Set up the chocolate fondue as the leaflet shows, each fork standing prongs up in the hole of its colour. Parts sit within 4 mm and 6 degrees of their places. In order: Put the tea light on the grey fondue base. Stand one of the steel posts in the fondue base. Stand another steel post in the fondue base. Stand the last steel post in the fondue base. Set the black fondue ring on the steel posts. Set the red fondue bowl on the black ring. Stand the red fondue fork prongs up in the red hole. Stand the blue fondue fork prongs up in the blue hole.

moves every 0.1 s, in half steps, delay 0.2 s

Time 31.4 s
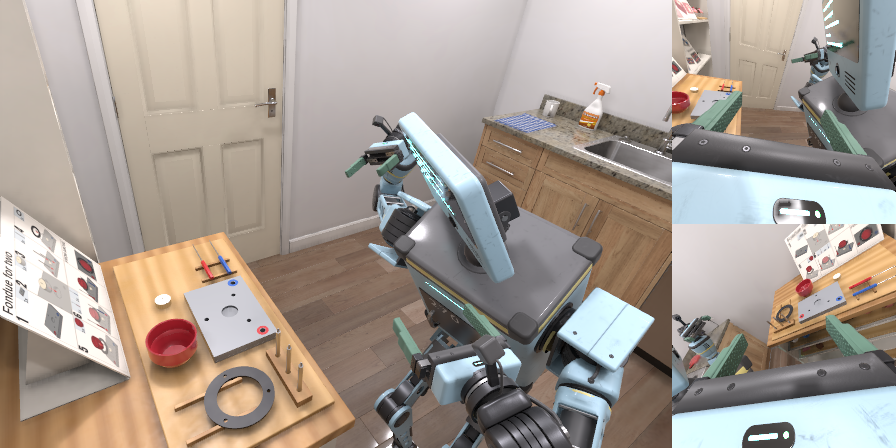C532 R531612490436529428441542569110e564667559 L548609362474507596596495527110e597673313

hold
R500496500 L500496500
R502486500e514488502 L502484500e509480493
R502472502e522474501 L502470502e517462490
R502458502e522460503 L504456503e517448492
R502450500500500502500e518450504 L502448500500500502500e513442496
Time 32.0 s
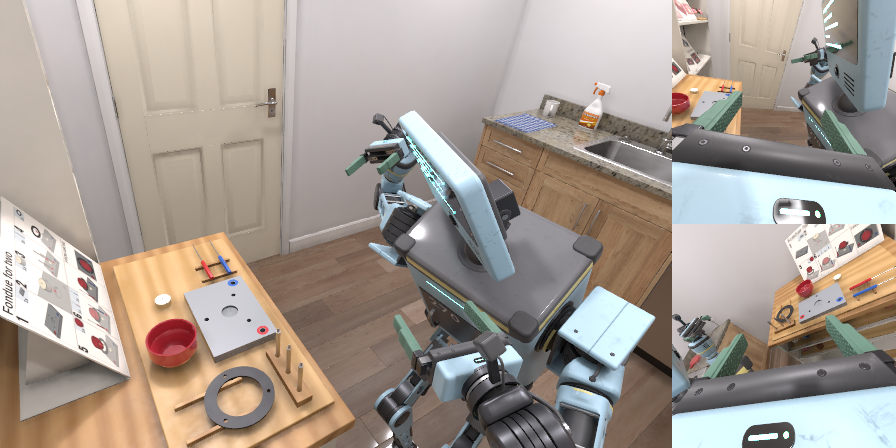C532 R531609490437528428441542569110e566664559 L548605362474507596596495527110e599668312

R500444500e515444506 L500444500e509438495
R500450502e513450506 L500450500e508444497
R502456502e511456506 L500456500e508450499
R502460500e509460505 L500458500e508454501
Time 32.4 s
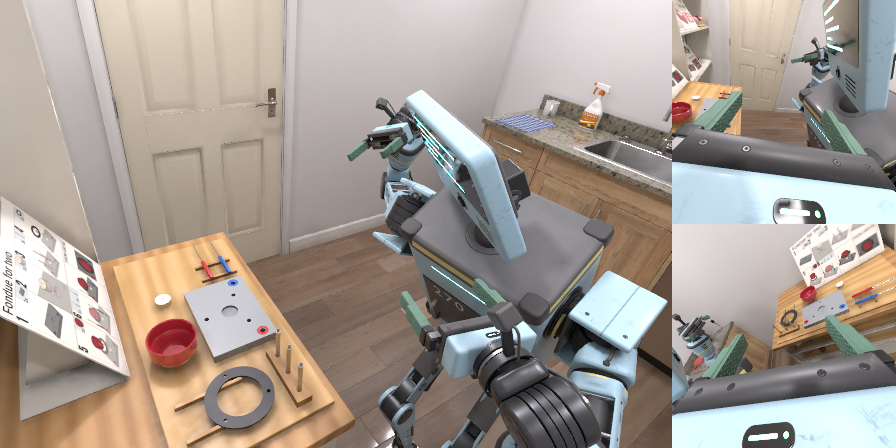C532 R531597491436528428440541569110e569652561 L548593362474507596596496527110e601656311

R500460500e509460505 L500458500e508454501
R500464500e510462503 L500462500e510456501
R500462500e509462505 L502462500e512454504
R500458500e511456506 L502458500e512450504
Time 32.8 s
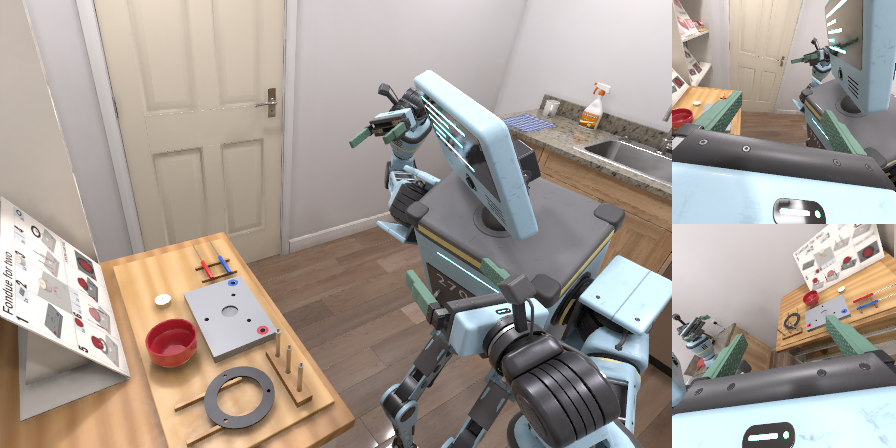C532 R532589491436528428440541569110e572643562 L548584362474507596596496527110e603646311

R500460500e513456506 L500462500e513450506
R498464498e517460506 L496468499e515454506
R498472498e519464507 L496476497e517460508
R496486497500500498500e520476505 L495492495500500498500e513478506
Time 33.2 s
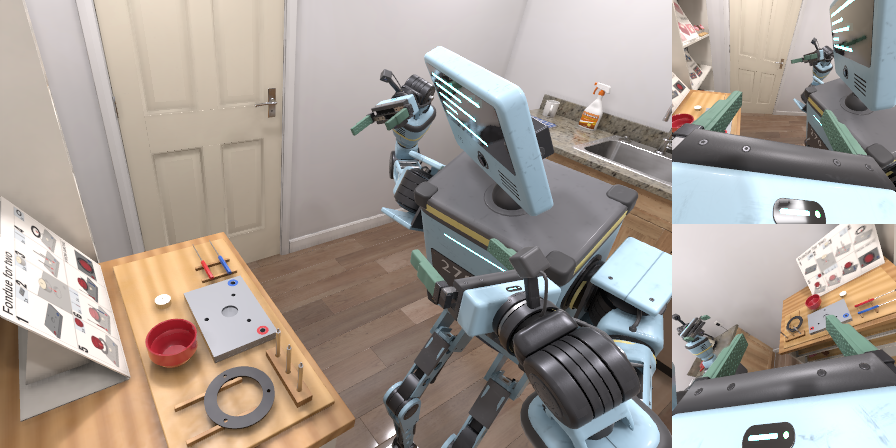C532 R531580491436528428440541569110e574634563 L548576362474507596596496527110e606635313

R496498497e512492502
hold
L502496500
hold
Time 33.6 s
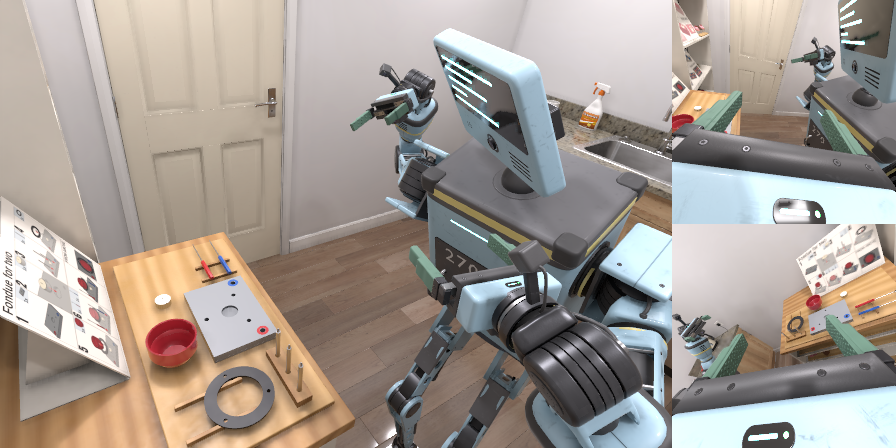C532 R531578490437529428441542569110e577631564 L547575361474507596596495526110e608632314

hold
B500499500
B500496499
B499493499
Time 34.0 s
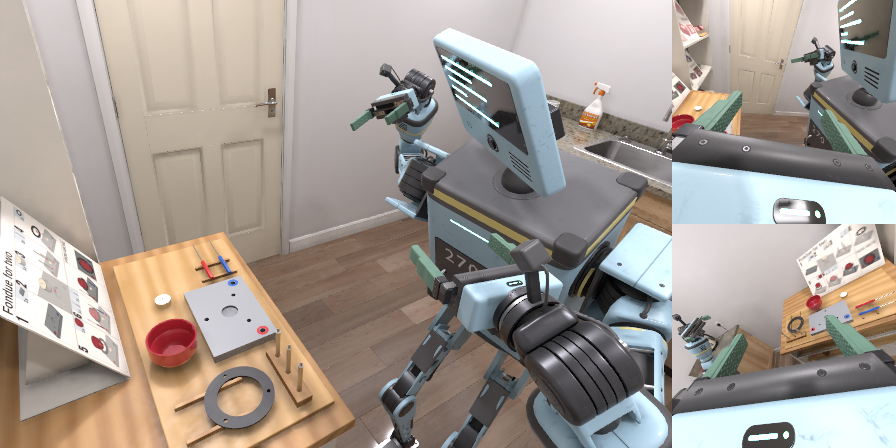C532 R531578490437529428441542569110e577631564 L548575361474507596596495527110e608632314

B498488498
B498484497
B497481496
B497478496
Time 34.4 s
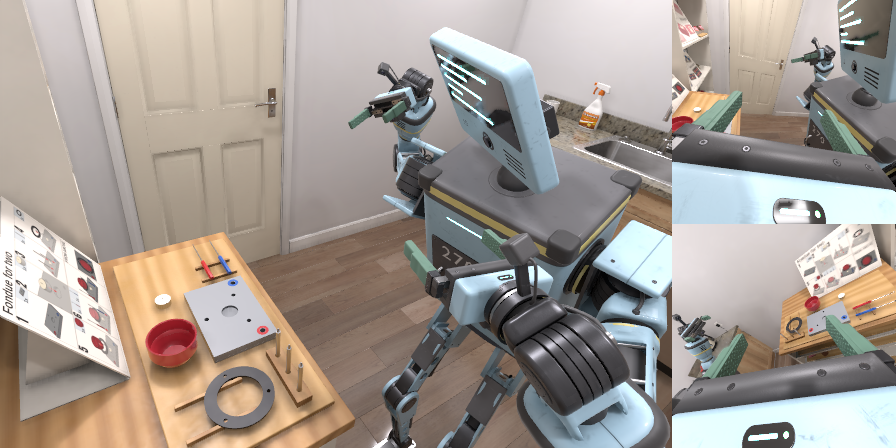C532 R529578495436528429441541569110e575631568 L545575366474507596596495526110e605632318

L500500502 B497474496
B496471495
B495469494
R500500502 B495466494
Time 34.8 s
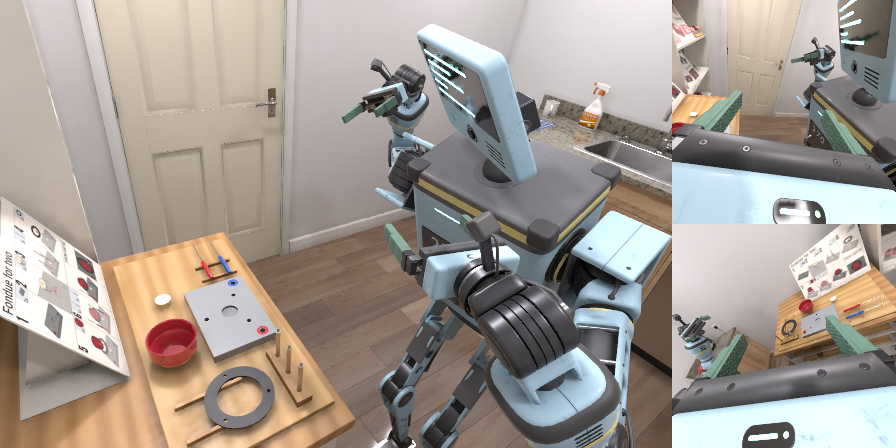C532 R524578505435529429442541570110e571631578 L538575376476507597597495525110e598632327

B495464494
B495463494
B495463493
B495462493
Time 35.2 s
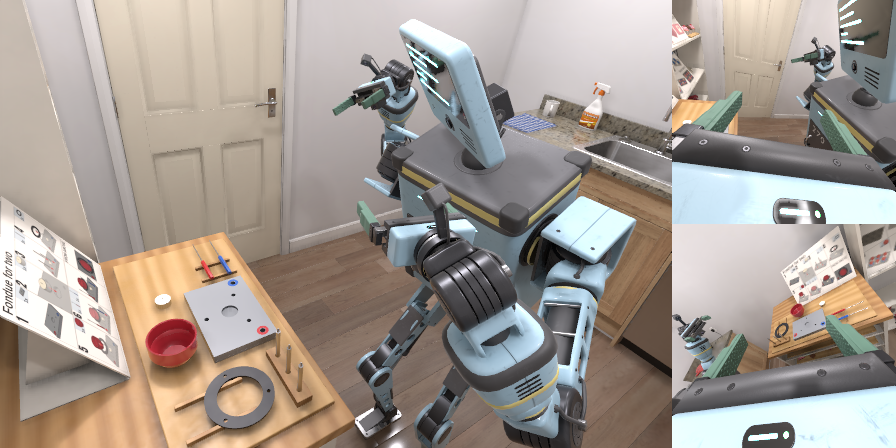C532 R517578521434528431443542571110e566631592 L529575391478507597597495523110e588632341

B495462493
B495462493
B495462493
B495463494
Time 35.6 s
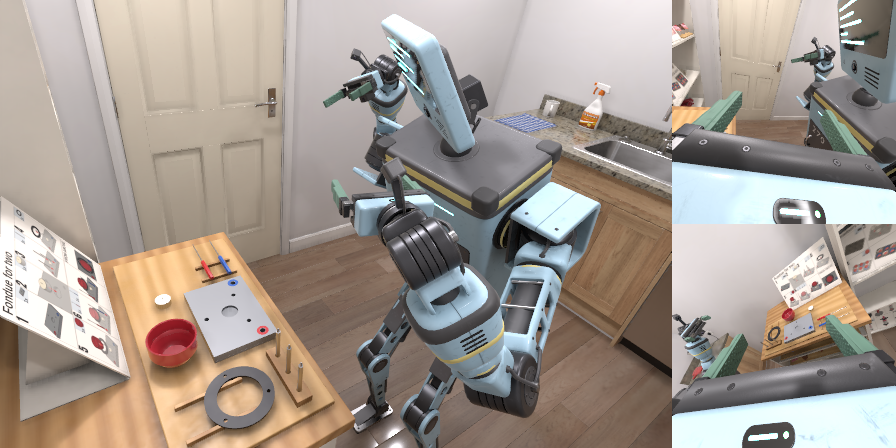C532 R510578537432528432445542572110e561631608 L520575408480507598598495521110e577632356

B495465494
B495467494
B496470494
B496472495
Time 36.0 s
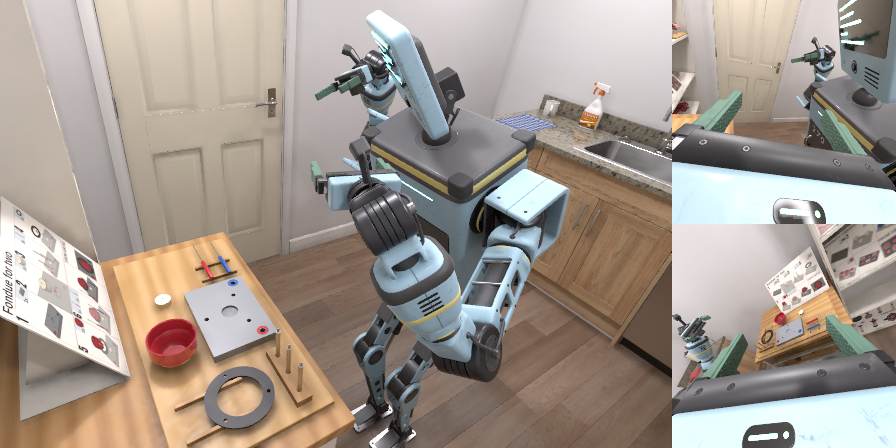C532 R504578553431528433446542573110e556631622 L511575423481507598598495519110e568632370

B497475496
B497478496
B497482497
B498485498
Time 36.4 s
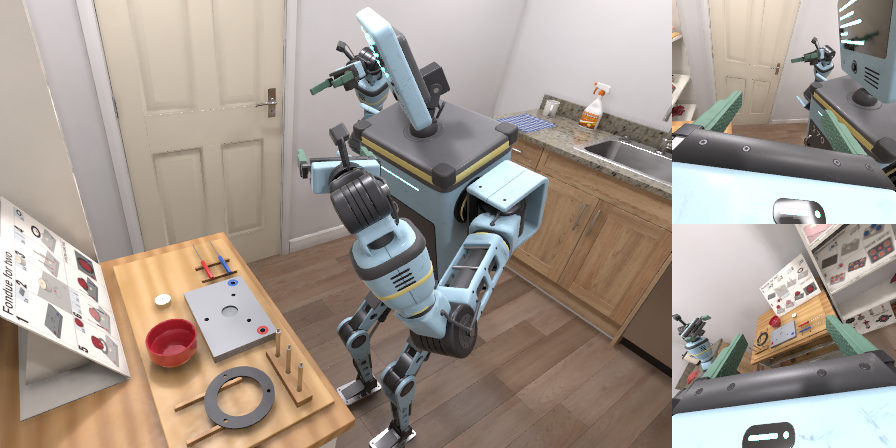C532 R500578564430528434447542574110e553631633 L505575434483507598598495518110e561632381

B499489498
B499493498
hold
hold
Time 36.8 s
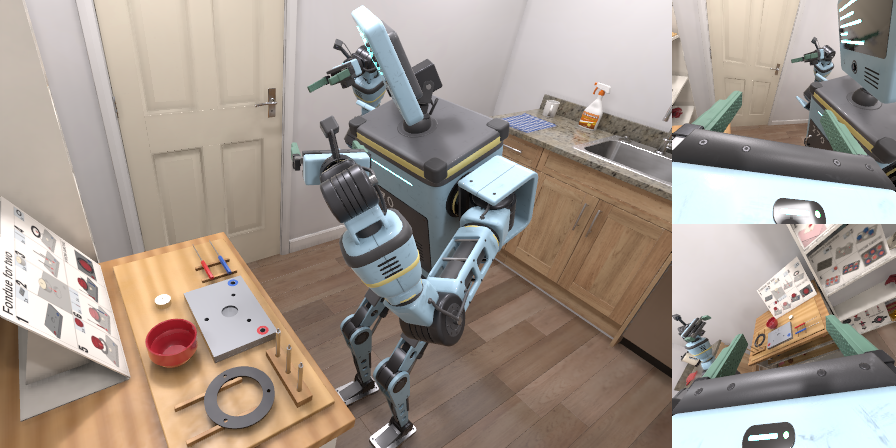C532 R498578569430528435448542574110e552631638 L502575440483507598598495517110e558632385

hold
hold
hold
hold
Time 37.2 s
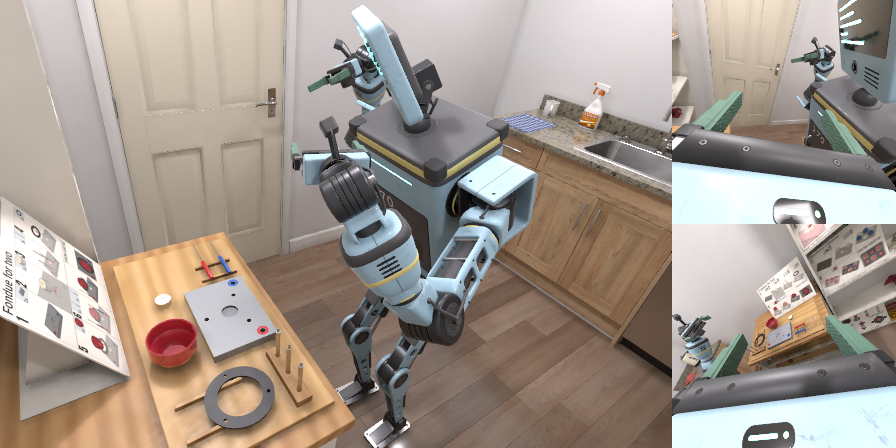C532 R499578569430528435448541574110e552631638 L503575439483507598598495517110e558632385

hold
hold
E507501
E529506
E560512
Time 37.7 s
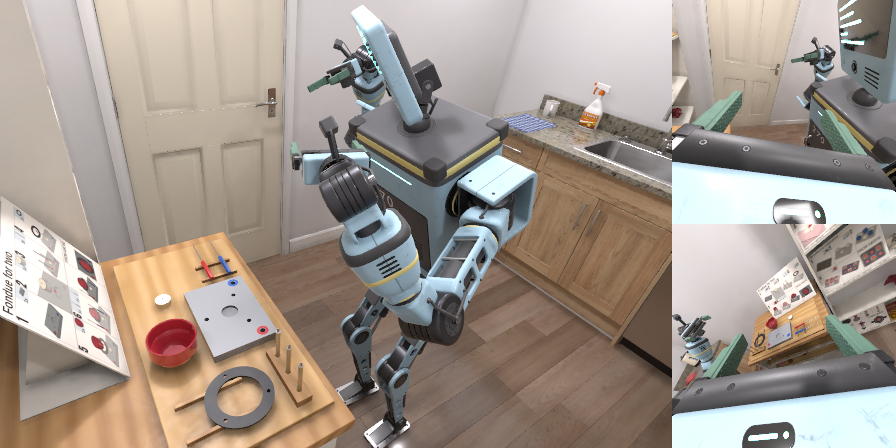C532 R499578569430528435448542574110e552631638 L503575439483507598598495517110e558632386

E588517
E600519
E591517
E562512
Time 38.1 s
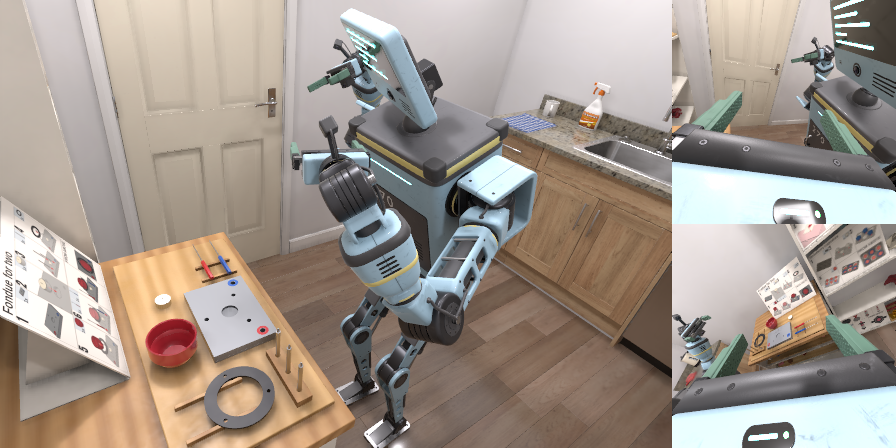C532 R499578569430528435448542574110e552631638 L503575439483507598598495517110e558632386

hold
hold
hold
hold
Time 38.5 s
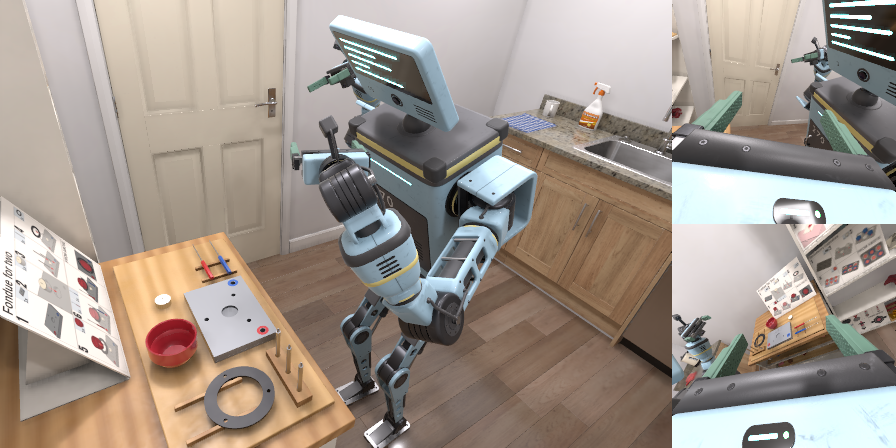C532 R499578569430528435448542574110e552631638 L503575439483507598598495517110e558632386

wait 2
R467510481508492495497e442482513 L496530491488490492494
R434522462517482492494e412462519 L495558482479478484486
R416532446521480490500e418448517 L490574475475472479500
R416536442520480491496e430446510 L491578473474470478493
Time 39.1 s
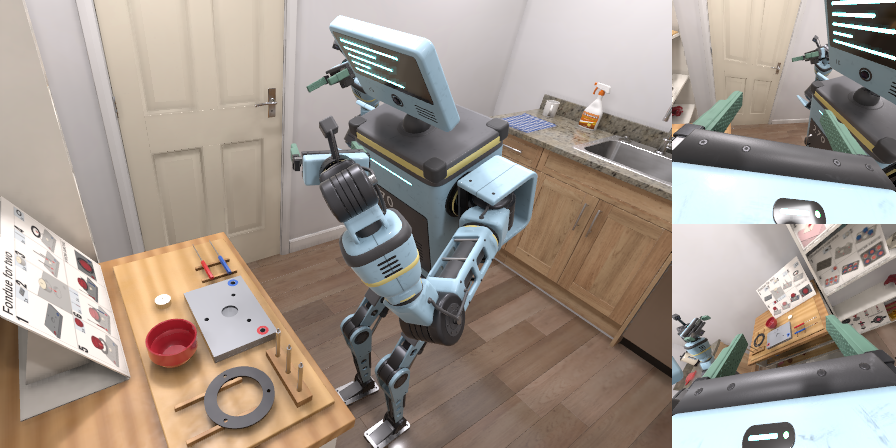C532 R494580566433532433445540574104e542627640 L503579438479513597597492522098e563633383

R422542436521480492500e421446504 L494582472473468476500
R427544432519482496497 L494576472472466477493
R429550429518484495500 L489578472473466476500
R433552426517486496496 L491576470475464477492
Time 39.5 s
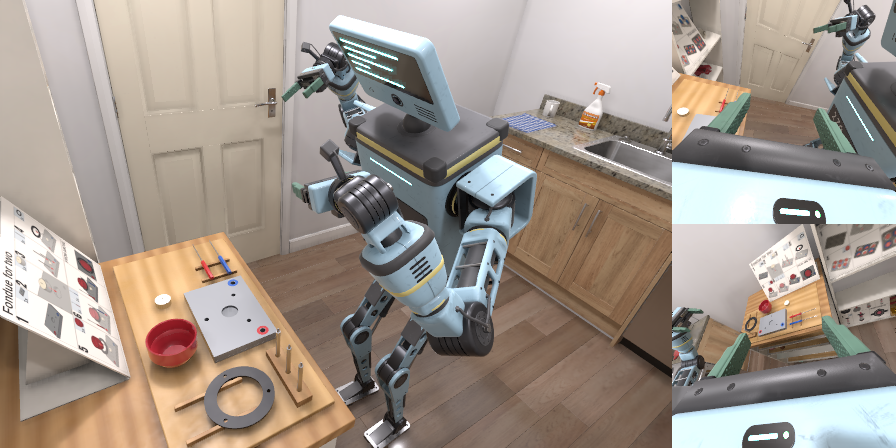C532 R476587553447547430436532570097e525615641 L501596433462536585587483546083e574633377

R437556424515486498500 L493576470477462476500
R440558423515486498497 L494576468479462477492
R441556425514488497500 L494574468479460477500
R441558425512490496497 L493572467481458478492
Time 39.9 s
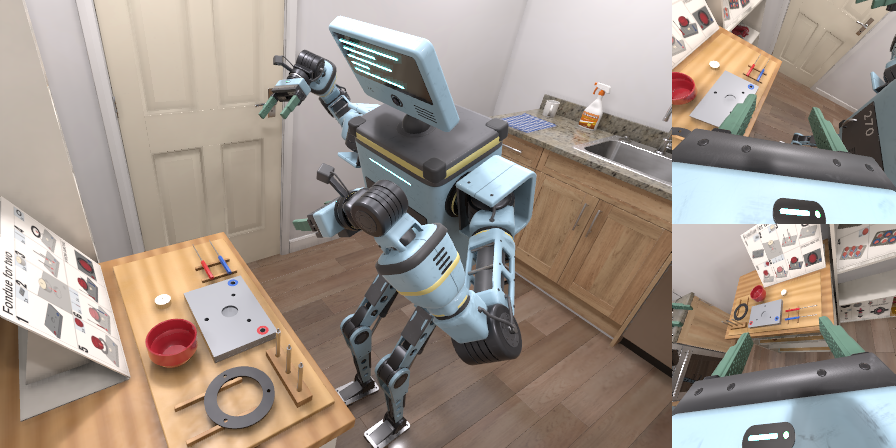C532 R462598537456557431429526566090e505607636 L499613426450558564568480571068e583631374

R443558426511492498500 L494570468482456479500
R444560424511494498497 L496570469482456479493
R448560422511494498500 L497570467484454480500
R448560422511496498497e419518427 L497568467486452481492
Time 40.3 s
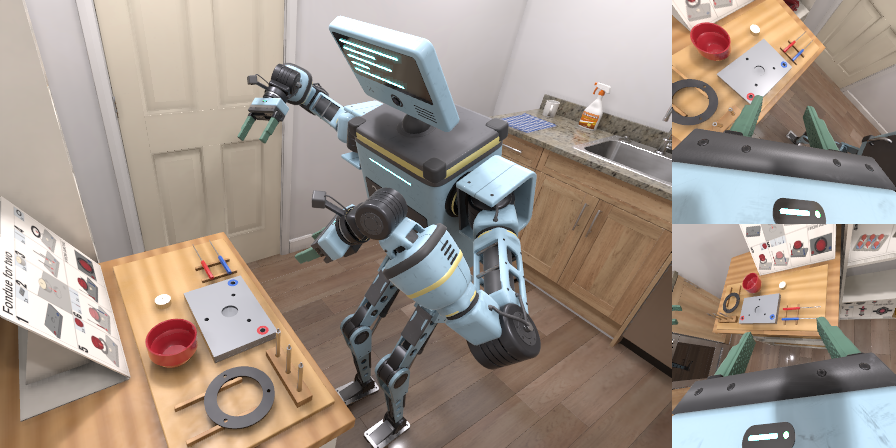C532 R450611521463565433425522563084e484607624 L498629419445574537538483591052e588629372

R448560422511498498500e426518422 L499566468487448482500
R451560421511500498497e435516420 L501562469488448485493
R452562419511500498500 L502560471489446488500
R452560419510500499496 L502556471490446489500
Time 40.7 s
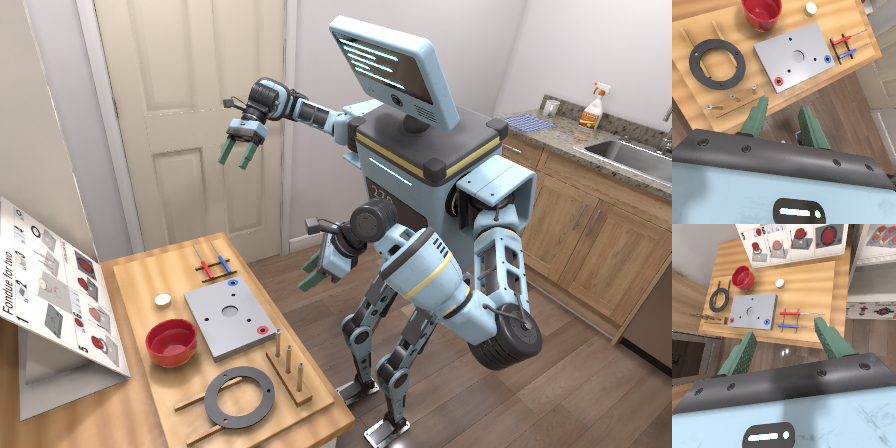C532 R438624503467571438424519562078e468611607 L497643412447584508501490600037e586631373

R454564420510502499500 L497560475492454490500
R455560419510504499497 L492554479494466494500
R457562418510504499500 L495534490498482496500
R457562418510504499497 L498512496498494499497
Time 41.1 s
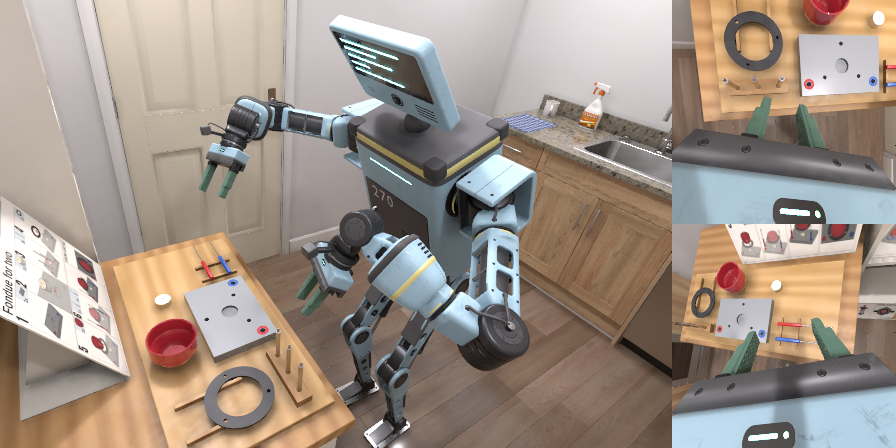C532 R429637486468576444424515563071e457616588 L497656407455588484465499594036e582634375

R458562421511506502500 L500500500500500500497
R458564421511506502497e486514403 L500500500500500500500
R461564420511506502500
R462564419510508504500
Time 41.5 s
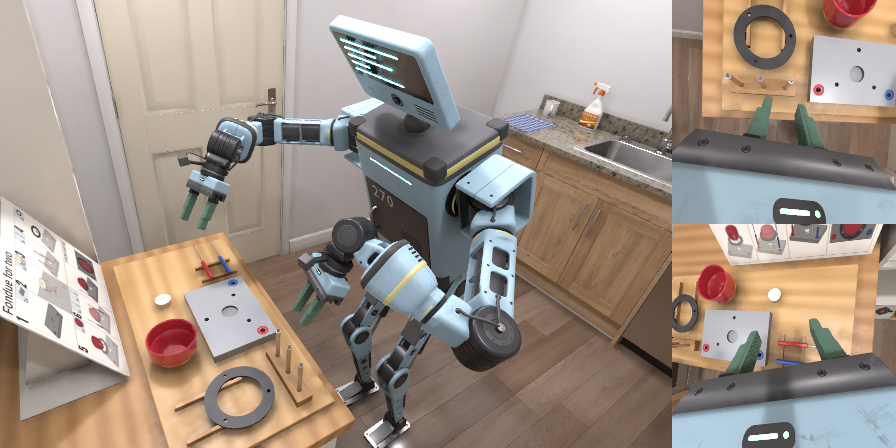C532 R420650468467581451426510567065e453621567 L497659406457588481460500592033e581635376

R464564420510510504500 L500498500
R466566424510510504497
R472564437507508504500
R479560455505506503500
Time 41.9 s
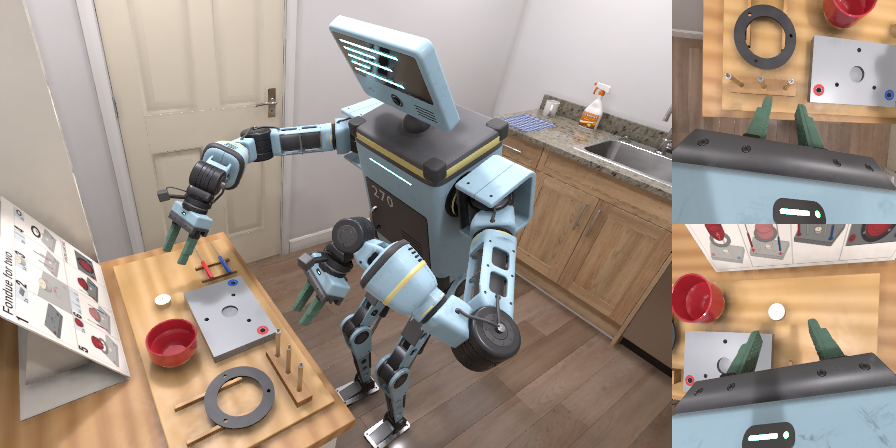C532 R412664450463584460430504571062e454625544 L497659406457588481460500592033e581635376

R485534479
hold
hold
hold
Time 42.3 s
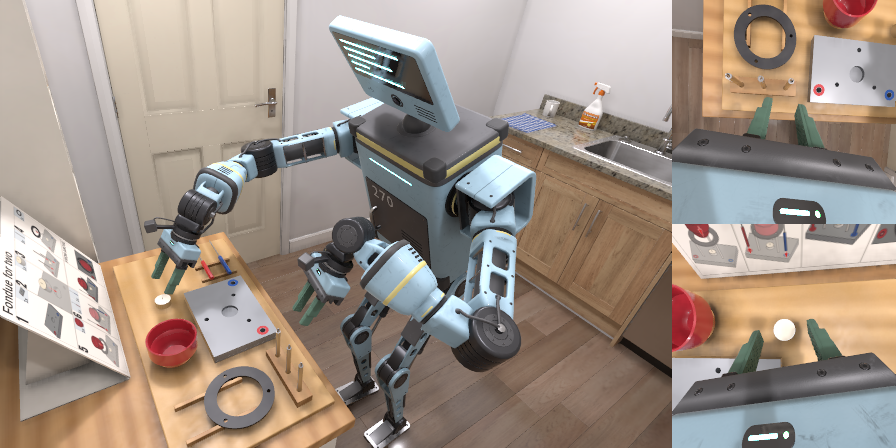C532 R408674442461585464432500574062e457627534 L497659406457588481460500592033e581635376

R500510496502500501500
R503520492502500501496
R501530491
R495534492499500502496
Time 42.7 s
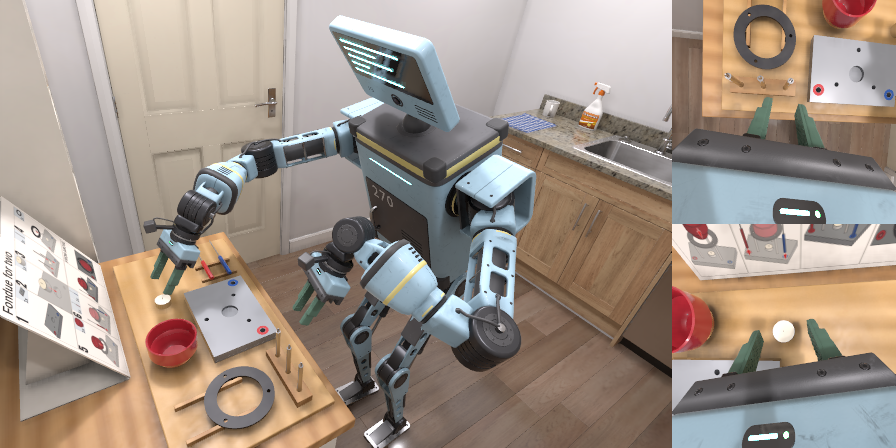C532 R409676441461585464432500574061e458628533 L497659406457588481460500592033e581635376

R495536492
R496532495
R498522496
R497512498
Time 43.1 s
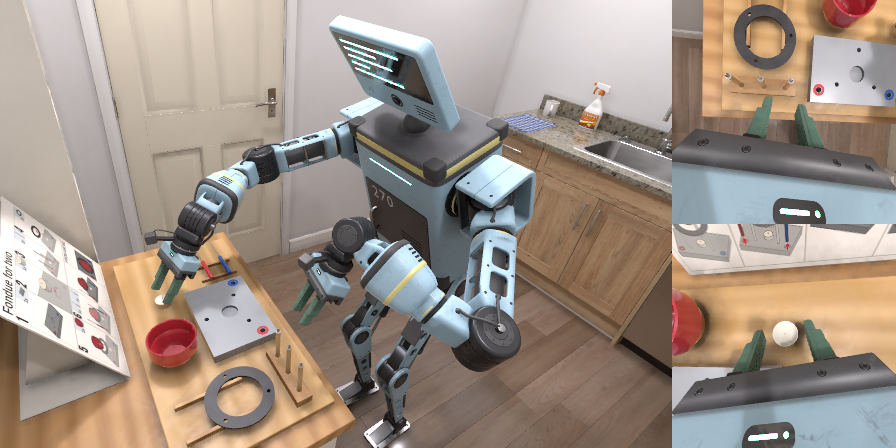C532 R408683439460584464432499574054e459632531 L497659406457588481460500592033e581635376

hold
R500500500500500500497
R500500500500500500497
hold
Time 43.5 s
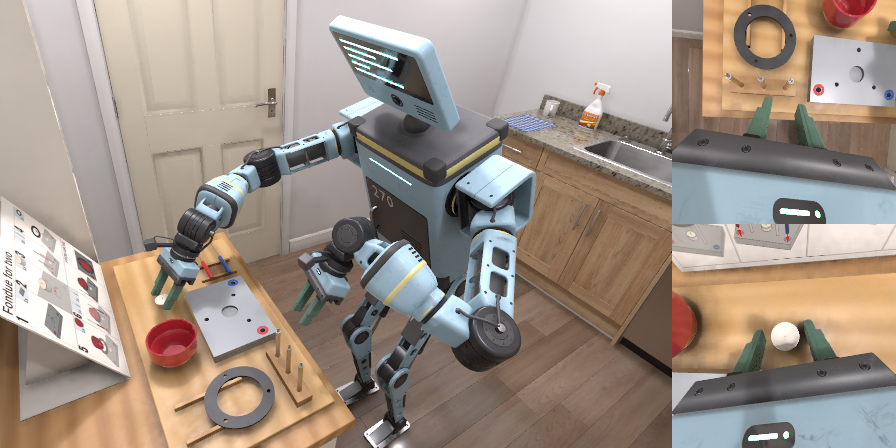C532 R408685439460584464432499574054e460632530 L497659406457588481460500592033e581635376

hold
hold
hold
hold
hold
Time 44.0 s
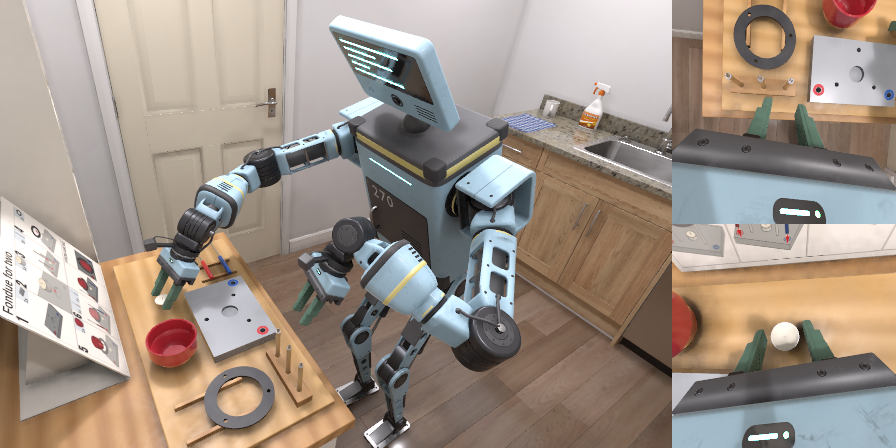C532 R407685439460584464432499574051e460632530 L497659406457588481460500592033e581635376

R500500500500500500496
hold
R500500500500500500496
hold
R500500500500500500496
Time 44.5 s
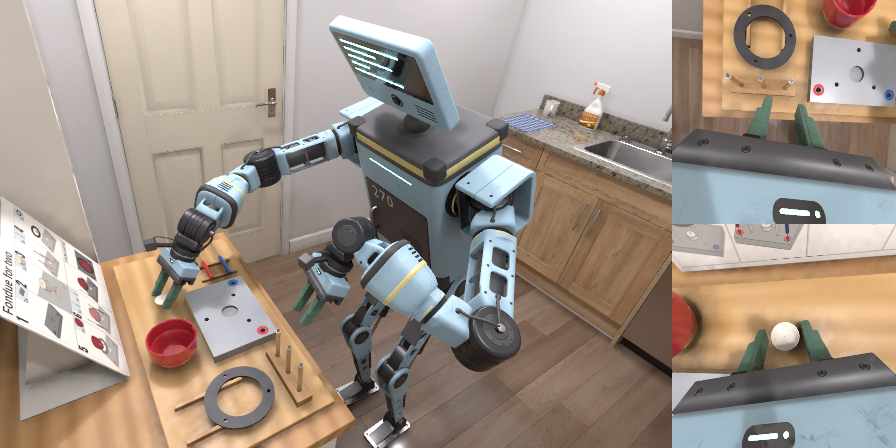C532 R407685439460584464432499574043e460632530 L497659406457588481460500592033e581635376

hold
R500500500500500500496
hold
hold
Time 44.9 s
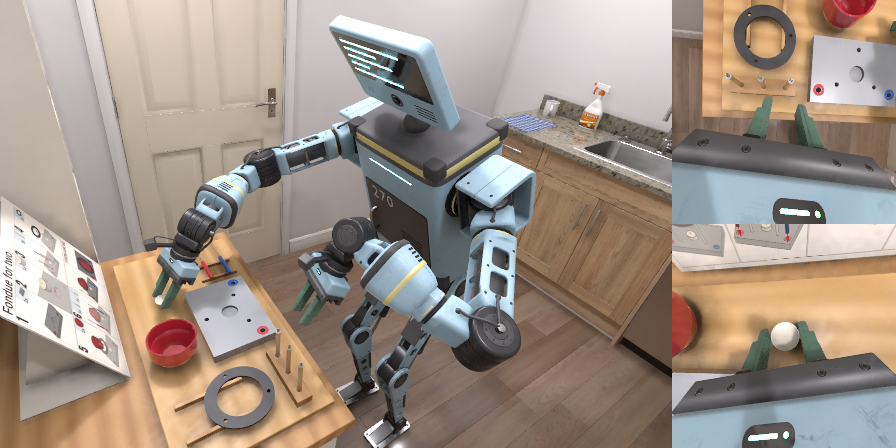C532 R407685439460584464432499574037e460632530 L497659406457588481460500592033e581635376

R500500500500500500496
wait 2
R511466498500498500500
R529438495500496500500
R562444488500494500500
R595474482501492498500
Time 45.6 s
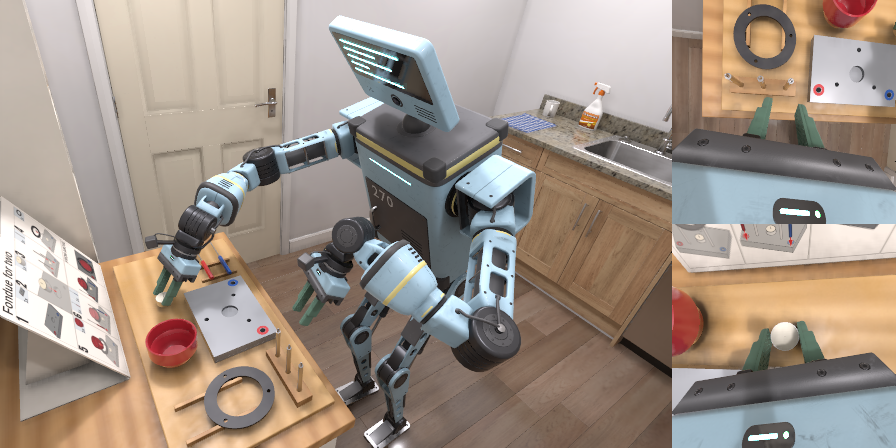C532 R410678438460584463431499573037e458630532 L497659406457588481460500592033e581635376

R607484478501492498500
R609486477500492500500e500494496
R609488477500492500500e503494488
R604492479501492498500e505498482
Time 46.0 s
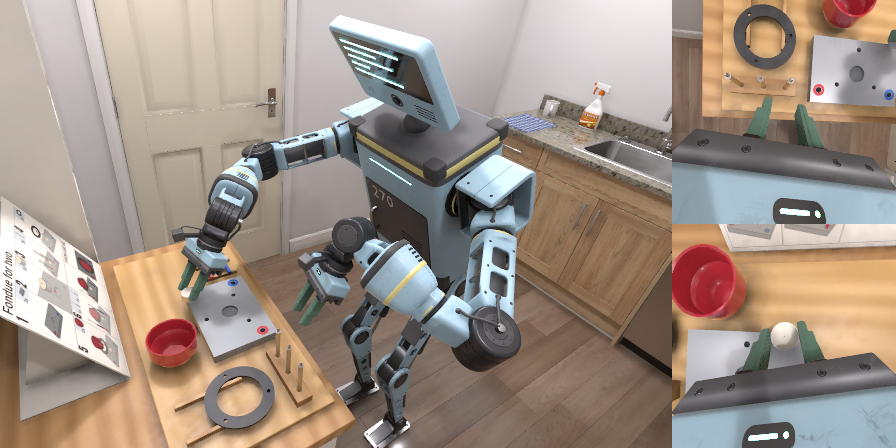C532 R432674434462584461427499569037e458629533 L497659406457588481460500592033e581635376

R585508483501494498500
R560518488500496500500
R530514493
R508506498
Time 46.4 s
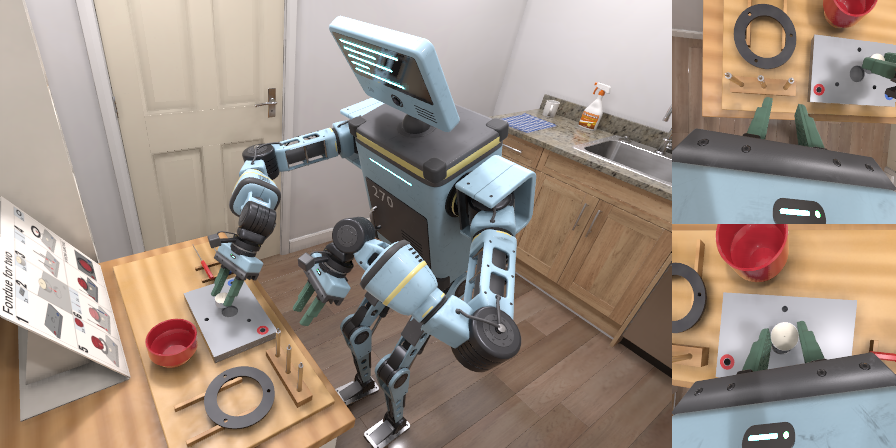C532 R450674431464584460424499565037e459630530 L497659406457588481460500592033e581635376

hold
hold
R499506502
R498510503
R498516503
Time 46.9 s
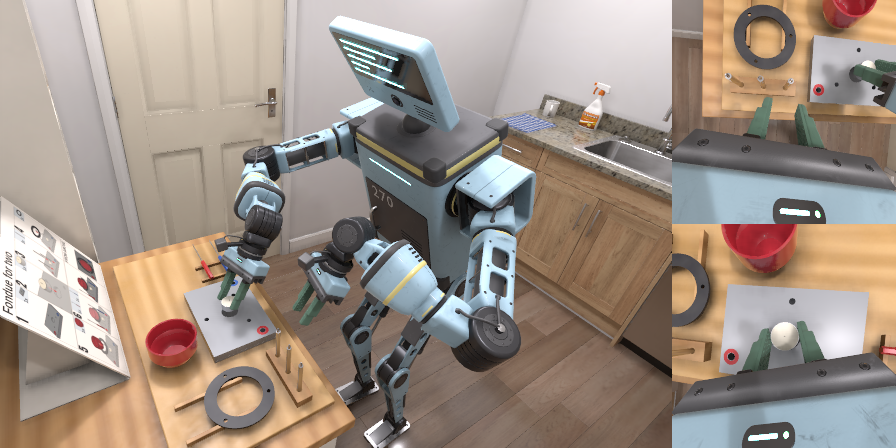C532 R451676430464584460424499565037e459630529 L497659406457588481460500592033e581635376

R499520502
R499522502
R500518500
R500514500
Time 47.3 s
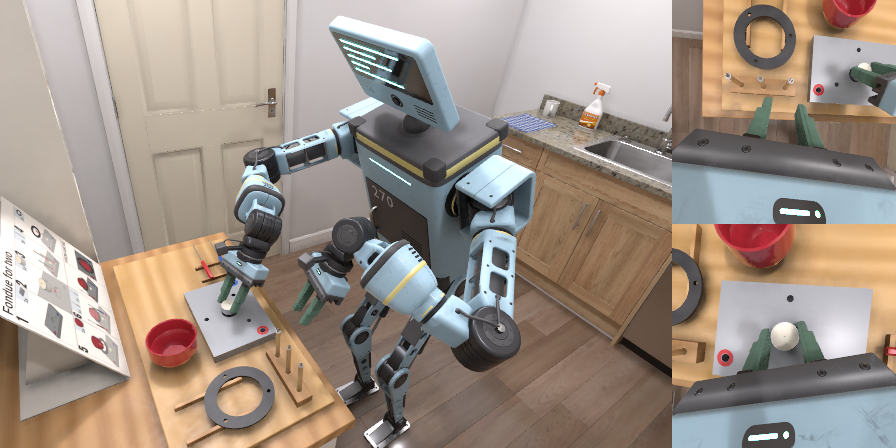C532 R451680431464584460424499565037e460632530 L497659406457588481460500592033e581635376

R500512500
R500508500498500499500
hold
hold
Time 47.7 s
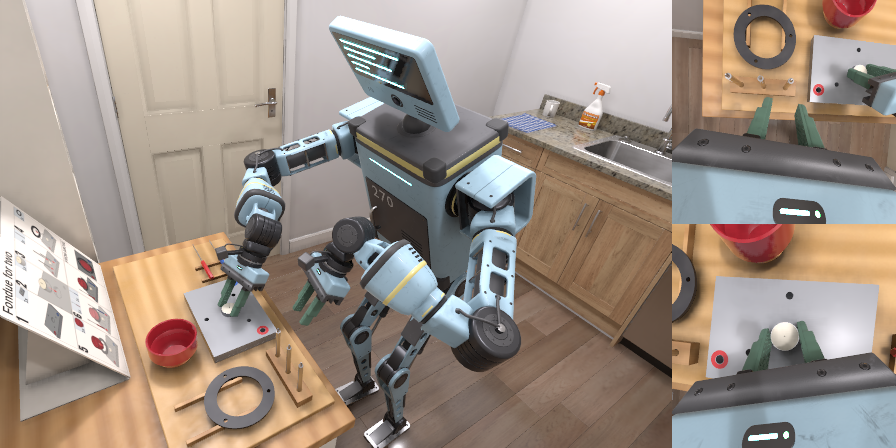C532 R451682431464584459424499565037e460634530 L497659406457588481460500592033e581635376

R500504500501500498515
L500500500
hold
hold
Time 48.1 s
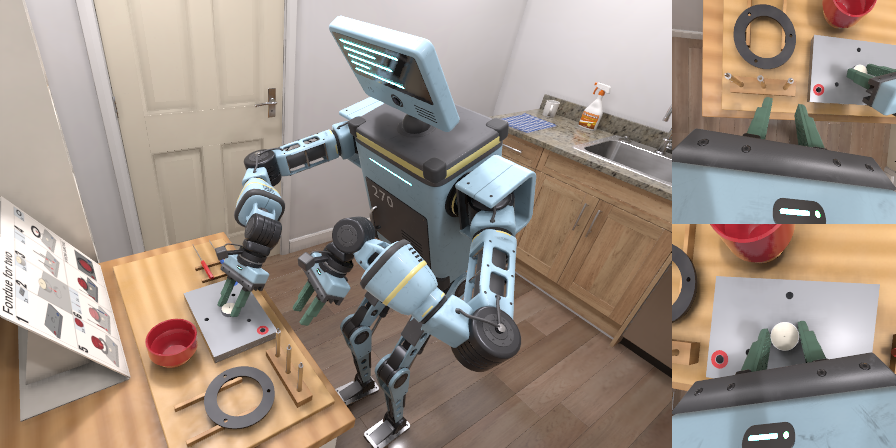C532 R451682431464584459424500565052e460634530 L497659406457588481460500592033e581635376

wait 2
R502470508500502500500 L488518497
R498440522500504500500 L473536494
R481434552501510498500 L465550492
R465452580502514497500 L463558491500502500495
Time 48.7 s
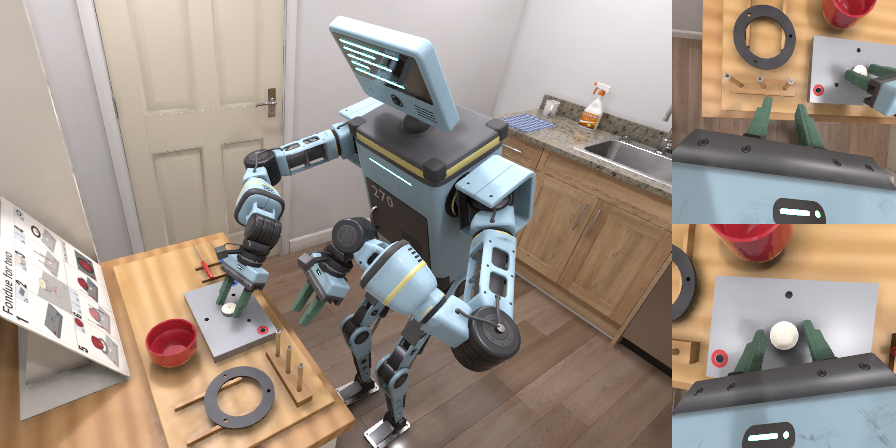C532 R451677432464584459425500566052e459631532 L495661405457588481460500592033e580637376

R456462595501514498500 L468558491
R456464598501514498500e481474585 L473550490500500500492
R457466596504514498500 L480540490
R459466595504514498500 L485532493
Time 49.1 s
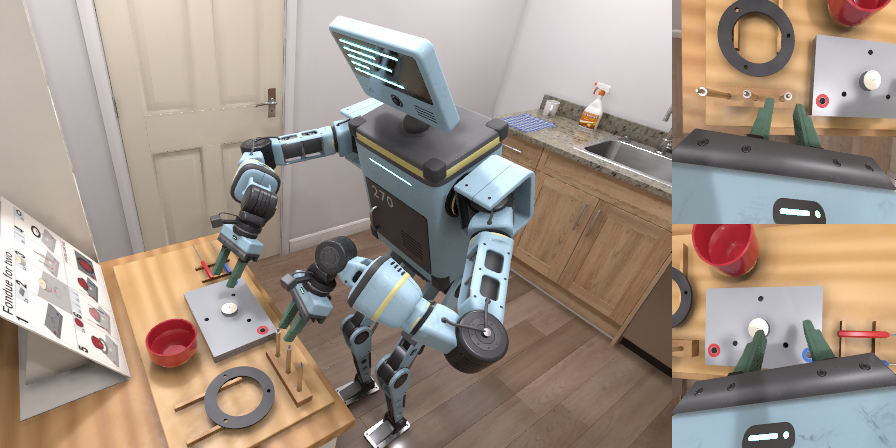C532 R444667450462585463431500573052e454626549 L488673403457589482461500592025e578642379

R459468595501512498500 L490522496
R457468596501512498500 L494510498
R457466596502514497500
R459468590502514497500
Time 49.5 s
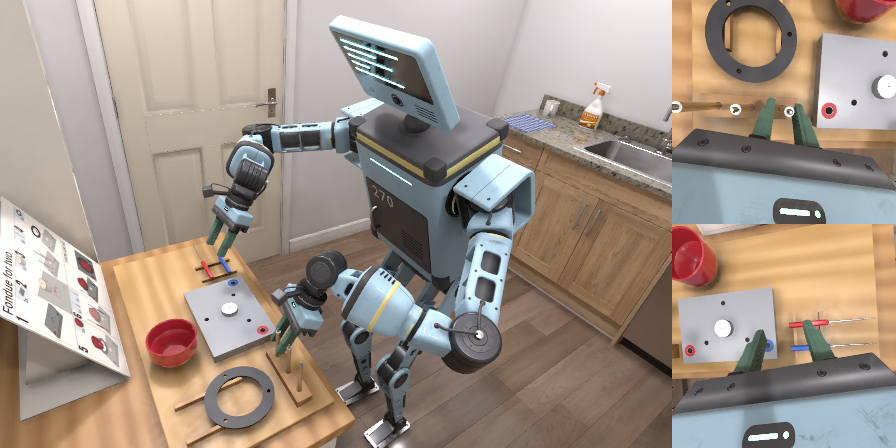C532 R434660471459586468439500579052e453622567 L485679402457589482460500592025e577644380

R466472576503512499500
R474482555503508499500e508482543
R487490527500504500500
hold
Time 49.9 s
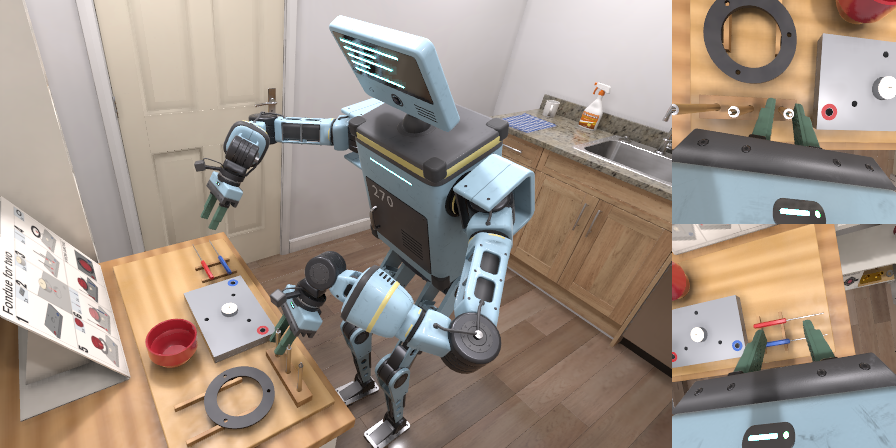C532 R427653489458587473446500584052e455618581 L485680402457588482460500592025e577644380

R500500500
hold
hold
L500500500500500500475
hold
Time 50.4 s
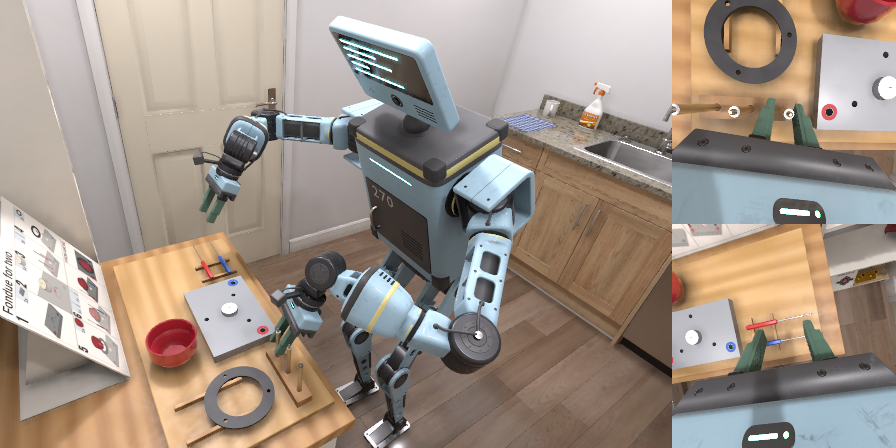C532 R426652491458587473447500585052e455618582 L485680402457588482460500592025e577644380

hold
hold
hold
hold
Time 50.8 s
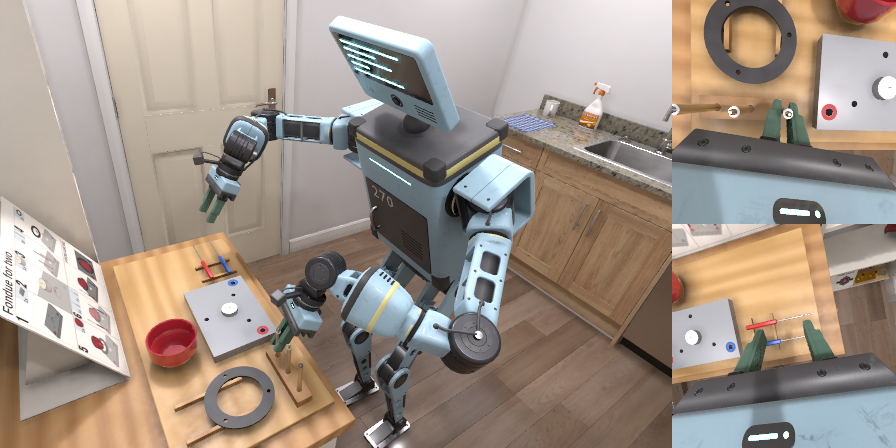C532 R426653491458587473447500585052e455618582 L485679402457588482460500592009e577644380

L500466500
L495432504500502500500
L467430519500504500500
L435452535500506500500
L413474544500508500500
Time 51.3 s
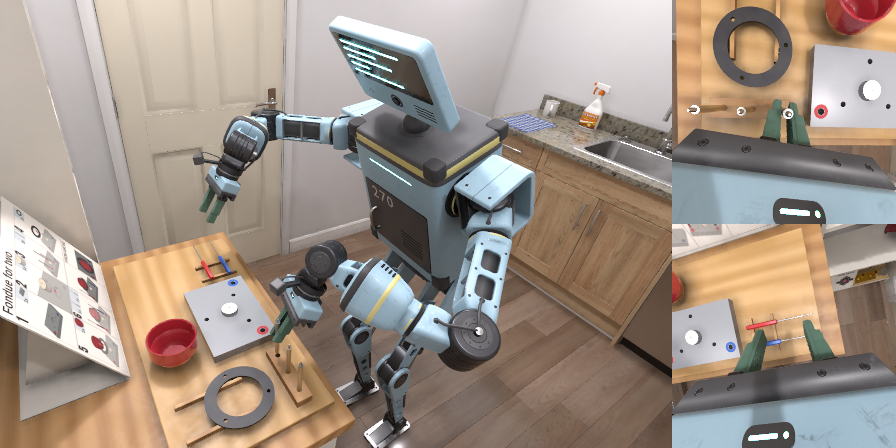C532 R426652491457586473447500585052e455618582 L482669403457588482462500592009e573640380

L403490547500508500500
L401498551499506502500
L401500551499506502500
L401500551499506502500
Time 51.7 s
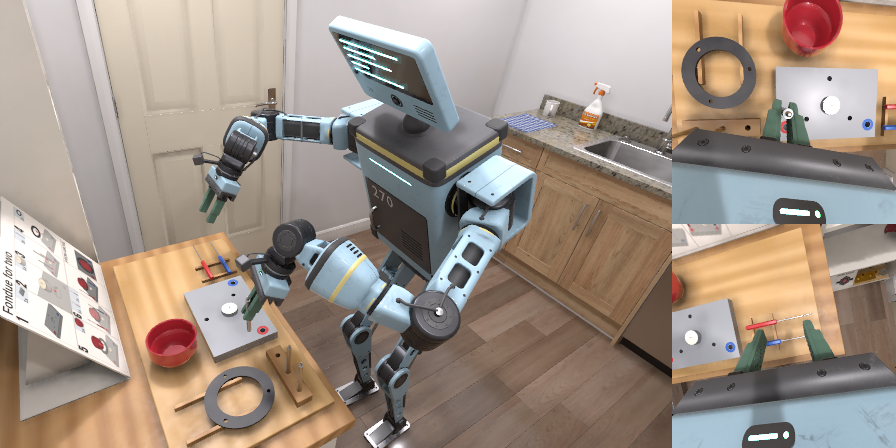C532 R425653491458587474447500585052e455618582 L462666414456589485466500594009e554637390

L404502550499506502500
L425514540
L449524524502504501500
L474518512
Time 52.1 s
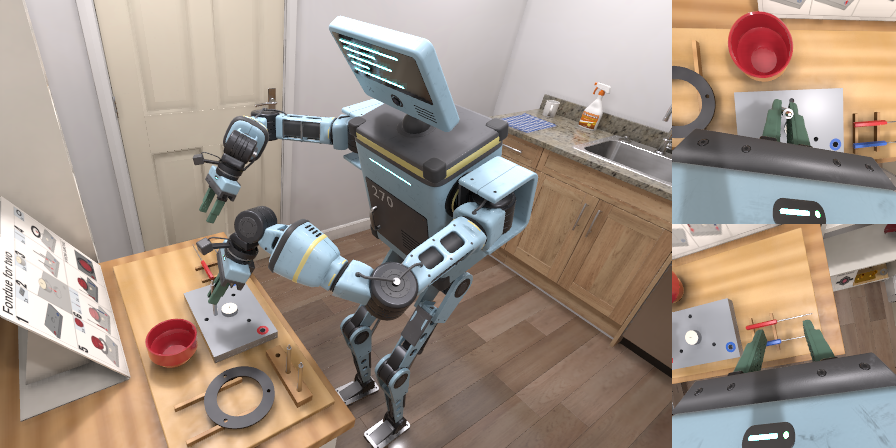C532 R425653491458587473447500585052e455618582 L443667424456589486470500595009e538633405

hold
L500502500499500502500
hold
hold
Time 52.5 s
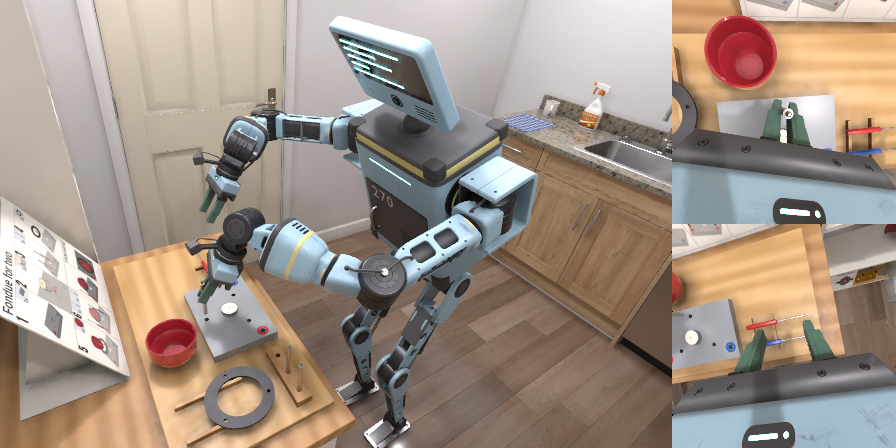C532 R426652491458587473447500585052e455618582 L439669425455588487471500596009e536633408

L500512500
L502522501
L502528501
L501528498
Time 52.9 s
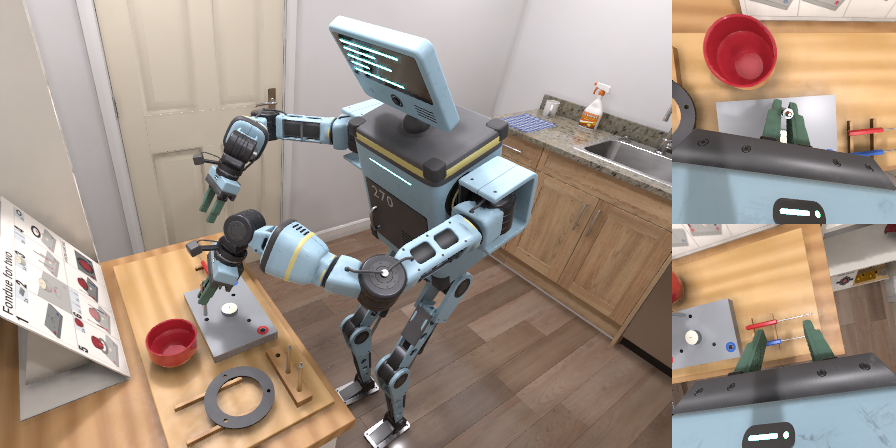C532 R426653491458587473447500585052e455618582 L439672426455588487471500596009e537634408

L501530498
L500526500
L500516500
hold
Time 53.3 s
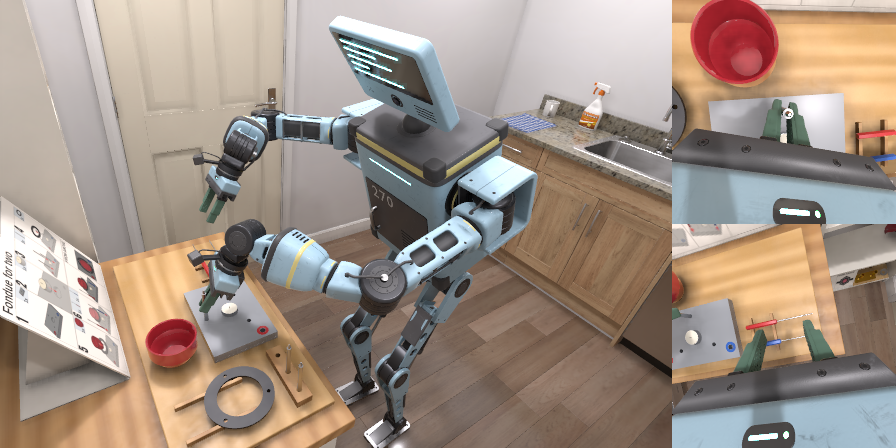C532 R426653491458587473447500585052e455618582 L439678425455588487471499596009e537637408

hold
L500504500499500497519
hold
L500500500500500500500
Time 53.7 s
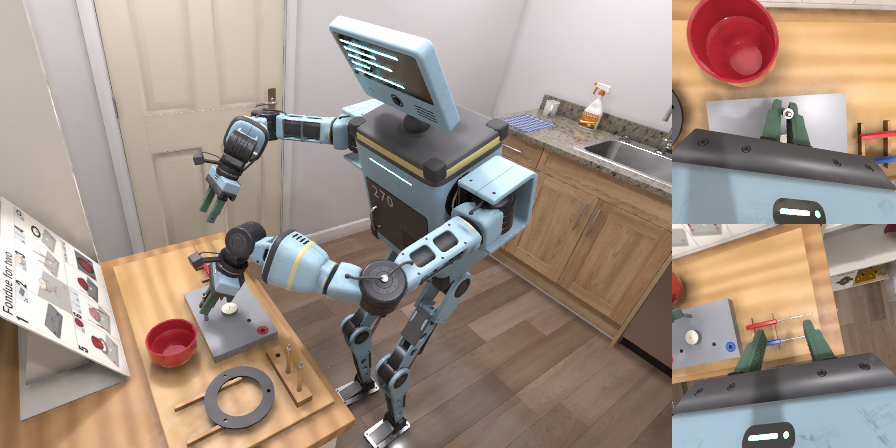C532 R426653491458587473447500585052e455618582 L440679425455588487471500596017e537637409

hold
L502500501
hold
hold
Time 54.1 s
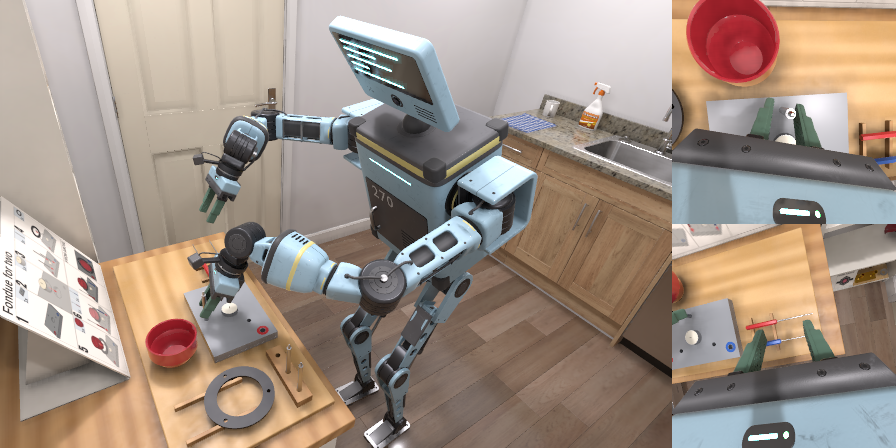C532 R426652491458587473447500585052e455618582 L440679425455588487471500596028e537637409

hold
hold
hold
hold
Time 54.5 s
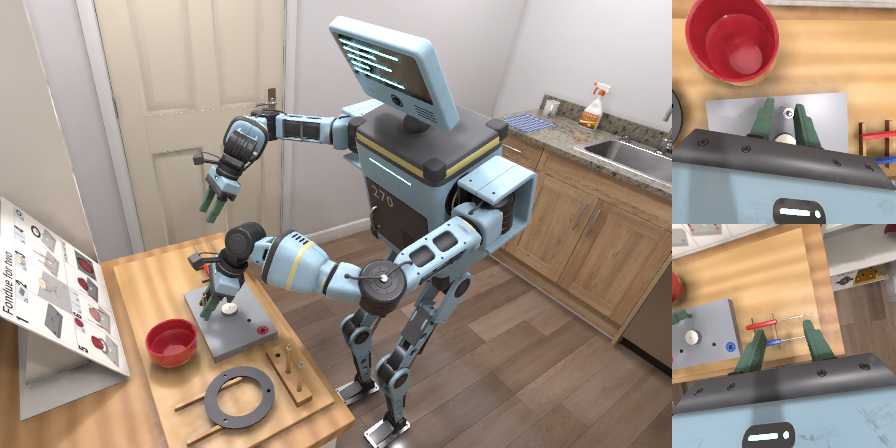C532 R426653491458587473447500585052e455618582 L440679426455588487471500596028e537637409

L514470504500498500500
L532438509500496500500
L544418509500494500500
L551420506500494500503
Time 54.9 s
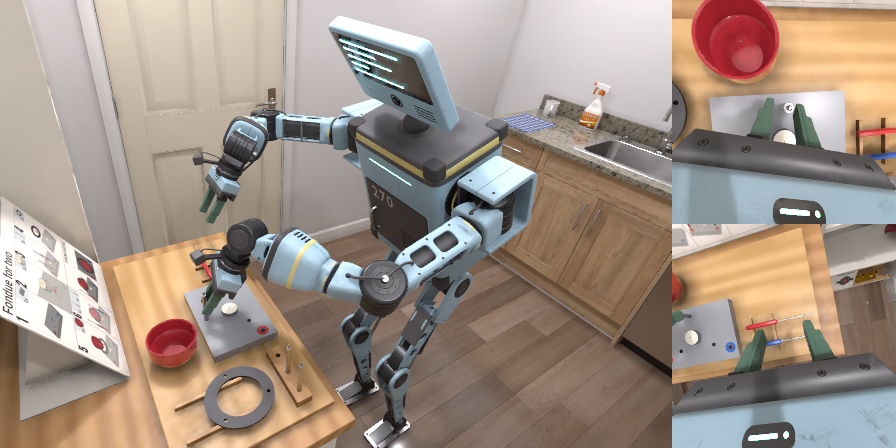C532 R425653491458587473447500585052e455618582 L443672427455588486470500595028e538636406

L565432492500492500500
L581452473500490500500
L587476456500490500500
L590494448501492498500
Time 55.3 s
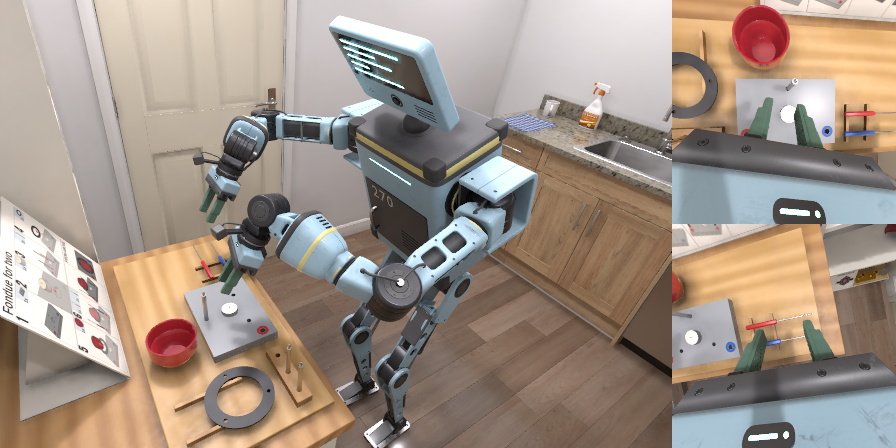C532 R425653491458587473447500585052e455618582 L456658425456588483465500594031e545632397

L589504446501492498500
L590506444499492497500
L589506443500492500500
L589504443500492500503
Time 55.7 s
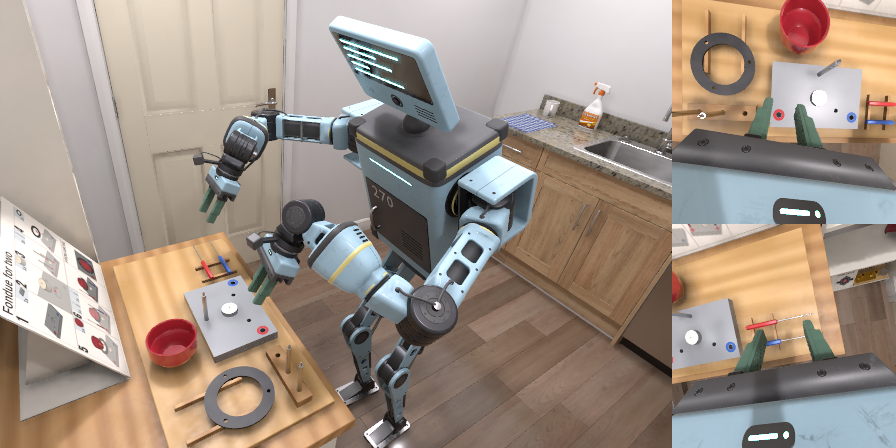C532 R426653491458587473447500585052e455618582 L476657413457588481459500591031e560635385

L589504446501492498500
L584506447499492497500
L565518451498494499500
L541526462500496500500
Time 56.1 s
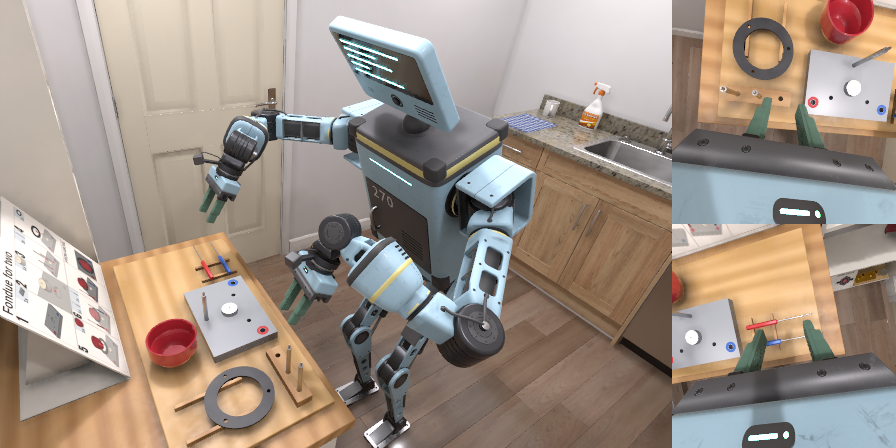C532 R426652491458587473447500585052e455618582 L495658401458588478454500589034e580636376

L520518480
L505506492
hold
hold
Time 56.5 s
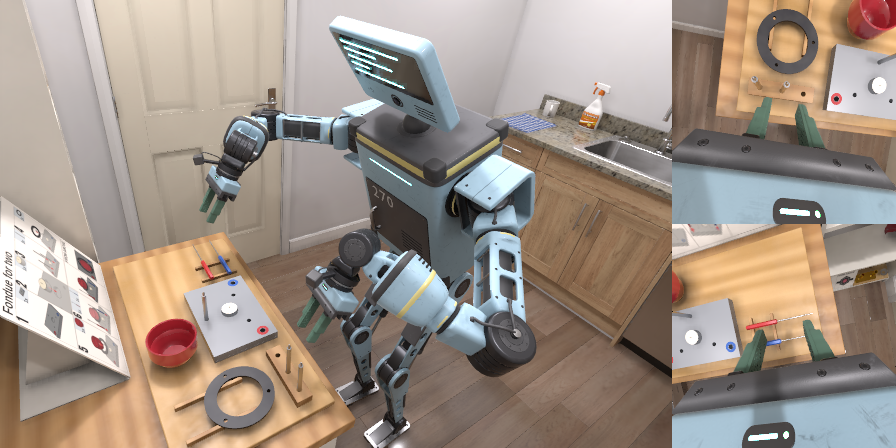C532 R426653491458587473447500585052e455618582 L500661396458588477452500588034e588637374

L494512498
L487526494500500500497
L480540490
L475548487500500500497
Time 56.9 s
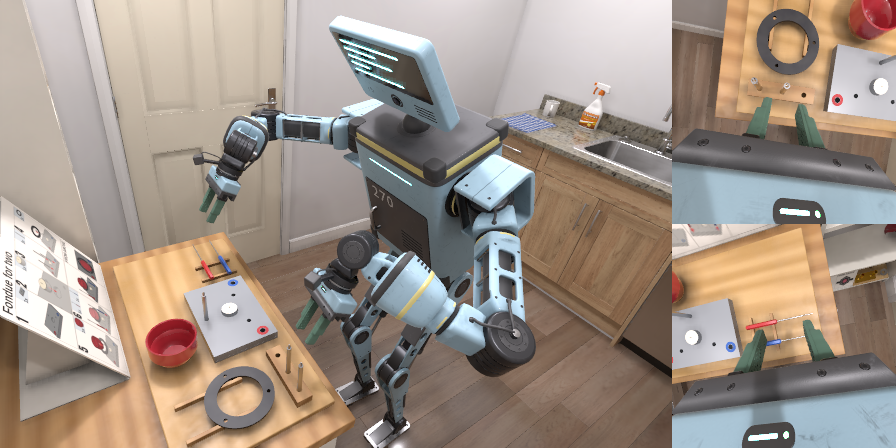C532 R426652491458587473447500585052e455618582 L499664396459588477452500588031e588638375

L473550487
L477548488500500500497e493512507
L481540488
L485532490
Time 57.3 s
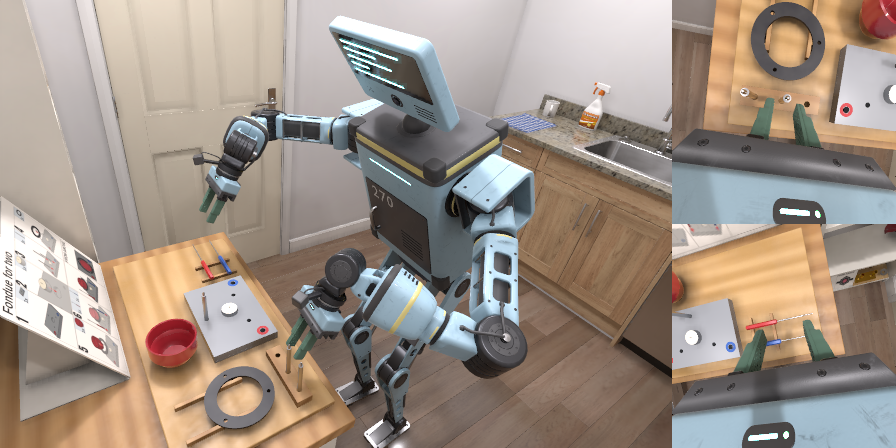C532 R425652491458587473447500585052e455618582 L494675393459588477452500588025e586641377

L490522496
L494510498
hold
hold
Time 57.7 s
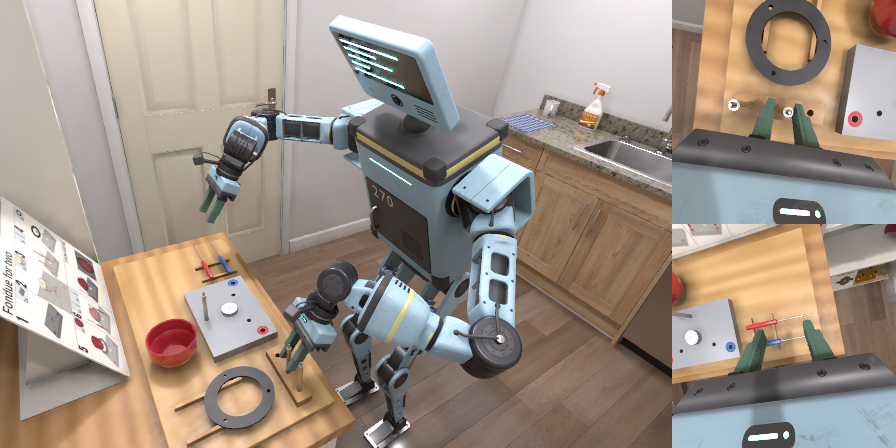C532 R425653491458587473447500585052e455618582 L491680392459588477452500588025e586643377

hold
L500500500500500500475
hold
hold
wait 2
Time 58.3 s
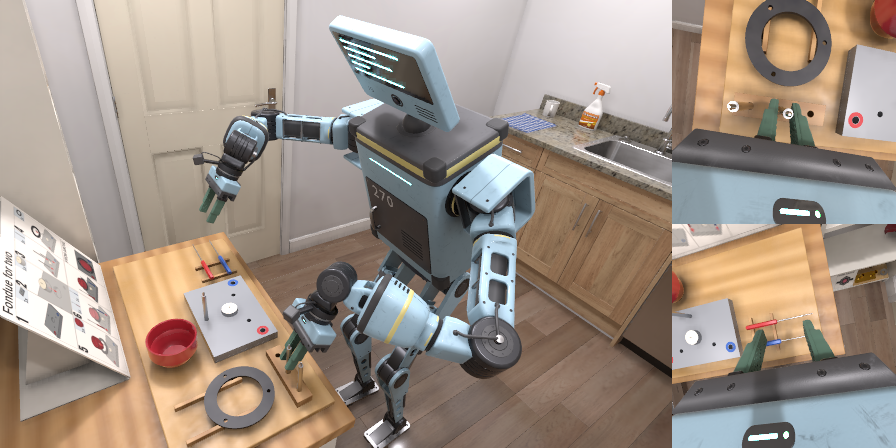C532 R426653491458587473447500585052e455618582 L491680392459588477452500588010e586643377

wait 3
L500468500
L497438505500502500500
L481432526500508500500
L463450550500514500500
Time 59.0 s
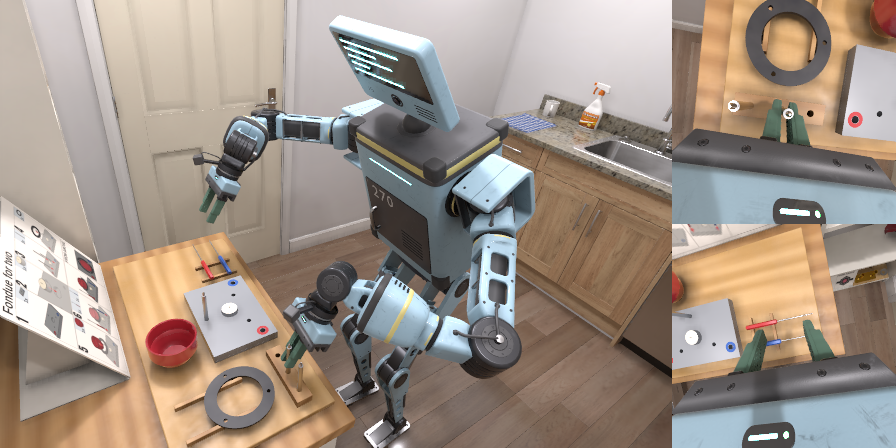C532 R425653491458587473447500585052e455617582 L491675392458588477452500588009e584641377

L449472569500514500500
L441492581500514500500
L438502586500514500500
L439502584500514500500
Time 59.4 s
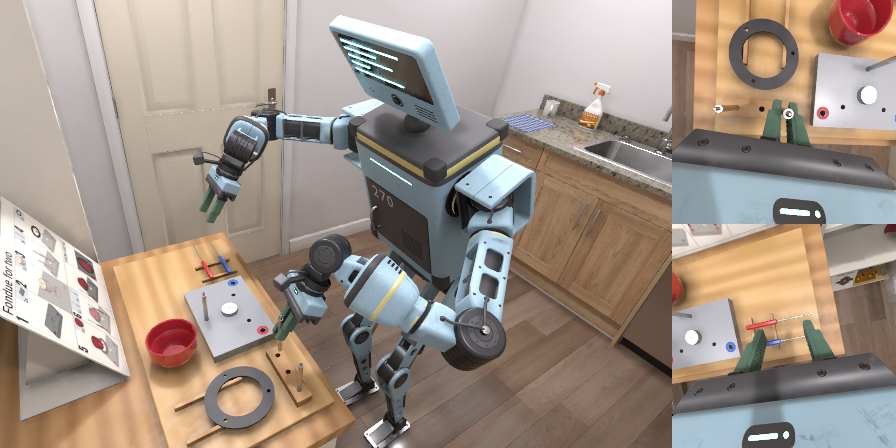C532 R426653491458587474447500585052e455618582 L483666403457588482461500592009e571640381

L441502585500514500500
L441502585500512500500
L439502584499512502500
L439502584501514503500
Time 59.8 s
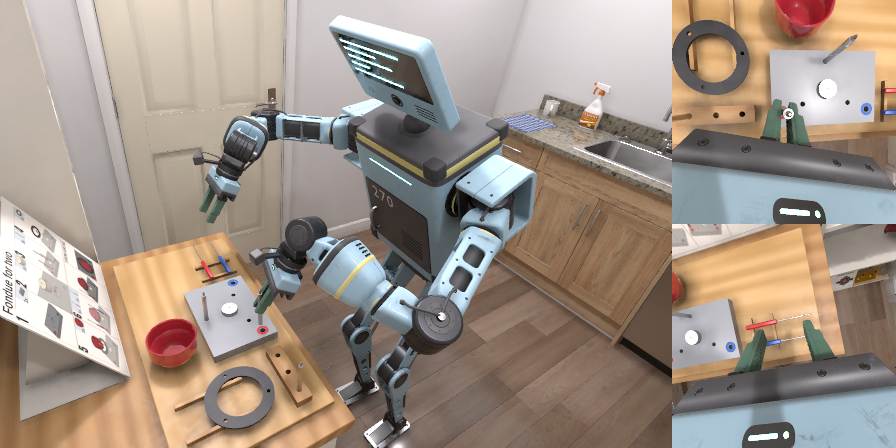C532 R426653491458587474447500585052e455618582 L469667422456589486470500596009e555640391

L441502585502514501500
L441502581500512500500
L455516564500510500500
L471526541500506500500
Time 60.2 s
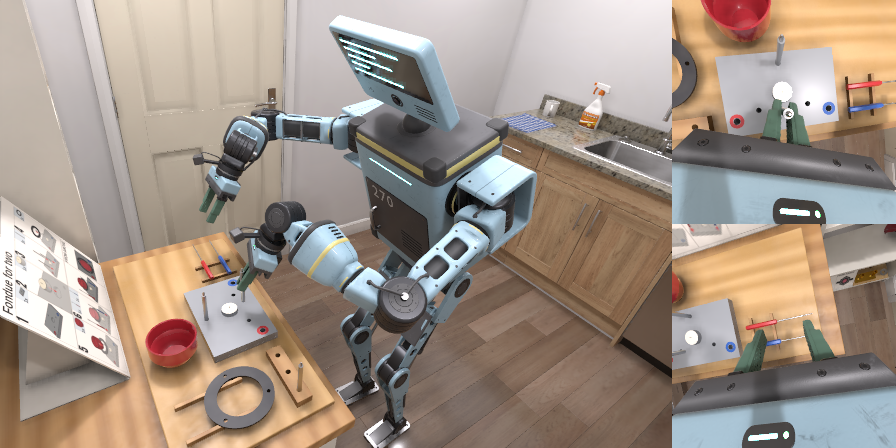C532 R426653491457587474447500585052e455617582 L456667440454588491480500598009e541638404

L488520519
hold
hold
hold
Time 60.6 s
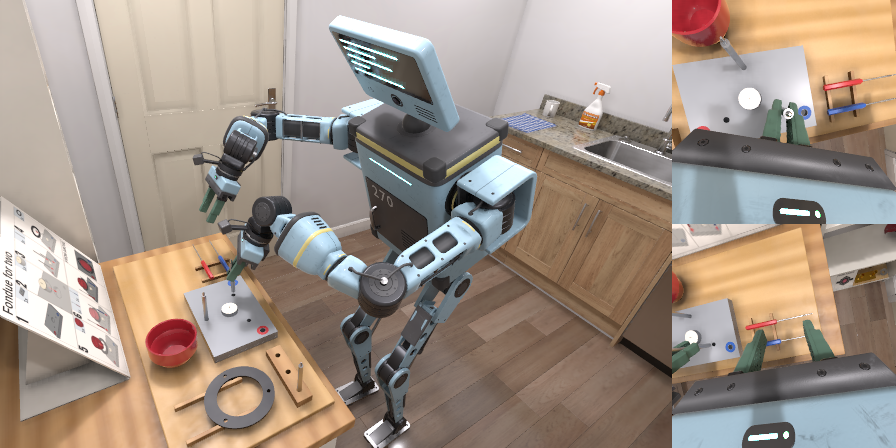C532 R425653491458587473447500585052e455618582 L451671448454588492483500599009e538639409

L498506499502502501500
L498514499
L501520498
L500522500
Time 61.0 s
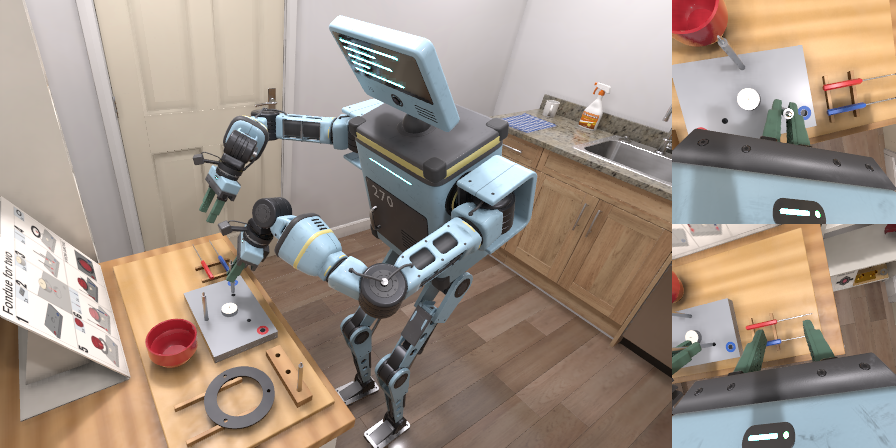C532 R425653491458587473447500585052e455618582 L451673448454588493484499599009e539640409

L500524500
L500524500
L501516498
hold
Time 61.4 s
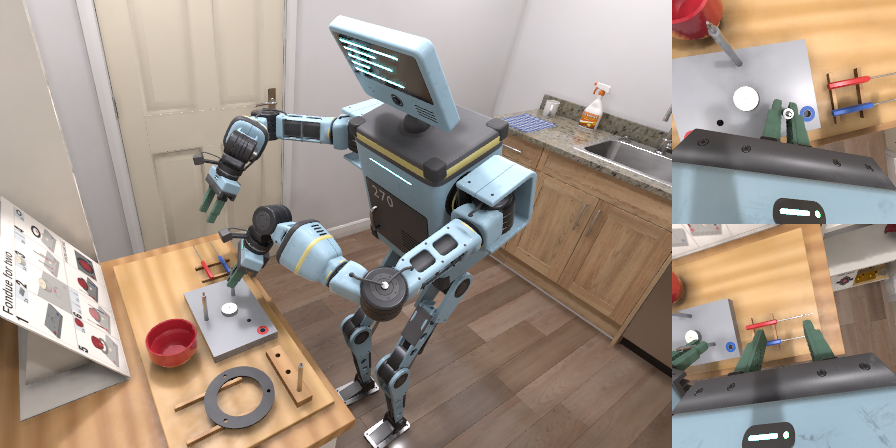C532 R426653491458587473447500585052e455618582 L451678448454588493484499599009e540643409

hold
L500502500498500499519
hold
L500502500500500500500
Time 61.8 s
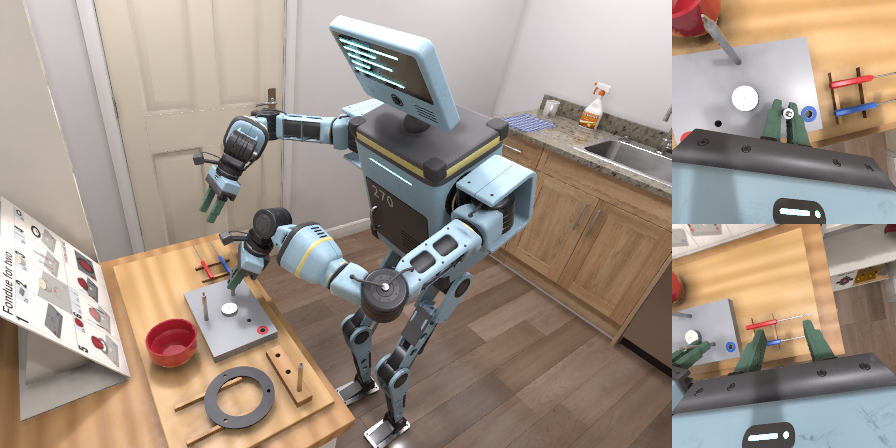C532 R426653491458587473447500585052e455617582 L451678448453588493484500599011e540643409

hold
hold
hold
hold
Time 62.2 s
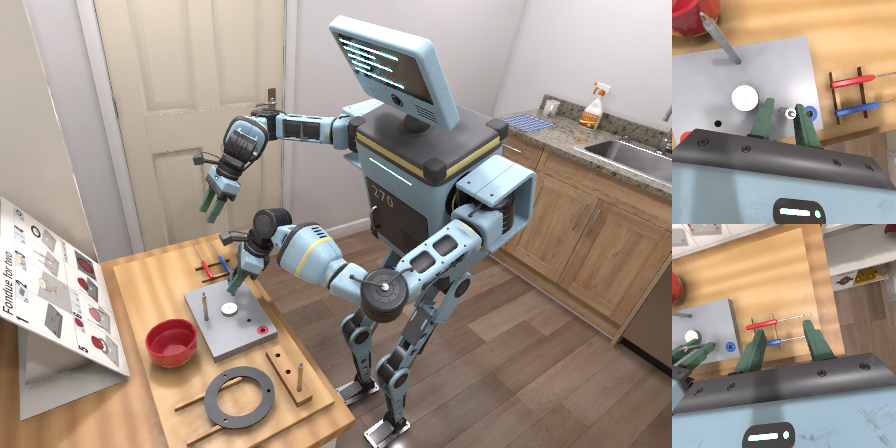C532 R426653491458587473447500585052e455618582 L451679448453588493484500599028e540643409

hold
L518468502500498500500
L536434504500496500500
L547416501500490500500
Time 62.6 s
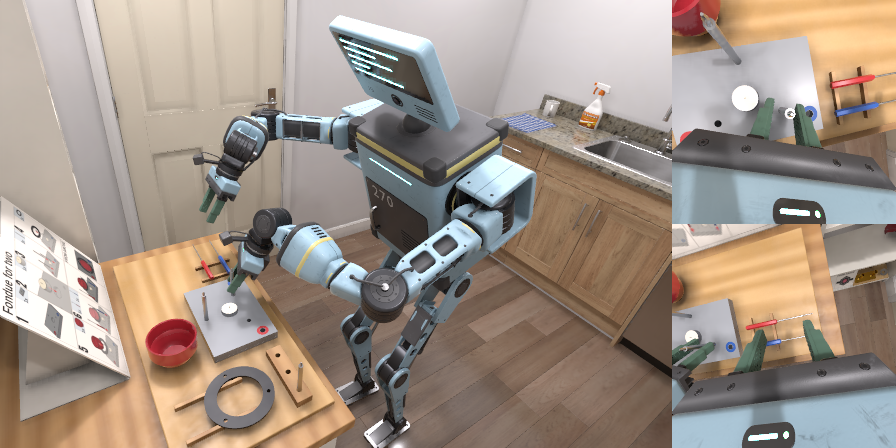C532 R425653491458587473447500585052e455618582 L452676448453588493484500599028e540642408

L555418495500486500503
L563434469500484500500
L568456442501484498500
L569480421501484498500
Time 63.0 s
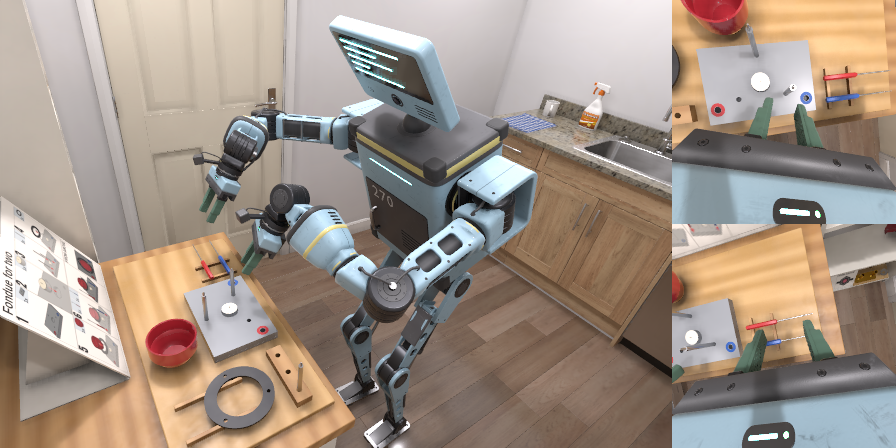C532 R425653491458587473447500585052e455617582 L464659446453588488475500597031e542637402

L568496413499484497500
L565504409498484499500
L564504411500486500500
L563504412501486498500
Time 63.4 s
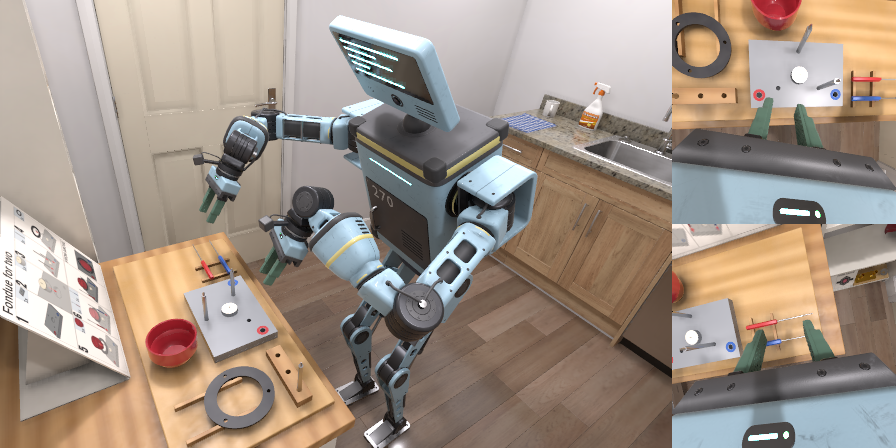C532 R426653491458587473447500585052e455618582 L478657428456588483464500593031e556638389

L564504411501486498503
L564504411500486500500
L563504412498486499500
L563502412498486499500
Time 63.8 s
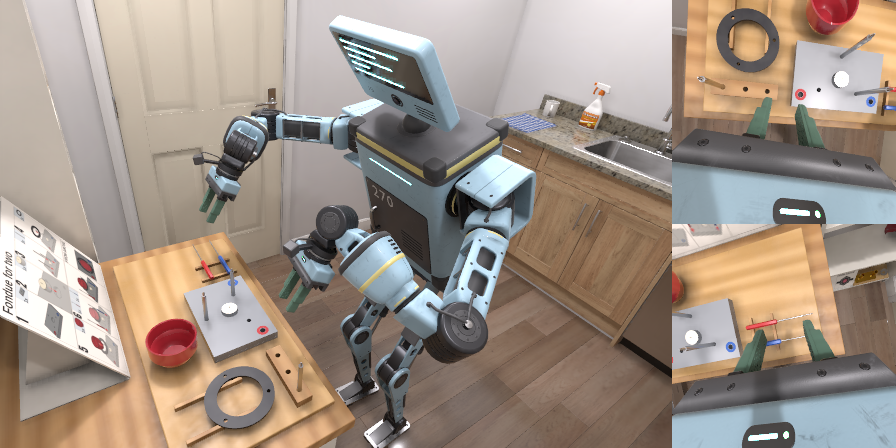C532 R426653491458587473447500585052e455618582 L492658408458588479454499589034e574638379

L559504415500486500500e589482472
L546514425500488500500
L528524442500492500500
L512520467
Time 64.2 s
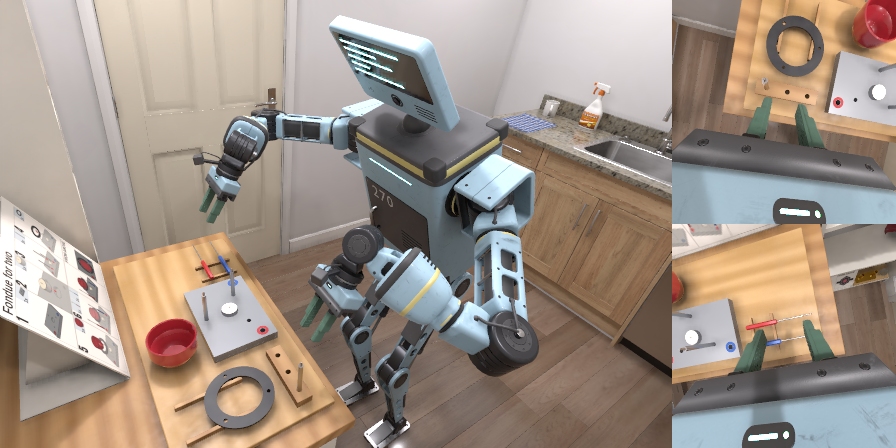C532 R426653491458587473447500585052e455618582 L504659390460588475446500584034e593636373

hold
hold
hold
L495510497
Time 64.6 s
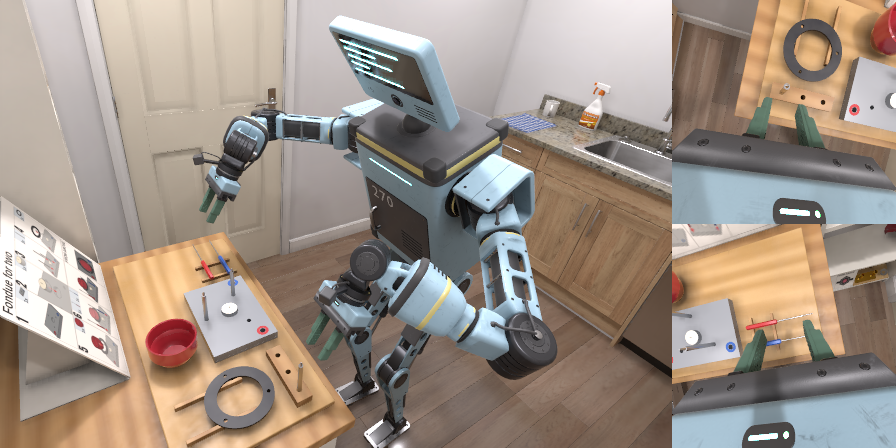C532 R425653491458587473447500585052e455618582 L506662386460588474445500583034e596636373

L488524492499498497497
L483540489
L478548486500498500497
L476550485
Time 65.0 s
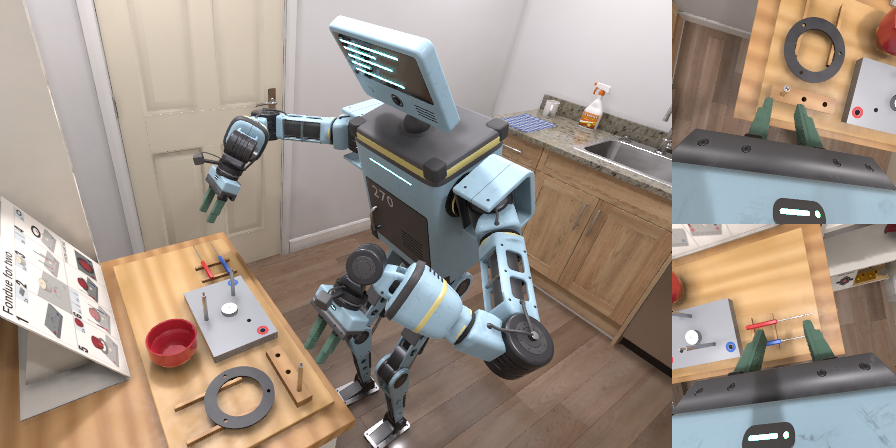C532 R426653491458587473447500585052e455618582 L504666385462588473444501583031e595638374

L478548486499500502497
L481542488
L486532489
L491520492
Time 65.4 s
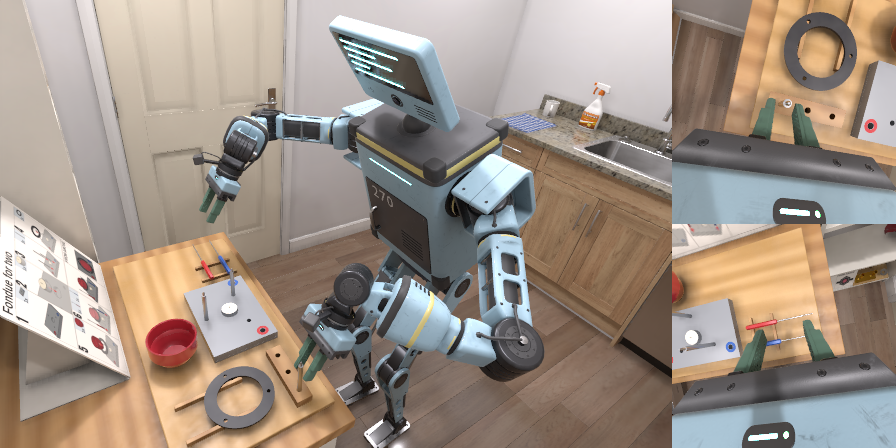C532 R426653491458587473447500585052e455618582 L499677382461588473444500583025e594642375

L495510497
hold
hold
hold
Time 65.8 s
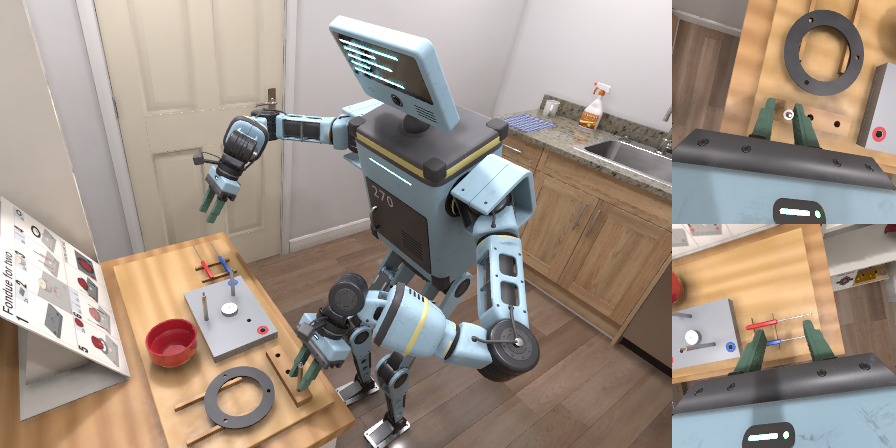C532 R426652491458587473447500585052e455618582 L498680381461588473444500583025e593643376

L500500500500500500475
hold
hold
hold
hold
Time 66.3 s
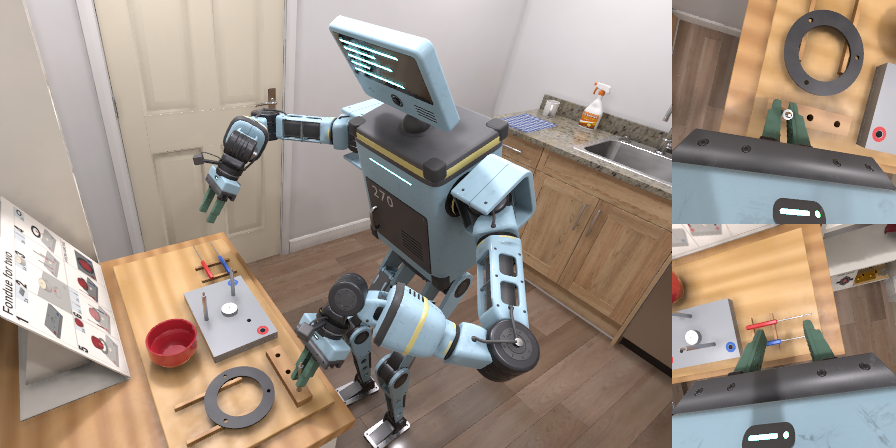C532 R426653491458587473447500585052e455618582 L498680381461588473444500583009e593643376

hold
L500468500
L497438505500502500500
L481434526500508500500
L463450550501514498500
L450472568500514500500
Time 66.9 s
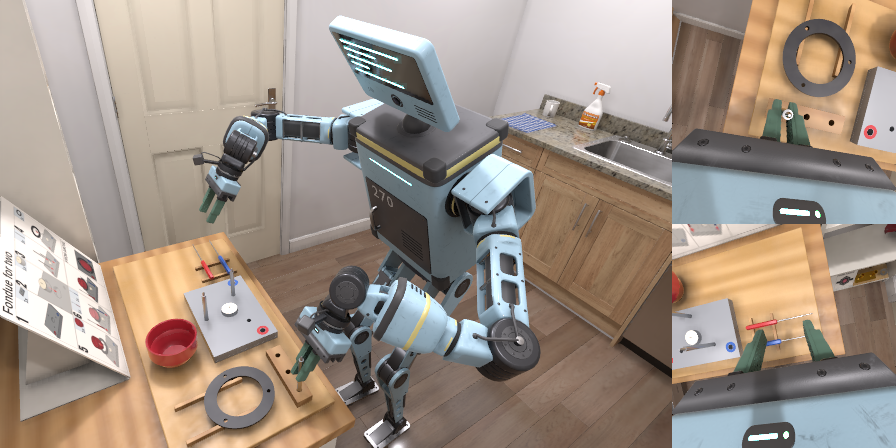C532 R426652491457587473447500585052e455618582 L497671381461588473444500583009e590640375

L442490577500514500500
L438502582500514500500
L437502583500514500500
L438502582500512500500e428500535
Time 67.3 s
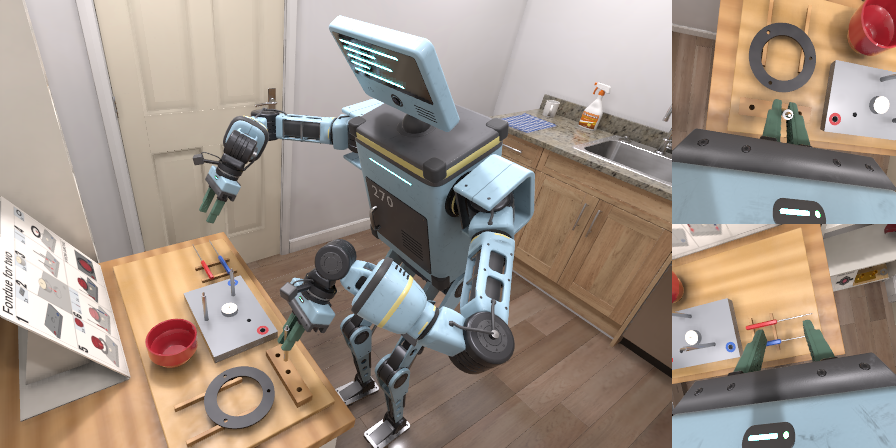C532 R425653491458587474447500585052e455618582 L486666396459588478454500589009e574641380

L438500582499512502500
L440502583502514501500
L442506579502514501500
L454516561500510500500
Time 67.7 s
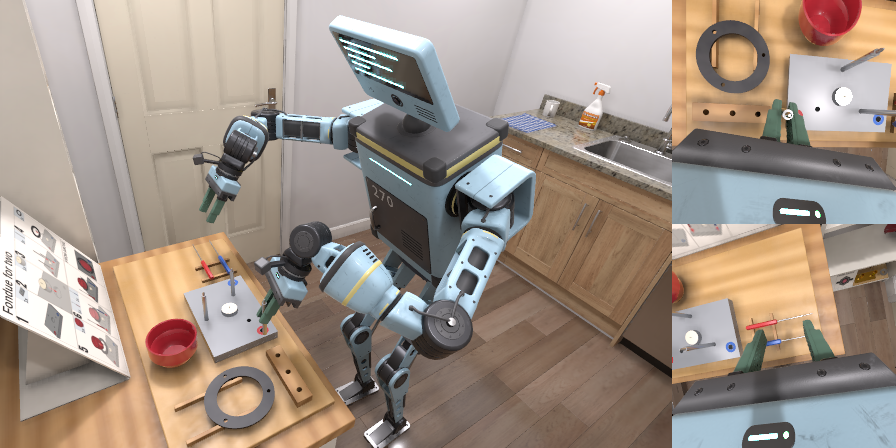C532 R425652491457587473447500585052e455617582 L473667414457588482463501593009e559641389

L471526538499506502500
L486520517
L497506505
hold
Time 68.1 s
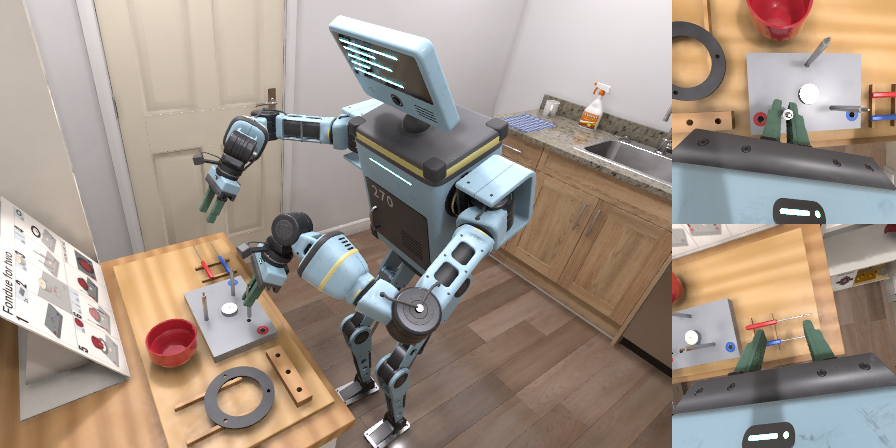C532 R425653491458587473447500585052e455618582 L464671426455588485469500595009e552643395

hold
L502508501501500498500
L502516501
L502520501
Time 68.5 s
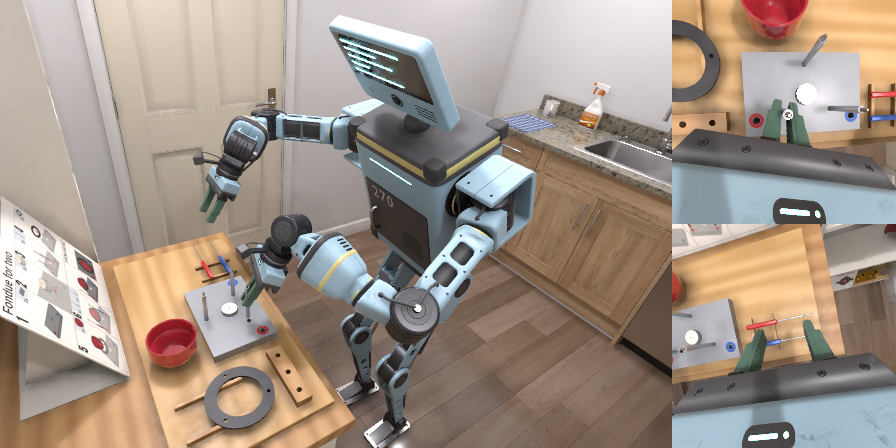C532 R426652491458587473447500585052e455617582 L464671426455588485469500595009e552643395

L500522500
L500524500
L500524500
L501516498
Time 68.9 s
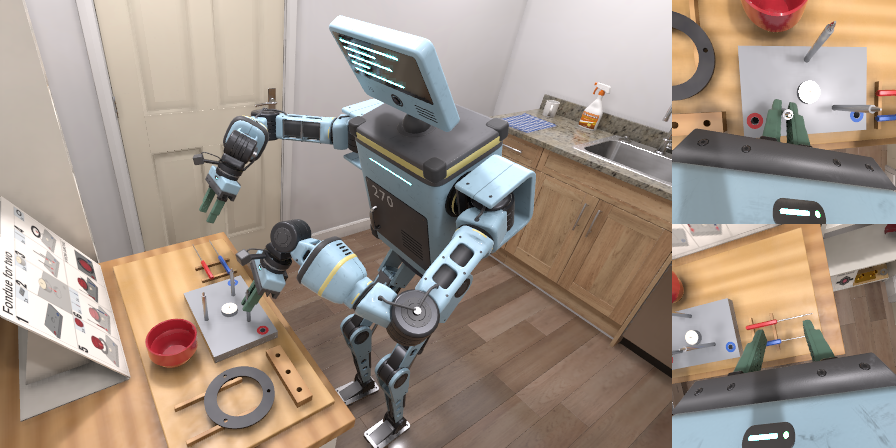C532 R426653491458587473447500585052e455618582 L464676427455588485469500595009e553645395

hold
hold
L500504500500500500519
hold
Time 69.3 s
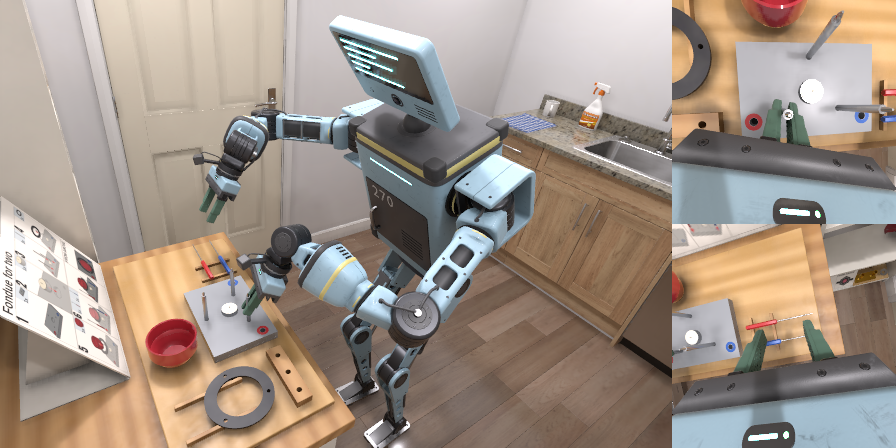C532 R426652491458587473447500585052e455617582 L464678426455588486469500595009e554646395

hold
L500498500
L500498500
hold
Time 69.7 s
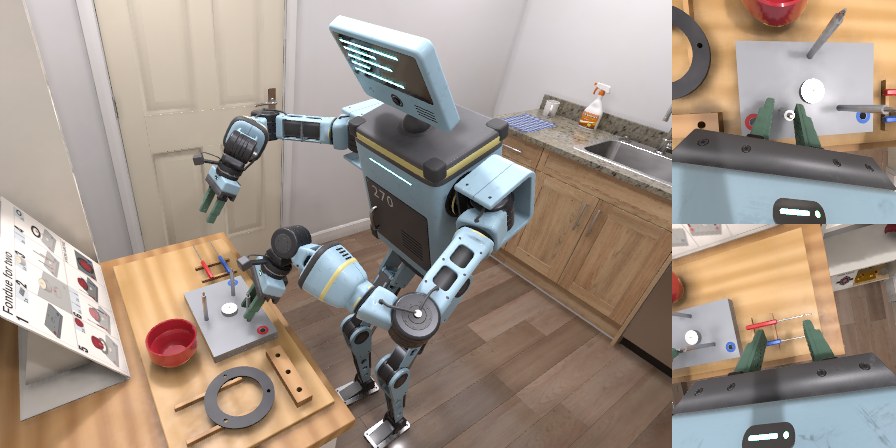C532 R426653491458587473447500585052e455618582 L464679426455588486469500595028e554646395

hold
hold
hold
hold
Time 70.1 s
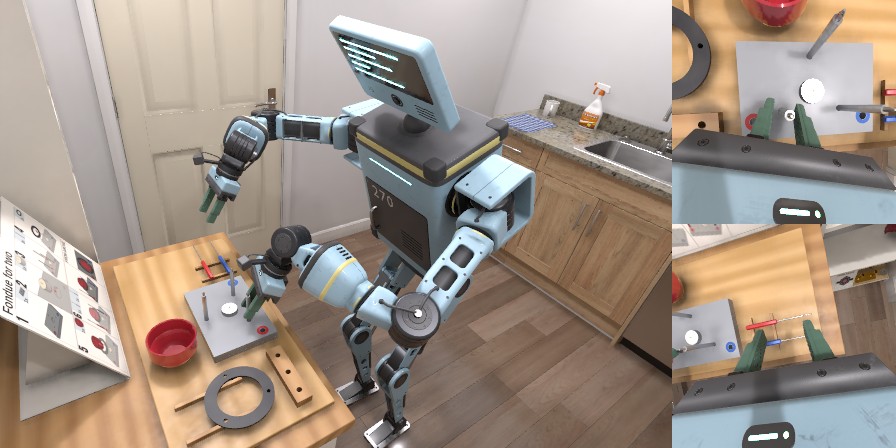C532 R426653491458587473447500585052e455618582 L464678426455588486469500595028e554646395

hold
hold
hold
L516468505500496500503
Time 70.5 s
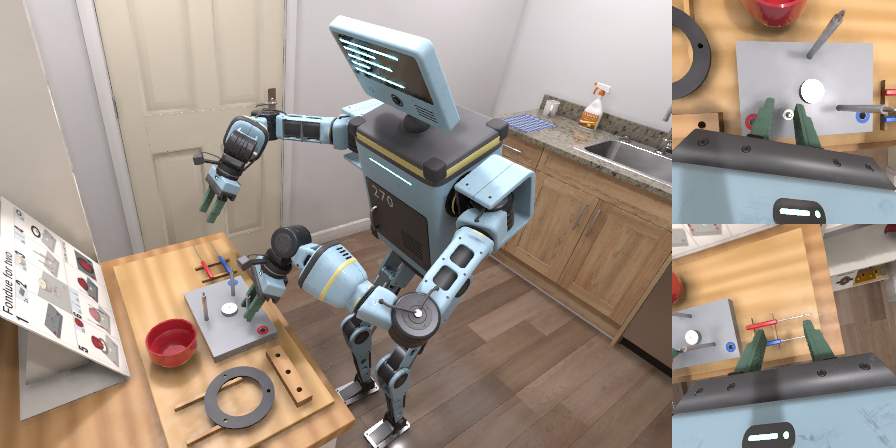C532 R426653491458587473447500585052e455618582 L464678426455588486469500595028e554646395

L534436510500488500509
L546416510500478500500
L553420503498468499506e490448482
L558444483497464501500e505436465
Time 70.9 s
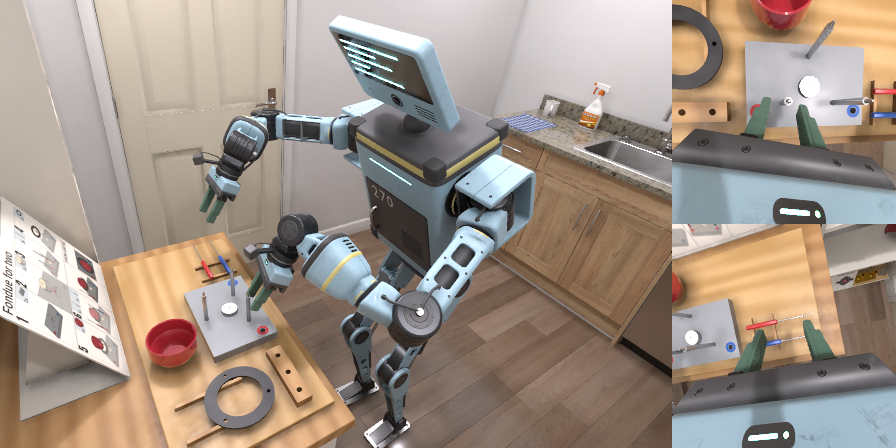C532 R426652491458587473447500585052e455617582 L470667428456588482461500592037e553643394

L561476456497464501507e529442455
L556508431500464500500e546456451
L544526412500464500506e554478456
L530536401500464500500e553502470
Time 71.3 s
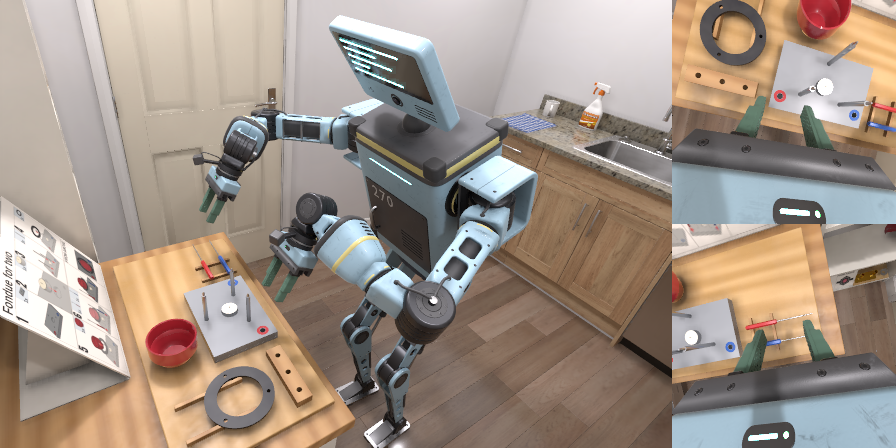C532 R425652491458587473447500585052e455617582 L482660419462587469438501578050e558631385

L516536396497464501504e545510479
L506534394497466501500
L499534395497466501500
L486526396499466502500
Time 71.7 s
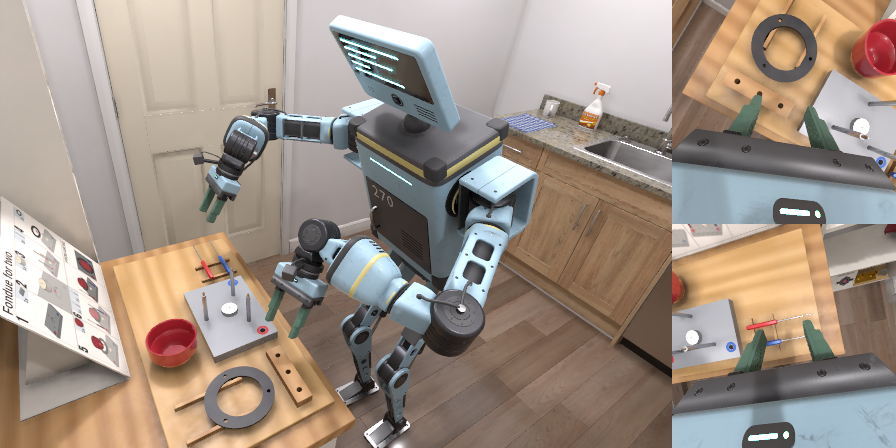C532 R426653491458587473447500585052e455618582 L487668397471587459419501559060e568632380

L474526403499466502500
L472532421499472502500
L477536443497482501500
L485524471497492501500
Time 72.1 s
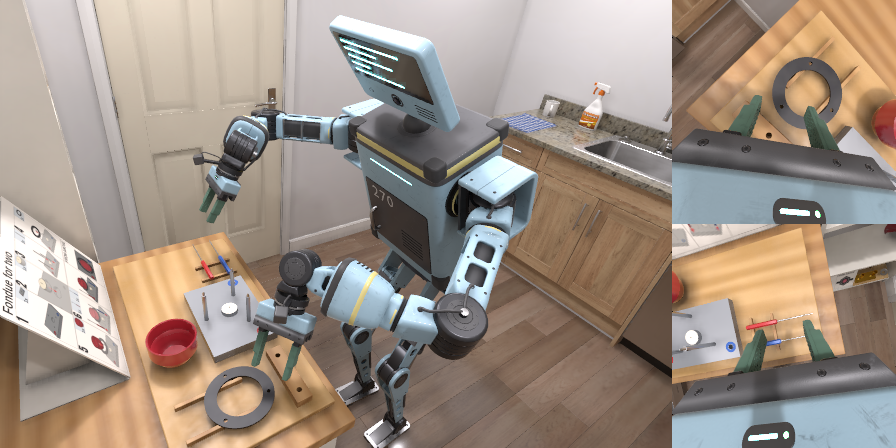C532 R426653491457587473447500585052e455617582 L483675377482586453407501538060e567633381

L494508491
hold
L501500503
hold
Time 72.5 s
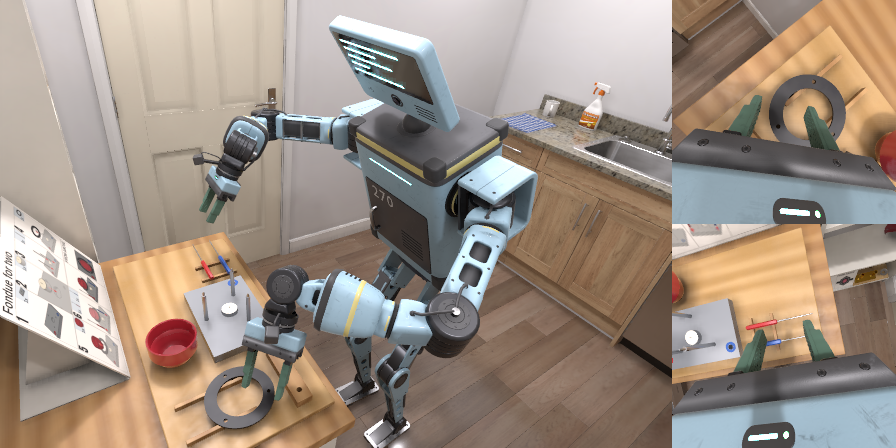C532 R426652491457587473447500585052e455617582 L481678373483586451406501534060e565634382

hold
L500510500500498500500
L501520498502498501497
L499528497
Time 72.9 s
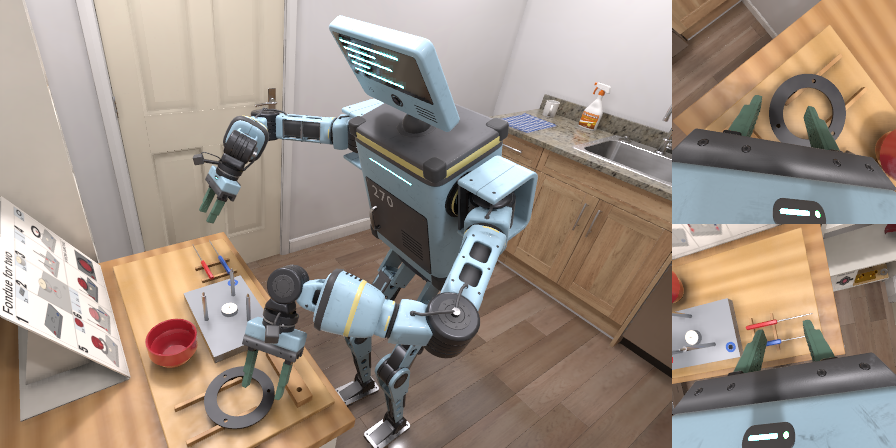C532 R426652491458587473447500585052e455617582 L481679373483586451406501534060e565634382

L498532496499500502494
L498534496
L499532497500500500500
L499522497
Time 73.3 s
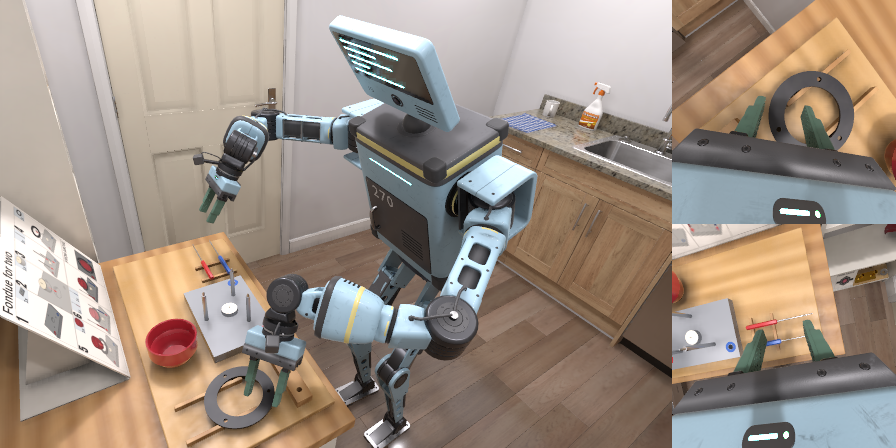C532 R426653491458587473447500585052e455618582 L481685372483586451406501534051e566637383

L499512497
hold
L500500500500500500497
L500500500500500500497
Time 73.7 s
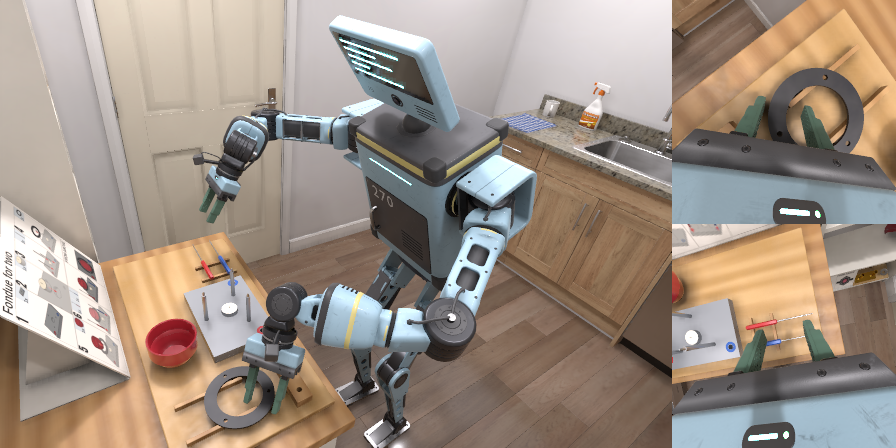C532 R426653491458587473447500585052e455618582 L481689372483586451406500534051e566639383

hold
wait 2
L500500500500500500460
L500500500500500500460
L500500500500500500465
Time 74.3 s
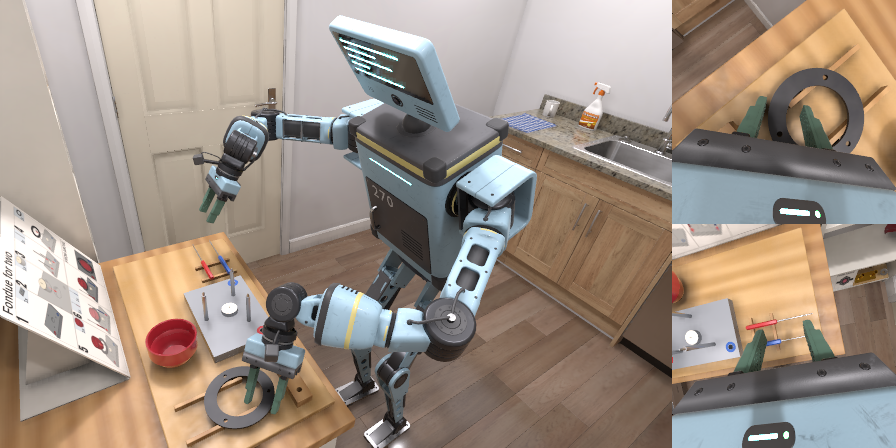C532 R426653491458587473447500585052e455618582 L481689372483586451406500534041e566639383

hold
hold
hold
hold
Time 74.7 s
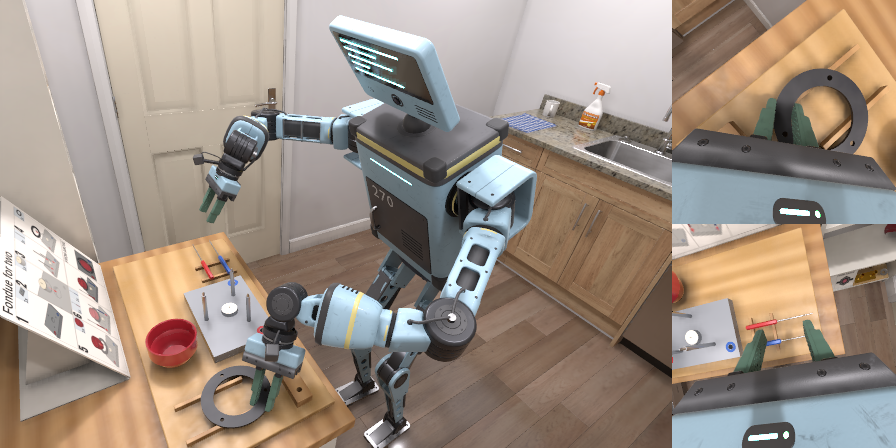C532 R426653491458587473447500585052e455618582 L481688372483586451406500534023e566639383

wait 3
L500462500500506500500
L499422502500516500500
L493394507502524501500
L491394518502528501500
L479408541501532503500e496456491
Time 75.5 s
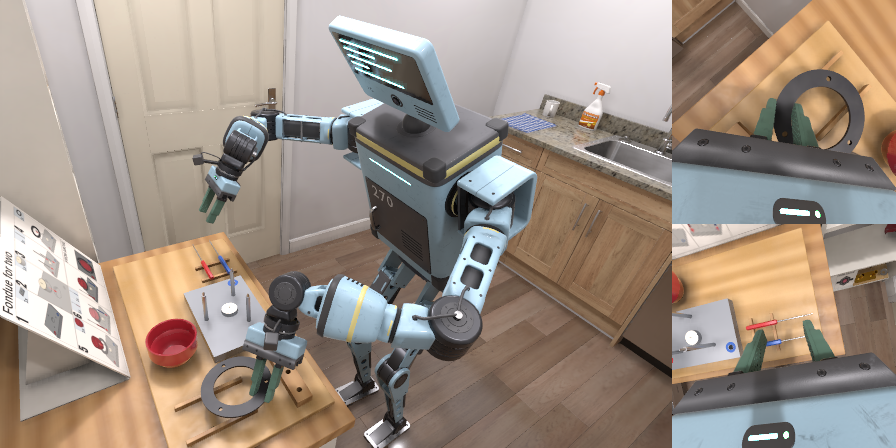C532 R425652491458587473447500585052e455617582 L480675372478586454410501543023e567633380

L467432567501534503500
L460462588501534503500
L455482600502532501500
L453492603502530501500
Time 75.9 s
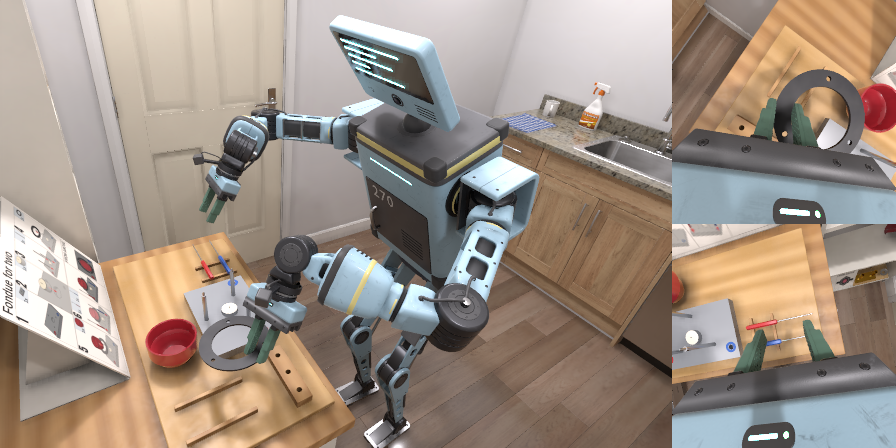C532 R426653491458587473447500585052e456617582 L474660385467586461423499564023e564626380

L453492603501528503500
L455492604501528503500
L457494601502528501500
L467508581502522501500
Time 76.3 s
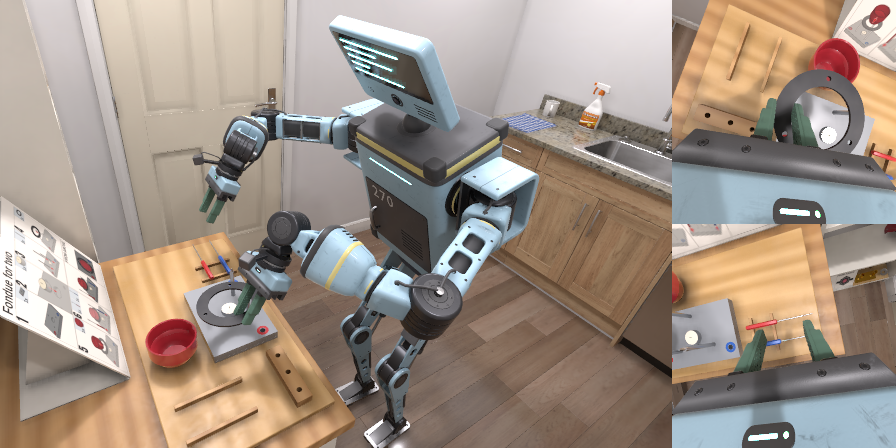C532 R425653491458587474447500585052e455617582 L464659408459586470439499579023e553626387

L477520554502516501500
L488518526
L497506508
hold
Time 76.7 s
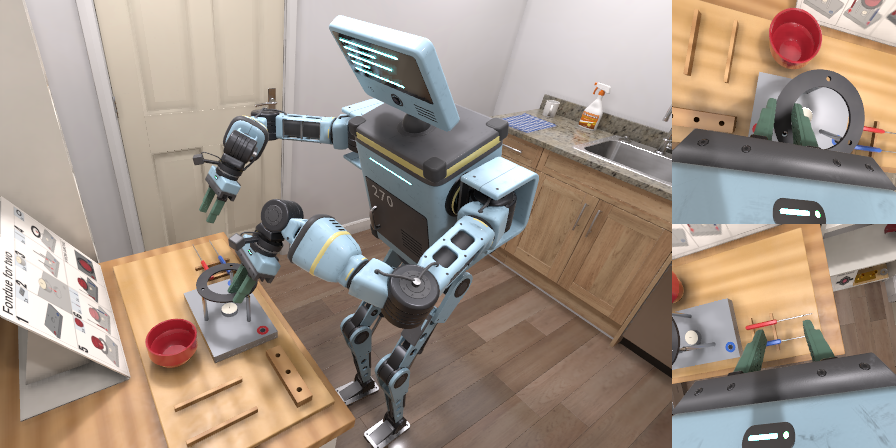C532 R425653491458587473447500585052e456617582 L459662420455586475450499586023e547628393

L502498501502500501500
L500498500503500502500
L501502498505500503500
L501504498507500504500
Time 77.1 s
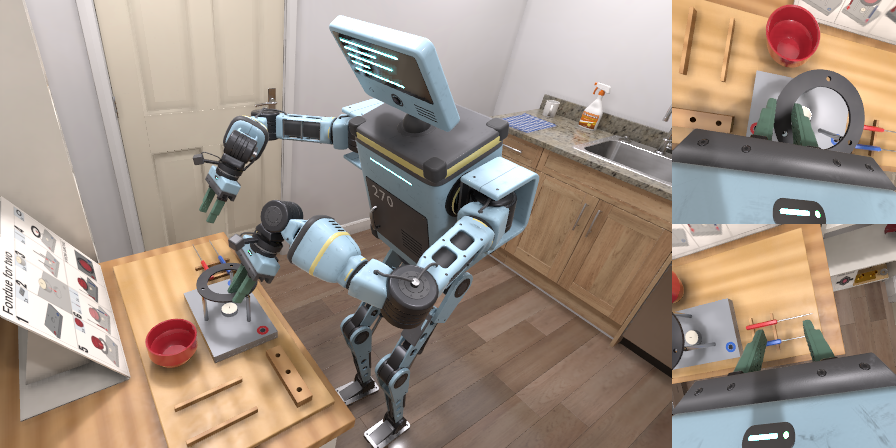C532 R425652491458587473447500585052e456617582 L459662421455586476450498586023e548628393

L501508498
L500512500
L499512502
L500510500
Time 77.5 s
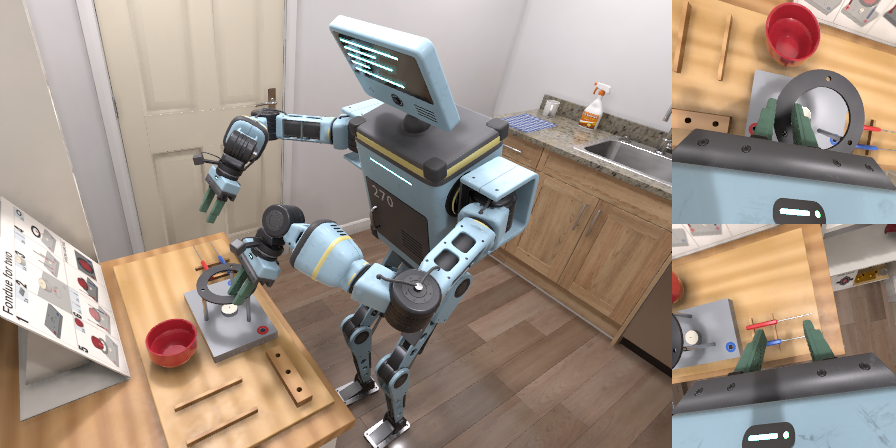C532 R426653491458587473447500585052e456617582 L459664420454586479450494586023e549630392

L500510500
L502508501
L502504501
hold
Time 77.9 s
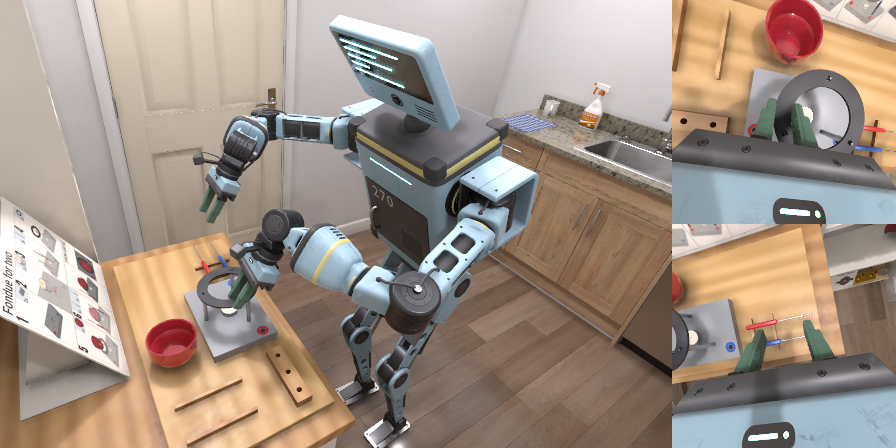C532 R425653491458587473447500585052e456617582 L459666420453586478450494586023e549631392

hold
L500502500500500500519
hold
hold
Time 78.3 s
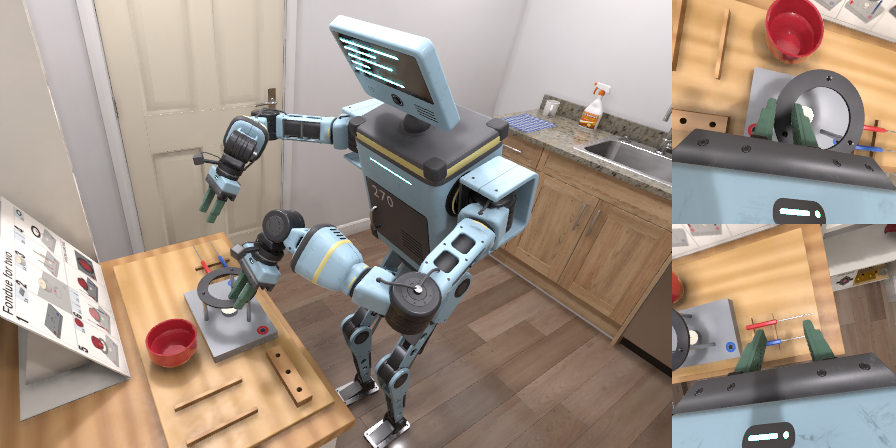C532 R426653491458587473447500585052e456617582 L459666420453586478450494586029e550631392

hold
hold
hold
hold
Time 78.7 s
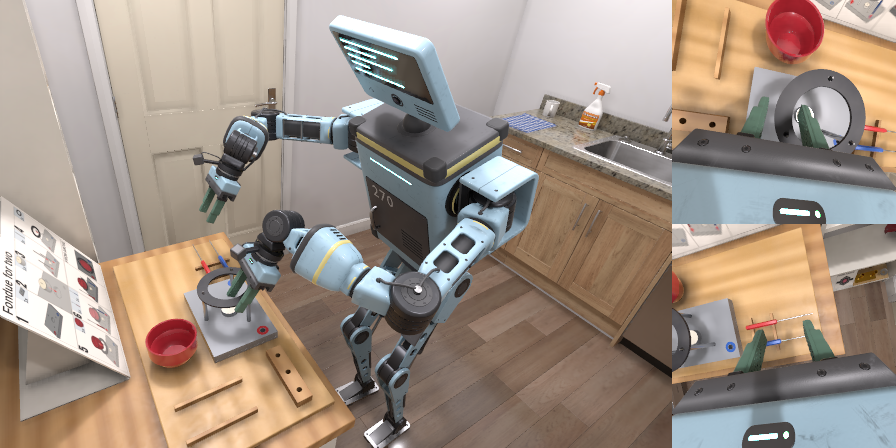C532 R426653491458587473447500585052e456617582 L459666420453586478450494586042e550631392

hold
hold
L496470495499502502500
L489446484497506501497
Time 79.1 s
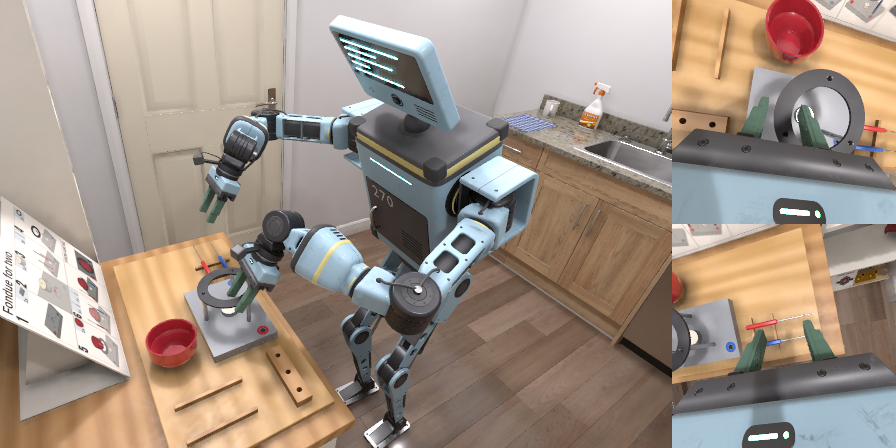C532 R426653491458587473447500585052e456617582 L459666420453586478450494586042e550631392

L464460456497510501500
L440494431496512500500
L426510419494514501500
L424514418495514504500
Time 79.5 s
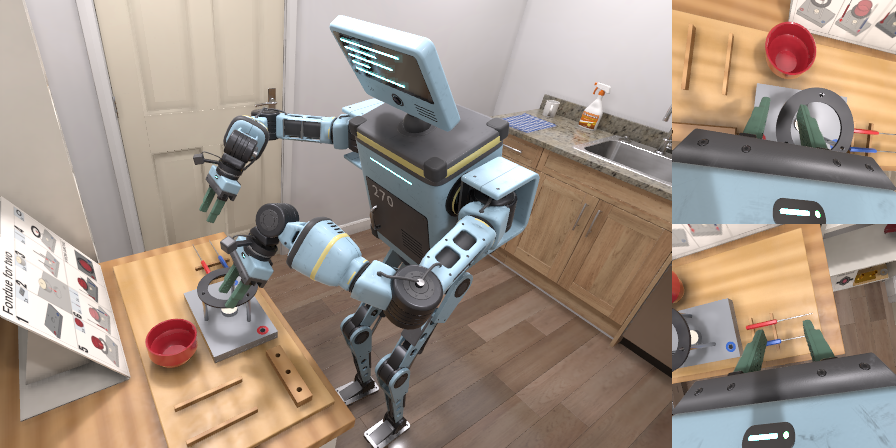C532 R426652491457587473447500585052e456617582 L452660412452585480455496589039e548626392

L430518420495514504500
L436522426496512502500
L451536450496508502497
L471548474
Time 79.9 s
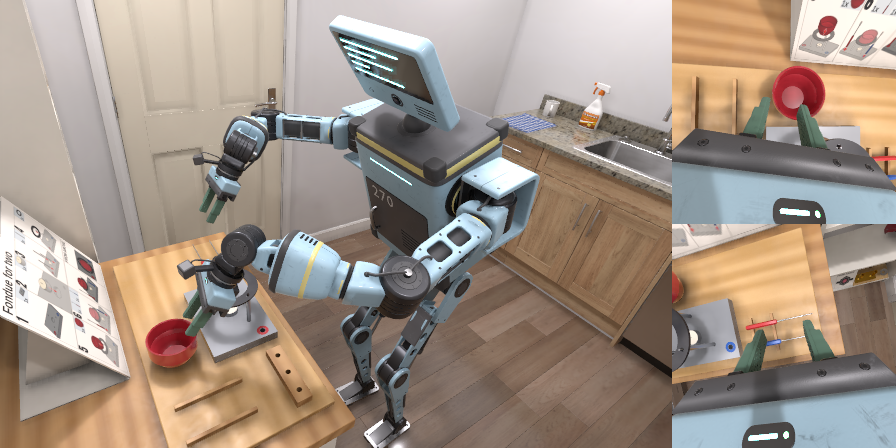C532 R426652491457587474447500585052e456617582 L437664395449584482465498594039e541624398

L489538491
hold
hold
hold
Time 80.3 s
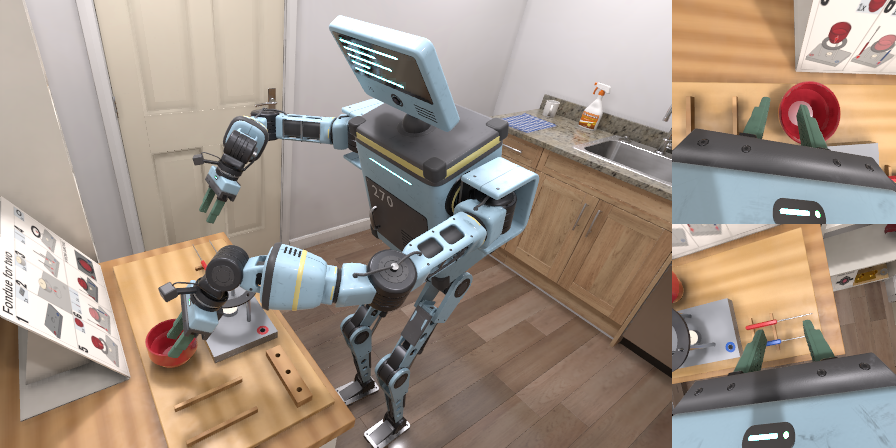C532 R426653491458587473447500585052e455617582 L433671392448584482466499594039e539626402

hold
hold
L497510498498502499500
L492522497498502499496
L489532498
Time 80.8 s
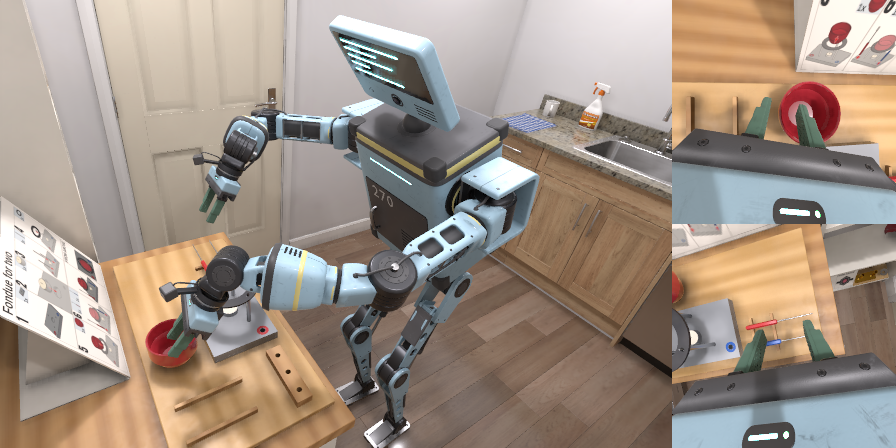C532 R426653491458587473447500585052e456617582 L433671391448584482466499594036e539627402

L489536498500500500494
L490536496
L492532497
L497522498
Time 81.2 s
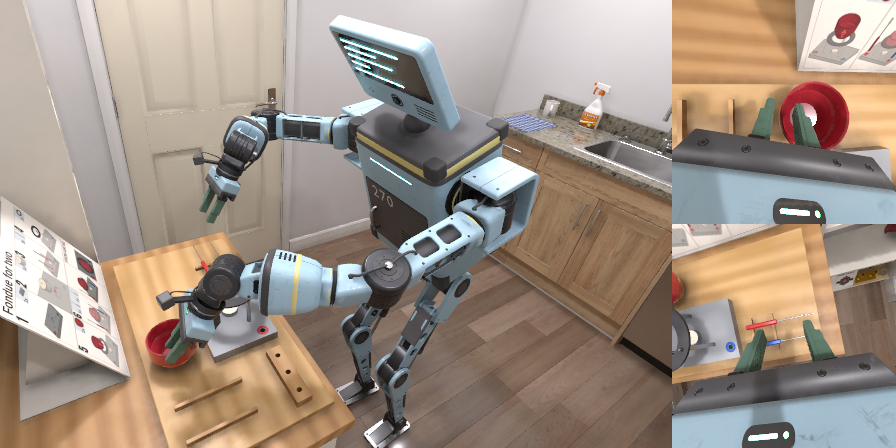C532 R425653491458587473447500585052e456617582 L431678391448584482467500594026e536629407

L498512499
L498504499
hold
hold
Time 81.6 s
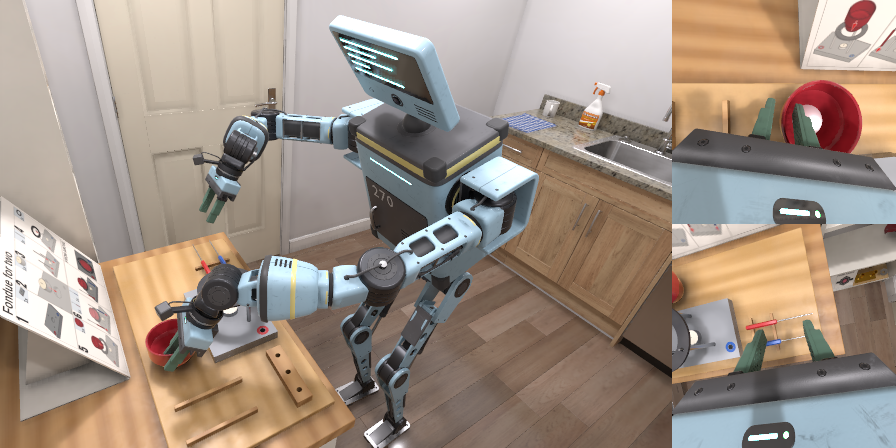C532 R426653491458587473447500585052e456617582 L430682390448584482467500594026e535630408

L500500500500500500474
hold
hold
hold
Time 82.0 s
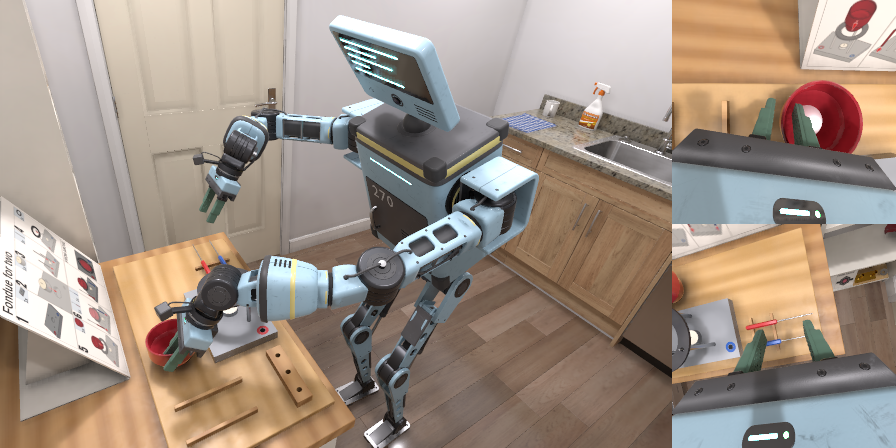C532 R426653491458587473447500585052e456617582 L430682390448584482467500594011e535630409

hold
hold
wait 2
L500464500
L500426500
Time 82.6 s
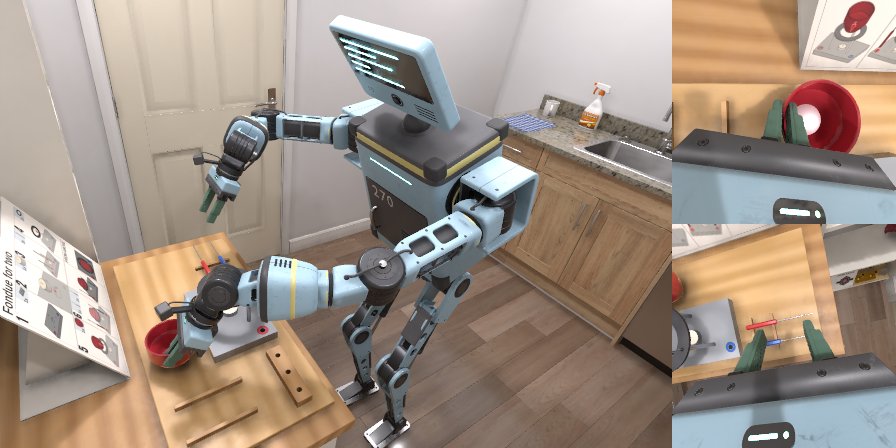C532 R426653491458587473447500585052e456617582 L430682391448584483467499594008e535630408

L499396502502500501500
L502392504
L503390502503500502500
L505394508
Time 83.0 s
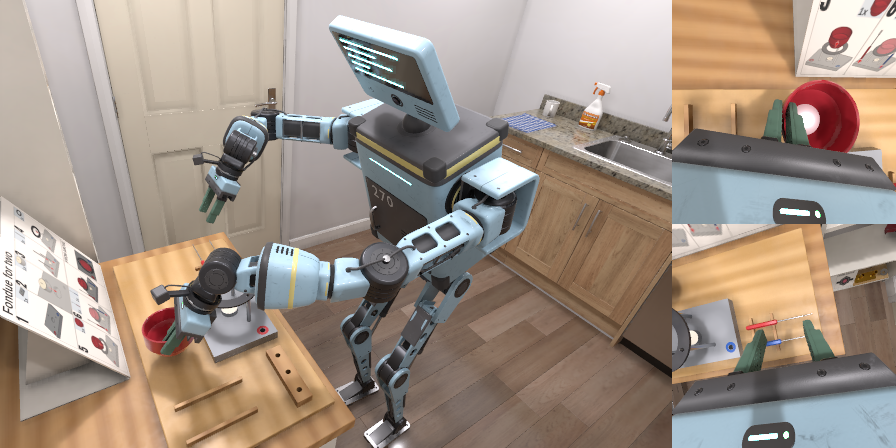C532 R425652491458587473447500585052e456617582 L430666391448584483467499594008e535621405

L519406526503500502500
L536426547
L553456565503500502500
L562484578504500500500
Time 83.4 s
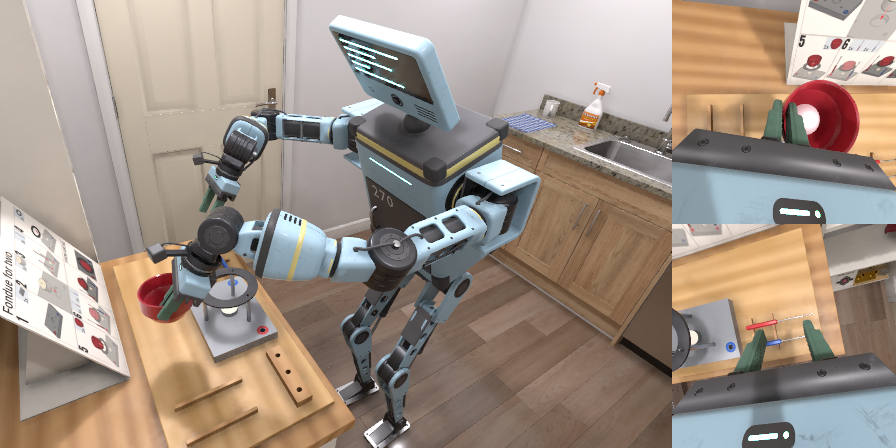C532 R425653491458587473447500585052e456617582 L433645394447583484467497594007e539613400

L566502583
L561506582503500499500
L554518572
L544534557504500500500
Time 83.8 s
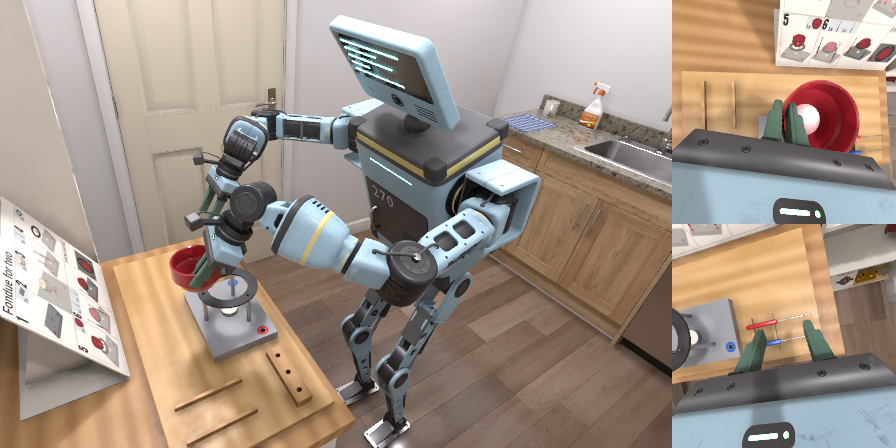C532 R425653491458587473447500585052e456617582 L446641411447583485467496594007e545616392

L526546533
L512552515
L503554507
L501548503
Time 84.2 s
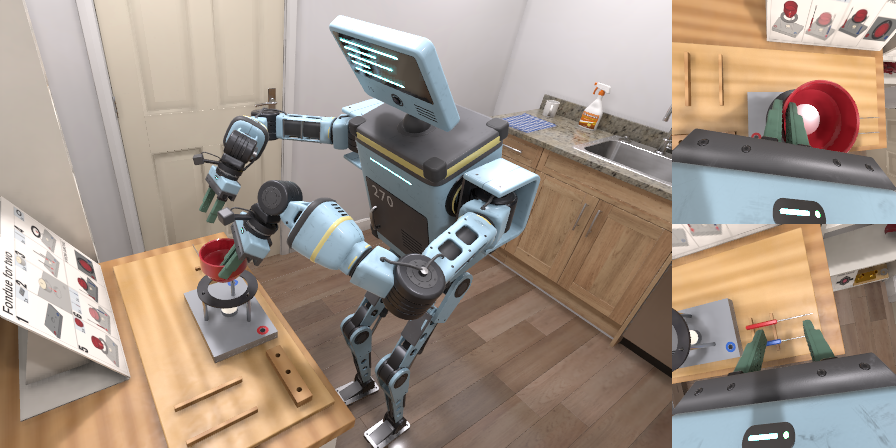C532 R426653491458587473447500585052e456617582 L454648421446583486467494594007e548622391

L500528500
hold
hold
hold
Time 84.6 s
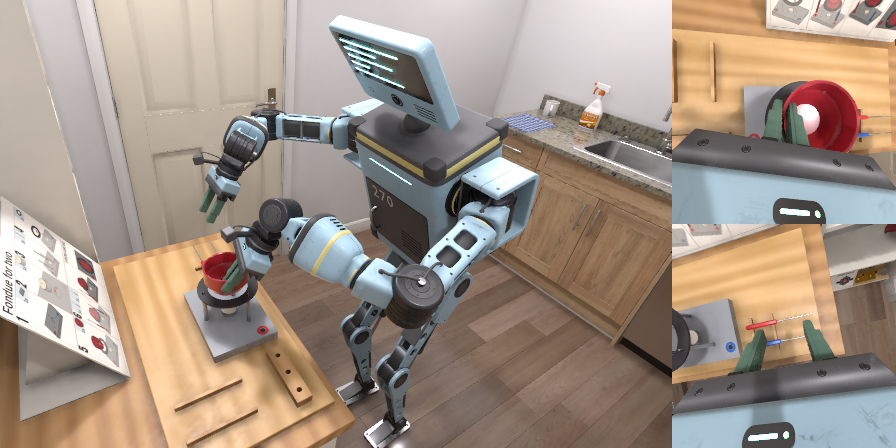C532 R425653491458587473447500585052e456617582 L454656421446583486467494594007e549626391

L501504503499500497500
L502508504498500496500
L502510504
L501514503
L500518500
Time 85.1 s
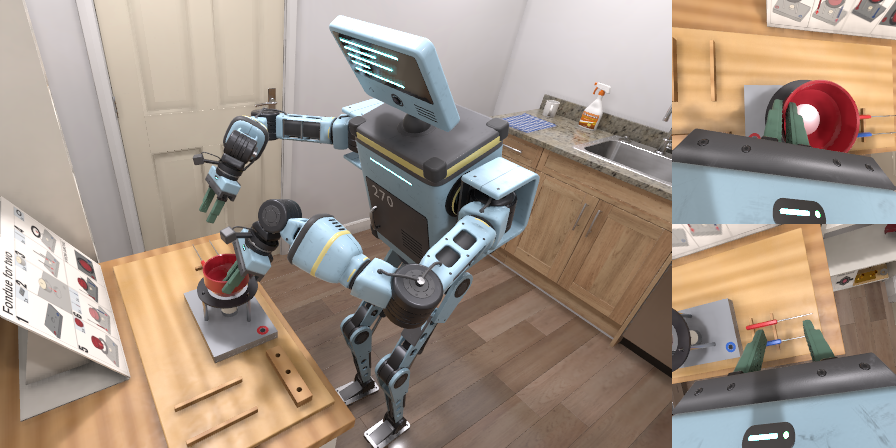C532 R425653491458587473447500585052e456617582 L454657421448584485467496594007e548626391

L500518500
L500516500
L502516501
L502510501
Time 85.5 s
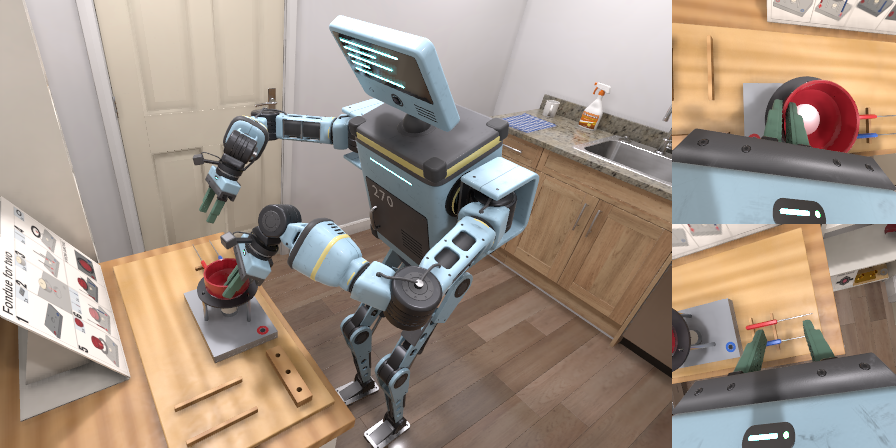C532 R425653491458587473447500585052e456617582 L454661422448584485467496594007e549628392

hold
L500502500
hold
L500504500498500499519
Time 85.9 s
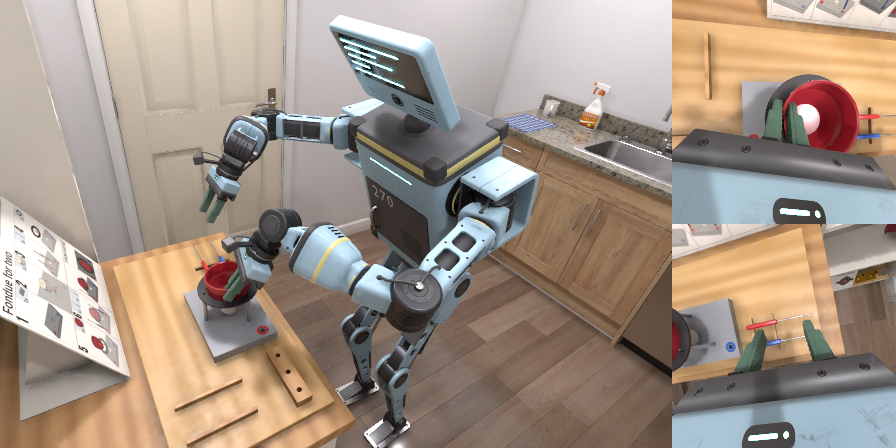C532 R426652491458587473447500585052e456617582 L454663422448584486467495594007e549629392

hold
hold
hold
hold
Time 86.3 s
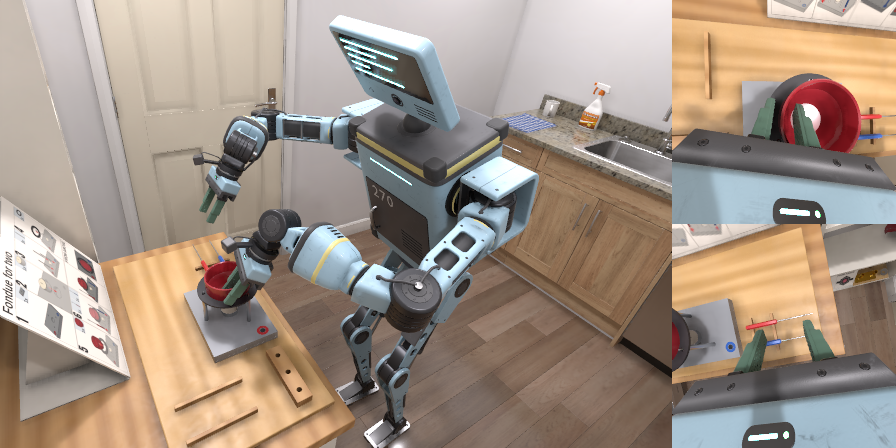C532 R425653491458587473447500585052e456617582 L454663422448584485467496594026e549629392

hold
R502508494497518482497 L502466501
R503516488492536464500 L507436497500498500500
R505522484489544455500 L524428482499494497500e506456483
R506528483490546453496 L543442463499490497500
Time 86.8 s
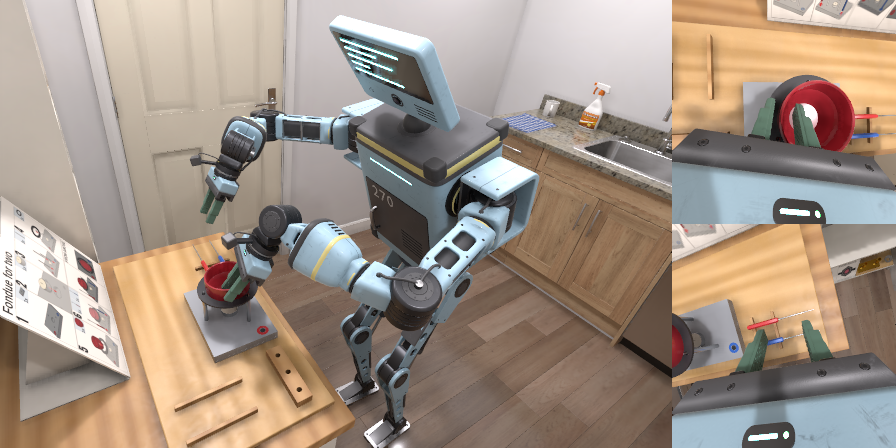C532 R426654489466591476459509591049e455618579 L455656422448584485466496594026e549626391

R506528480491546451500 L559462445499488497500
R507528478489546450496 L569484433500488496500
R505530477488548452500 L572500428500490496500
R503528476488548452497 L573502430499490497500
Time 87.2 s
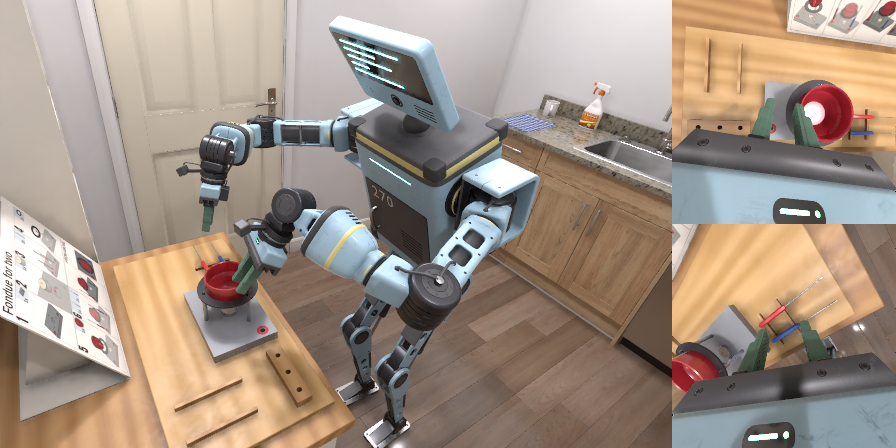C532 R427660485493597475499525597041e454622572 L467648411452585480459497591026e557621383

R505526477488546452500 L573500430499490497500
R506526475490546453497 L573500430500490496500
R505526474490548453500 L574504429499490494500
R503524473488546452497 L569510433499492497500
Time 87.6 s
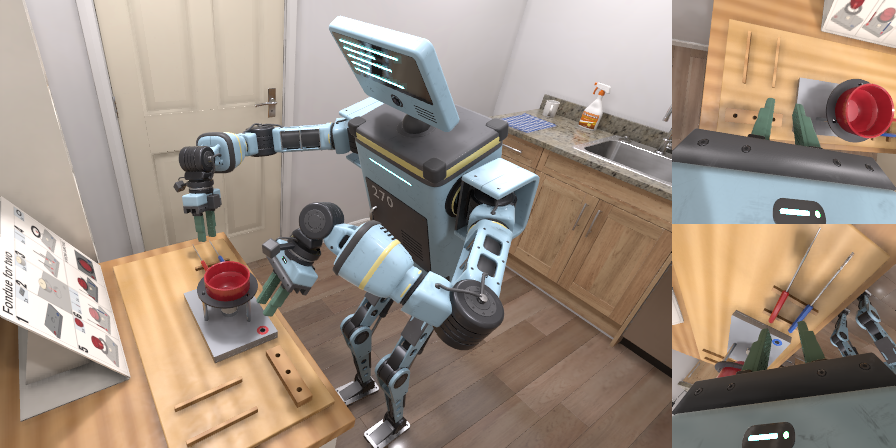C532 R428666480518592465541525587035e454628567 L482648395455586477452499588026e574622375

R500524474488546452500 L551530450499494497500
R500524474490546453500 L528548471499496497500e540510493
R500532478491540459500 L509536489
R499536483492532469500 L502514497
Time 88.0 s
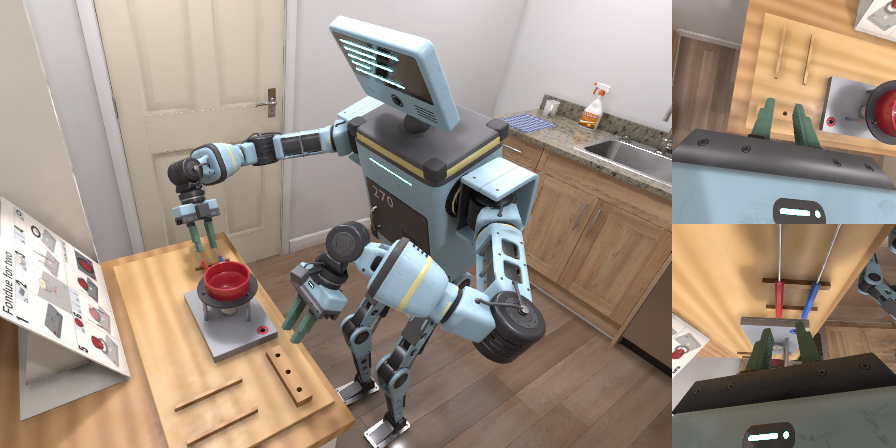C532 R429671474534579449575510565032e456635565 L494654384458587474448500585026e587623371

R502526489495518482500
R500508496497506493497
R500500500500500500497
R500500500502500501497
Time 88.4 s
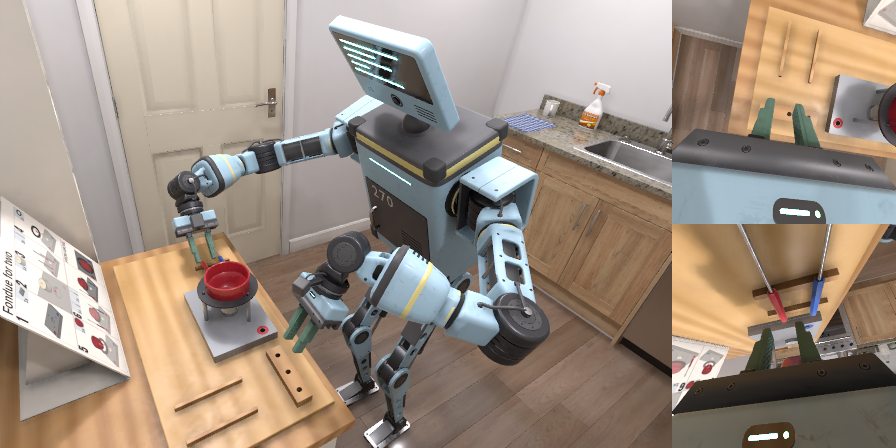C532 R429676472538570440585499553032e457640565 L494656384458587474448500585026e588623371

hold
hold
hold
R500508500497496501500
R500516500497494501500
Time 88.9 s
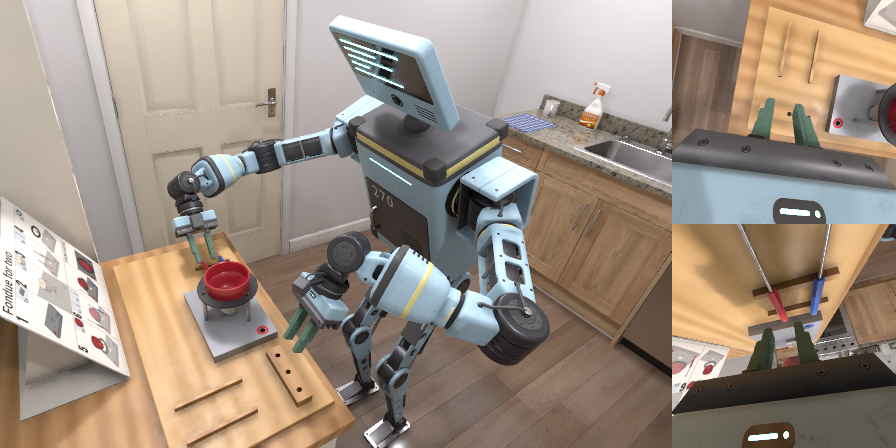C532 R429676472538571440585499553029e457639565 L494656384458587474448500585026e588623371

R500526500
R500530500500498500496
R500534500
R500530500
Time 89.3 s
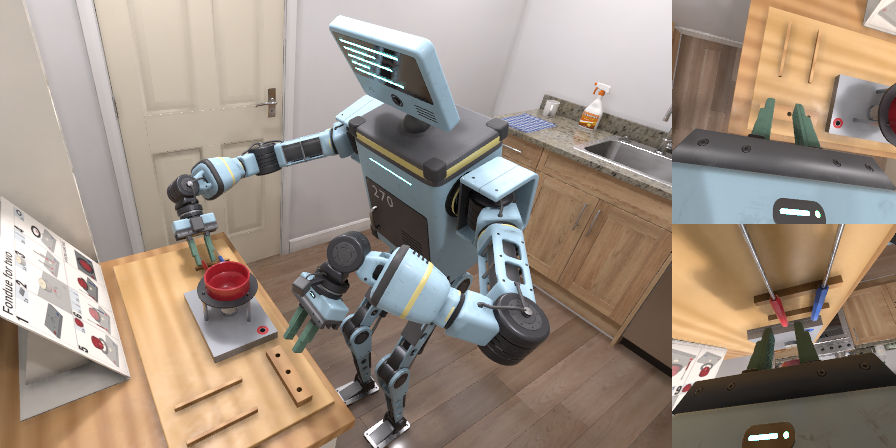C532 R429680472539570441584500555027e458641563 L494656384458587474448500585026e588623371

R500520500
R500512500
hold
hold
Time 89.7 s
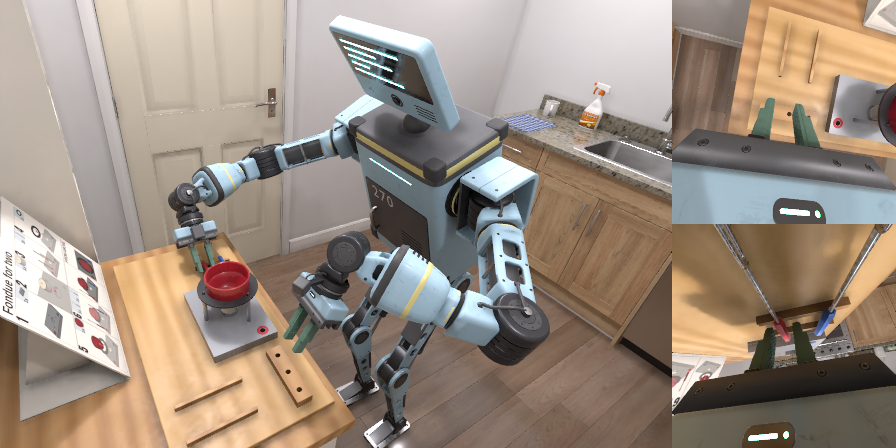C532 R429686472539570441583500555025e459643562 L494656384458587474448500585026e588623371

hold
R500500500500500500475
hold
hold
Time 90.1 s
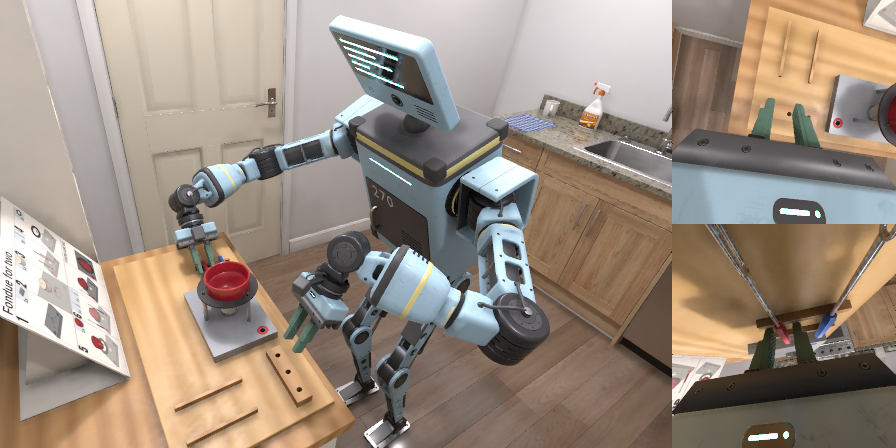C532 R429686472539570441583500555021e459643562 L494656384458587474448500585026e588623371

hold
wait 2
R499466502501492510500
R504434500502484523500
R528436497505474537500
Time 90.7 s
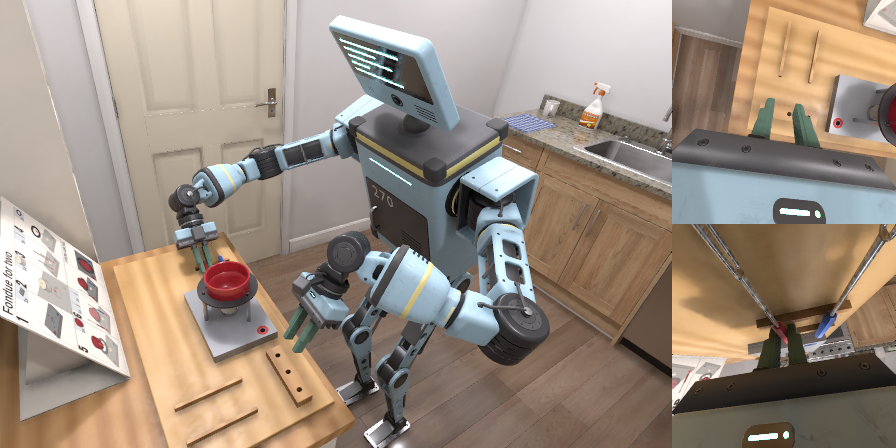C532 R429686472539571441583500556011e458642563 L494656384458587474448500585026e588623371

R559462493509466546500
R580480490509462549500
R592488485509462549500
R595494478508462548500
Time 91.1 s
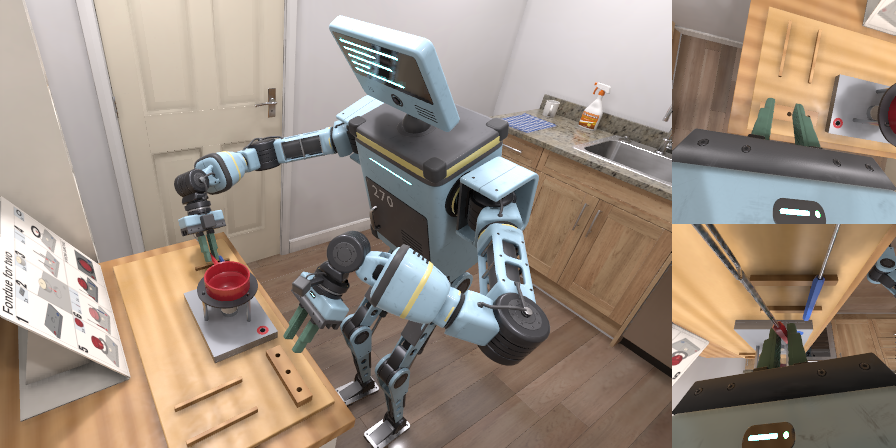C532 R437674471527583452566520572011e456635567 L494656384458587474448500585026e588623371

R592494471508462548500
R585492460508462550500
R577490447510462551500e492476424
R570488435509462549500
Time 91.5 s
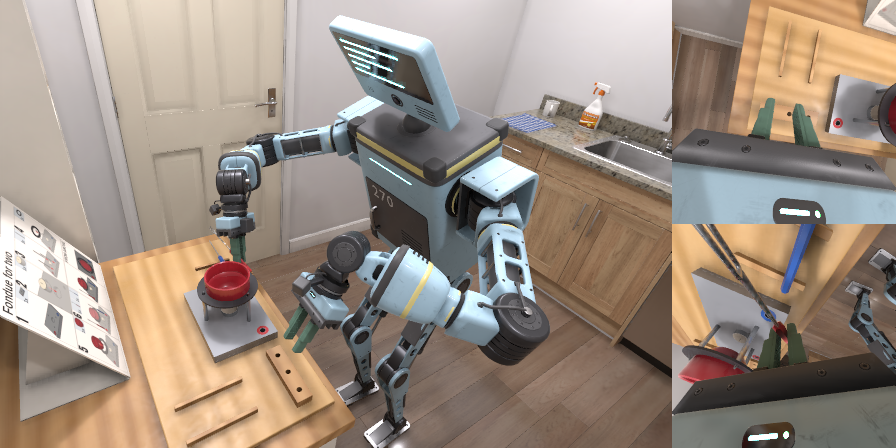C532 R457673466506592462533534588011e455633561 L494656384458587474448500585026e588623371

R562488428509462549500
R558488423508464550500
R553486420508464550500
R535486416508462550500e530464391
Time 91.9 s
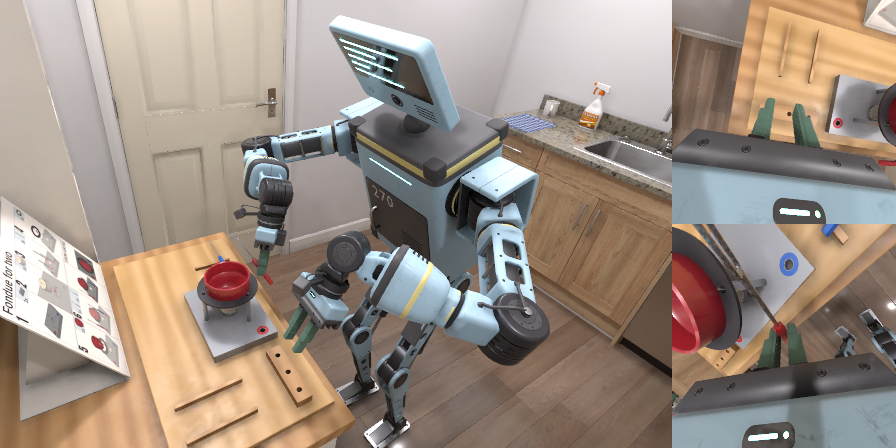C532 R471671451480592467494532594011e456628539 L494656384458587474448500585026e588623371

R515486410507462552500e535460401
R491486402507462552500e539462413
R477488402508464548500
R476504423505472537500
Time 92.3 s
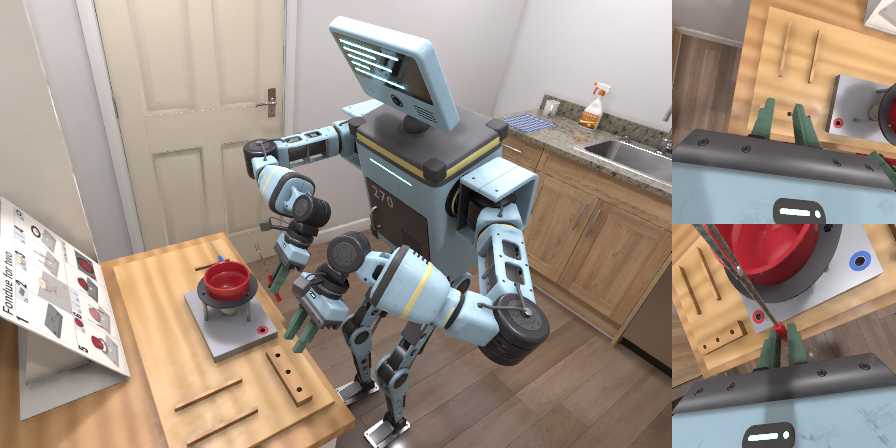C532 R478668432455582464458517589011e464620517 L494656384458587474448500585026e588623371

R480518449503480525500
R487516475501490513500
hold
R499502502
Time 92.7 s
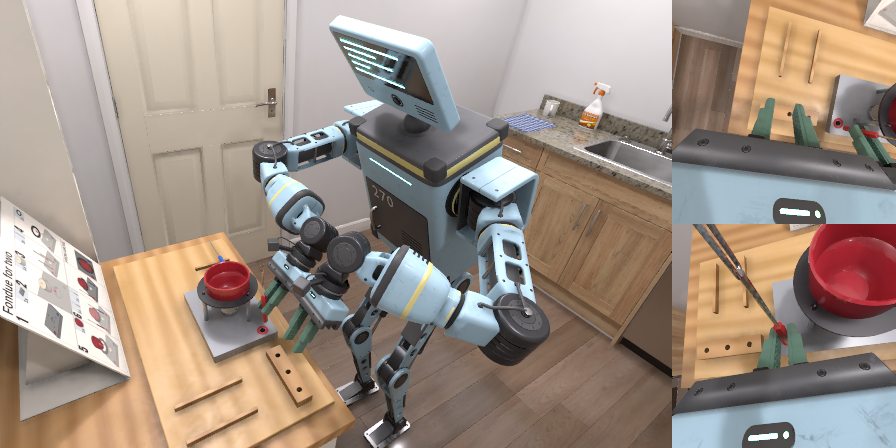C532 R473669418443571458440500580011e469619508 L494656384458587474448500585026e588623371

hold
hold
hold
R500512500
R501522498500502500500
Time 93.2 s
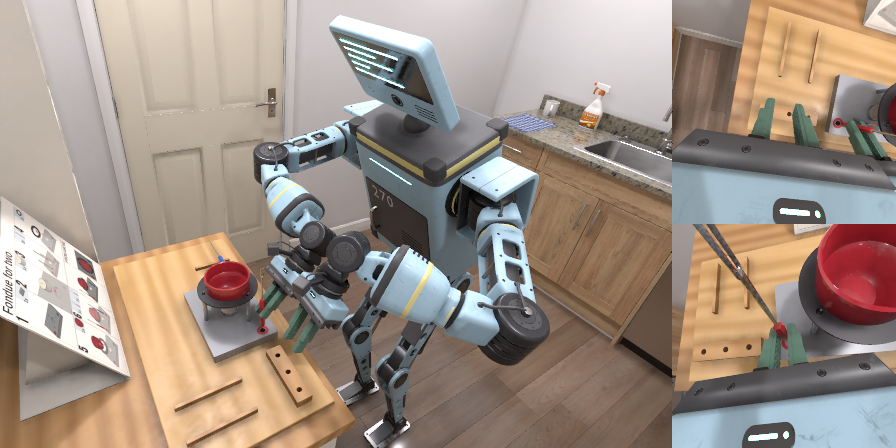C532 R473669417443570457440500580011e469619509 L494656384458587474448500585026e588623371

R501528498
R500528500
R500528500
R500526500
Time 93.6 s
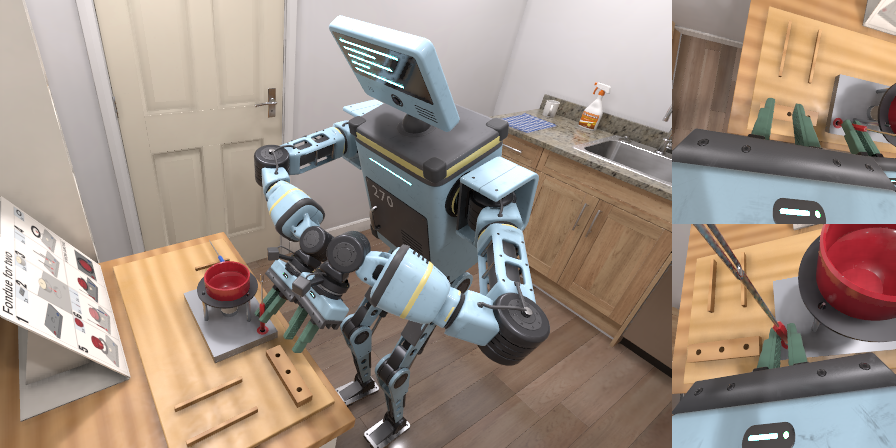C532 R473674417443571458441500581011e470622508 L494656384458587474448500585026e588623371

R502516501
hold
R502506501
L500500500
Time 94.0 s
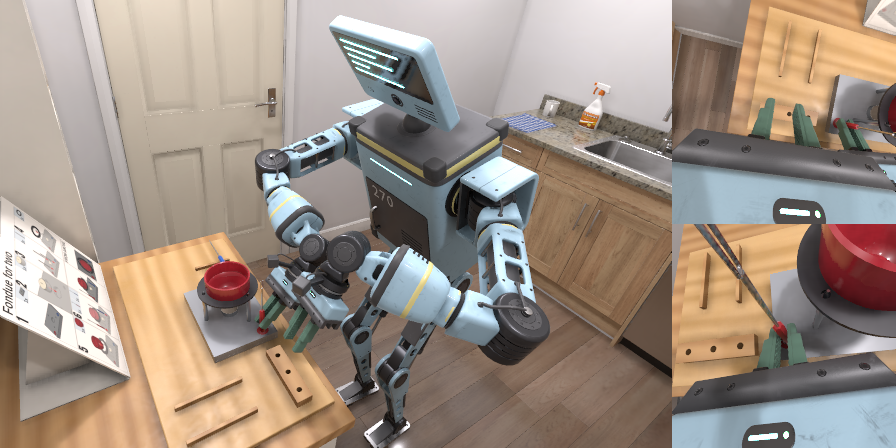C532 R473677417442570457441501581011e470624508 L494656384458587474448500585026e588623371

R502506501501500498519
hold
hold
hold
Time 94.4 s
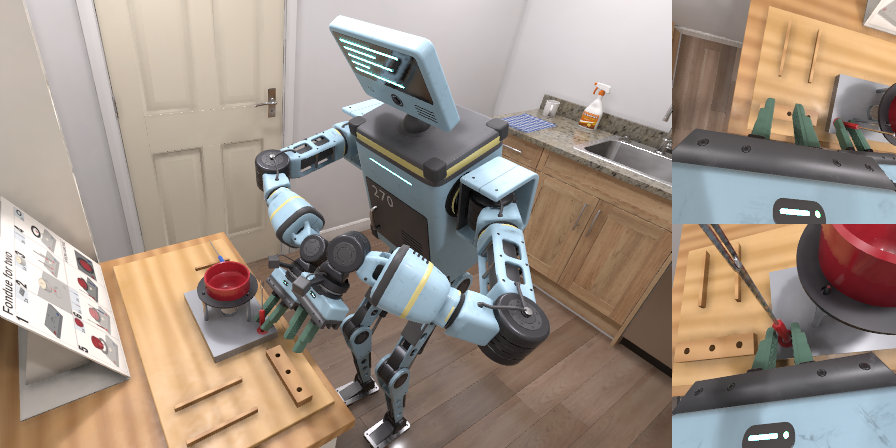C532 R473678417443570458441501581030e470624508 L494656384458587474448500585026e588623371

hold
hold
R519478512500506493500
R536458530497512482500
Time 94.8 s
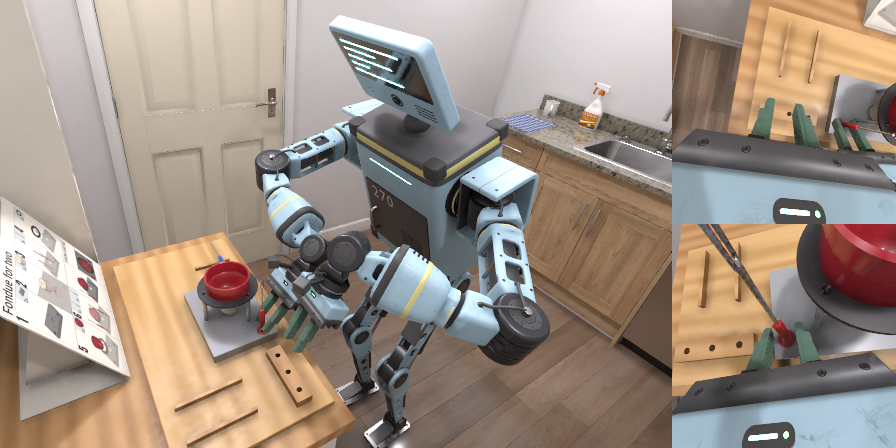C532 R473678417443570458441501581030e470624508 L494656384458587474448500585026e588623371

R535458549494524468500e478486526
R523474564492534457500
R506488575491538451500
R492502583490540449500
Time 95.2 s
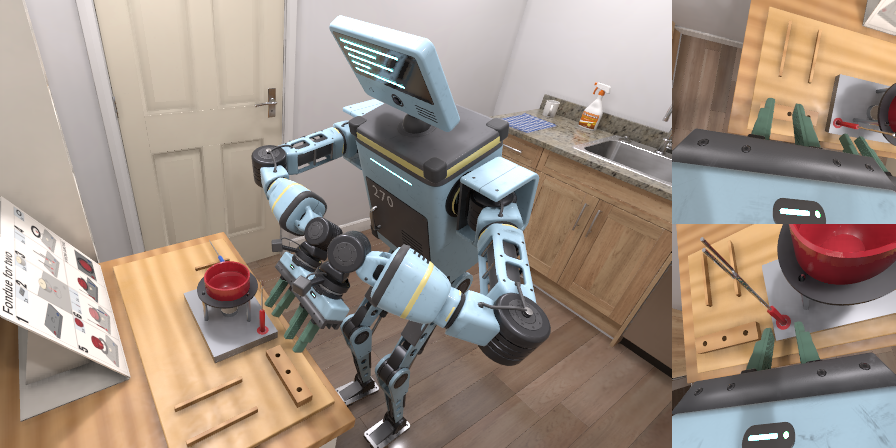C532 R480670427453580463456516589030e466622514 L494656384458587474448500585026e588623371

R481508585491540447500
R474510585491538447500
R467508581490538449500
R461508575492538450500
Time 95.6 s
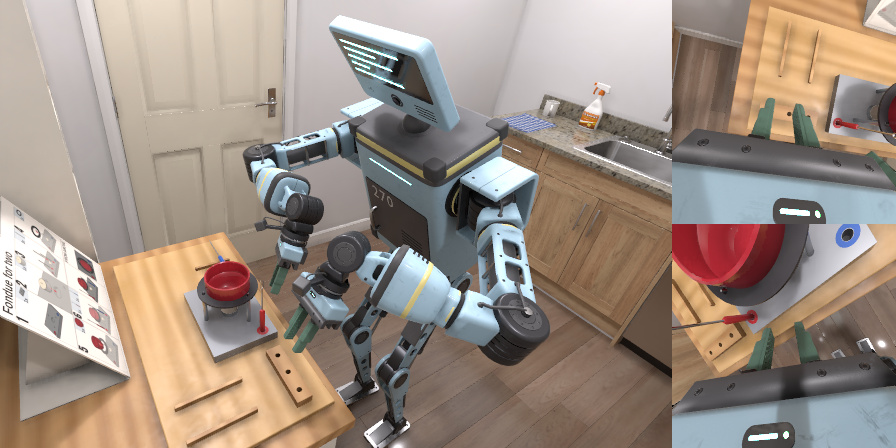C532 R477671445477591466493533594030e458630534 L494656384458587474448500585026e588623371

R455506571492538450500e489520607
R451506569490538449500e497516605
R449504565490538449500e505516600
R447504564490540449500
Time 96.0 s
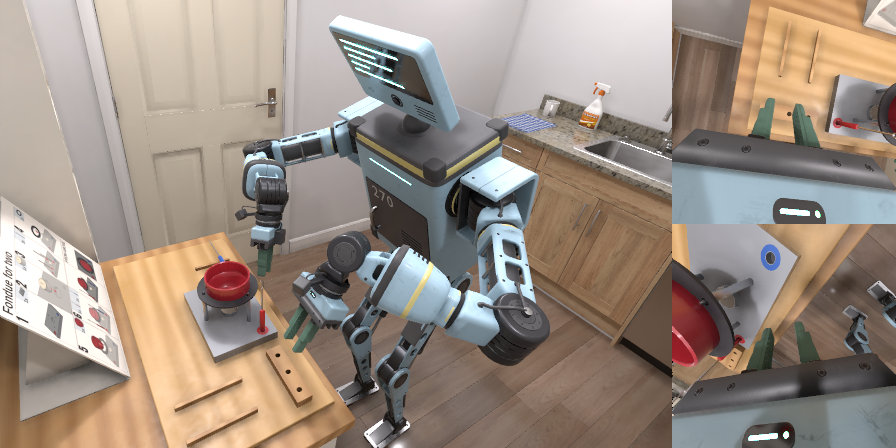C532 R467672461502593463532535588030e456635557 L494656384458587474448500585026e588623371

R442504558492540450500
R435502549492538450500
R430500539491536451500
R426502531491536451500
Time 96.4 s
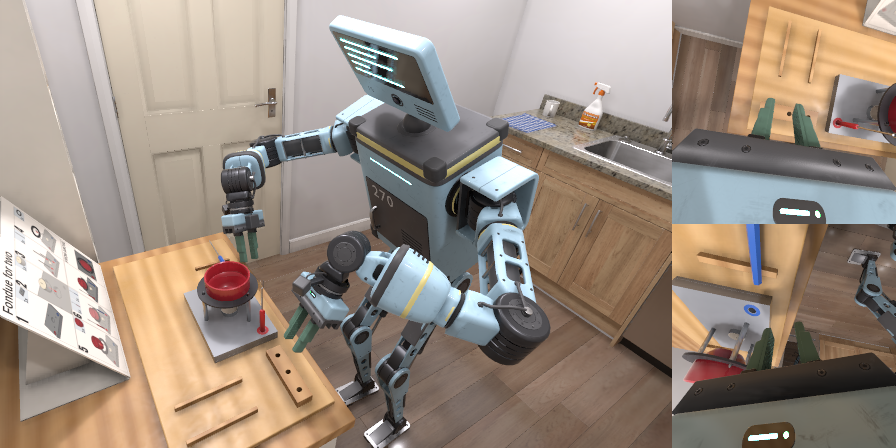C532 R455673473525584452567521571030e458638574 L494656384458587474448500585026e588623371

R436514523493530460500
R453526515495522471500
R477520507496514483500
R492508502
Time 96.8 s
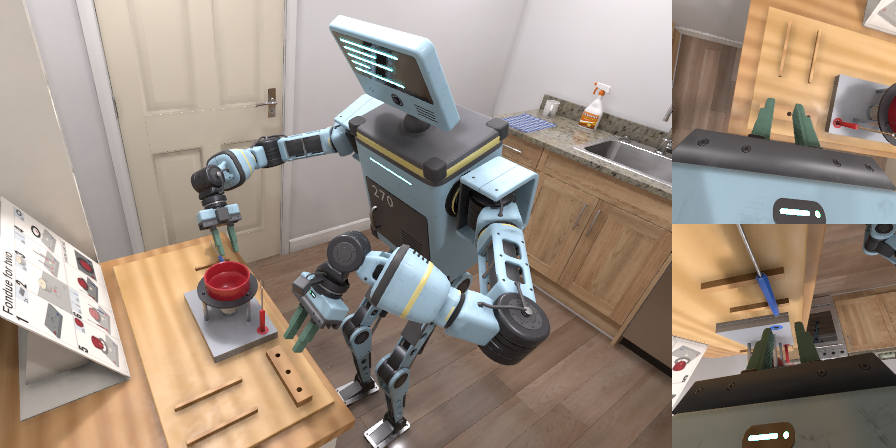C532 R441676478537571441584501554030e460641578 L494656384458587474448500585026e588623371

hold
hold
hold
hold
R498508499501498503500
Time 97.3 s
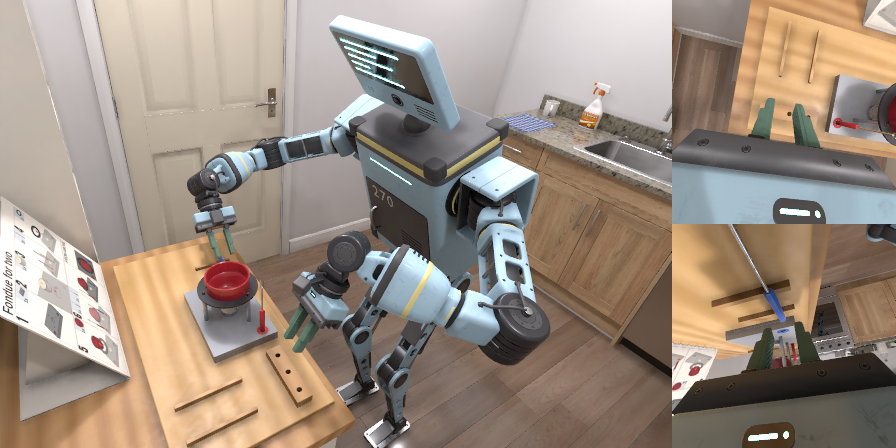C532 R440677479537570439586500552030e461642578 L494656384458587474448500585026e588623371

R497516498501496503497
R497526498
R498530499
R500532500
R500528500500500500497
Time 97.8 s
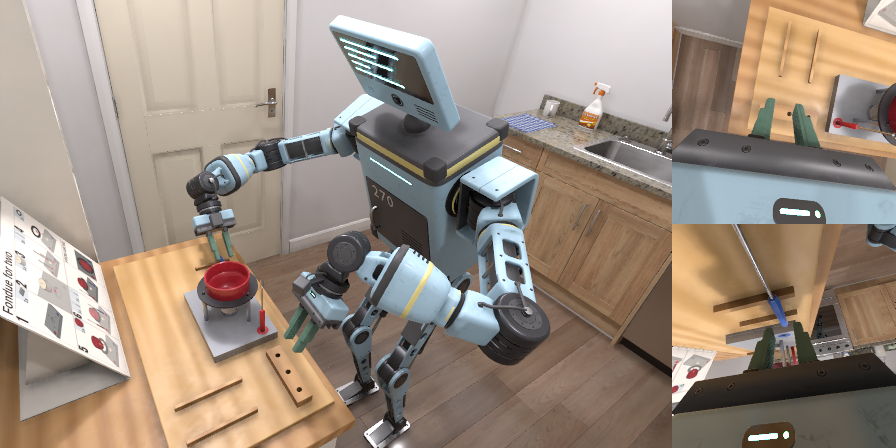C532 R439681478538571440585500553027e461644577 L494656384458587474448500585026e588623371

R500522500
R500512500
hold
hold
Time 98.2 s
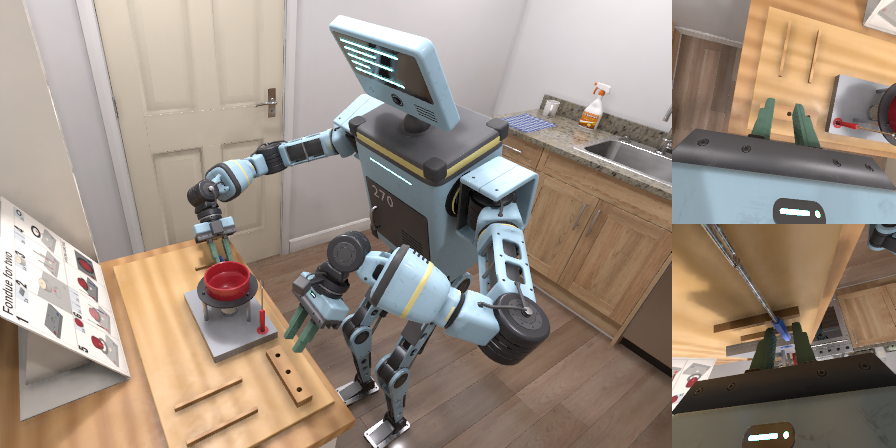C532 R439686478538571440585500553024e462645576 L494656384458587474448500585026e588623371

R500500500
hold
R500500500500500500476
hold
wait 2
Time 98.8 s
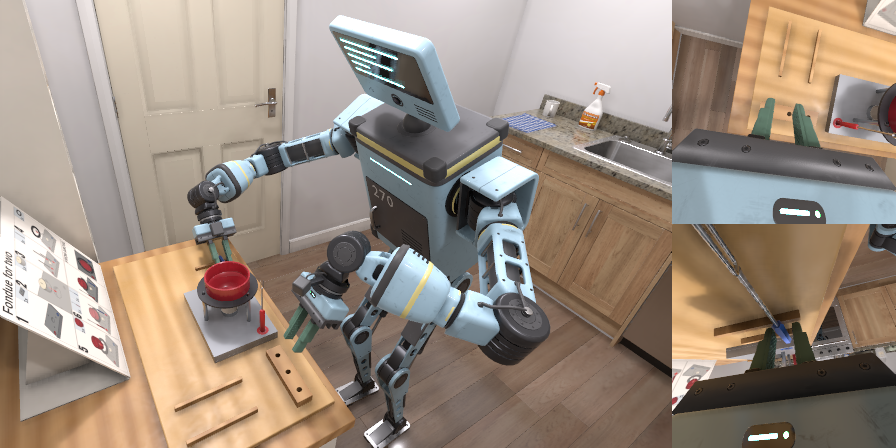C532 R439686478538571440585500553012e462645576 L494656384458587474448500585026e588623371

hold
hold
R499478502500490514500
R498456503503478528500
R497454501504466543500
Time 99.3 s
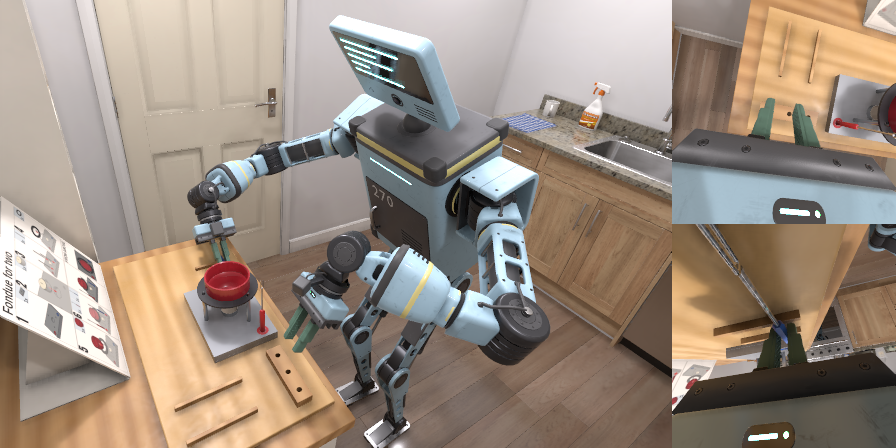C532 R439685478536572441583504556011e461645576 L494656384458587474448500585026e588623371

R498466499504456553500
R503474492504452557500
R507478485504452557500
R508482479504452557500
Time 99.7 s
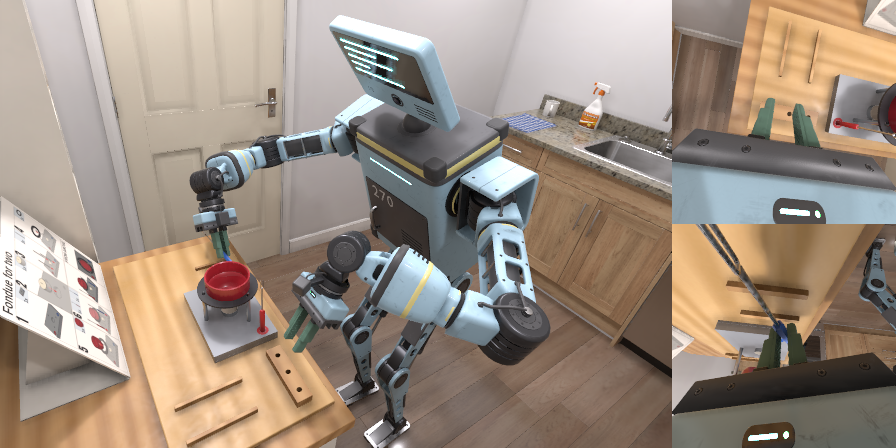C532 R439677478523585452557528577011e458638575 L494656384458587474448500585026e588623371

R511484476504454557500
R513488473506454558500
R515486469504452557500
R515486469504452557500
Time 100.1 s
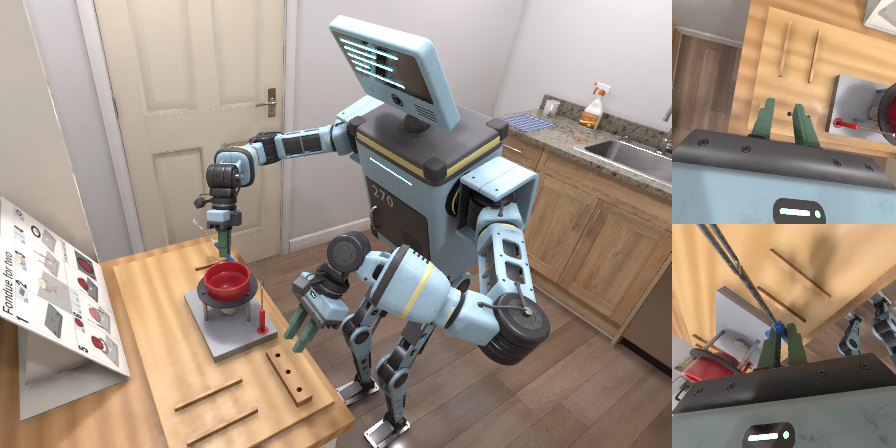C532 R442673473499592460511540591011e456634571 L494656384458587474448500585026e588623371

R516486468504454557500
R515486465504454557500e494486480
R515486465504452557500e493486481
R517484466504452557500
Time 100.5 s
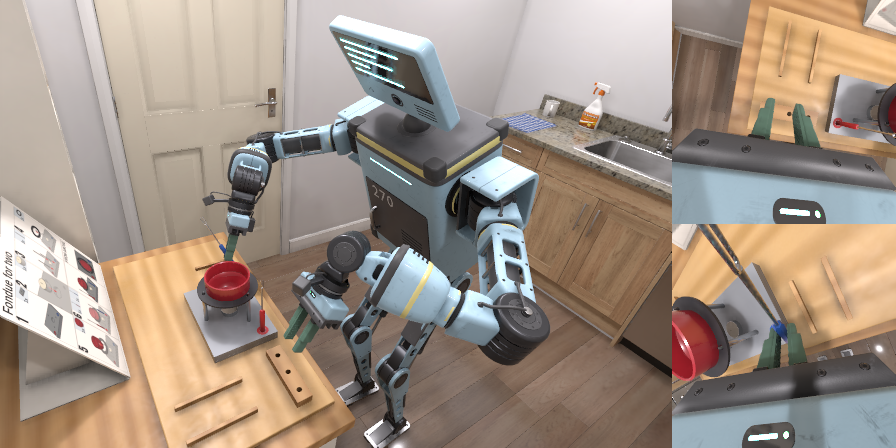C532 R445670466474587458463531587011e455632566 L494656384458587474448500585026e588623371

R519488467503454554500
R516500472501462546500
R511516479500474533500
R506514490501486517500
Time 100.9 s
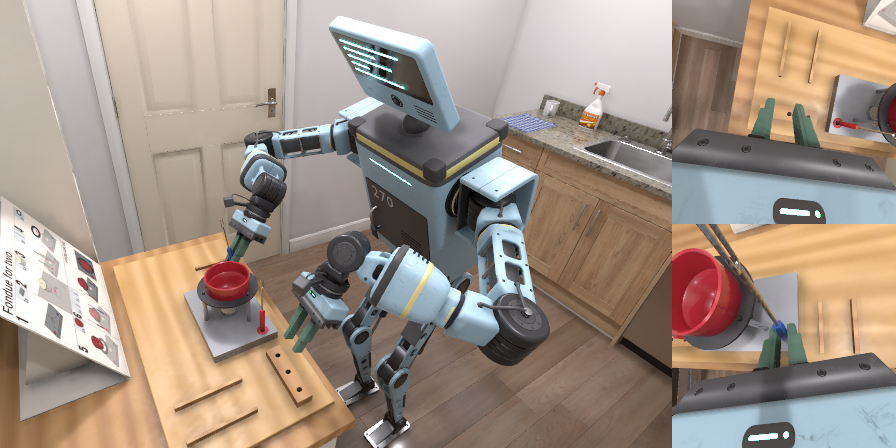C532 R448668459456574449428506570011e454631563 L494656384458587474448500585026e588623371

R502506497
hold
hold
R496504500
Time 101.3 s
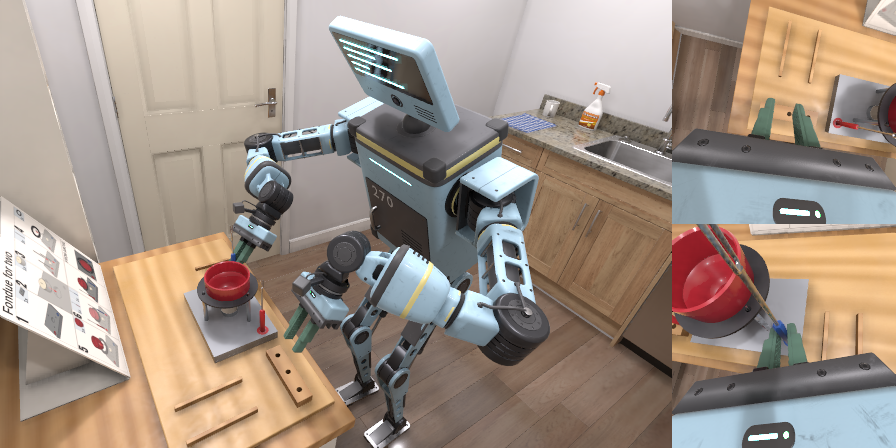C532 R449670457454570446424500565011e455633562 L494656384458587474448500585026e588623371

R491508499
R491514499
R496518500
R500520500
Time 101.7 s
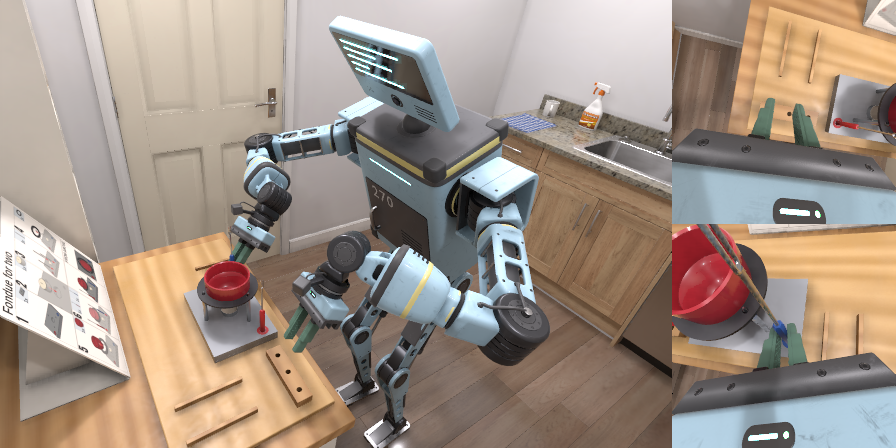C532 R448672457454571446424500565011e455633562 L494656384458587474448500585026e588623371

R502520501
R502524501
R500524500e502504501
R500516500
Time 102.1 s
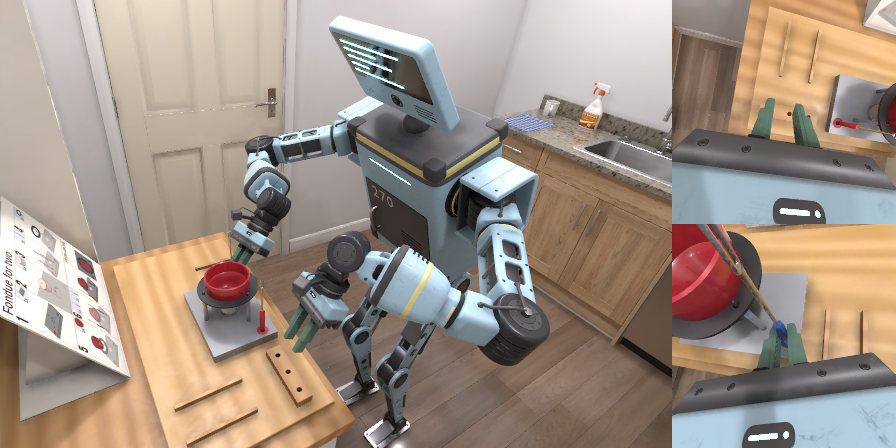C532 R448676457454570446424500565011e456636562 L494656384458587474448500585026e588623371

hold
hold
R502504501500500500519
hold
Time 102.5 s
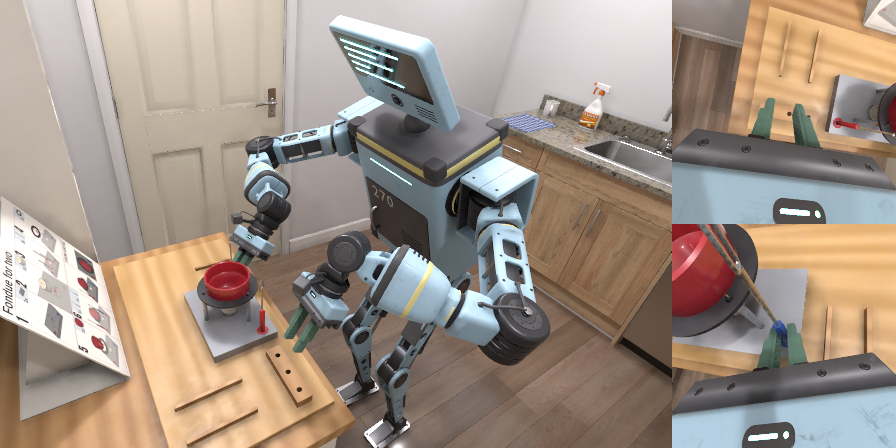C532 R448678457454570446424500565011e456636562 L494656384458587474448500585026e588623371

hold
hold
hold
hold
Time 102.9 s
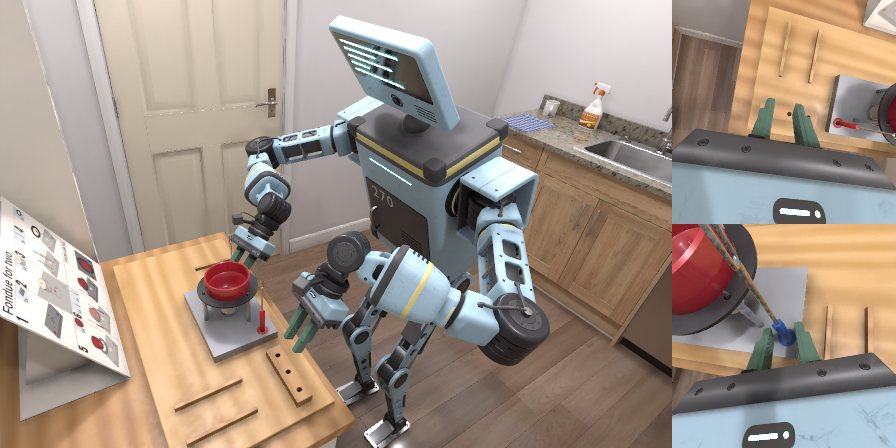C532 R448678457454570446424500565030e456636562 L494656384458587474448500585026e588623371

hold
hold
hold
hold
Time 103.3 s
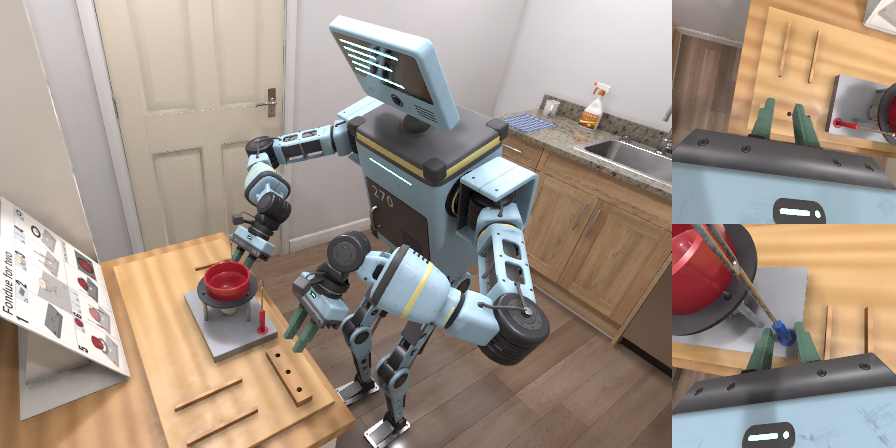C532 R448678457454570446424500565030e456636562 L494656384458587474448500585026e588623371

R516474520
R529446540
R519424555
R500420559
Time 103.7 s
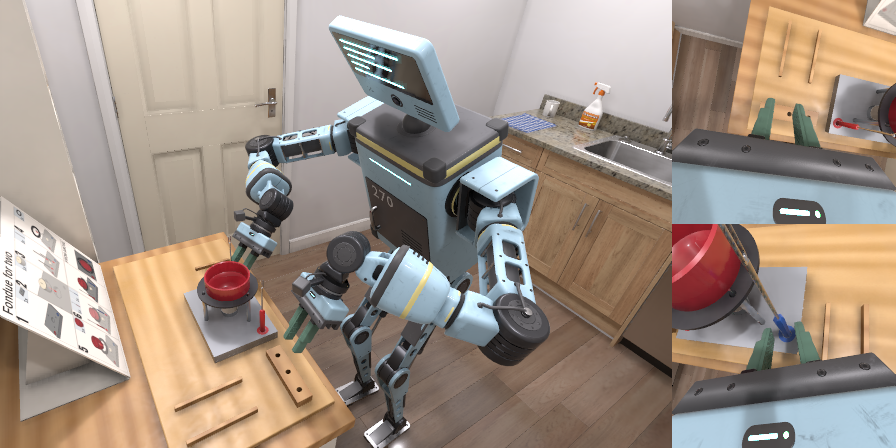C532 R451673461454570446424500565030e455634566 L494656384458587474448500585026e588623371

R482422555e498448558
R476434544e501452550
R483460527
hold
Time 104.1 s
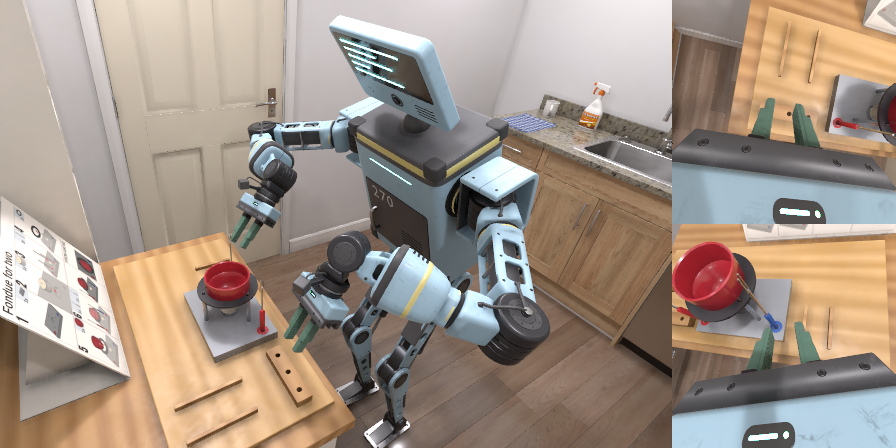C532 R449656473453570446424500565030e455624578 L494656384458587474448500585026e588623371

hold
hold
R500498500
hold
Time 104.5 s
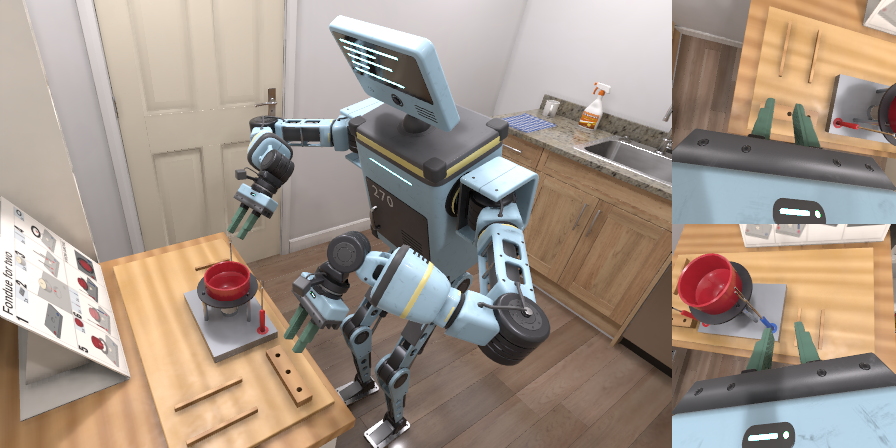C532 R448655474454570446424500565030e455623579 L494656384458587474448500585026e588623371

R500500500
hold
hold
hold
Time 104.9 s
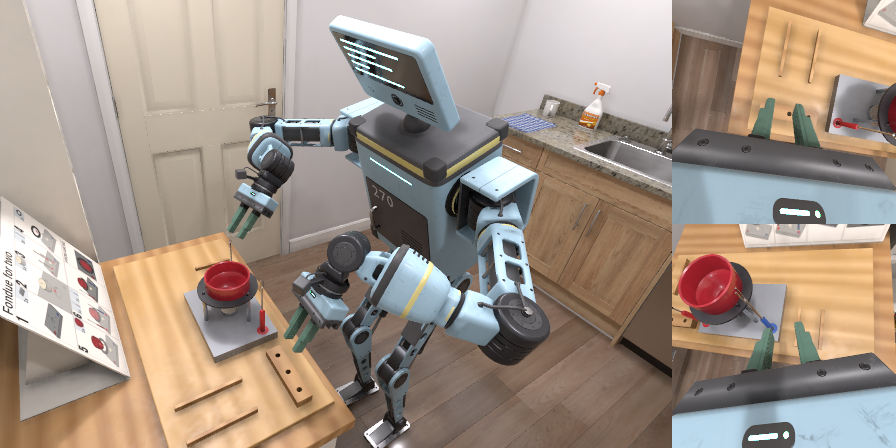C532 R448655474454570446424500565030e455623579 L494656384458587474448500585026e588623371

hold
hold
hold
hold
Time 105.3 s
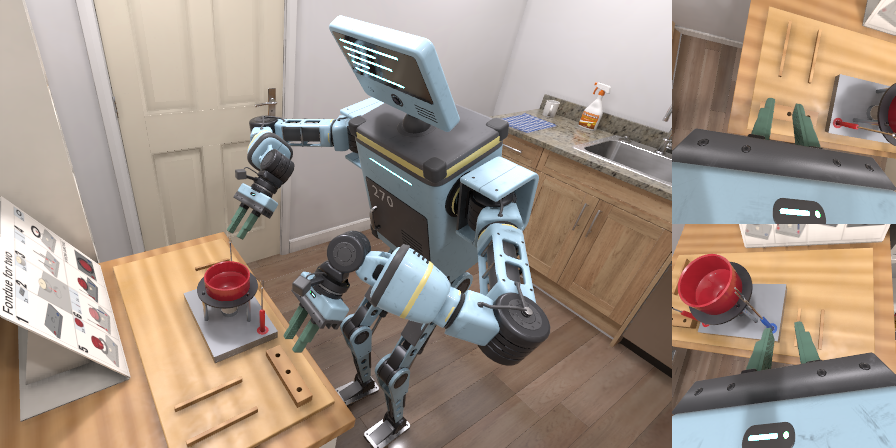C532 R448655474454570446424500565030e455623579 L494656384458587474448500585026e588623371

hold
hold
hold
hold
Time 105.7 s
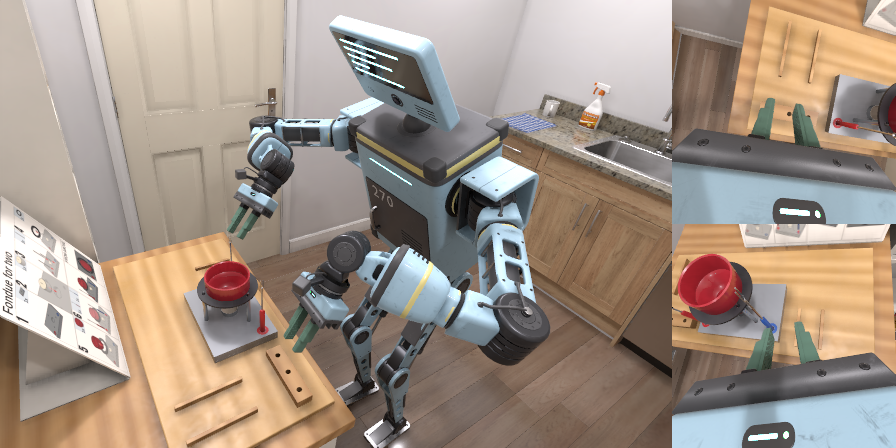C532 R448655474454570446424500565030e455623579 L494656384458587474448500585026e588623371

done
